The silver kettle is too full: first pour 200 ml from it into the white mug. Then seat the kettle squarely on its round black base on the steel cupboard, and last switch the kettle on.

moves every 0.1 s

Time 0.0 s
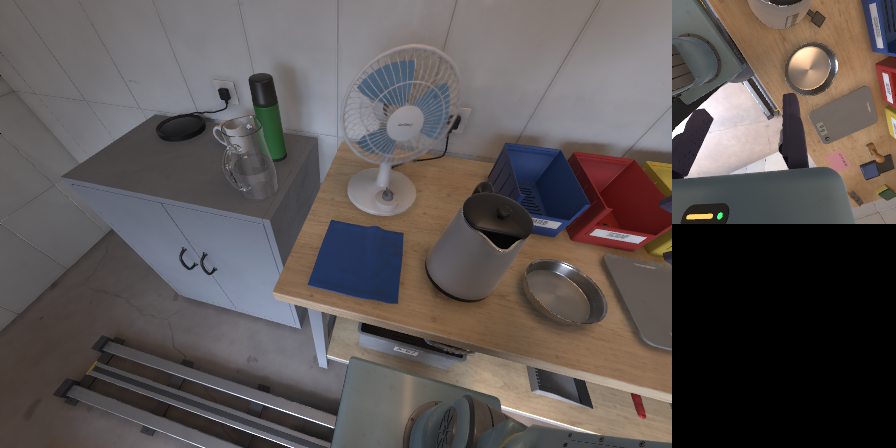C549 R602555304481595524553489584072e552516236 E515549

hold
R500498500
R500492500e500492500
R500485500e500483500
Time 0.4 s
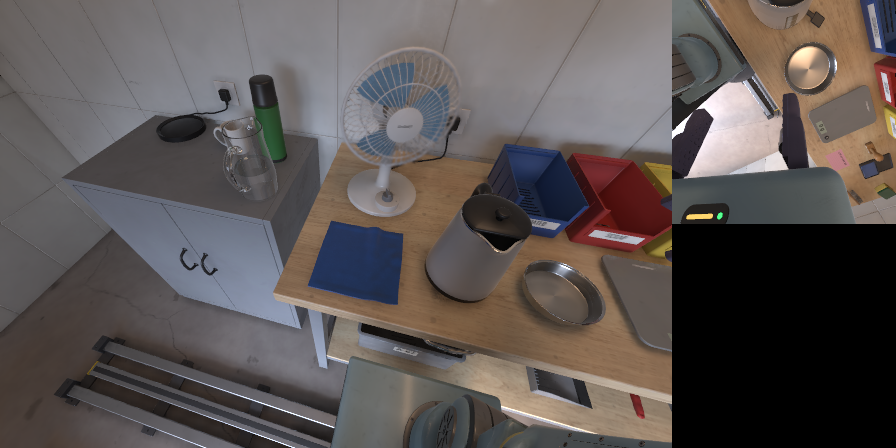C549 R602554304481595524553489584072e552517236 E515549

R500479500e500478500
R500474500e500478500
R500473500e501479501
R500477500e500479501
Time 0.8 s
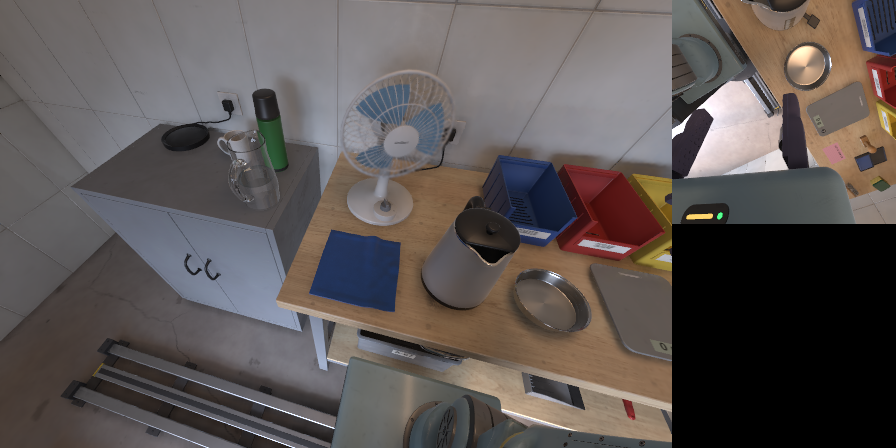C549 R602553304481595524553489584072e552517236 E515549

R500481500e500480500
R500481500e500480500
R500480500e500480500
R500480500e500480500
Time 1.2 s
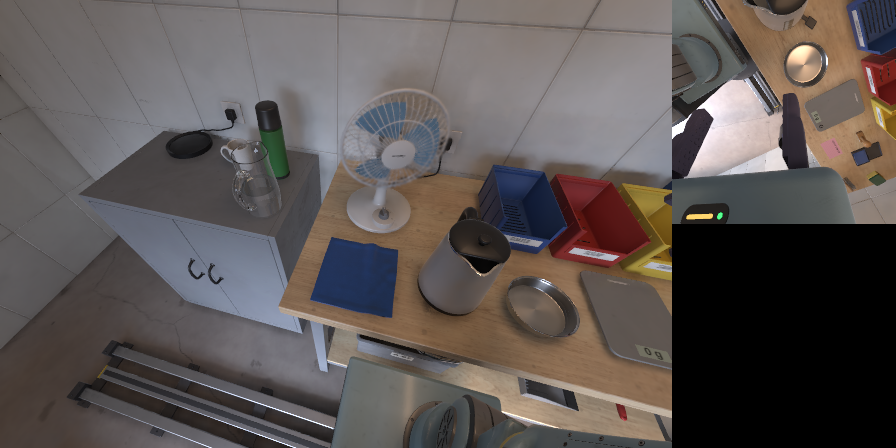C549 R602553305481595524553489584072e552517236 E515549

R500481500e500479500
R501486500e500480499
R500493500e500487499
hold
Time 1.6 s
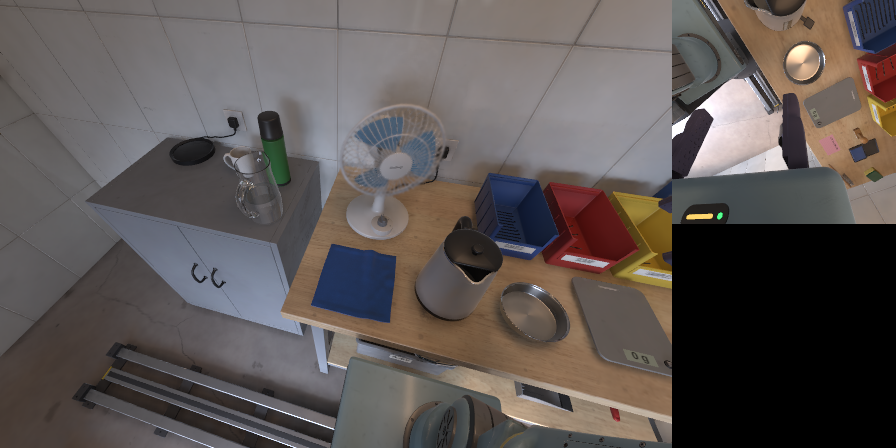C549 R602555304481595524553489584072e552516236 E515549

hold
hold
hold
R500503502499501502500
R500507504498502505500
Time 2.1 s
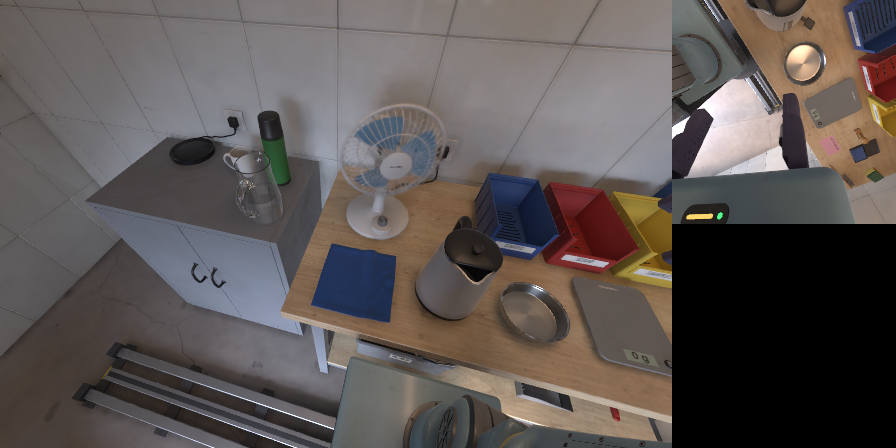C549 R602555305481595524553490584072e553516237 E515549

R499514508496503509500
R498519511495504513496
R498522513494505515500
R498524514493506516495
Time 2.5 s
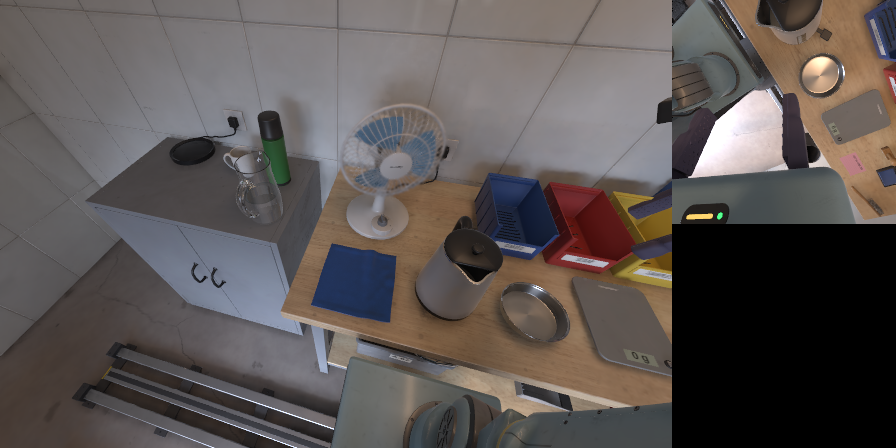C549 R601563309465592519559506581068e558515245 E515549

R498523514494506515500
R498523514494505515500
R498523513494505516500
R498523514493506516496
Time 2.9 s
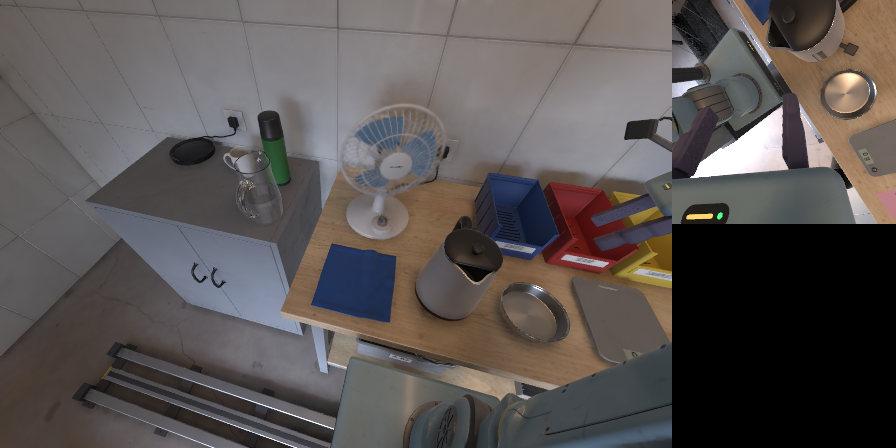C549 R600573315445583514561528574066e565516258 E515549

R498522514493506515500
R498522514494505515500
R498522514494505516500
R499522514494506516497
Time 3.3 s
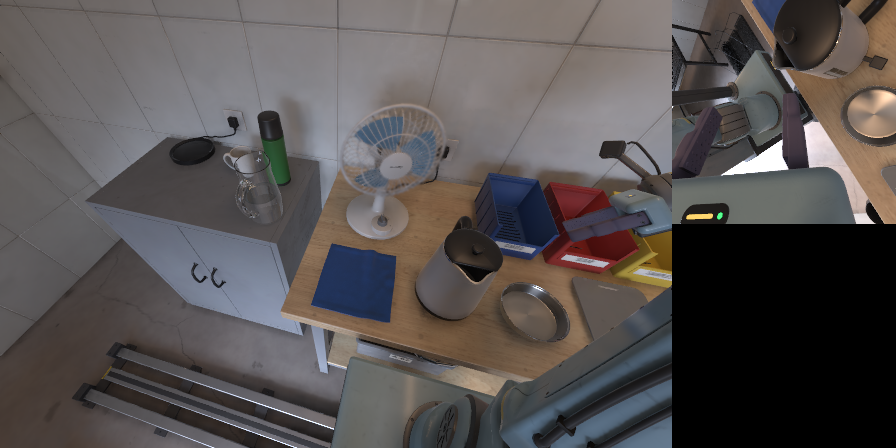C549 R599583321428569511558549565062e573519271 E515549

R499523515494506516500
R499522514494506515500
R499522514493505515500
R499521515494505515496
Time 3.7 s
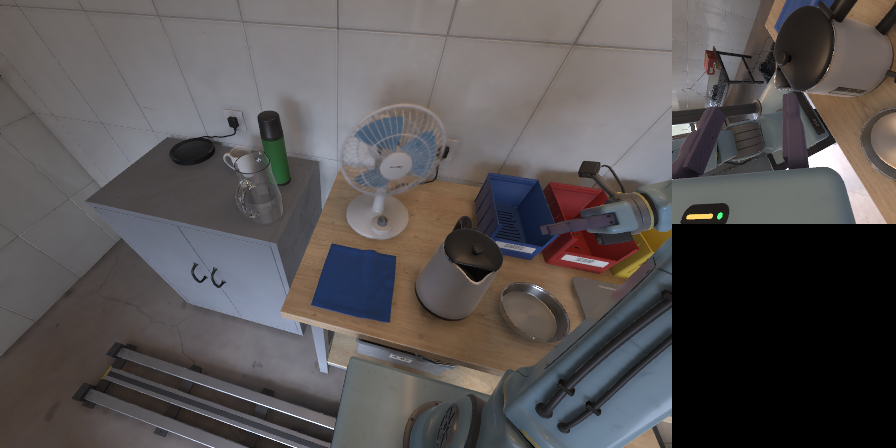C549 R598593328415551512549568554059e583525284 E515549

R499521515494506516500
R499521514494506516500
R499522515494506516500
R499522515493506515496
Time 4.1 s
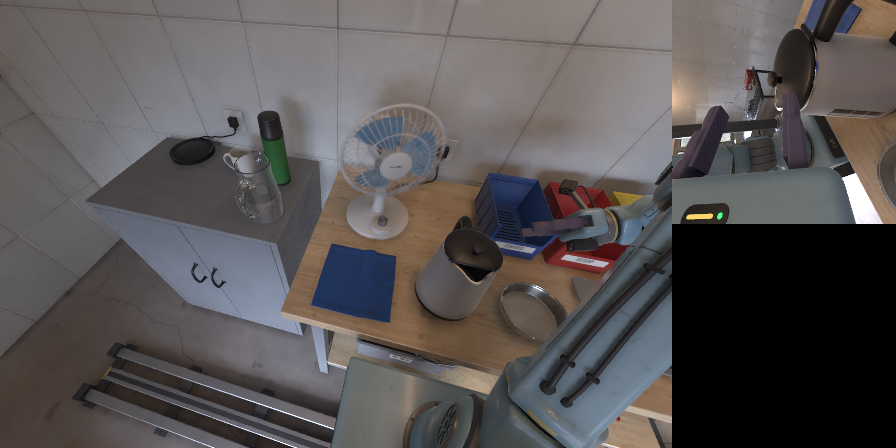C549 R598603334406531516535583543055e592534294 E515549

R500522515493505515500
R500522515494505516500
R500522515494506516500
R498521515494506514500
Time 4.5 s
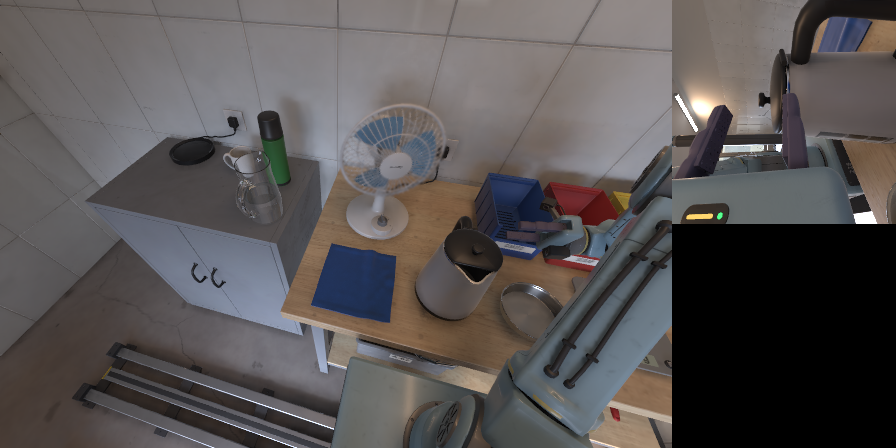C549 R598612341403510522517593532051e602545303 E515549

R489522514494504511500
R482521511495503507497
R483515507496502504500
R489509503
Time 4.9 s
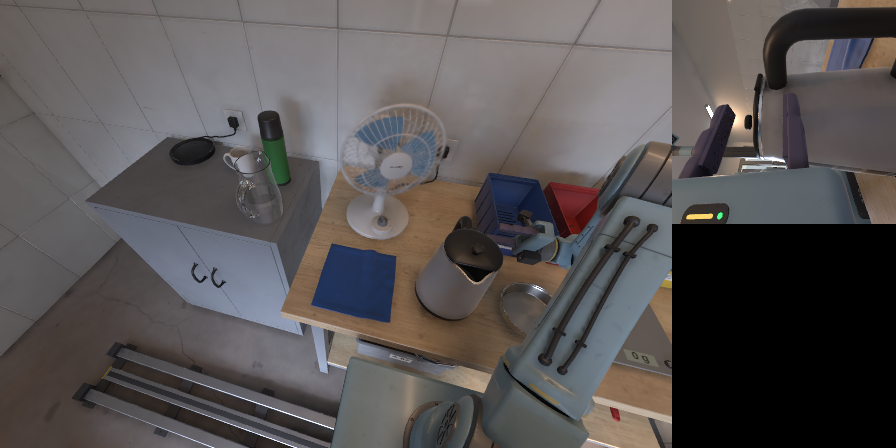C549 R592621346404500526506597524048e603552311 E515549

R495504501
hold
hold
hold
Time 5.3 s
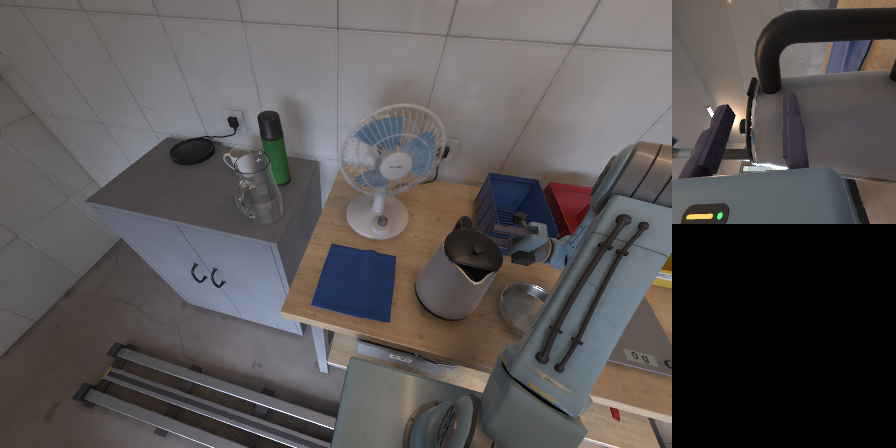C549 R591622346404500526506597524048e602553312 E515549

R495500502499500500500
R489501504498499500500
R483501506497499501500
R480502506496500501497
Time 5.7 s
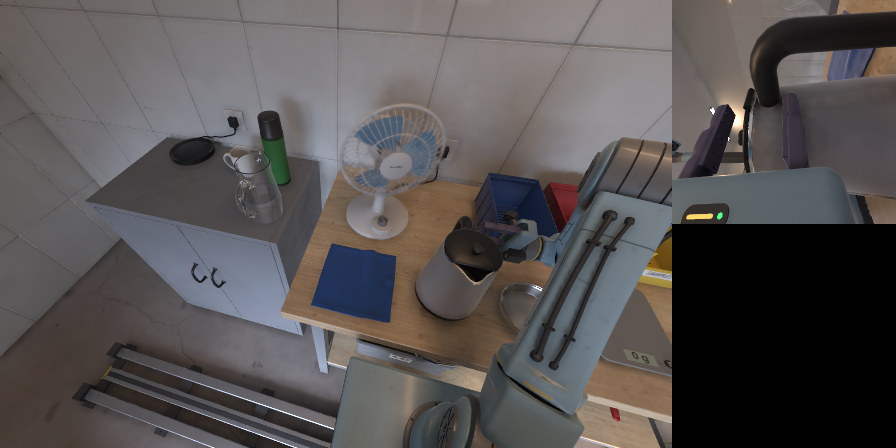C549 R585622348403500526505598520048e598552314 E515549

R481501505495500501500
R484500503494500502494
R488499502494500502500
R491497502493500502491
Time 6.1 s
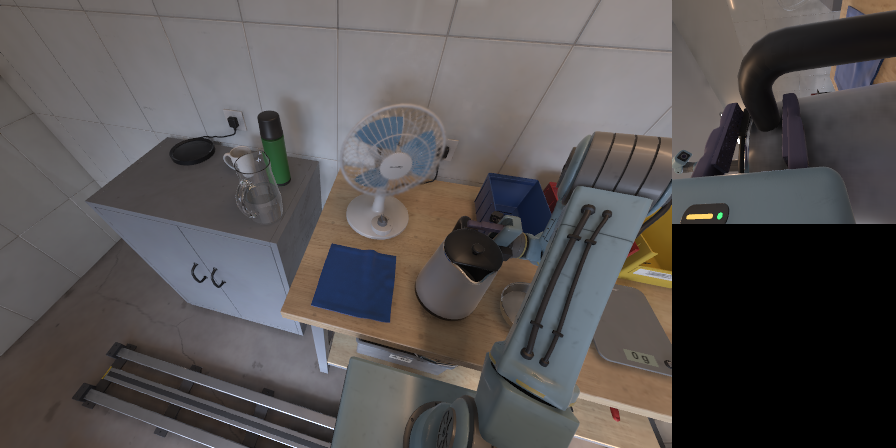C549 R579622350403500526503599511038e592552317 E515549

R495496501494500501500
R498495500495500501500
hold
hold
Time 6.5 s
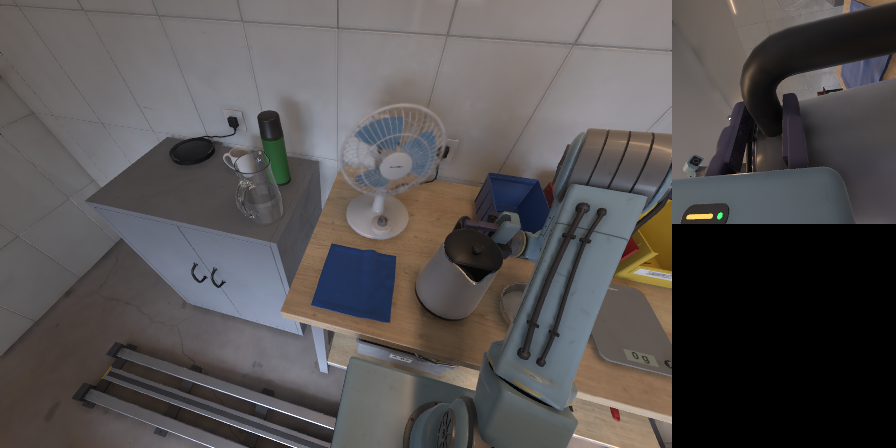C549 R578621350403500526502600505031e590551317 E515549

R500498500500500500469
hold
hold
hold
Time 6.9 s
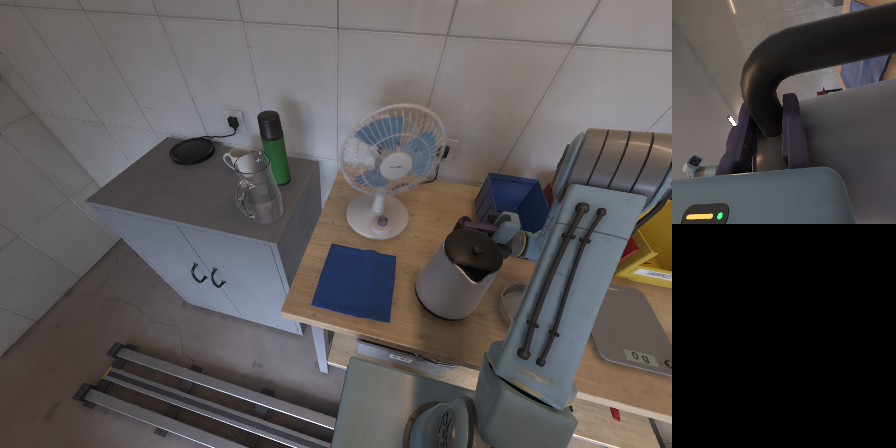C549 R578621350403501526502600505024e590550317 E515549

hold
hold
R500496501
R500493501
R500487501498500501500
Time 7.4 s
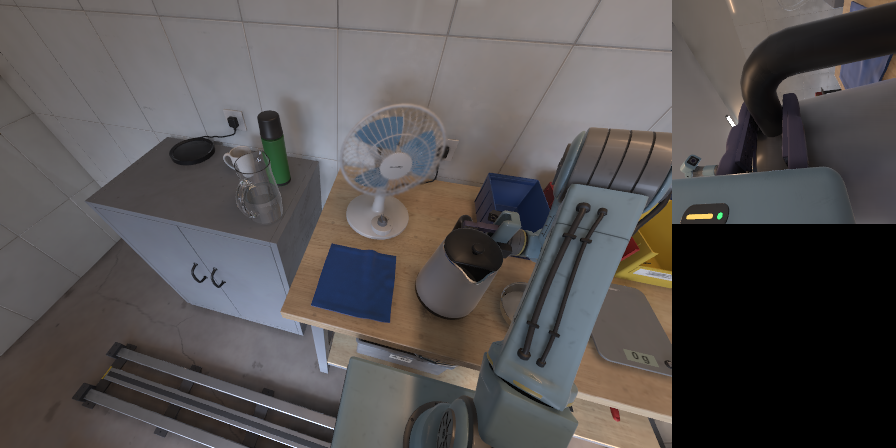C549 R578620350403501526503600507024e590550317 E515549

R500481500
R500476500
R501471499
R504466497497502502500e497480478
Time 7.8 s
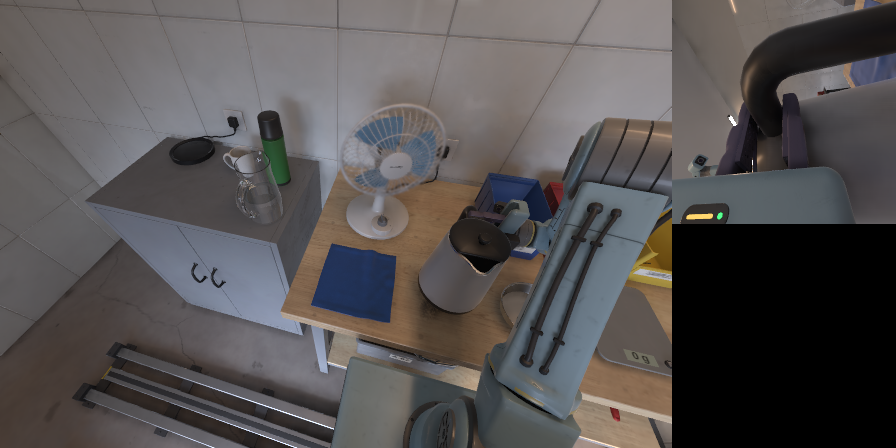C549 R578611350403501526502600506024e587544312 E515549

R508466493497505502500e498479474
R515469485498510501500
R521473479498513501500
R526477475498516501500
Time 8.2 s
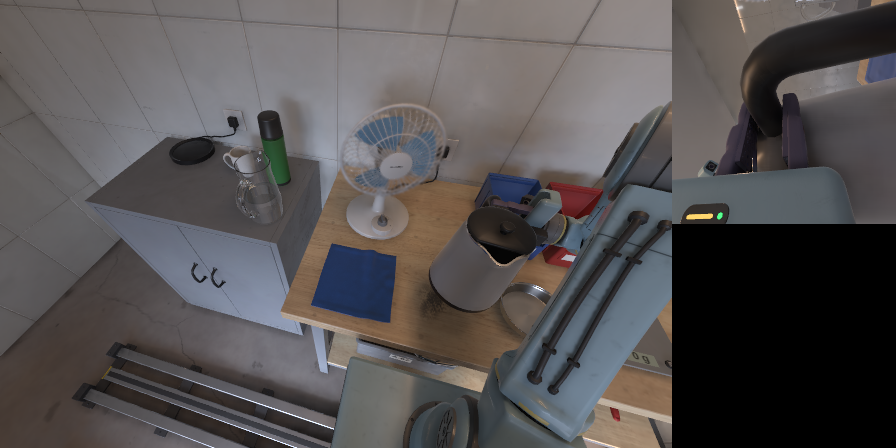C549 R584598344408500539502600505024e586534299 E515549

R528482474498516501500
R528484473498517502500
R529483473498517502500
R529483473498517502500
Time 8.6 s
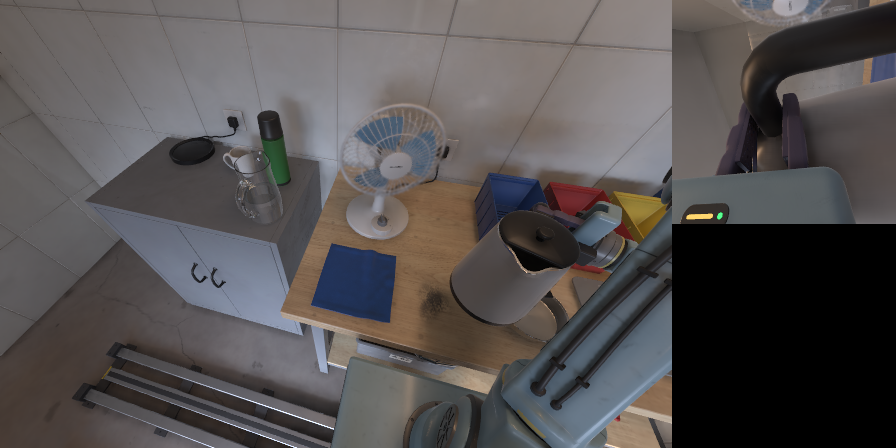C549 R597591333421500562504600504024e586528288 E515549

R528484474499516502500
R528483473499517502500
R527484474499516502500
R523486479499513502500
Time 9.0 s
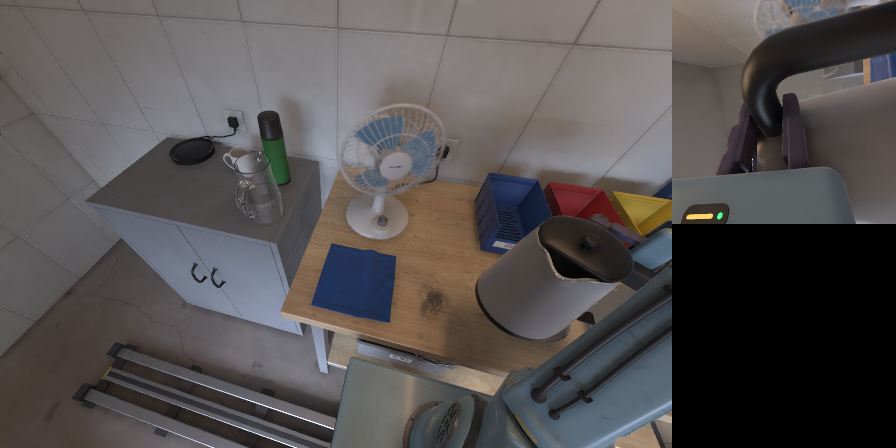C549 R609585321439500579505600503024e585524278 E515549

R519489483499511503500
R512491488499508503500
R507494493499505503500
R503496498
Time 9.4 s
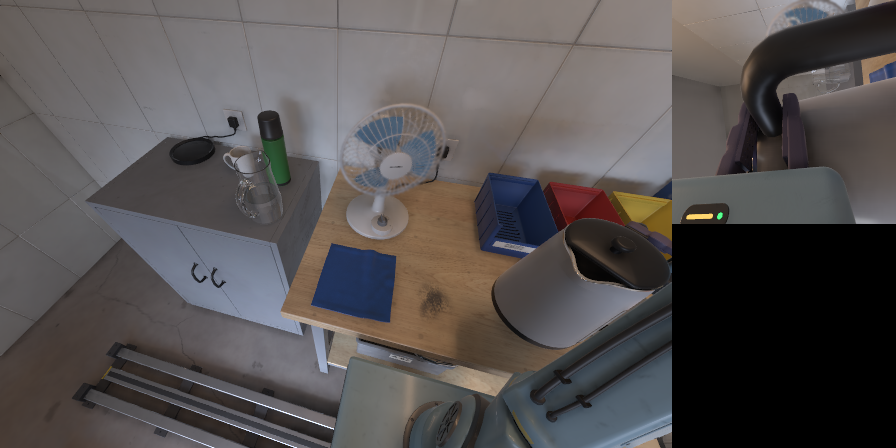C549 R615582316449500586505600503024e585523274 E515549

hold
R500498499
R500498499498500504500
R500498500
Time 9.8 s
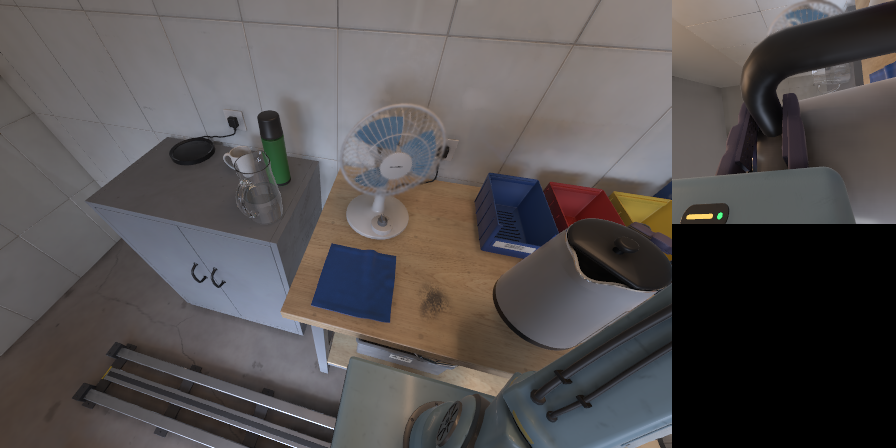C549 R616582315450500586504600502024e585523274 E515549

hold
hold
R500498499499500503500 B500502500
B500505500
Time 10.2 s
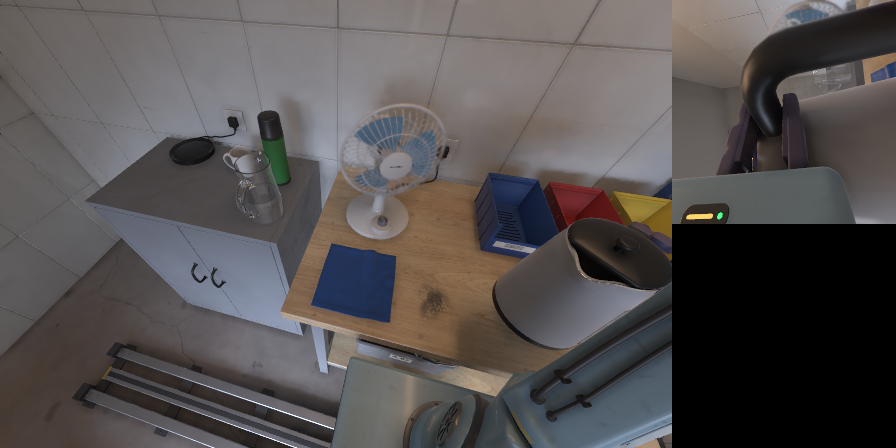C549 R616582315450500586504600502024e584523274 E515549

R499498500499500503500 B500510500
B500514500
B500517500
B500521500
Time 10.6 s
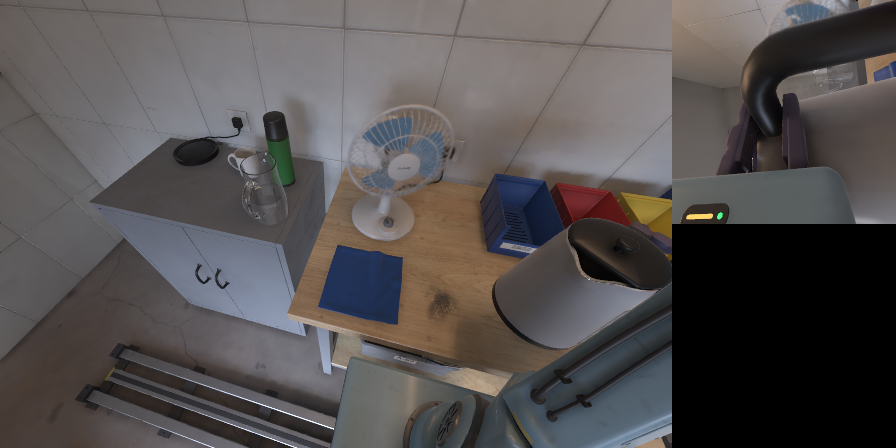C549 R616582315449500586503600502024e585523274 E515549

B500524500
B500528500
B500531500
B500535500
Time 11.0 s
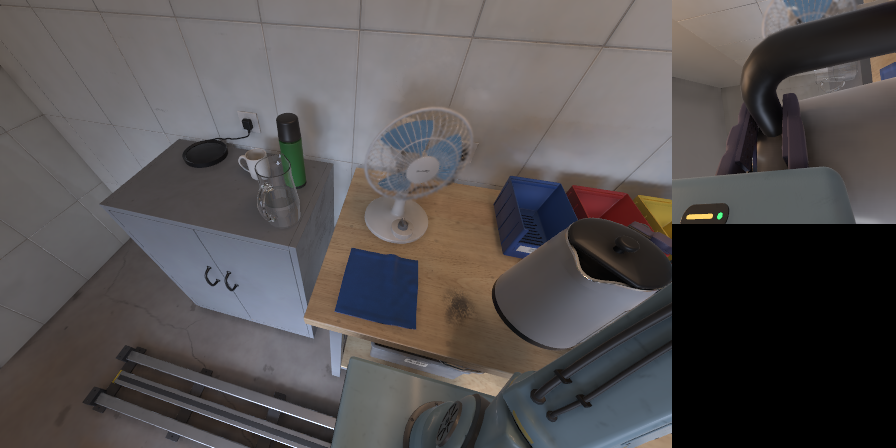C549 R616582315450500586503600502024e585523274 E515549

B500540500
R499497500499500503500 B500542500
B500545500
B500548500
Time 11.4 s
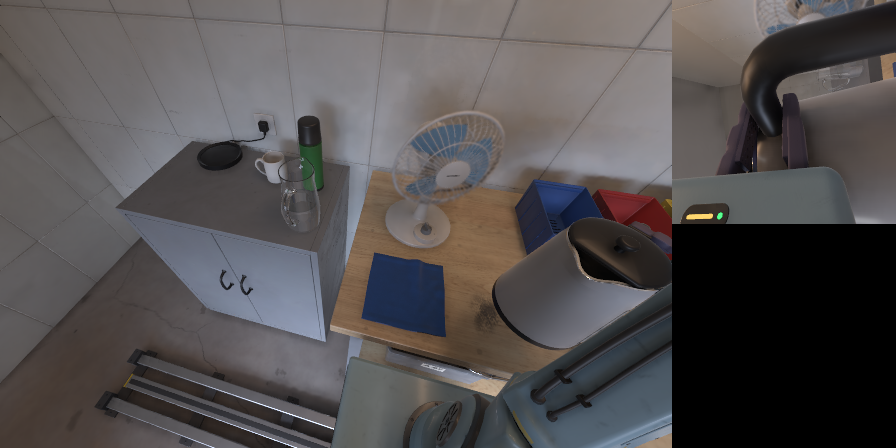C549 R616582315449500586503600502024e585523274 E515549

B500551500
B500554500
B500557500
B500559500
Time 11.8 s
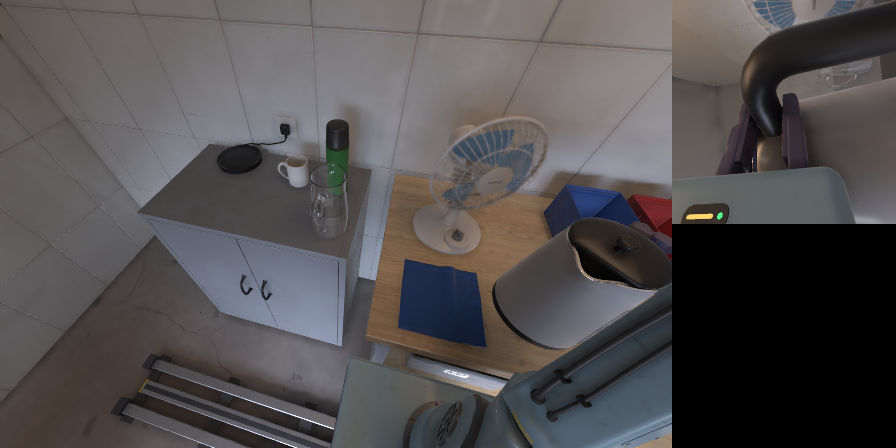C549 R616581315449500586503600502024e585523274 E515549

B500560500
B500562500
B500566500
B500568500
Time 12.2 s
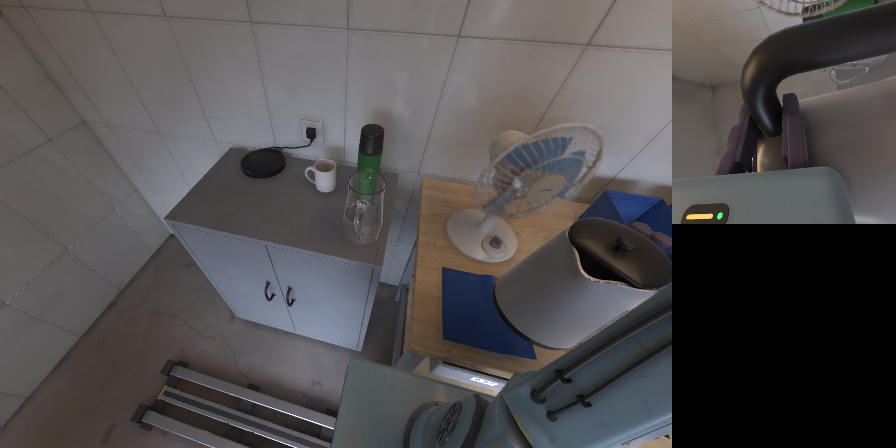C549 R616582315449500586503600502024e585523274 E515549

B501568500
B501570500
B499571500
B499570500
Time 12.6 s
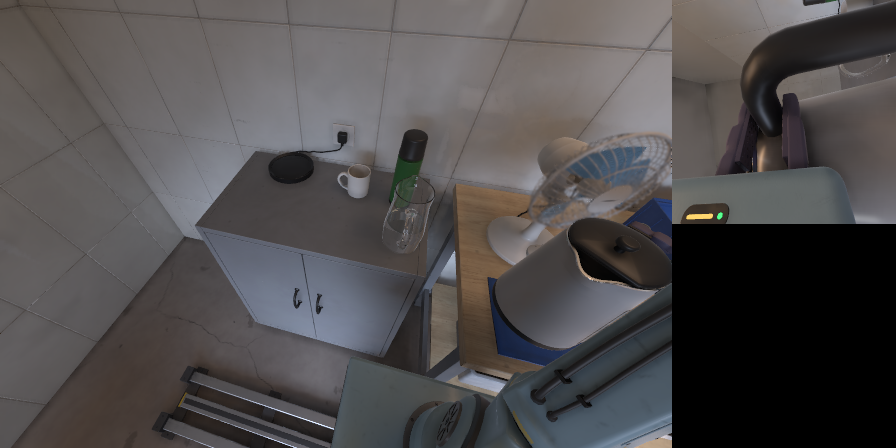C549 R616581315450500586503600502024e585523274 E515549

R501498498 B501573500
B501572500
B500573500
B500574500
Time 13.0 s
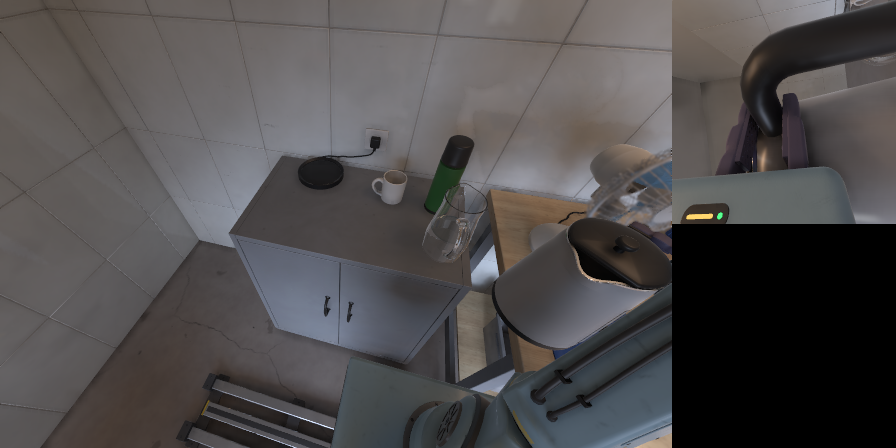C549 R616581315449500586503600502024e585523274 E515549

B500574500
B500573500
B500571500
B500572500
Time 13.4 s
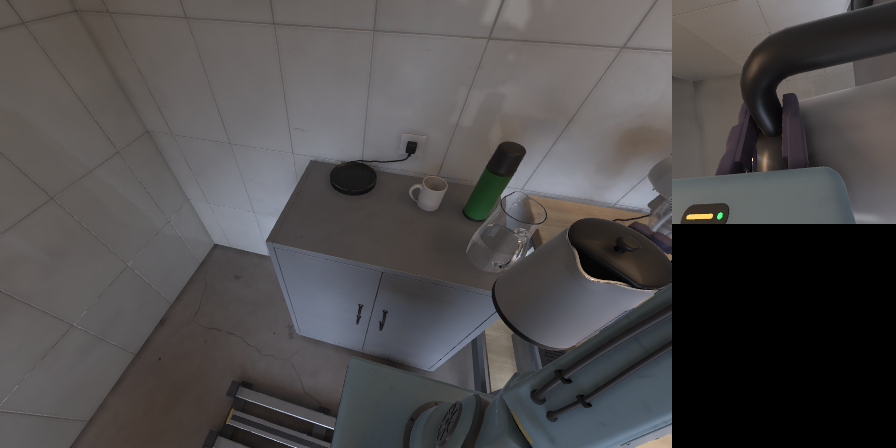C549 R615582315450500586503600502024e584523274 E515549

B500570500
B500570500
B500569500
B500567500
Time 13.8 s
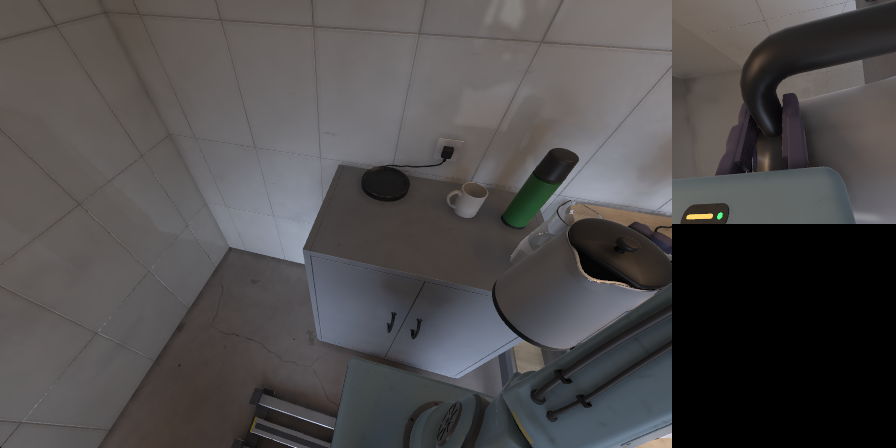C549 R616581315449500586503600502024e585523274 E515549

B500564500
B500562500
B500560500
B500558500
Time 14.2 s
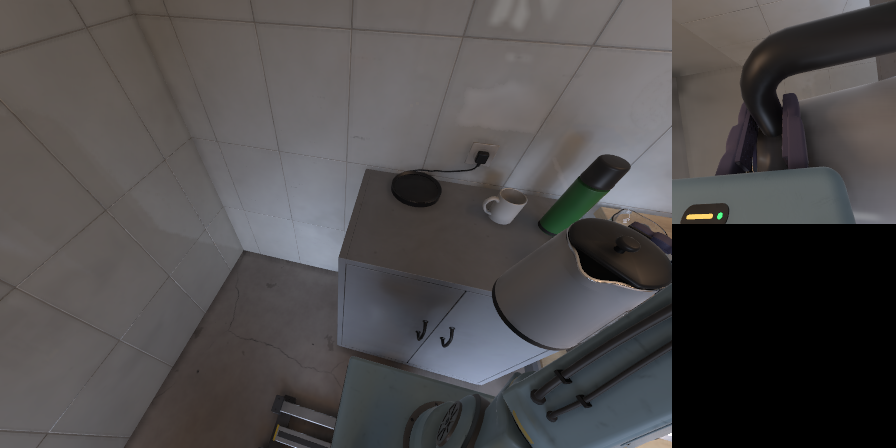C549 R616581315449500586503600502024e585523274 E515549

B500556500
B500553500
B500550500
B500547500
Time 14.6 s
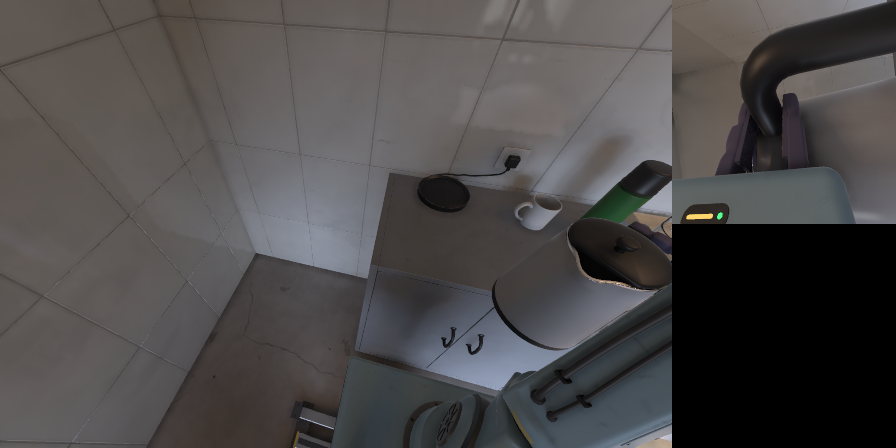C549 R616582315450500586503600502024e585523274 E515549

B500545500
B500543500
B500539500
B500535500
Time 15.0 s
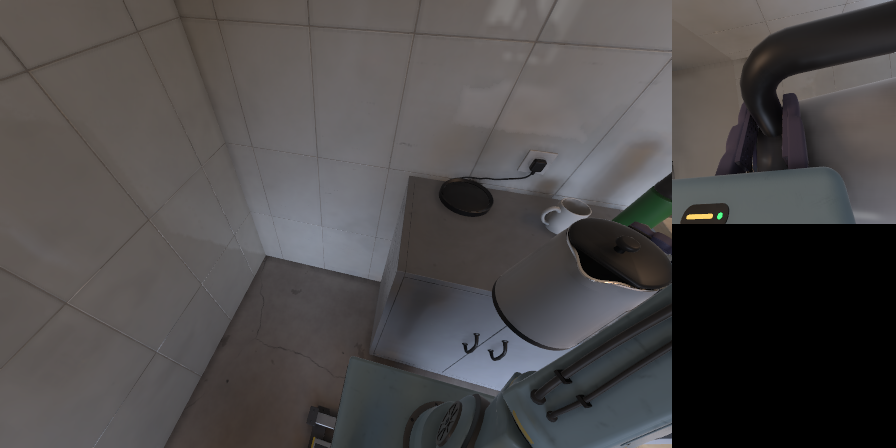C549 R616581315450500586503600502024e585523274 E515549

B500531500
B500528500
B500525500
B500521500
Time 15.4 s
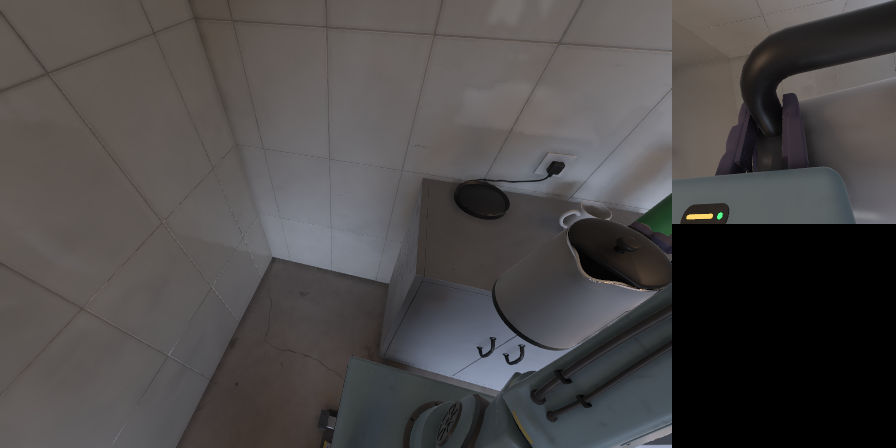C549 R616581315450500586503600502024e585523274 E515549

B500517500
B500513500
B500509500
B500505500
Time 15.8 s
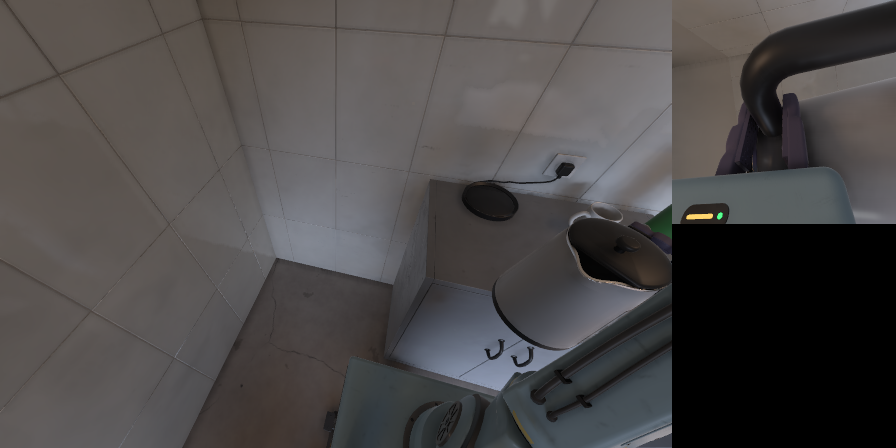C549 R616581315450500586503600502024e585523274 E515549

hold
hold
hold
E488498
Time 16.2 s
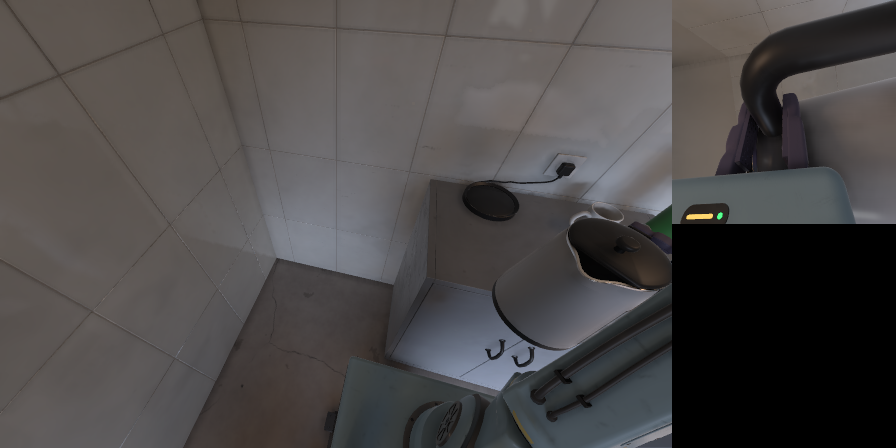C549 R616582315449500586503600502024e585523274 E515549

E462493
E428487
E399482
E387479
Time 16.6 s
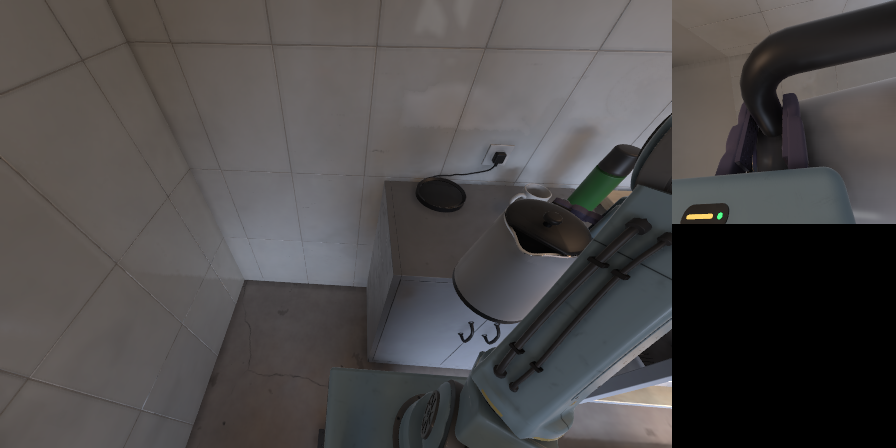C546 R591582340430500571502600503024e572524292 E500546

E392480
E416485
E450491
hold
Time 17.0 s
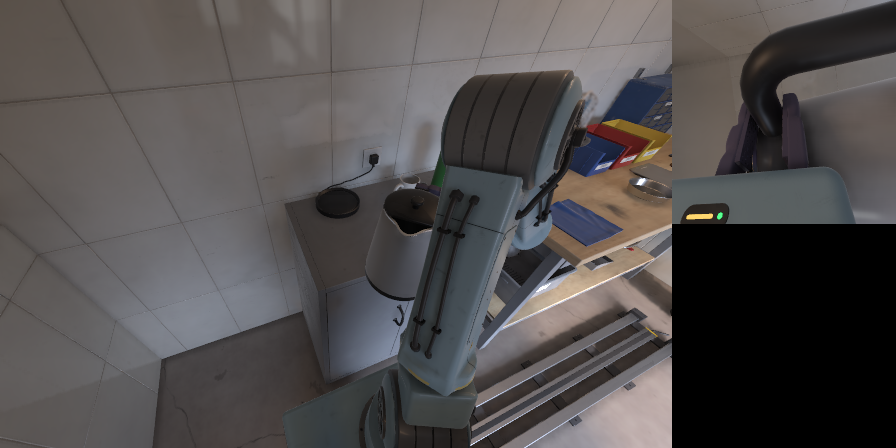C542 R542584365408500538501600503024e542525313 E478542

hold
hold
hold
hold
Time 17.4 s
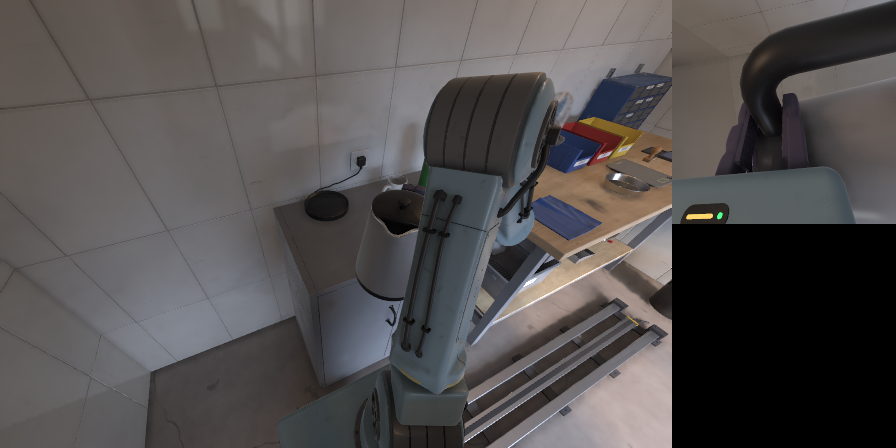C542 R538584366407500536501600503024e540525314 E476542

hold
R500498502498502501500
R501498505498504501500
R502498509497506502500
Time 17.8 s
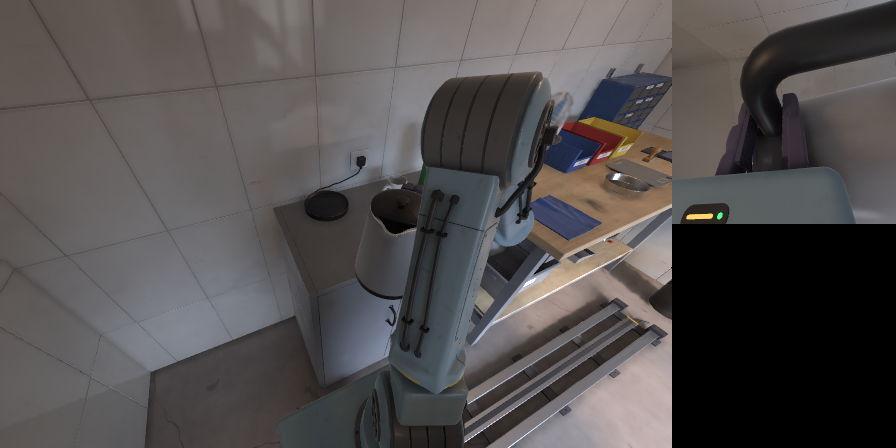C542 R538584367408500538502600504024e539525314 E476542

R503497514497509502500
R504497520498513501500
R505498523498516501500
R506498525498517501500
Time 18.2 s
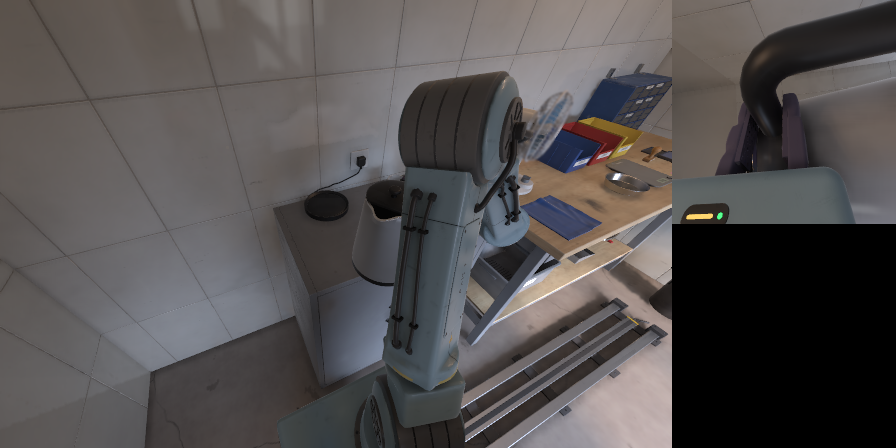C542 R540584375417500555502600504024e533526317 E476542

R506498526498518501500
R506497527498518501500
R507497526498518501500
R508498526498519501500
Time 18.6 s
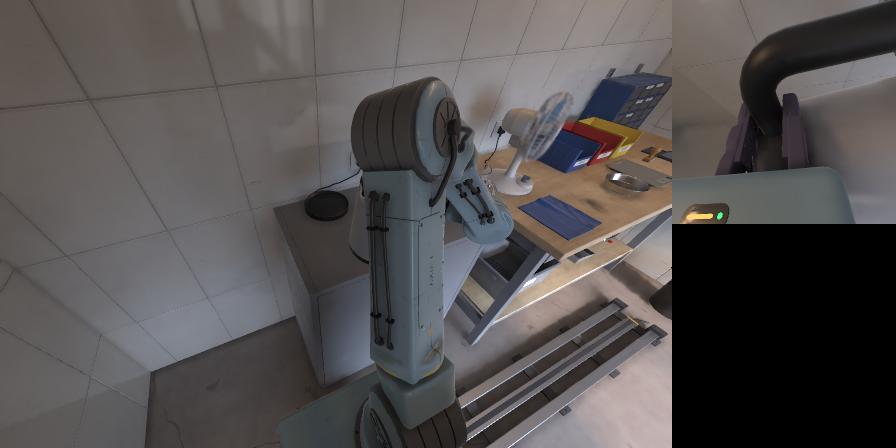C542 R543584387434501575505600503024e520530322 E476542

R508498526498519502500
R507497525498518502500
R507497524499518501500
R507498524499518501500
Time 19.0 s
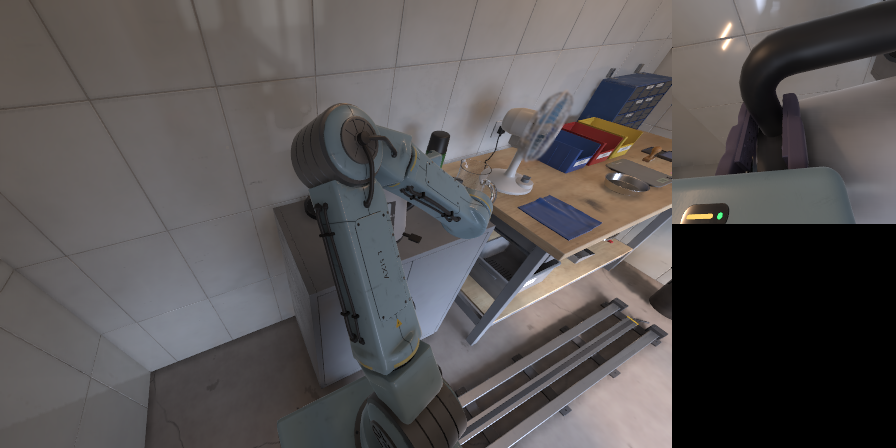C542 R546584398458502591507600501024e500541332 E476542

R508498524499518501500
R509498522500518500500
R511498521500518499500
R512499519500517498500
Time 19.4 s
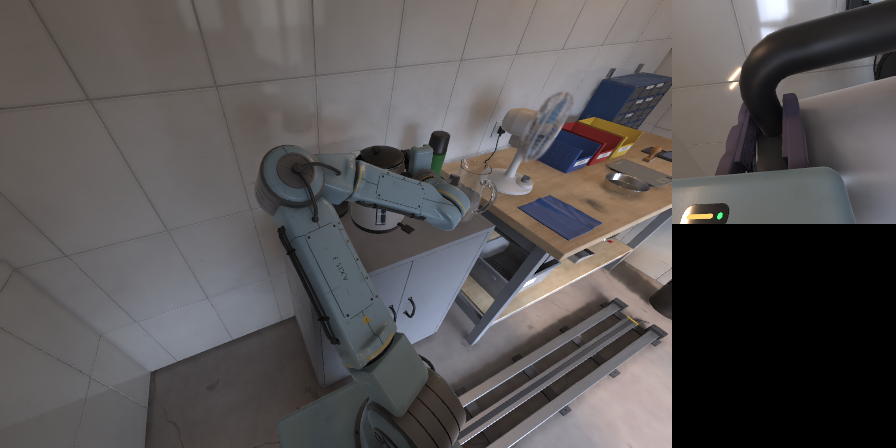C542 R550584409484502599511599500024e482559340 E476542

R513499517500517498500
R514500516499518497500
R515500515499518496500
R516501512499517495500
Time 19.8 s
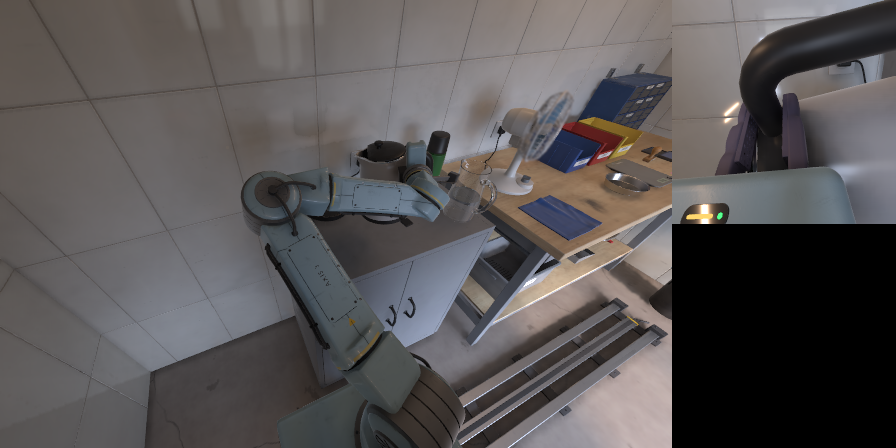C542 R556585416510502599519598496024e473572343 E476542

R517501511499516494500
R517502510498516494500
R519502509498516494500
R518503508497516494500
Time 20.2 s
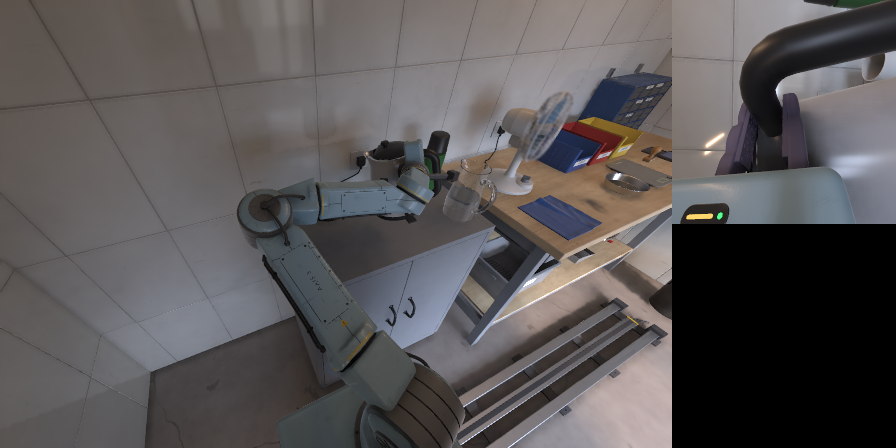C542 R563588422534502594529595488024e469584346 E476542

R518503508496516494500
R518502508496516494500
R518502508496516494500
R518503508495516494500
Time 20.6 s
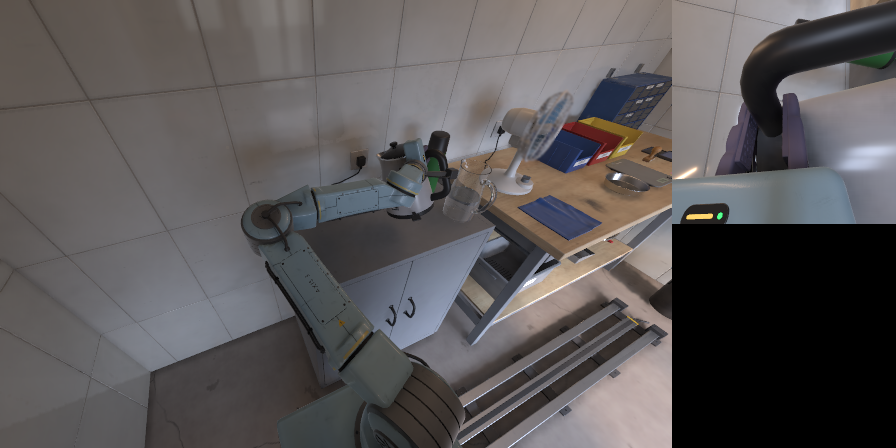C542 R571590426556502583535590474024e468592349 E476542

R518503507494516494500
R518502507494516494500
R518501507494515494500
R517502508493516494500
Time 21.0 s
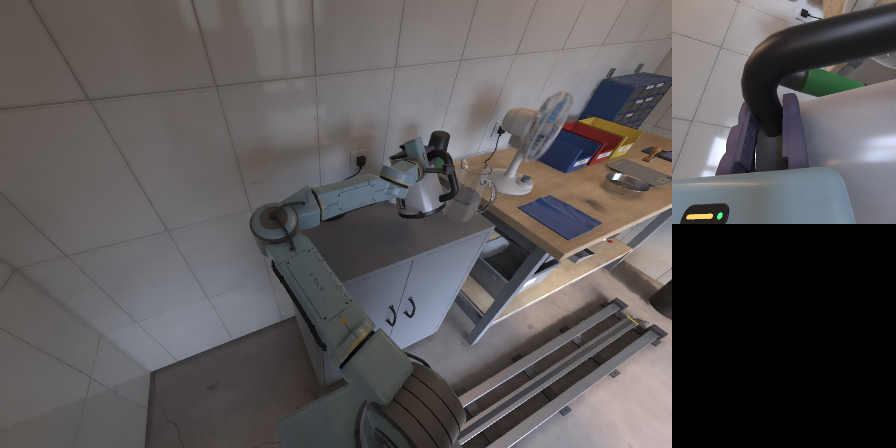C542 R578593430574503567536583458024e471596353 E476542

R517502507493516494500
R516501507492515494500
R514501508491513495500
R509499511488511494500
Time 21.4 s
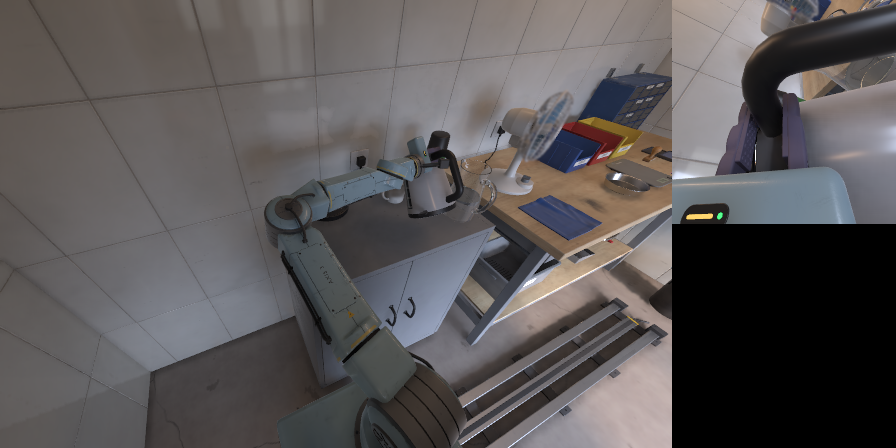C542 R585595434588502548531574440024e477593357 E476542

R502498513487506493500
R497497513486502492500
R494497512485500492500
R495498510485500493500
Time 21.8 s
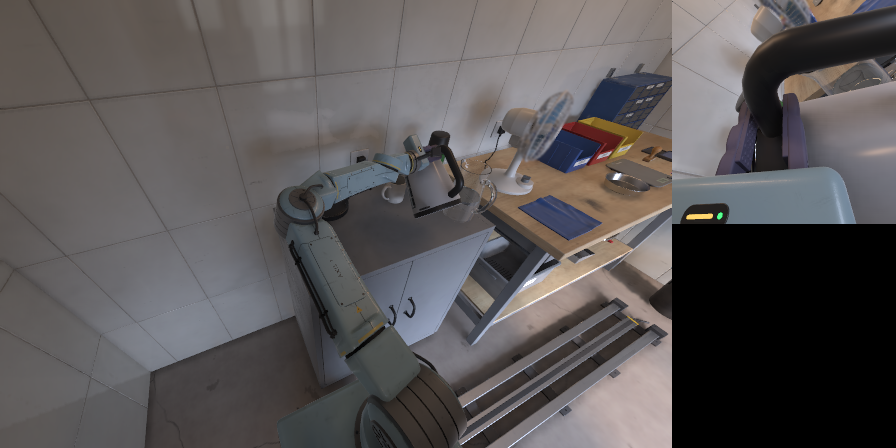C542 R584596440590502543534556424024e482589358 E476542

R496498508486499493500
R496499507487499492500
R496499507487500492500
R496499506488500493500
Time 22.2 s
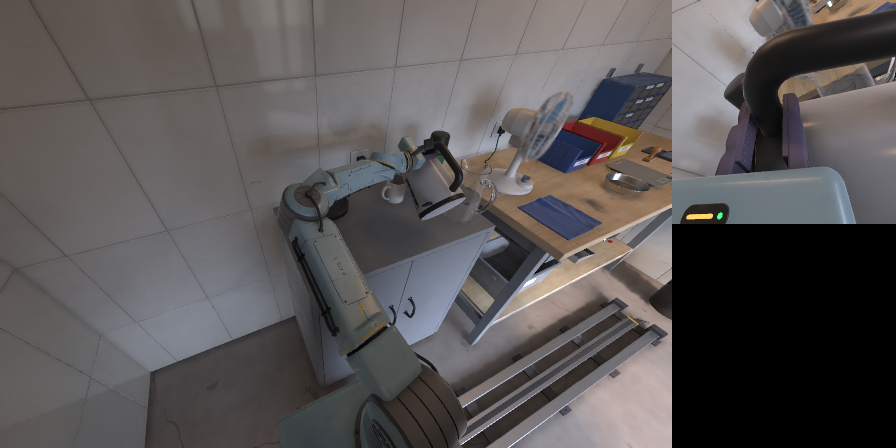C542 R582597444590501543539537416024e485587359 E476542

R498498504489500495500
R498498503491499496500
R499497501495500497500
hold
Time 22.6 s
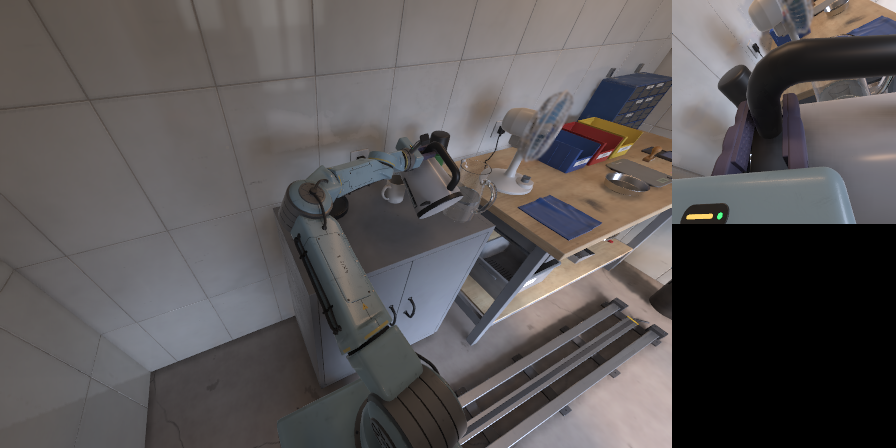C542 R582597446590501543541527413027e486586359 E476542

hold
R500497499498500498500
hold
R499498500498500498500
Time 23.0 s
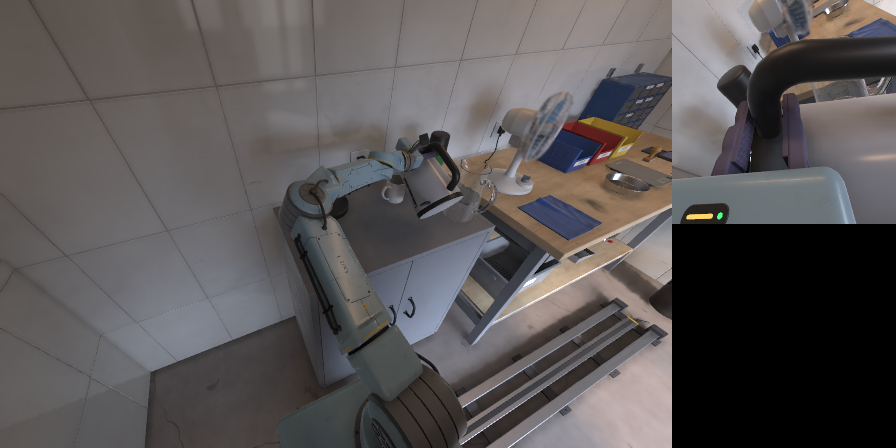C542 R582597446590501543541526413027e486586359 E476542

R499497499498500498500
hold
hold
hold
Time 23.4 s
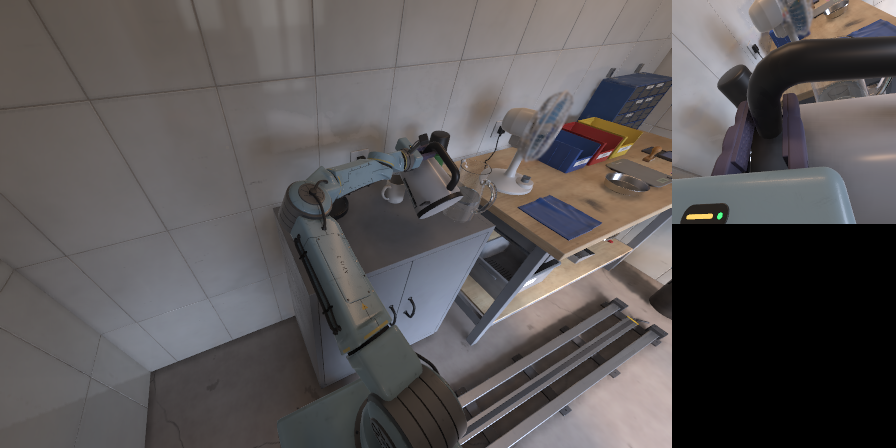C542 R582597446590501543541526413027e486586359 E476542

R500497499498500498500
hold
hold
hold
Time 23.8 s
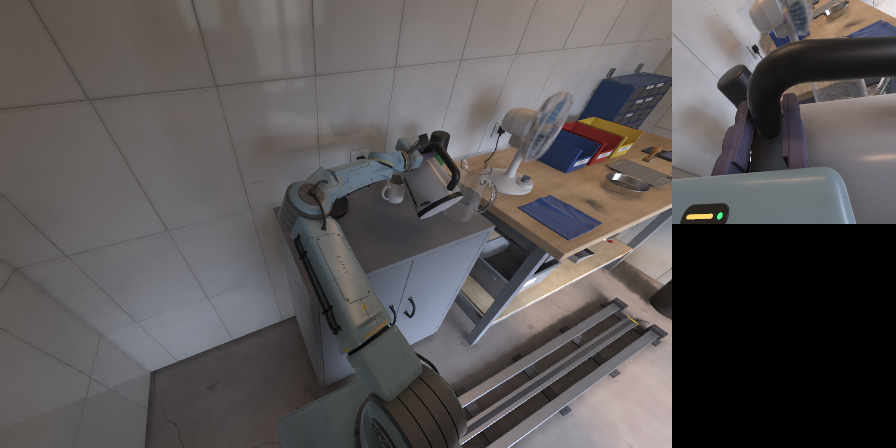C542 R582597446590500543541525413027e486587359 E476542

hold
hold
hold
hold
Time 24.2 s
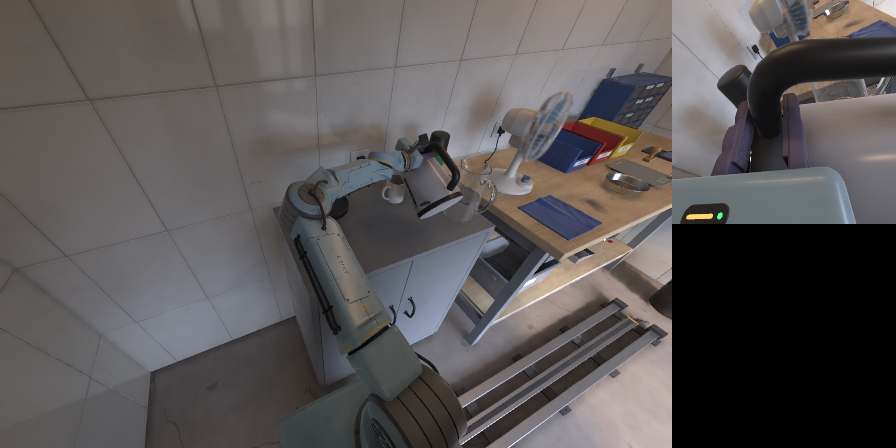C542 R582597446590500543541525413027e486587359 E476542

hold
hold
hold
hold
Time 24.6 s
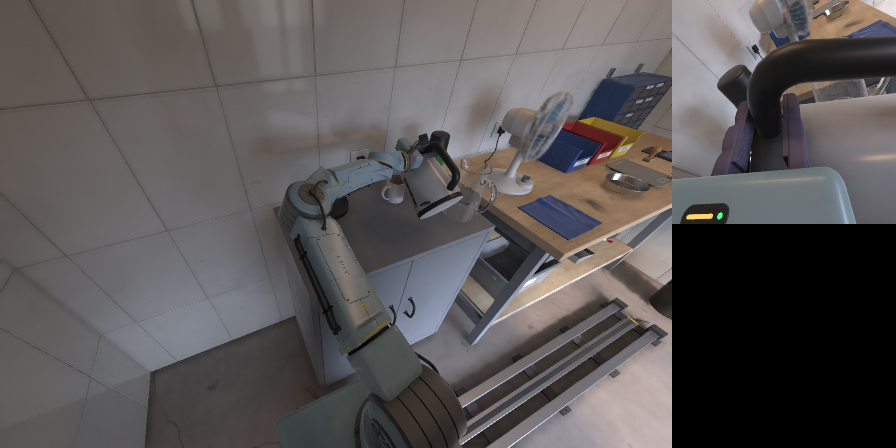C542 R582597446590500543541525413027e486587360 E476542

R499497501497500498500
R499497502495500497500
R498498504493500496500
R497498506491500495500
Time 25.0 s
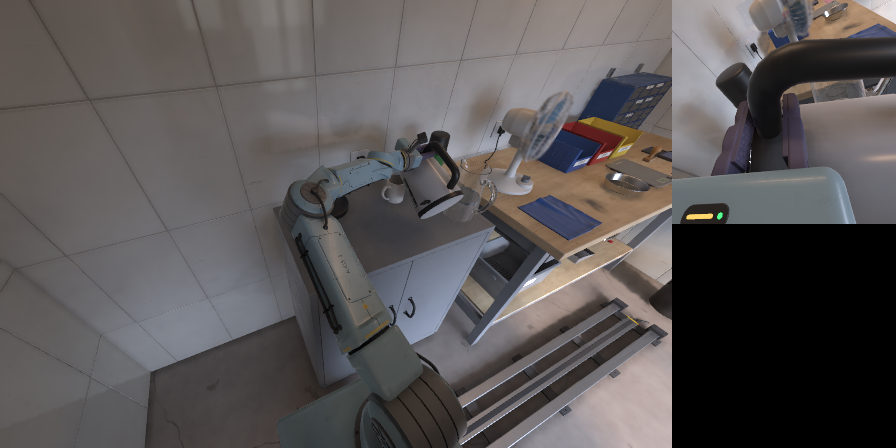C542 R581597447591500543542520411027e487586360 E476542

R497498507490500495500
R497498507490499494500
R497497507490499494500
R496498507489500494500
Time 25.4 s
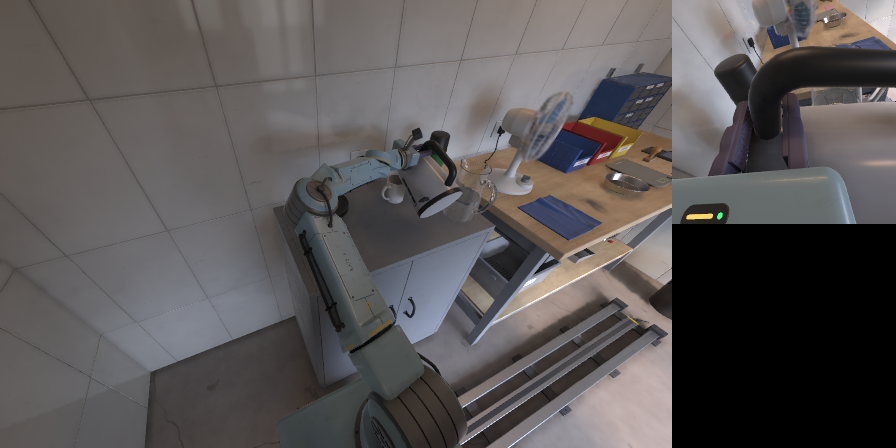C542 R580598450590500543543507410029e489585361 E476542

R496496506489500495500
R497494505490500495500
R498493504492500495500
R498495504493500496500
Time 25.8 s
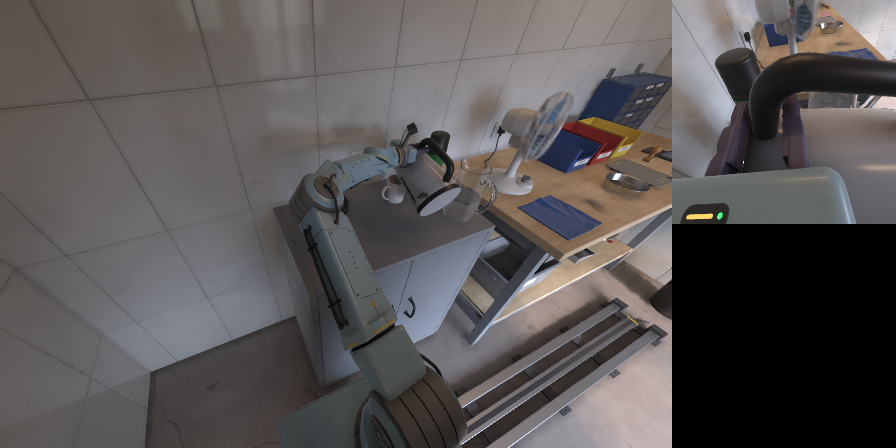C542 R579597453590500543543494410030e492583361 E476542

R497494503494500497500
R498494503494500497500
R498494503494500496500
R498495503495500496500
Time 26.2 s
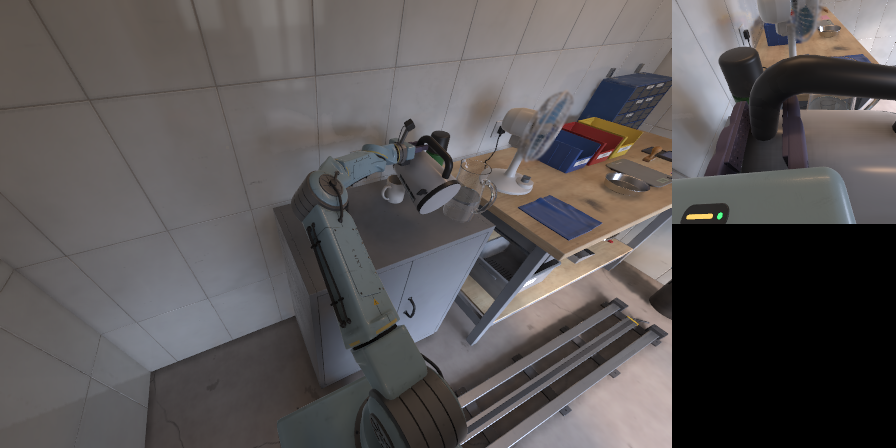C542 R578596455590500543542488410031e494582362 E476542

R498495503495500497500
R498495503494500497500
R498495502494500497500
R498495502495500497500
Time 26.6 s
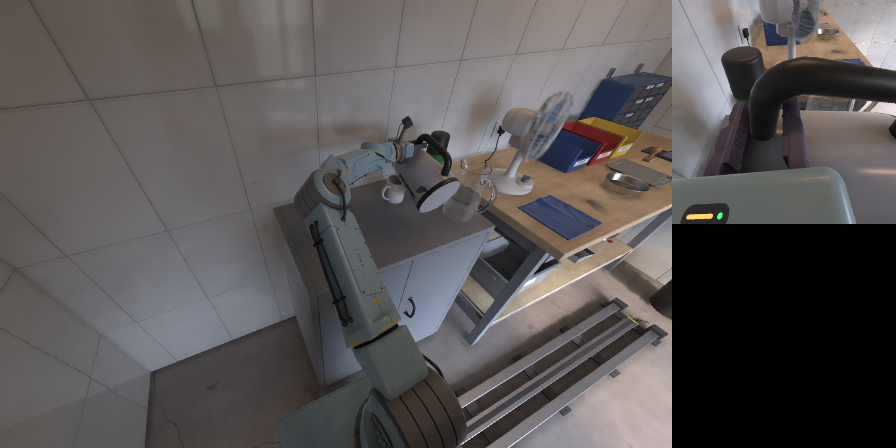C542 R577595456591500542542483411032e495581362 E476542

R498495502495500497500
R499496502
hold
R500497499497499497500
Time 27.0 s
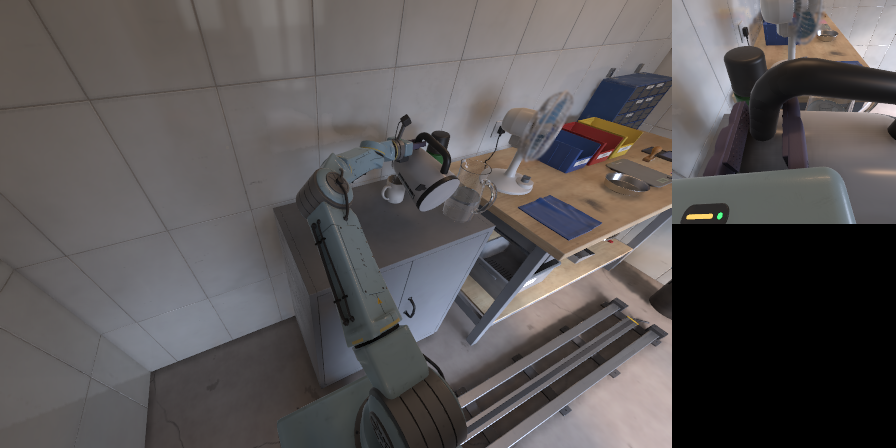C542 R576594458591500542542480411032e496581362 E476542

hold
R500497499497500498500
hold
hold
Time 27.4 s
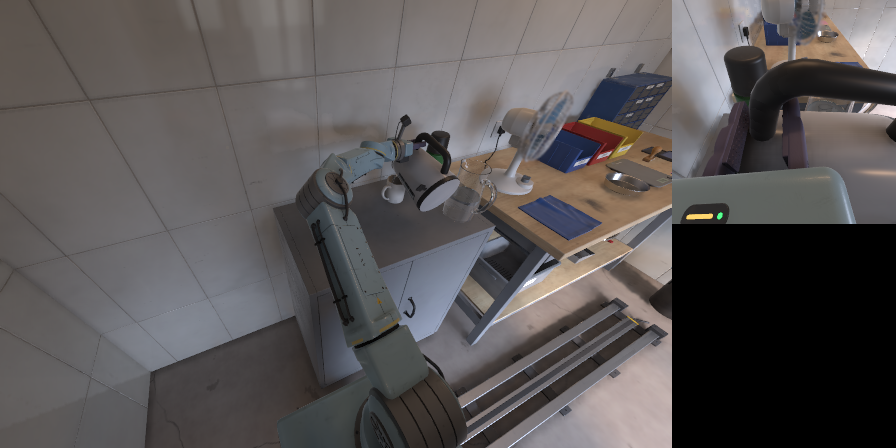C542 R576594458590500543542479412032e496581362 E476542

hold
hold
R499496499
R499496498
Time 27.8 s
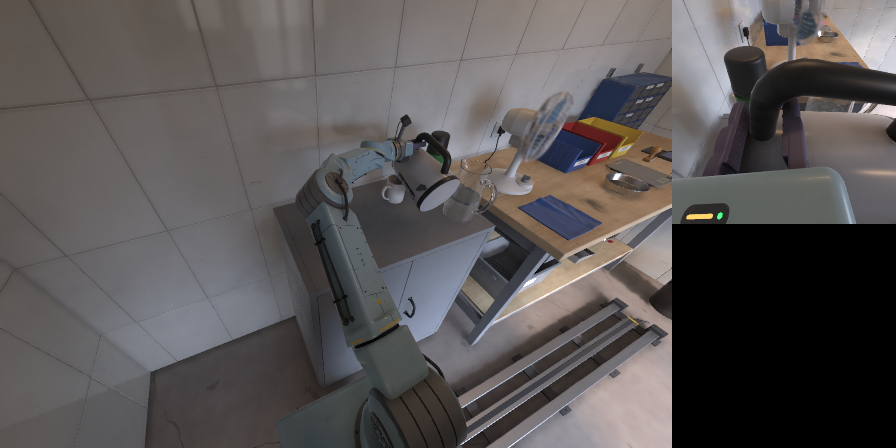C542 R576594458590500543542479412032e496581362 E476542

hold
hold
hold
hold
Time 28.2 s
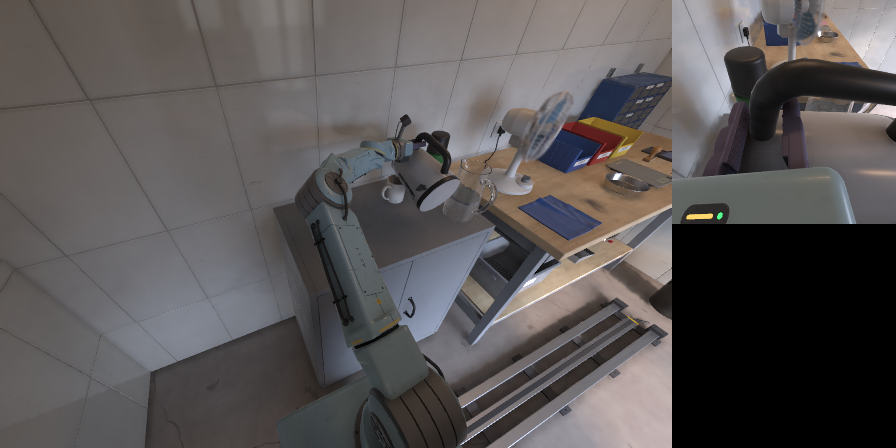C542 R576594457590500543542479412032e496581362 E476542

hold
hold
hold
hold
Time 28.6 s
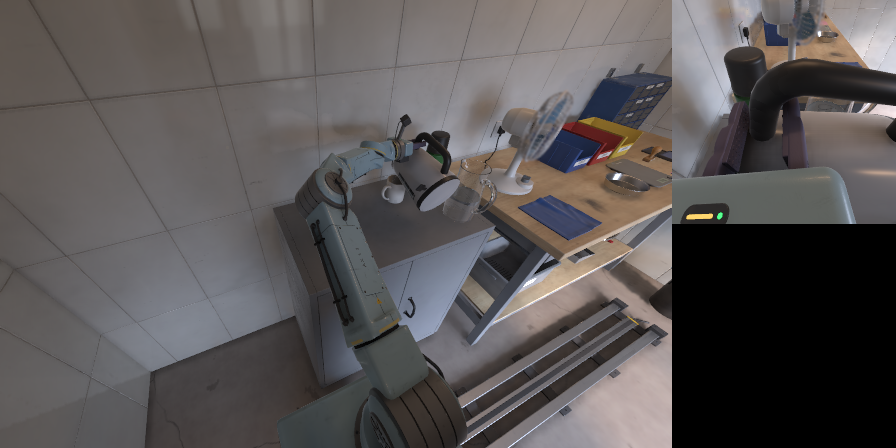C542 R576594457590500543542479412032e496581362 E476542

R500497498497500498500
hold
R500497497496500497500
R501497497
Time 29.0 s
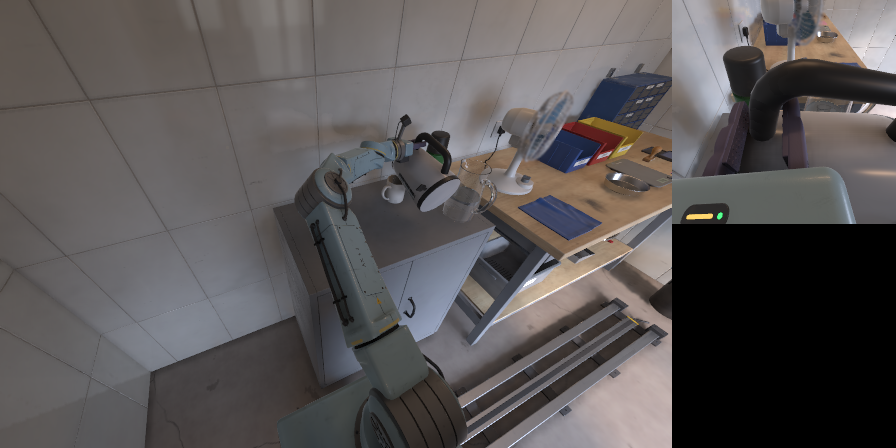C542 R576594457590500543542478412032e495580362 E476542

hold
R500497498497500498500
R500497498496500498500
hold
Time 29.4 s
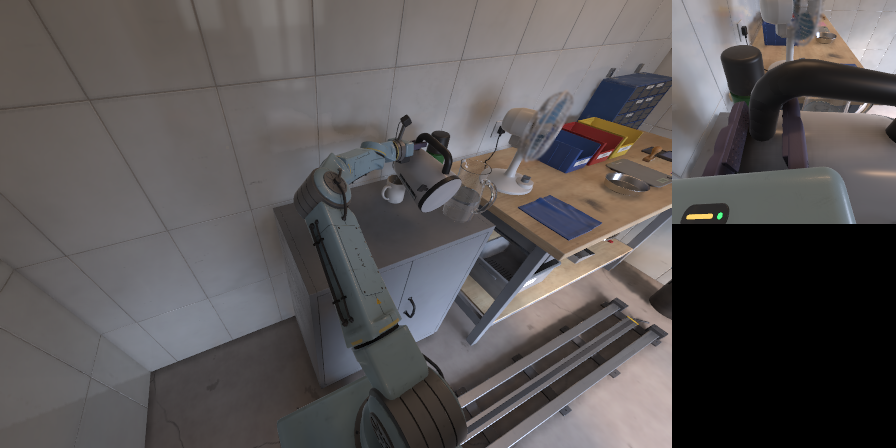C542 R577594456590500543542477412032e495580361 E476542

hold
hold
hold
hold
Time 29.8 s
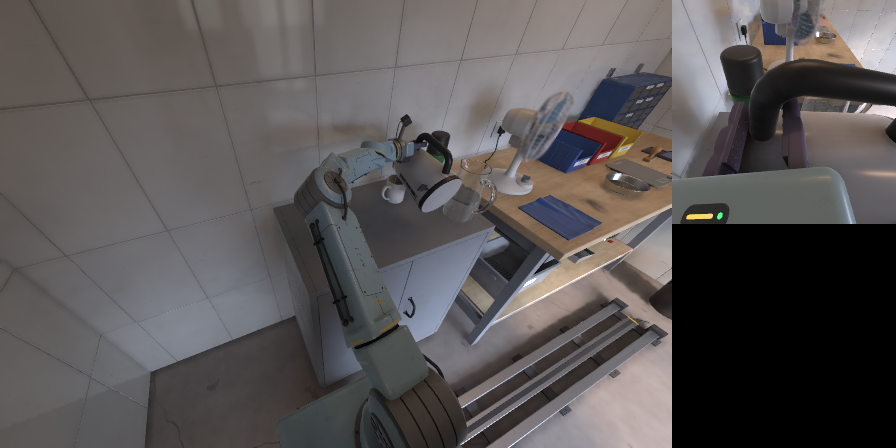C542 R577594456590500543542476412032e495580361 E476542

hold
hold
hold
hold
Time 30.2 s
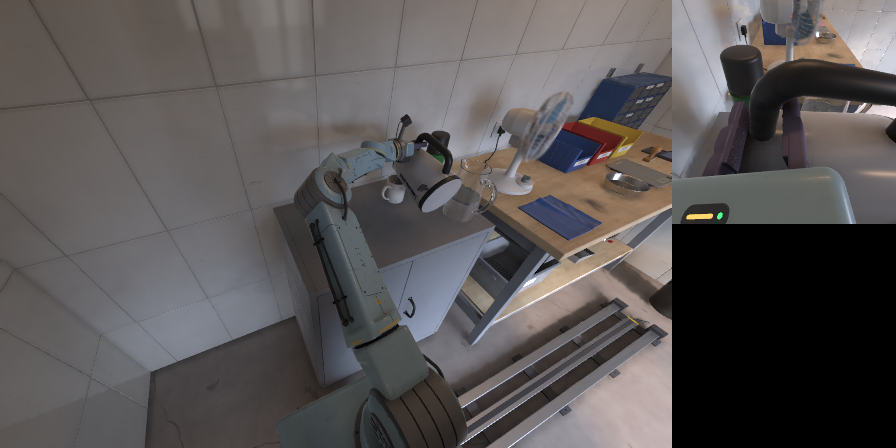C542 R577594456590500543542476412032e495580361 E476542

R499497500497500497500
R499497501496500497500
R499496501
R500496501497500498500
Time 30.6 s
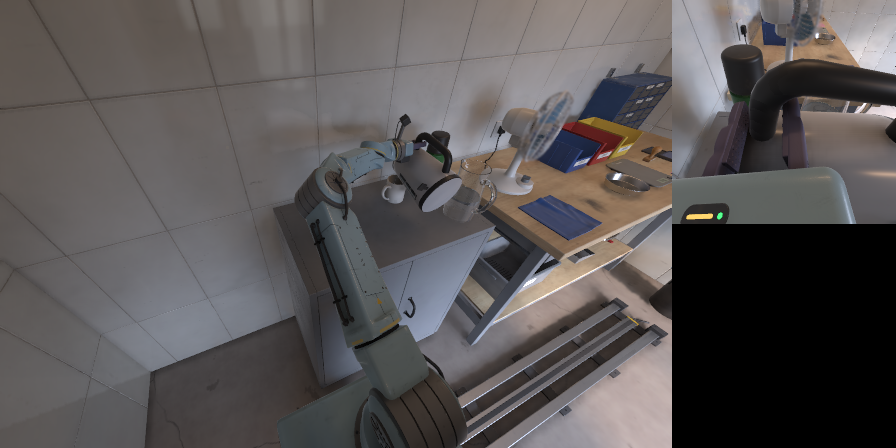C542 R576594457590500543541475413032e496580362 E476542

hold
R499497500497500498500
hold
R500497499497500498500
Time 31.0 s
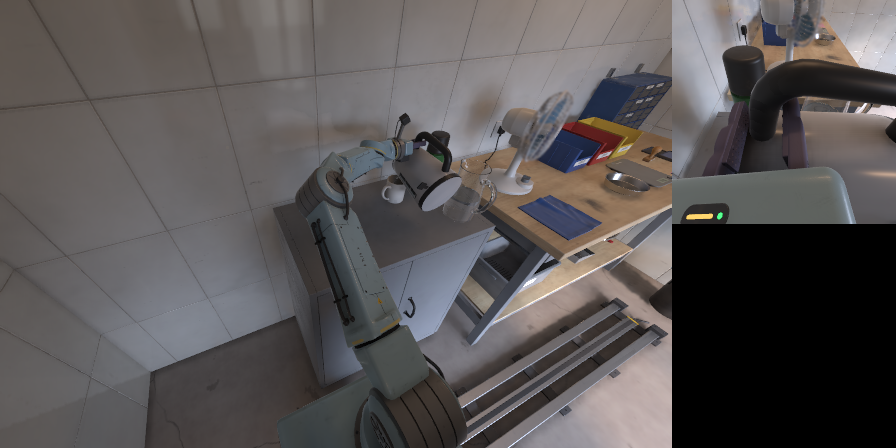C542 R576593457590500543541474413032e496580362 E476542

R500498499
hold
hold
hold
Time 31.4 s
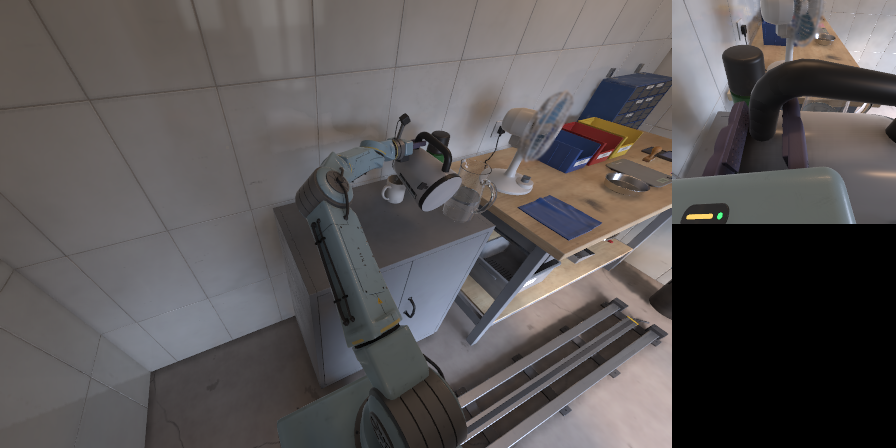C542 R576593457590500543541474413032e496580362 E476542

hold
hold
hold
R500497499497500498500
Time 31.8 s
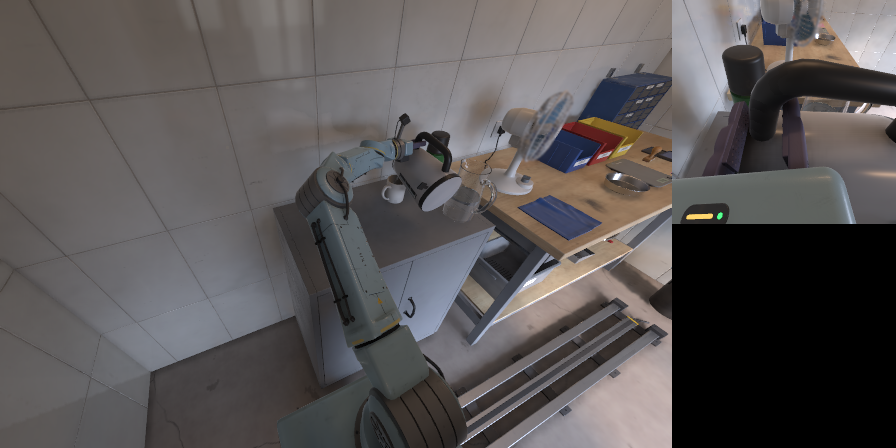C542 R576594457590500543541474413032e496580362 E476542

hold
R500497499496500497500
R500497499
hold
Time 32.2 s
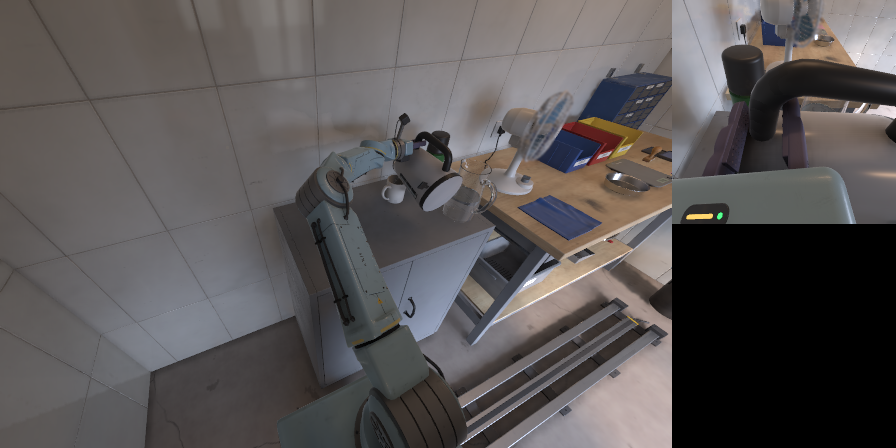C542 R576593457590500543541472413032e496580362 E476542

hold
hold
hold
hold
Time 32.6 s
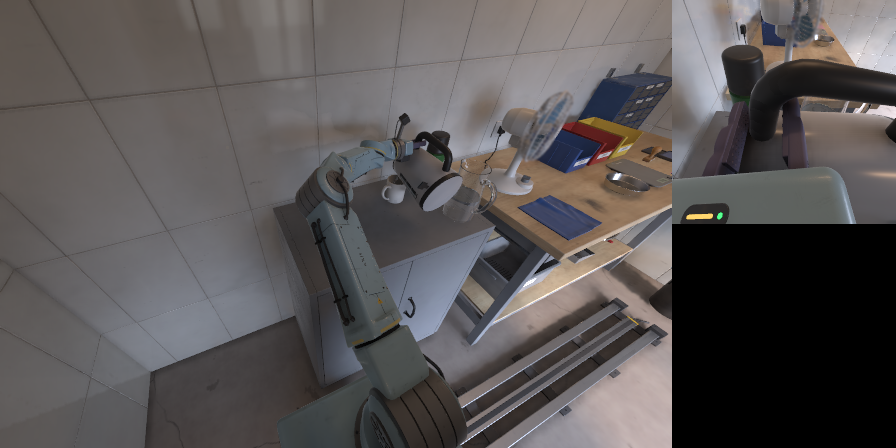C542 R576593457590500543541472413032e496580362 E476542

hold
hold
hold
hold
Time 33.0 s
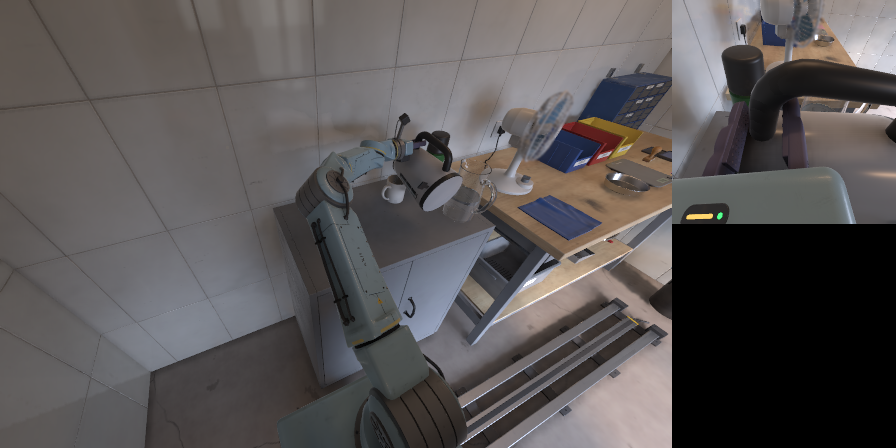C542 R576593457590500543541472413032e496580362 E476542

hold
hold
hold
hold
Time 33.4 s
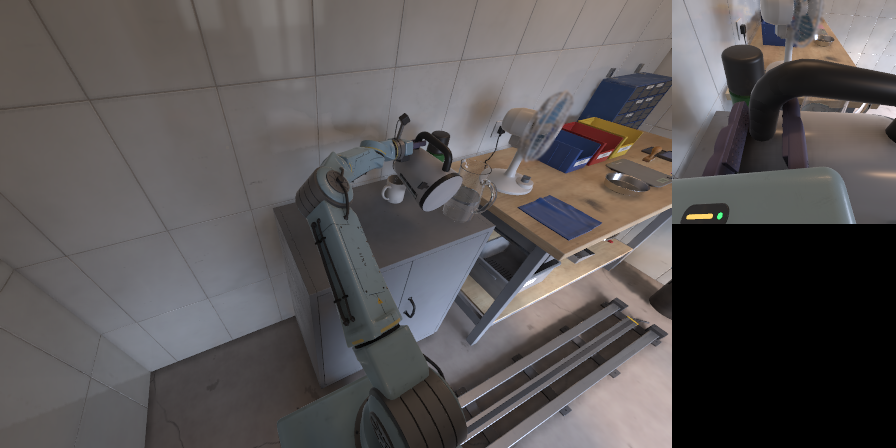C542 R576593457590500543541472413032e496580362 E476542

hold
R500497500497500498500
hold
R500497499497500498500
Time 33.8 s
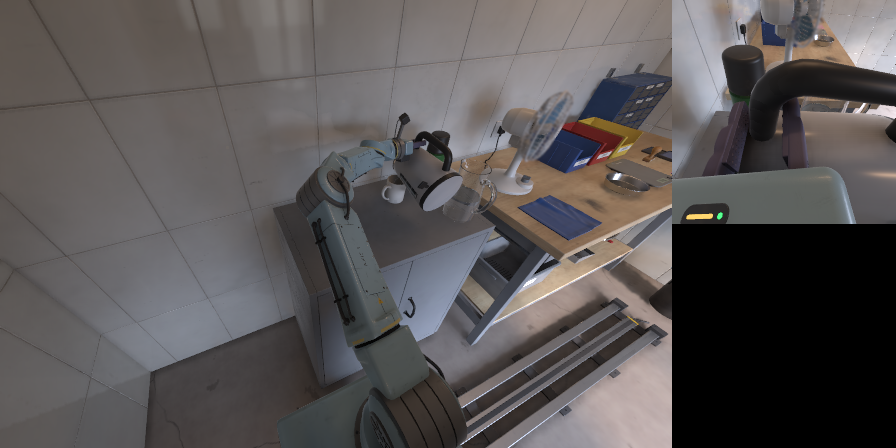C542 R576593457590500543541472413032e497580362 E476542

R499497499
hold
R500497499497500498500
hold
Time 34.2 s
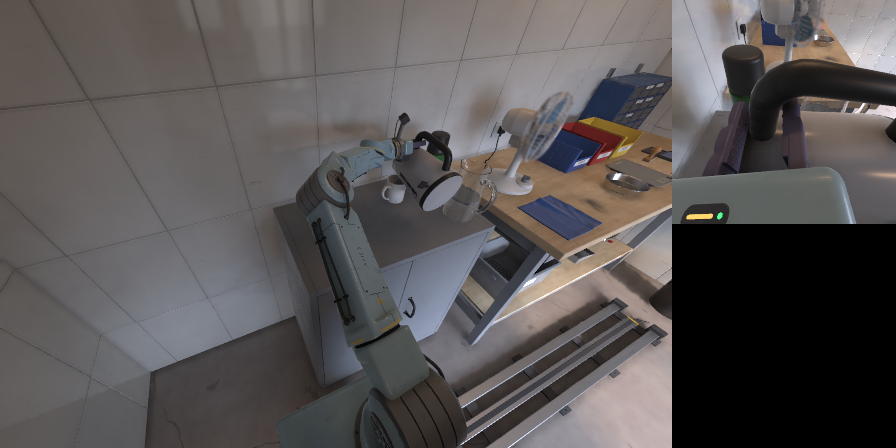C542 R576593457590500543541471414032e497579362 E476542

hold
hold
hold
hold
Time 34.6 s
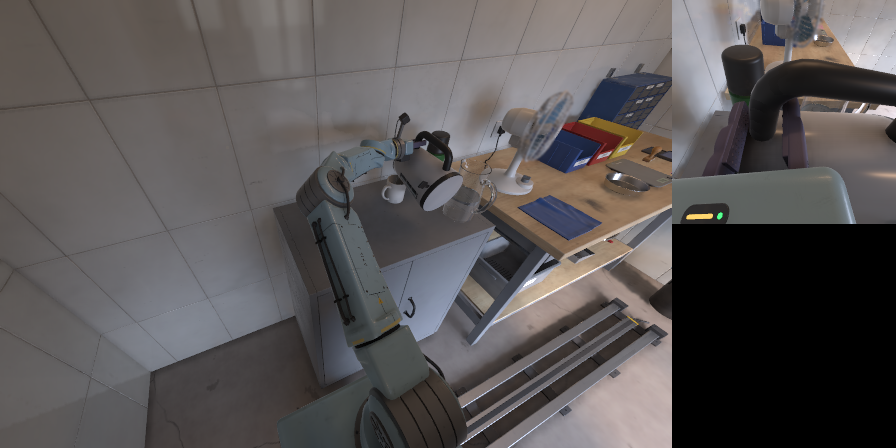C542 R576593457590500543541471414032e497579362 E476542

hold
hold
hold
hold
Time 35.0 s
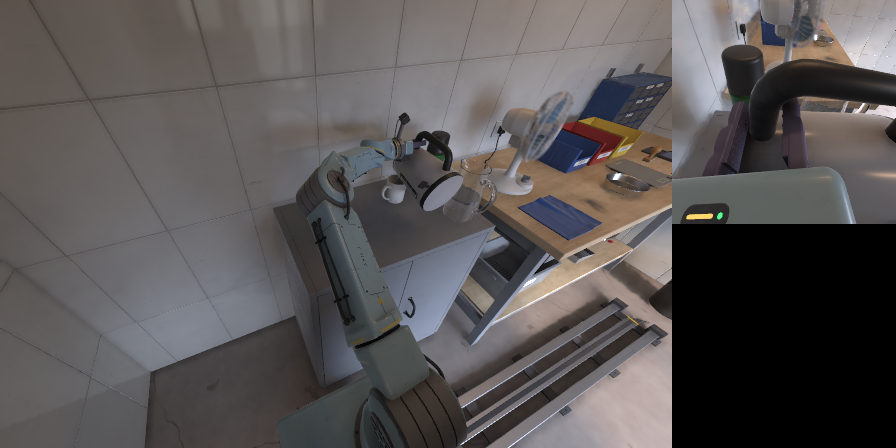C542 R576593457590500543541471414032e497579362 E476542

hold
hold
hold
hold
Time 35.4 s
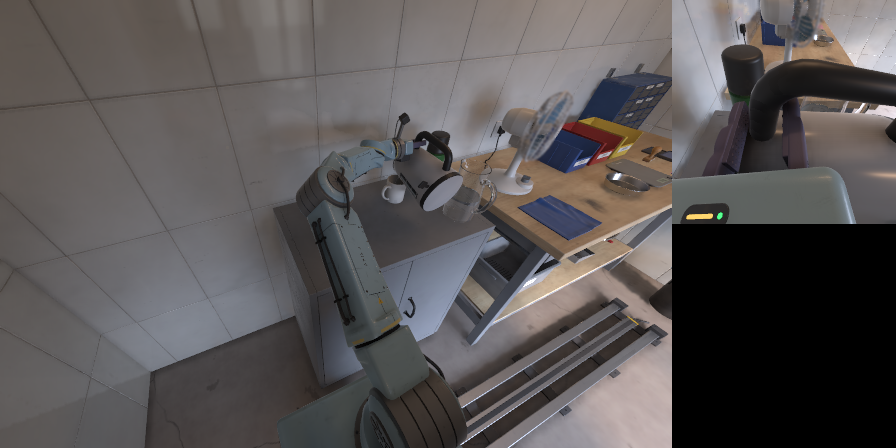C542 R576593457590500543541471414032e497579362 E476542

hold
hold
hold
hold
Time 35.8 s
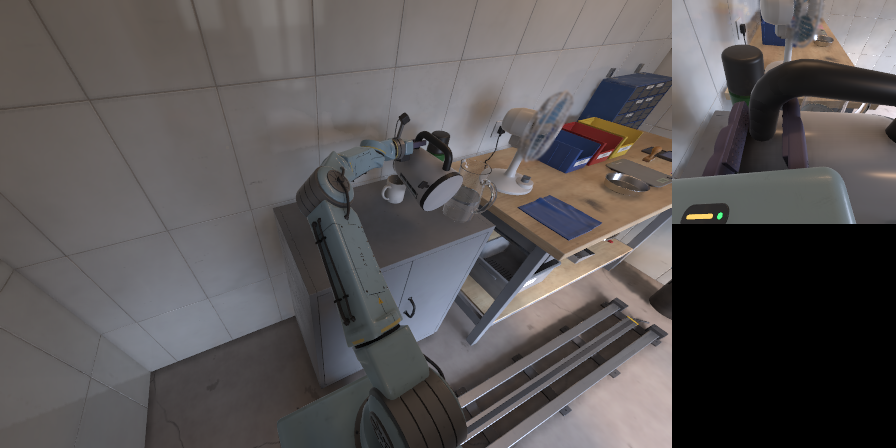C542 R576593457590500543541471414032e497579362 E476542

hold
hold
hold
hold
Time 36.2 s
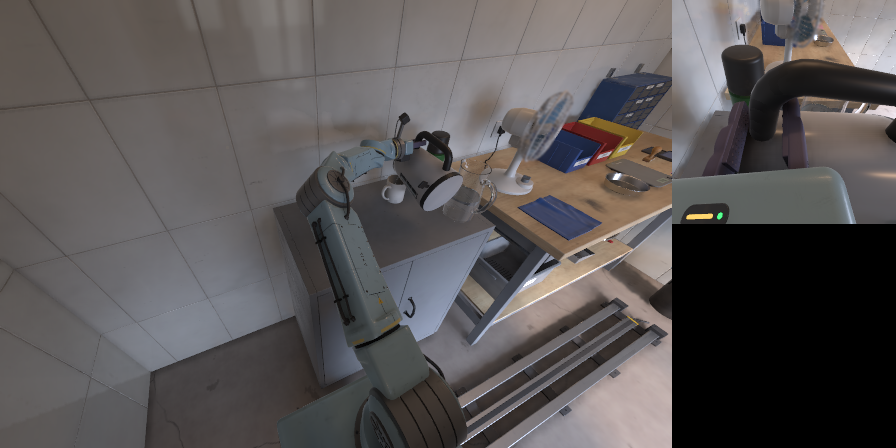C542 R576593457590500543541471414032e497579362 E476542

hold
hold
hold
hold
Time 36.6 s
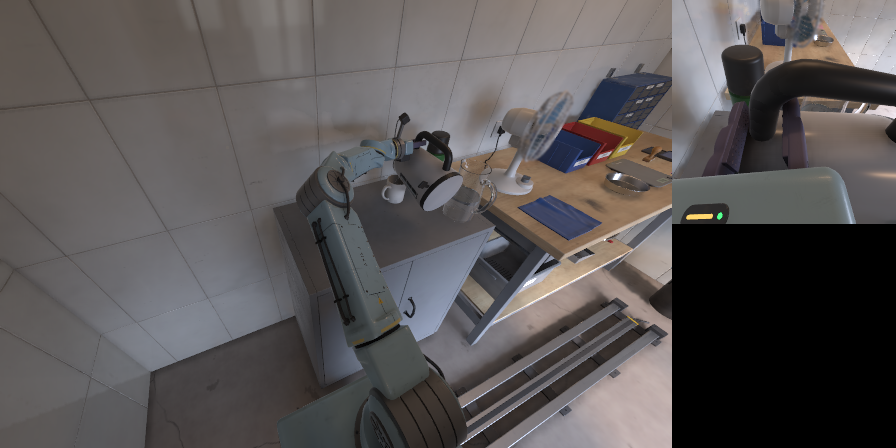C542 R576593457590500543541471414032e497579362 E476542

hold
hold
hold
hold
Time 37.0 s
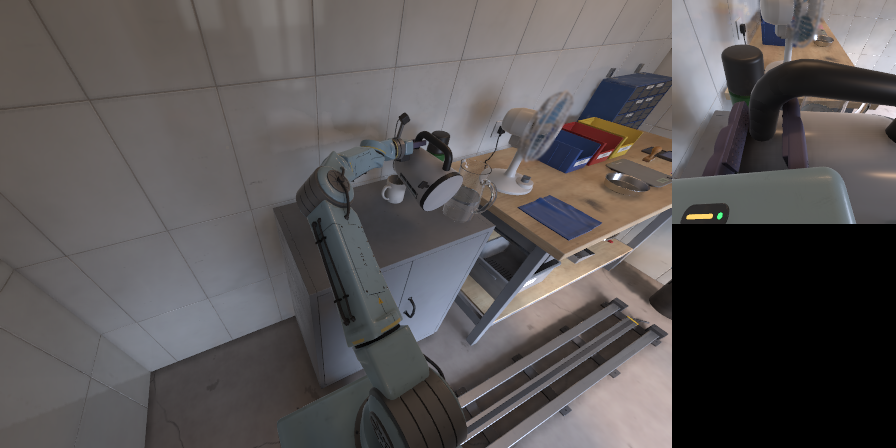C542 R576593457590500543541471414032e497579362 E476542

hold
hold
hold
hold
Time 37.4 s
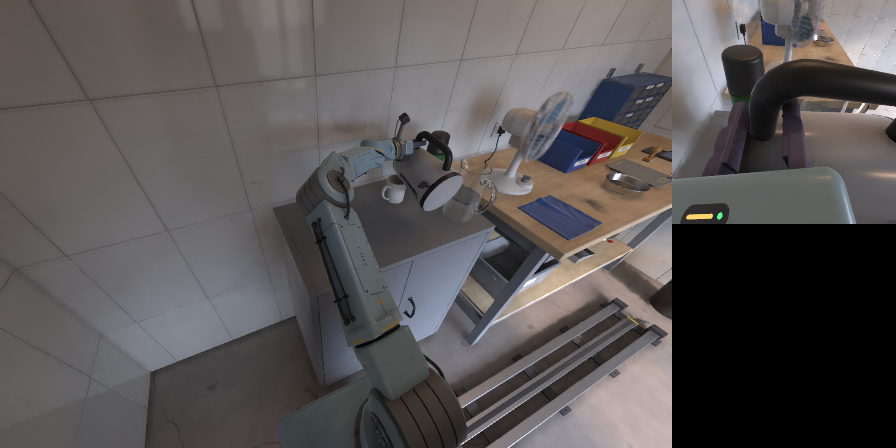C542 R576593457590500543541471414032e497579362 E476542

hold
hold
hold
hold
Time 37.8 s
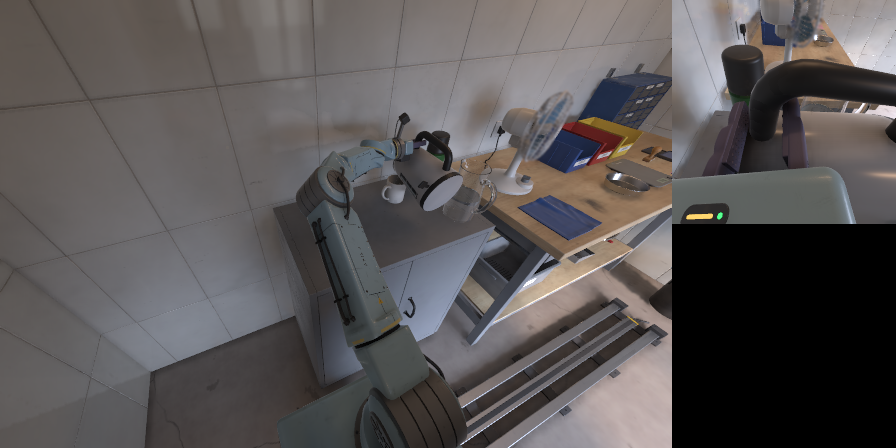C542 R576593457590500543541471414032e497579362 E476542

hold
hold
hold
hold
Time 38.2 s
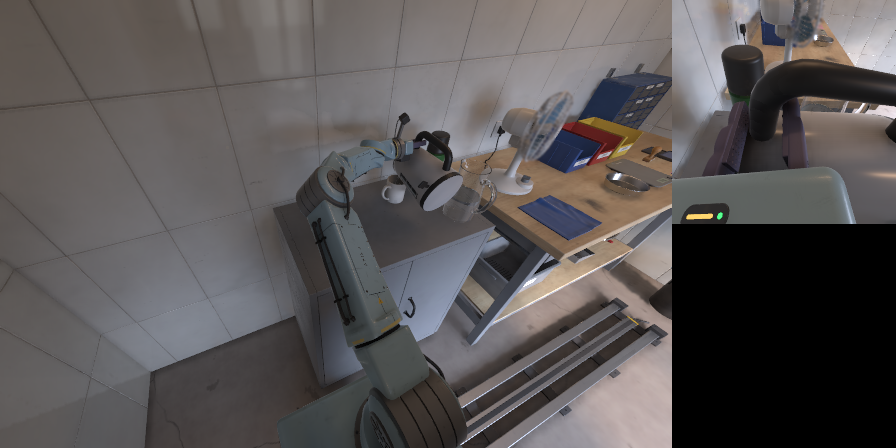C542 R576593457590500543541471414032e497579362 E476542

hold
hold
hold
hold
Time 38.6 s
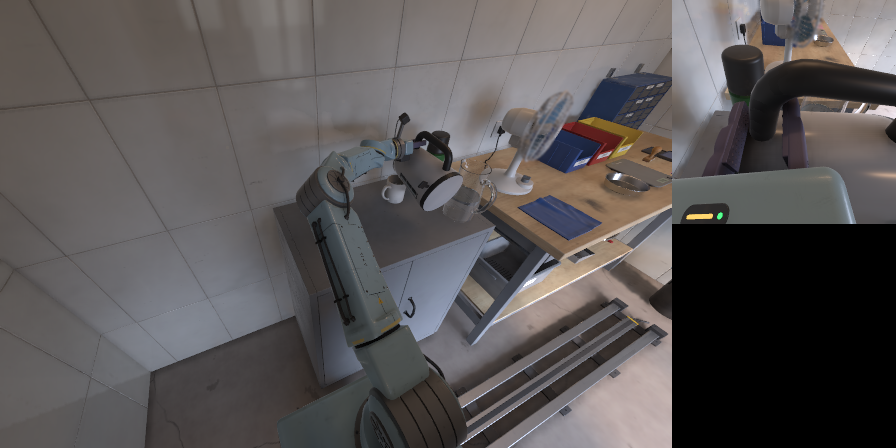C542 R576593457590500543541471414032e497579362 E476542

hold
hold
R500498498498500499500
R503498493503500501500
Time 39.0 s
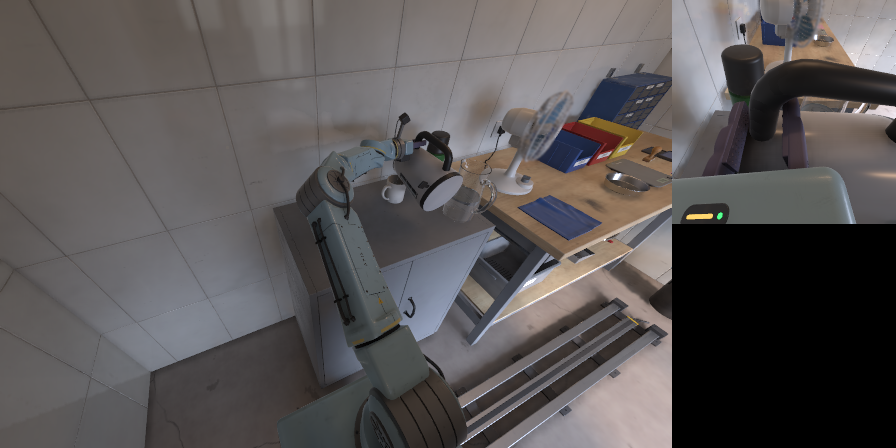C542 R576593457590501543541471413032e497579362 E476542

R506498487508500503500
R507499482511500504500
R508499480513501505500
R508496481514501506500
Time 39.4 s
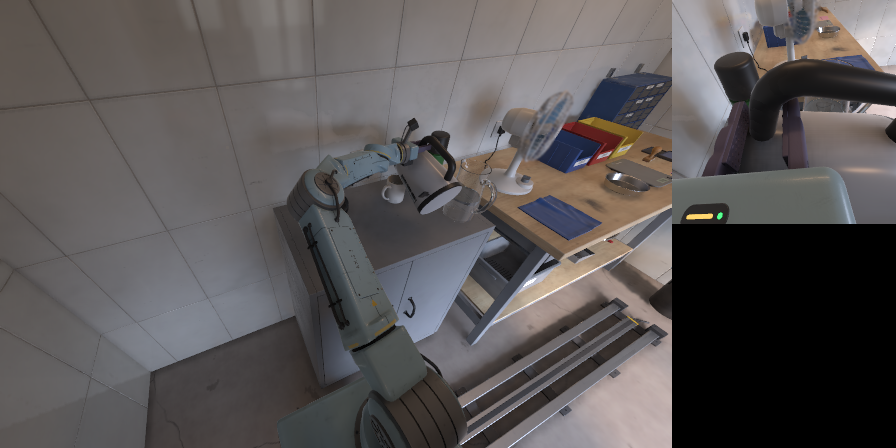C542 R579594450590500543543493410032e491580360 E476542

R508494483514500506500
R507492485514500506500
R506491486515501506500
R506489486515501506500
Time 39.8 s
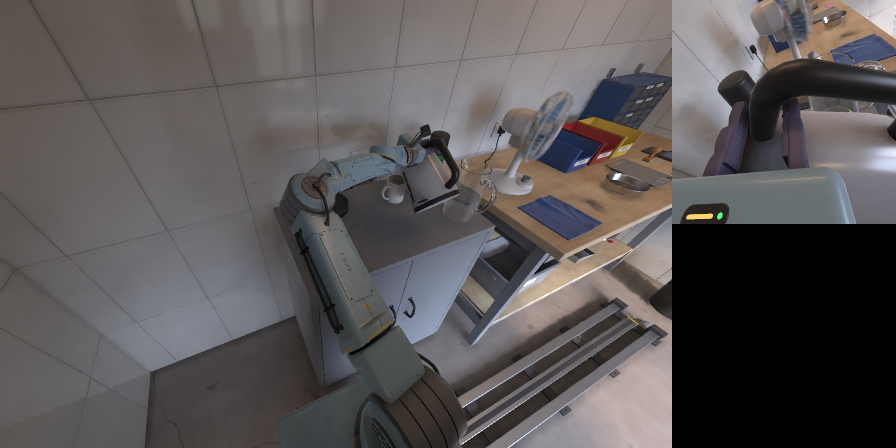C542 R583591444590500543542520412032e487581358 E476542

R505490486515500506500
R505490487516500507500
R504491487516499507500
R499493488515496507500
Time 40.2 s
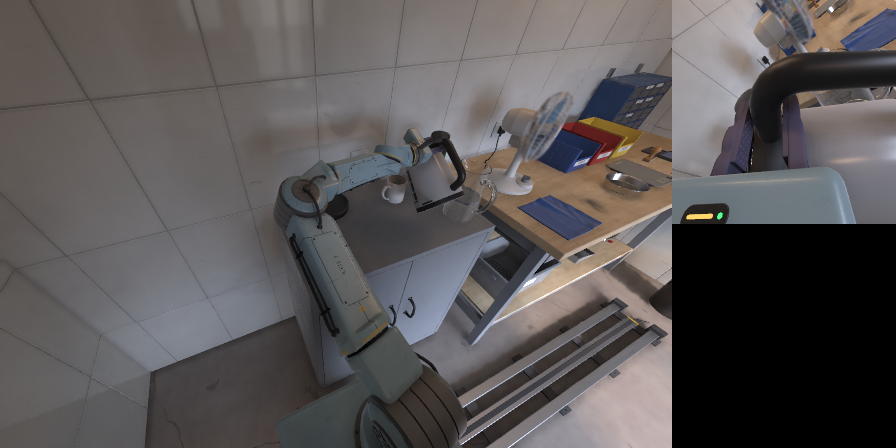C542 R585588438590500544539546420027e483582356 E476542

R495496489514493507500
R490499491512490506500
R487501493511488506500
R485501494510488507500
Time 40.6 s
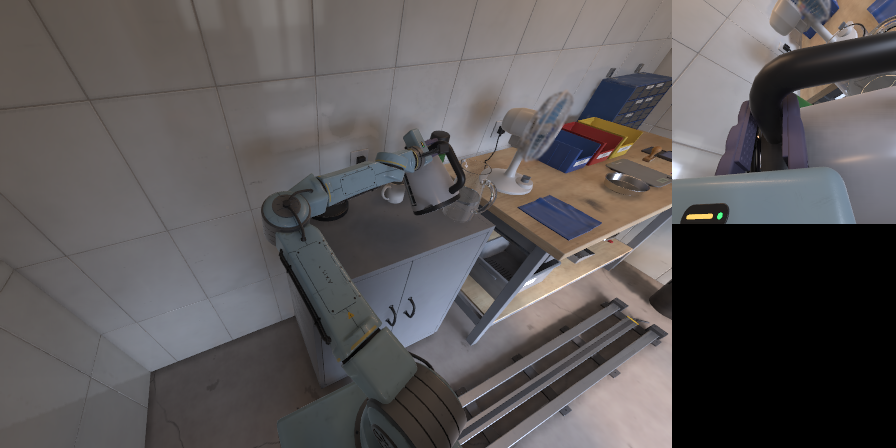C542 R581589435582501557543565437024e475592354 E476542

R486500492510487507500
R486500492510487507500
R485501493509487507500
R485501493508488508500
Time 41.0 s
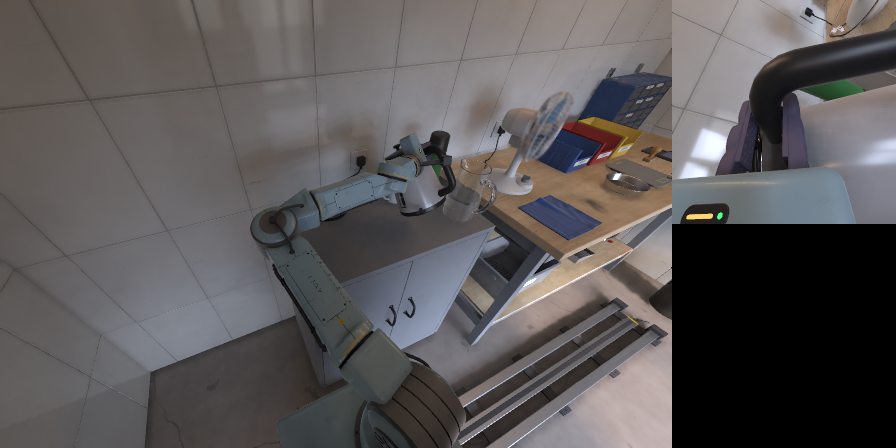C542 R574590432569501573544579457024e469600353 E476542

R485501492508488509500
R485501493508487510500
R484501494508487510500
R484501497507487510500
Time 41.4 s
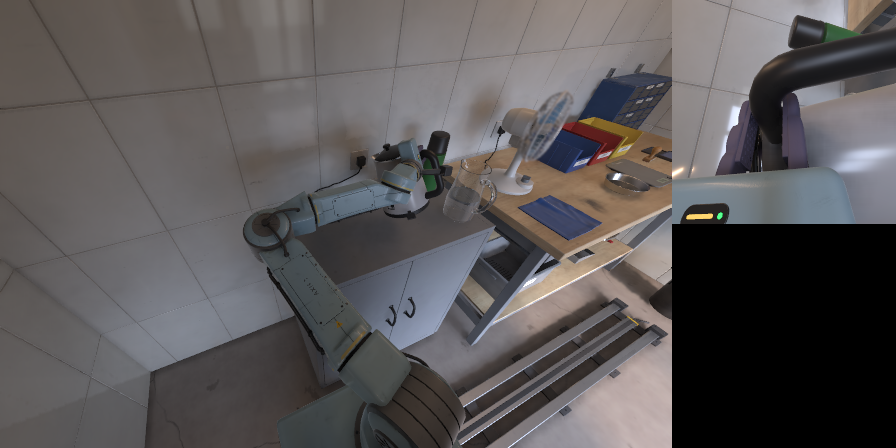C542 R568591429555502584539588473024e467598350 E476542

R481502501506486510500
R478501507505485509500
R475501513504484508500e503499502
R472501519504483508500e506501505
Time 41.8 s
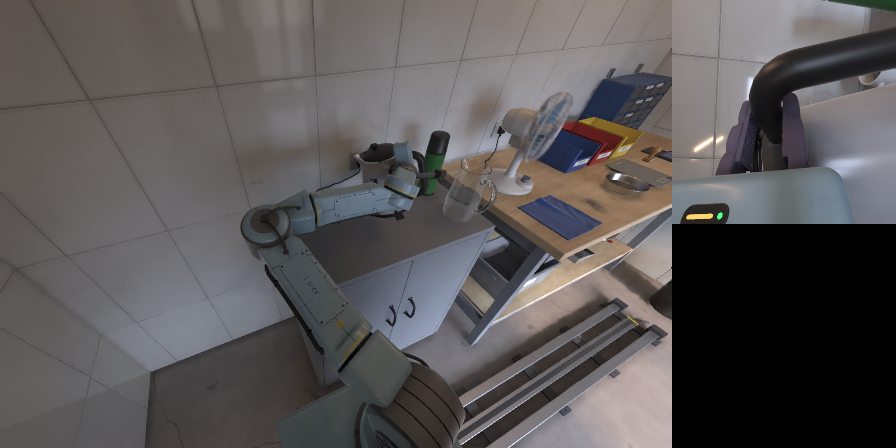C542 R557593432531503595530595487024e467595349 E476542

R471501523503483507500e506499505
R470500526502482507500e508497506
R468501528501482506500e510496507
R469501528501483506500
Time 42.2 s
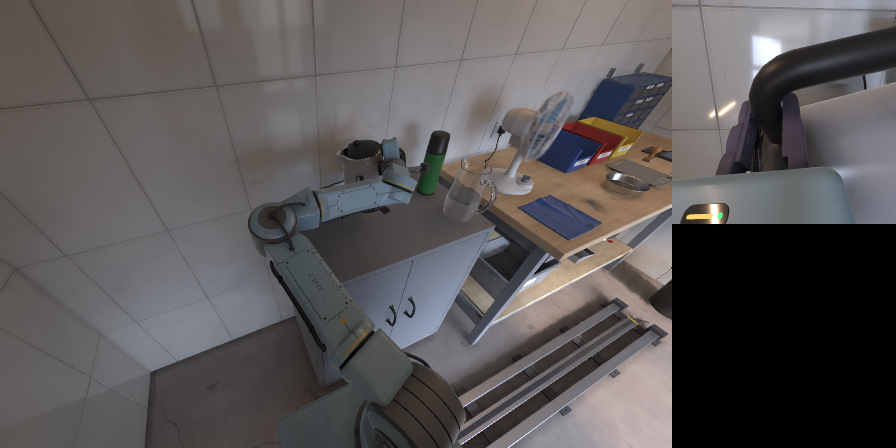C542 R544595443504503600524597496024e470595352 E476542

R468501528500482506500e513499510
R468500528500481507500
R468500527500482507500
R468500526499482507500e516504512
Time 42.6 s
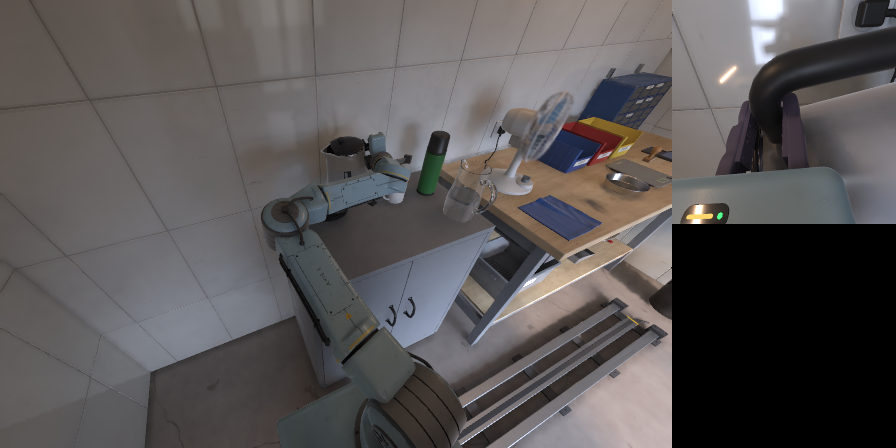C542 R530596455477503597518598501024e476595356 E476542

R468502526498481507500e519506514
R469507527498482506500e523497514
R472509525499483506500e525494513
R476515521498484506500
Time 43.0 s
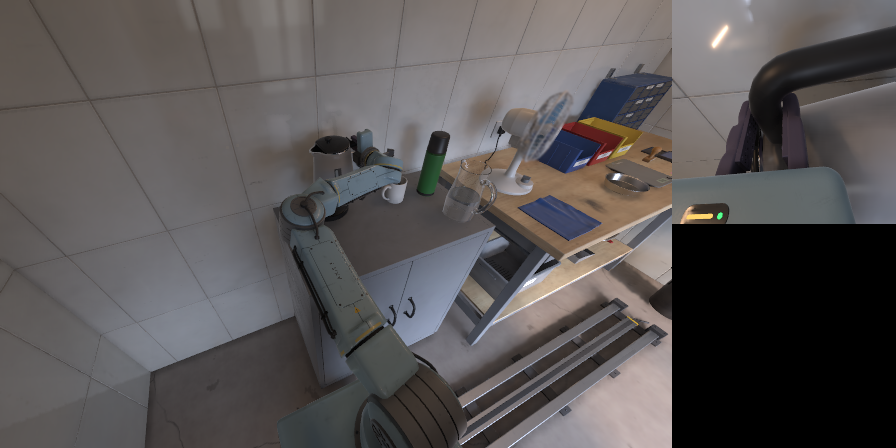C542 R516600467452503588511599503024e484596362 E476542

R482519517497487505500
R487517513498490504500
R491512509498493504500
R494508505498496504500e508512507
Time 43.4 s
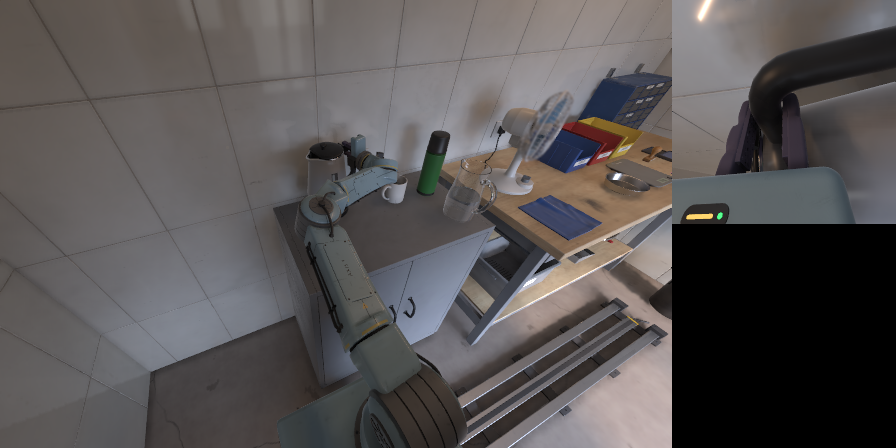C542 R509609473439503579508600502024e492601367 E476542

R497503502499498503500e504508504
hold
R500497500499499504500
R500497499499499505500
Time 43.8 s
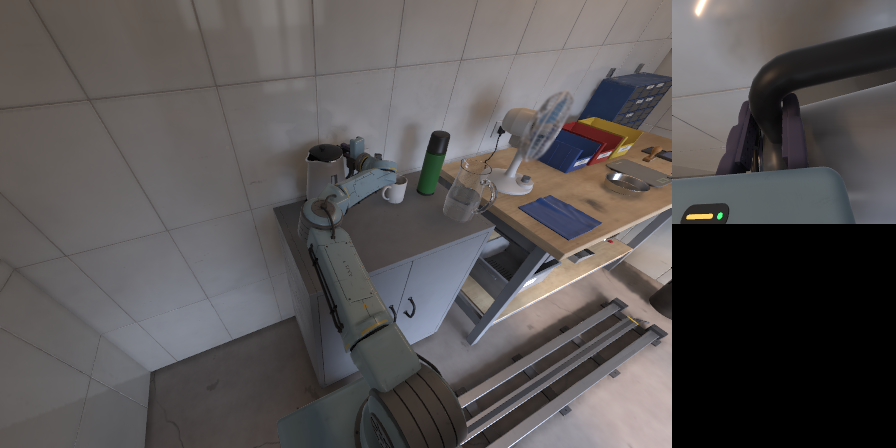C542 R508610474437502577507600502024e493604368 E476542

hold
R501497499499500503500
R501497499499500504500
Re503488499
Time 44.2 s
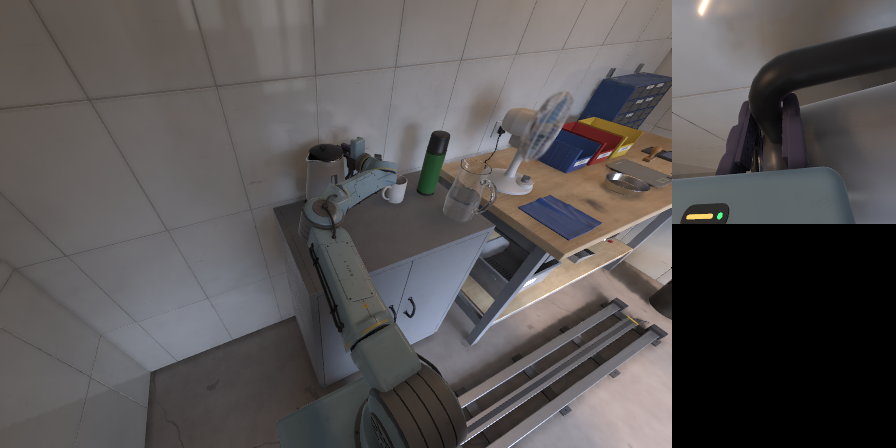C542 R509610474436501577505600503024e493604368 E476542

Re506477498
Re509474498
Re510476498
R499497500e512476498
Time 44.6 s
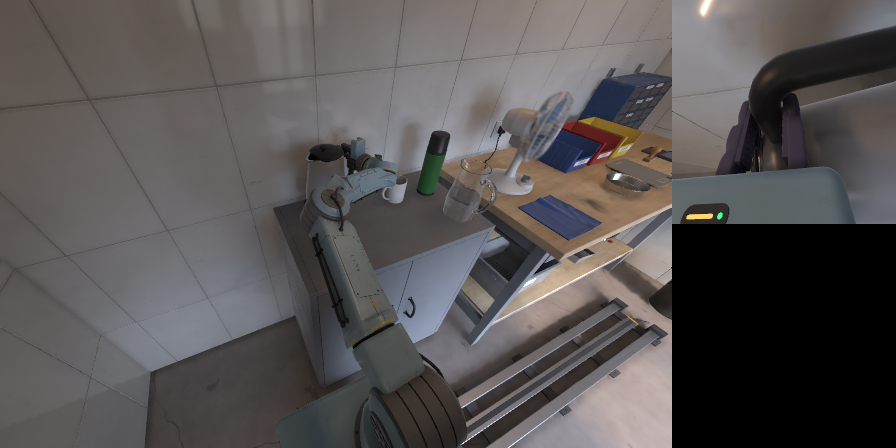C542 R509610474436500577504600503024e496595367 E476542

Re513475497
Re514478498
Re515478497
Re517478497
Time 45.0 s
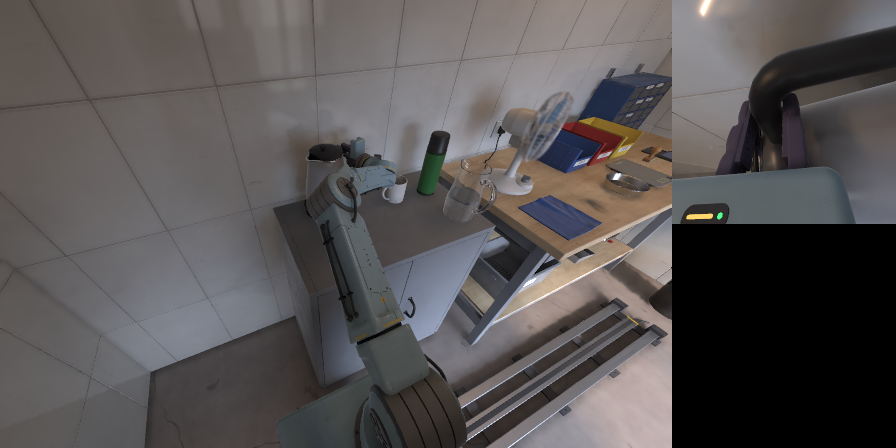C542 R509611474437500577505600503024e502586366 E476542

Re518480497
Re519482498
Re518484498
Re519485498
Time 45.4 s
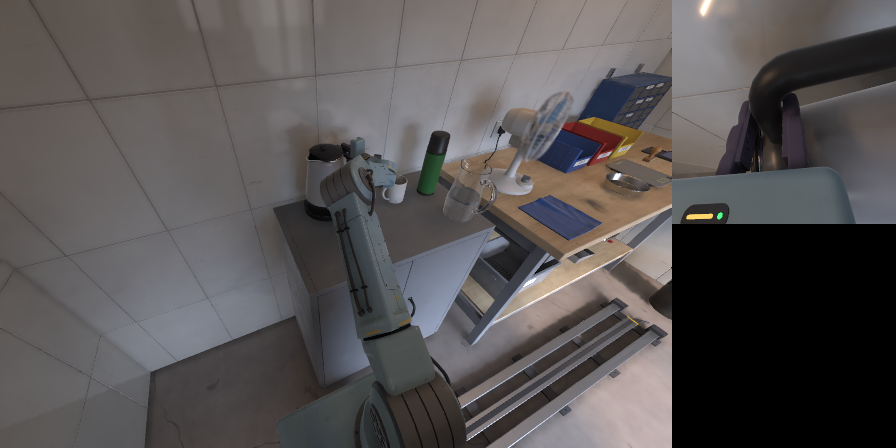C542 R508610474437500577504600503024e510578366 E476542

Re520486498
Re520487498
Re521488498
Re521490498
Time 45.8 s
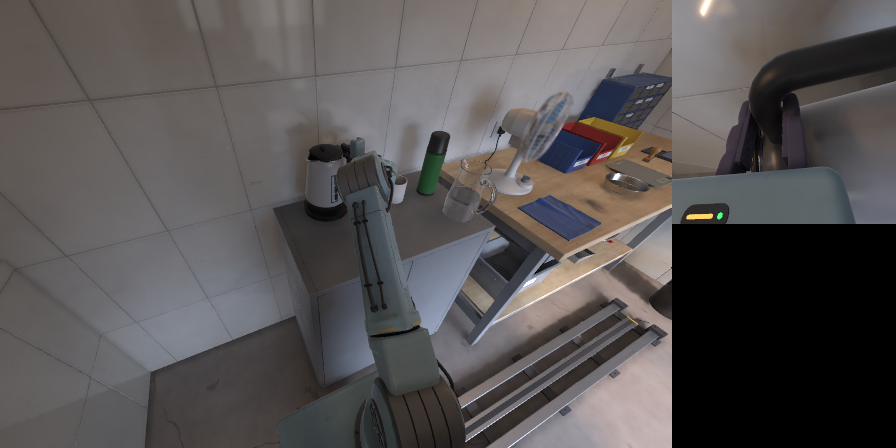C542 R509611474437500577505600503024e518573365 E476542

R500496498e521491498
Re521492498
Re516495499
hold
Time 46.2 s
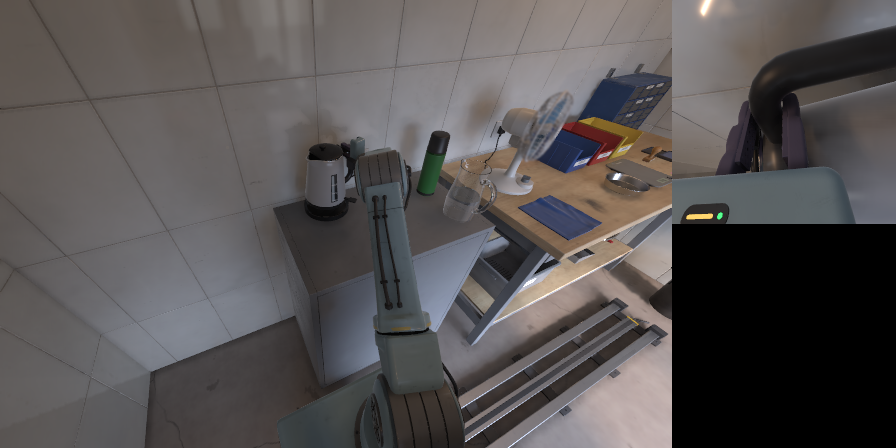C542 R508610474436500577504600503024e526570364 E476542

hold
hold
R500498500
R500500501
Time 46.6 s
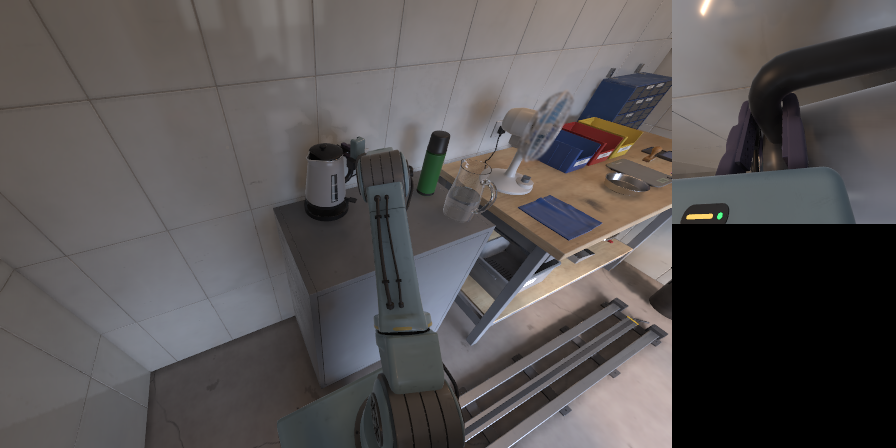C542 R508610474436500577504600503024e527570364 E476542

R500502501
R500503501498500502500
R500502501
R500502501498500502500
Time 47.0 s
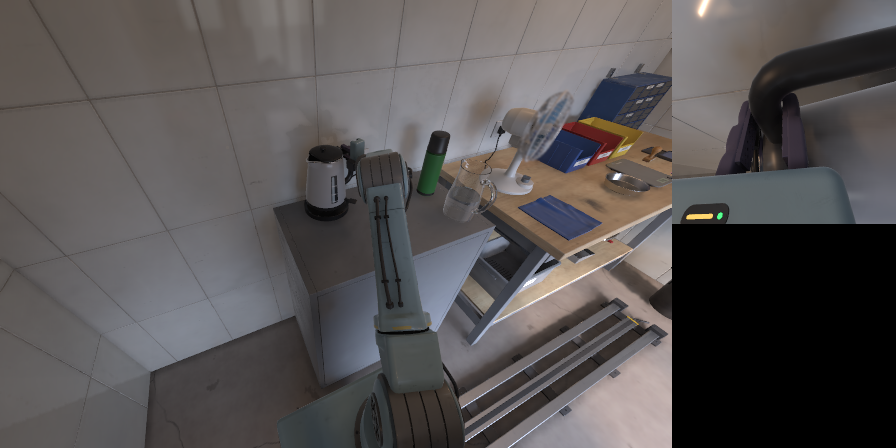C542 R508612475436501577505600502024e527572365 E476542

R500503500498500502500
R500503500498500502500
R500502501498500502500
R500502501498500502500
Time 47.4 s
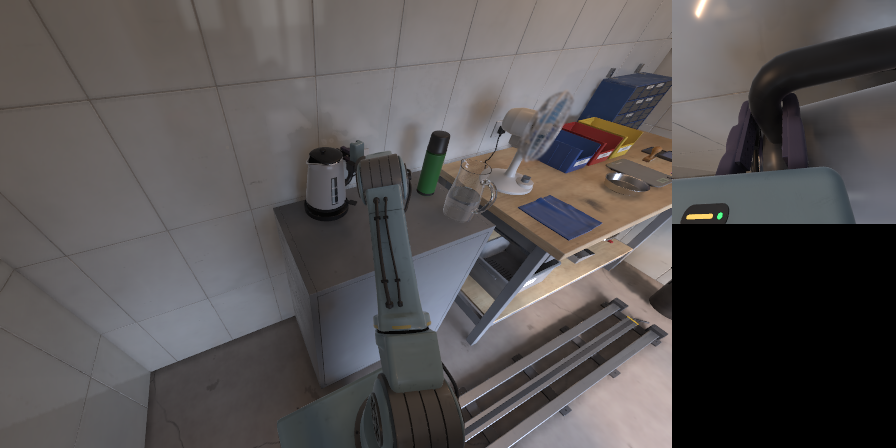C542 R508615475436503577506600501024e527573366 E476542

R500503500
R500502499
R500502499
R500503499
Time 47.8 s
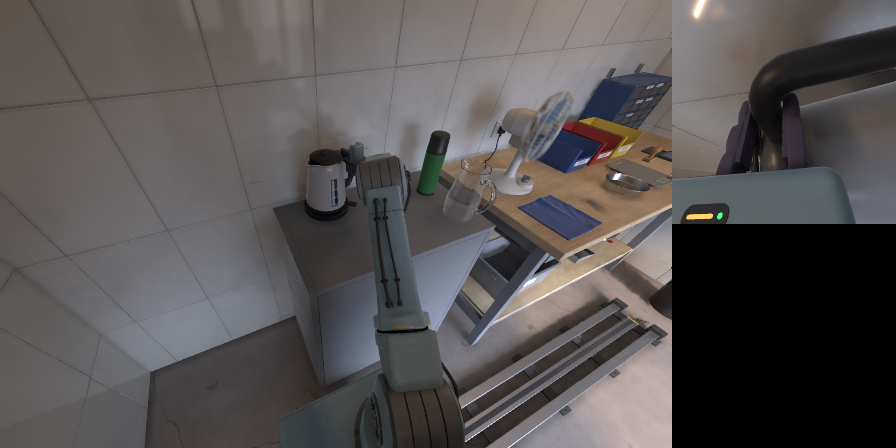C542 R508617476436503577506600501024e527574367 E476542

R501503499
R500502499
R500502499
R500503499
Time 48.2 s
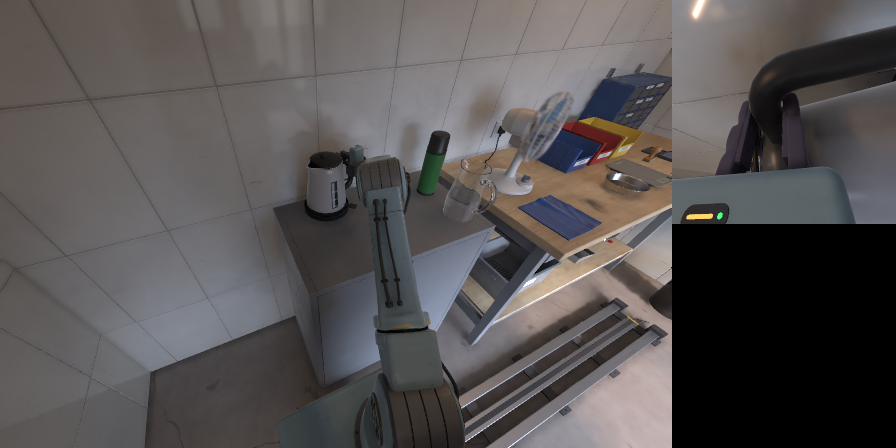C542 R508619476436503577506600501024e527576367 E476542

R500503499
R500504499
R500498500
hold
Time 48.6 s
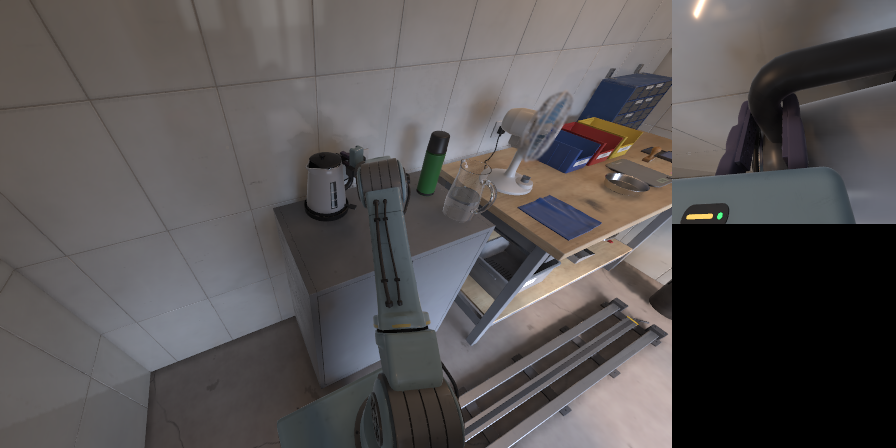C542 R508620476436503577506600501024e527576368 E476542

hold
R500498499
hold
hold
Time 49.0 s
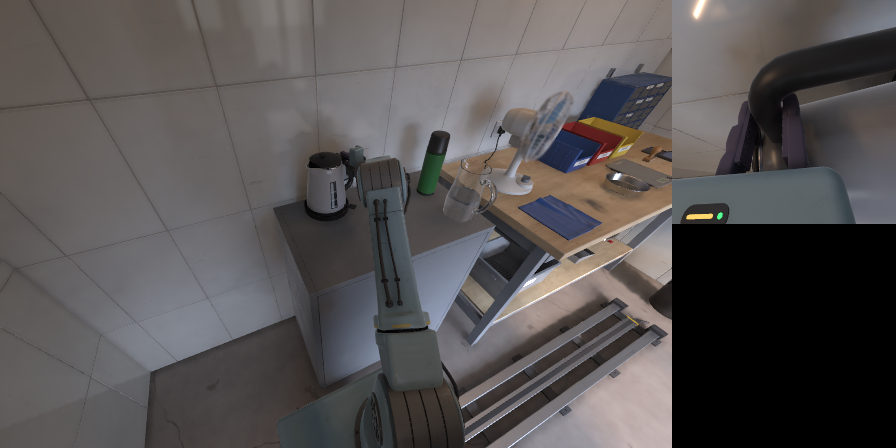C542 R508619476436503577506600501024e527576367 E476542

R500499499
R500502499500500499519
hold
hold
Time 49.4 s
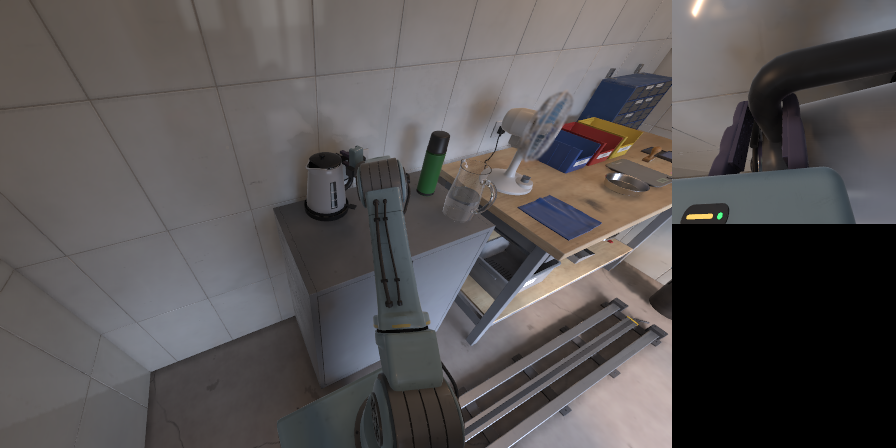C542 R508620476436503577507600502034e527576368 E476542

hold
hold
R503503497
R507505493
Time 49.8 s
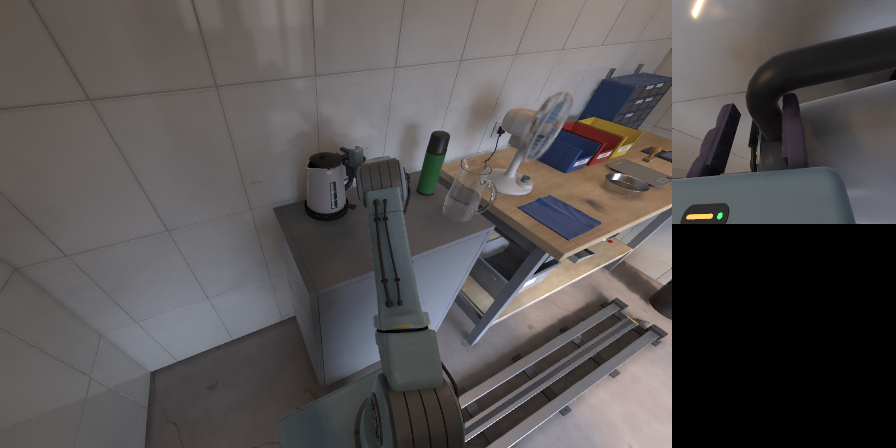C542 R509620475436503577506600501043e527576368 E476542

R514503485
R520499479500500500496
R526498475499500500500
R528500475498501500478
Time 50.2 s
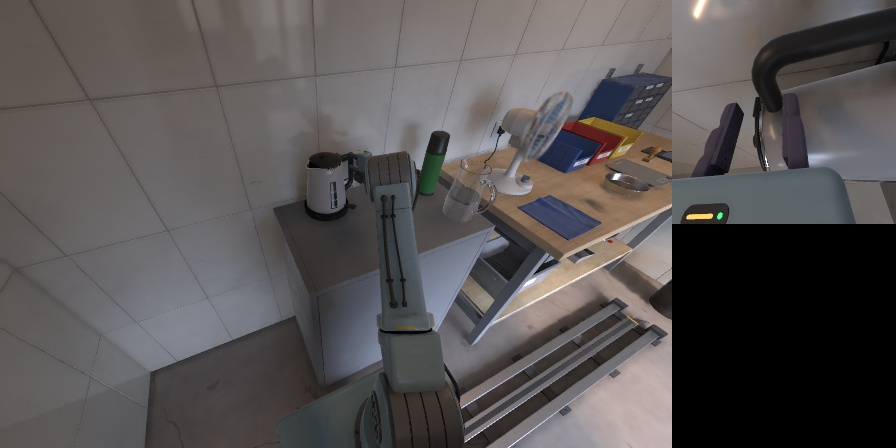C542 R517621467437504577506600501039e531570365 E476542

R524506475494504498500
R516512474489506495476
R507515475487508494500e486478485
R502517476486509493488
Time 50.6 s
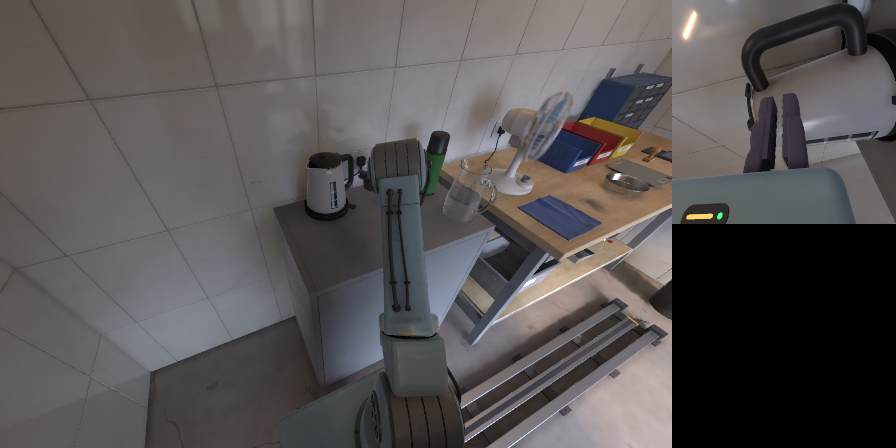C542 R524625456444517581511598487007e530560359 E476542

R497517477485510493500
R496517478485510493500
R495518479486509493500
R494520482486509493500
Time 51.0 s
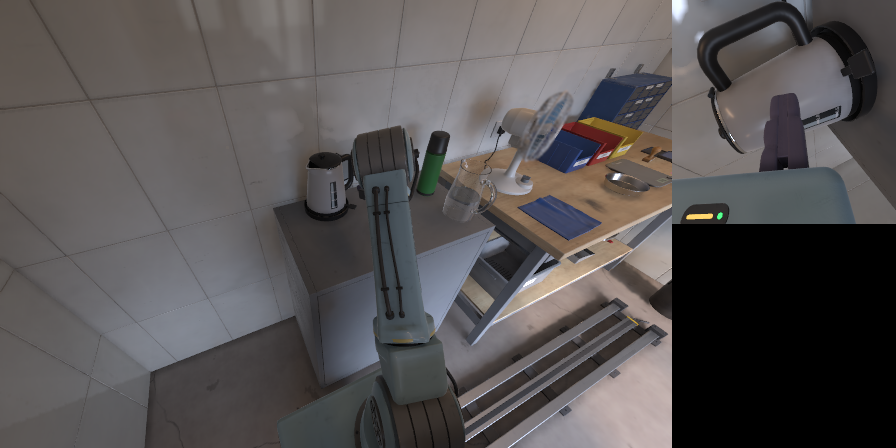C542 R523633446459540582518592464000e522553352 E476542

R494523492488508494500
R494527503490507496500
R495526510493505497500
R495521511495503497500
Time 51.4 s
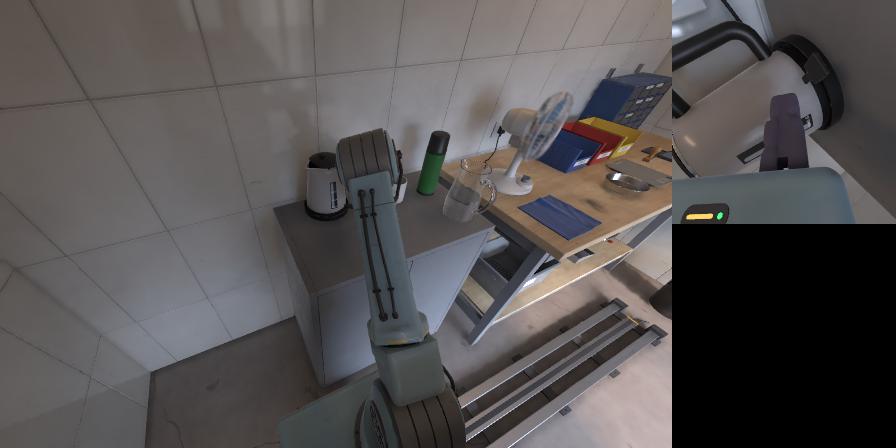C542 R521642445470554579519584449000e516556353 E476542

R497515509497502498500
R498509506
R499504503
R500501501500500500500
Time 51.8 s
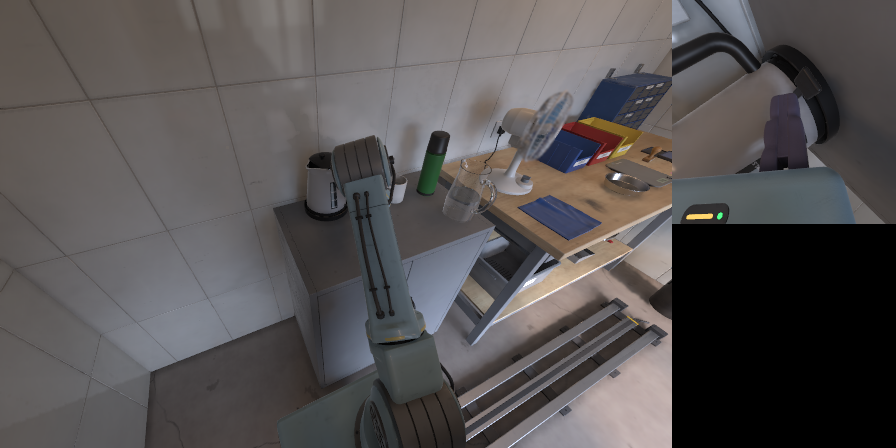C542 R520648448473557577520582446000e514559356 E476542

hold
hold
hold
hold
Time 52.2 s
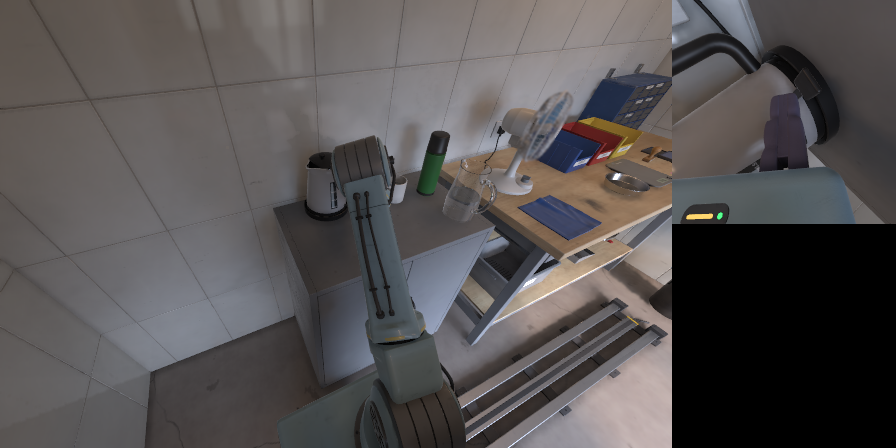C542 R520648448473557577520582446000e514559356 E476542

hold
R501500501
hold
hold
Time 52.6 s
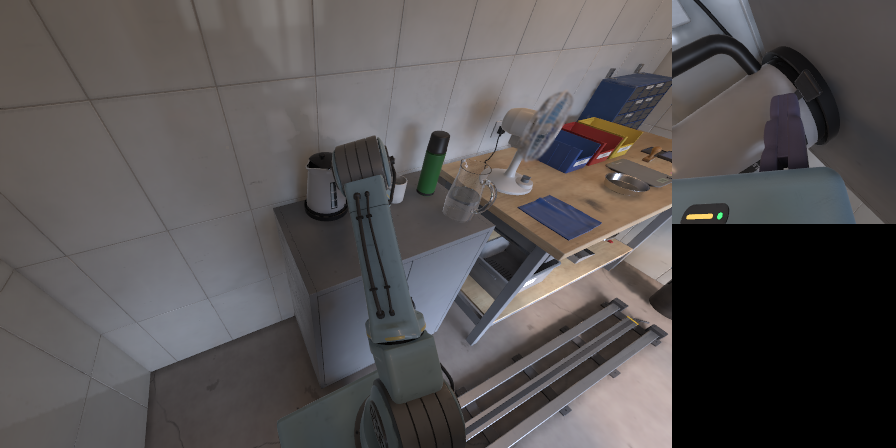C542 R520648449473557577520582446000e514560356 E476542

hold
R499503500
R498507500
R498509500
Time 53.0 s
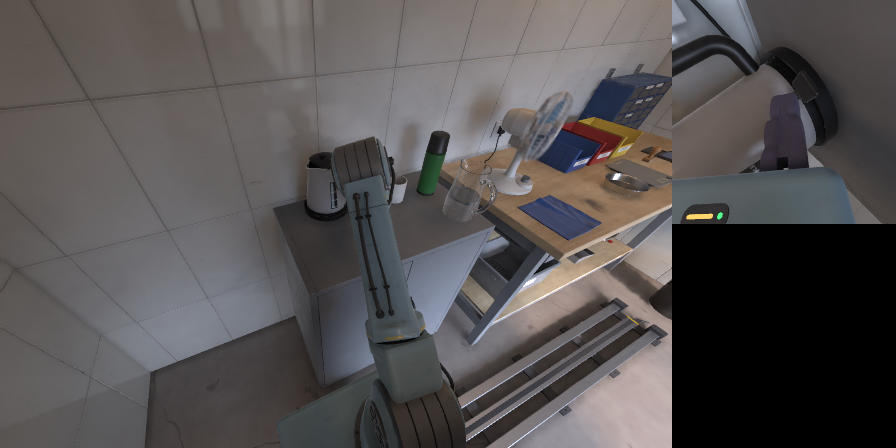C542 R520650449473557577520582446000e514561357 E476542

R499509500
R500509500
R500508500
R500507500
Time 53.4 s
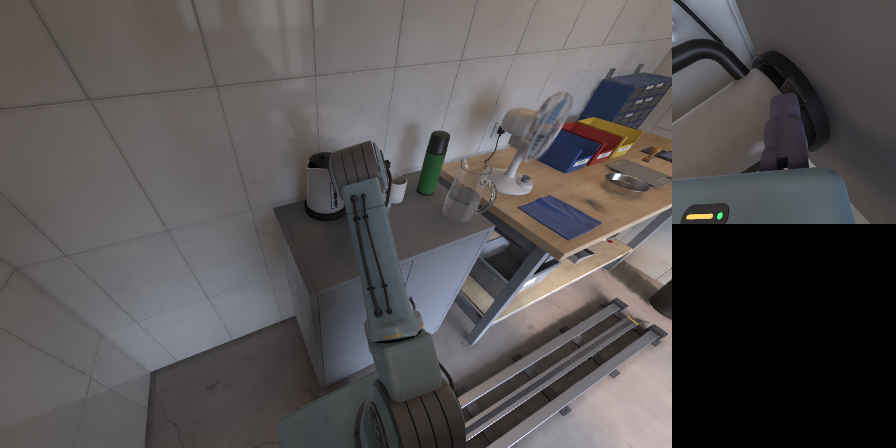C542 R519653449473557577520582446000e513563358 E476542

R500505500
R500502500
hold
R500496499
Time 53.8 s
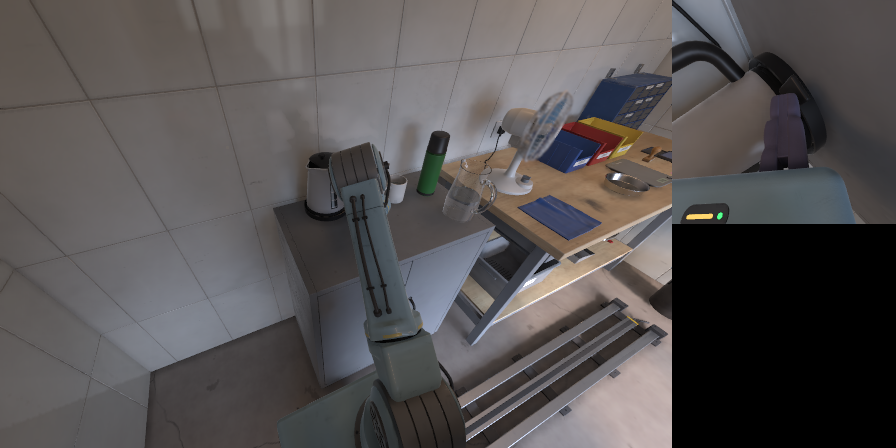C542 R519655449473557577520582446000e513564359 E476542

R501490498499500500510
R502481494500500501508
R504476490500500501526
R506474482
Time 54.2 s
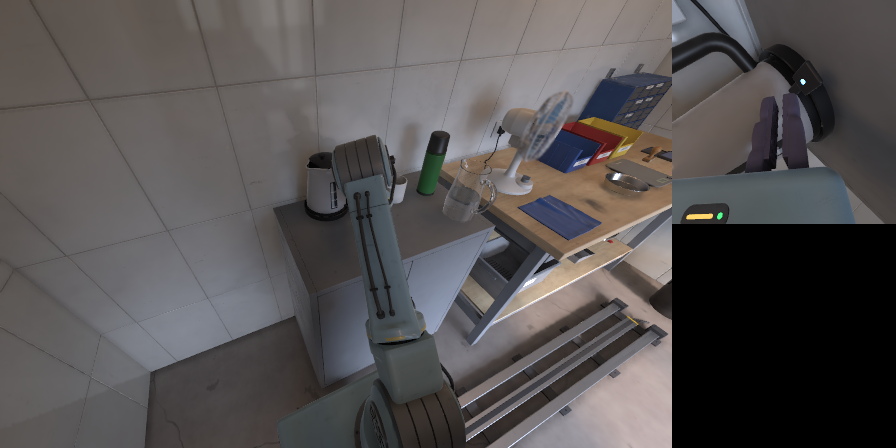C542 R520648446473557577519582446007e515558355 E476542

R509472474500500499540e502472477
R510472471500500500533
R509473471500500500537
R510476472
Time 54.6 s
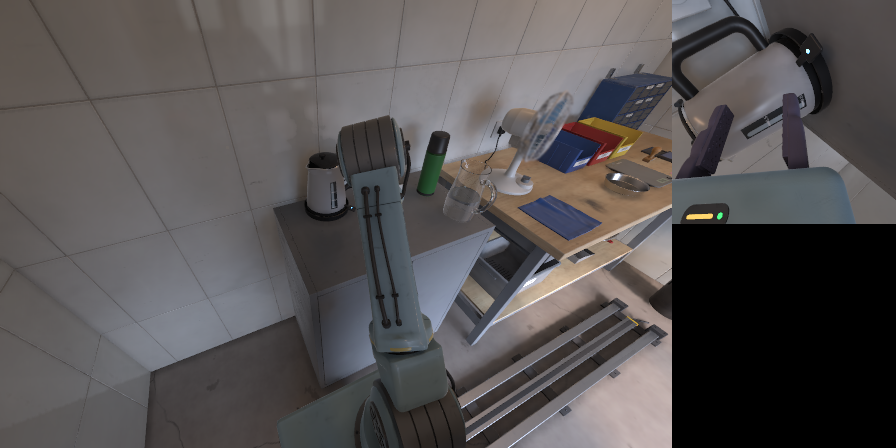C542 R524637436473557577519582446050e517545344 E476542

R508479476499500500515
R506485484
R504491490
R501497496500500500500
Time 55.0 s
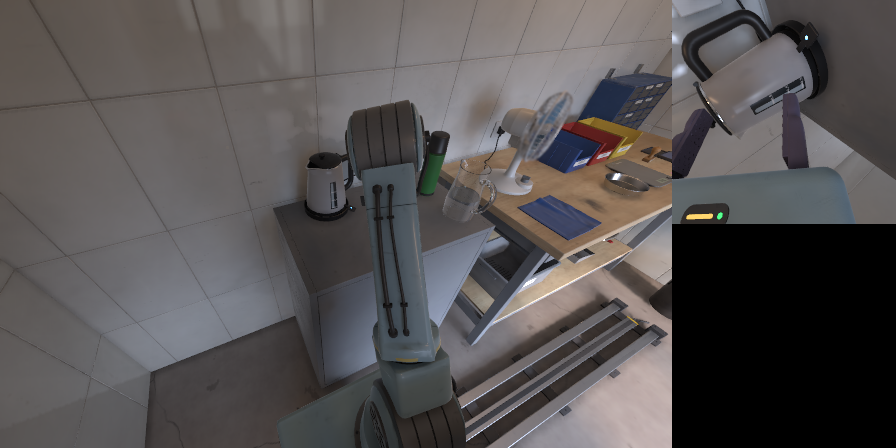C542 R527629426473558577519582445072e520538336 E476542

hold
hold
hold
hold
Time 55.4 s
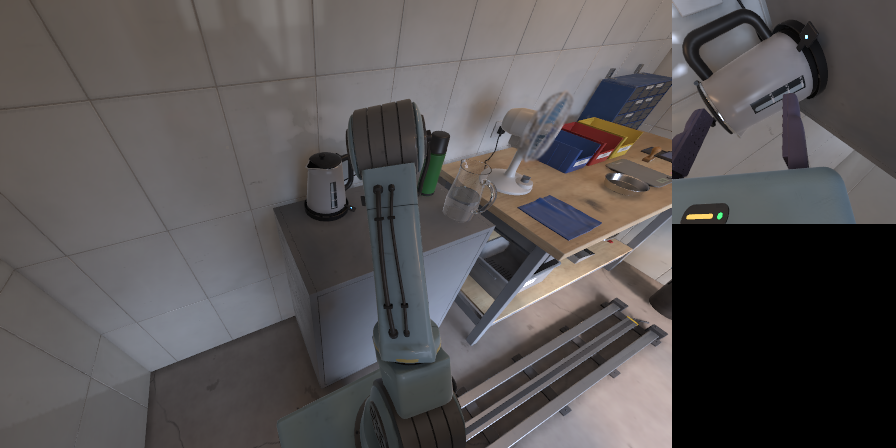C542 R527628426473558577519582446072e520538336 E476542

hold
hold
hold
hold
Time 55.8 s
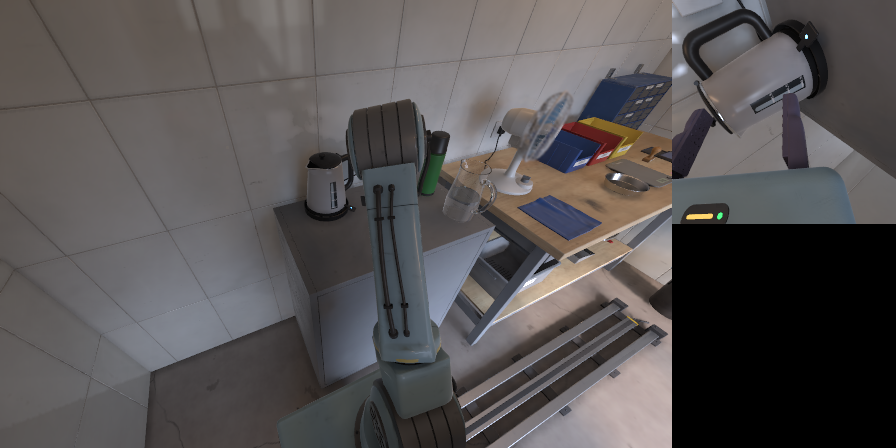C542 R527628426473558577519582446072e520538336 E476542

hold
hold
hold
hold
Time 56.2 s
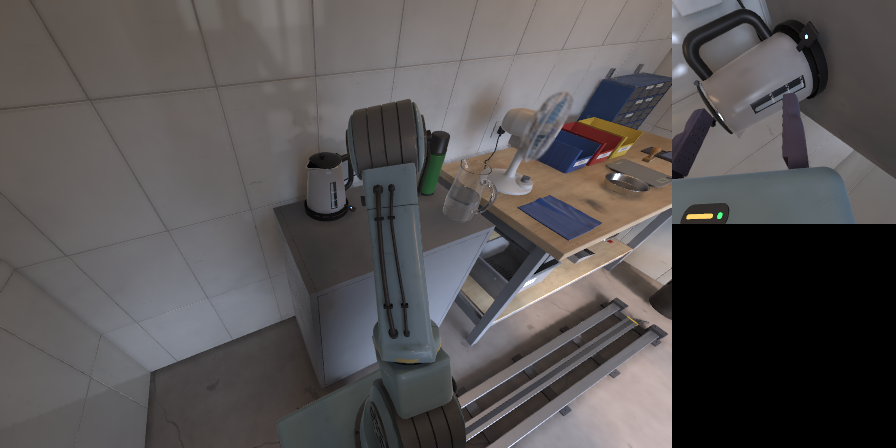C542 R527628426473558577519582446072e520538336 E476542

hold
hold
hold
hold
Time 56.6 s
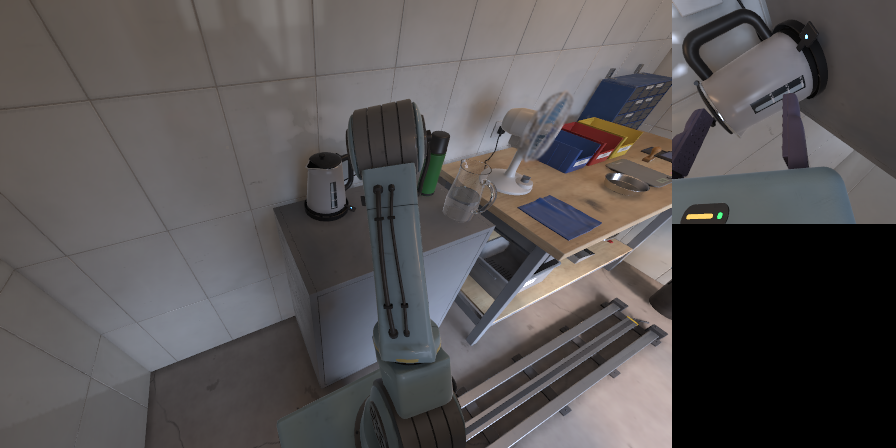C542 R527628426473558577519582446072e520538336 E476542

done
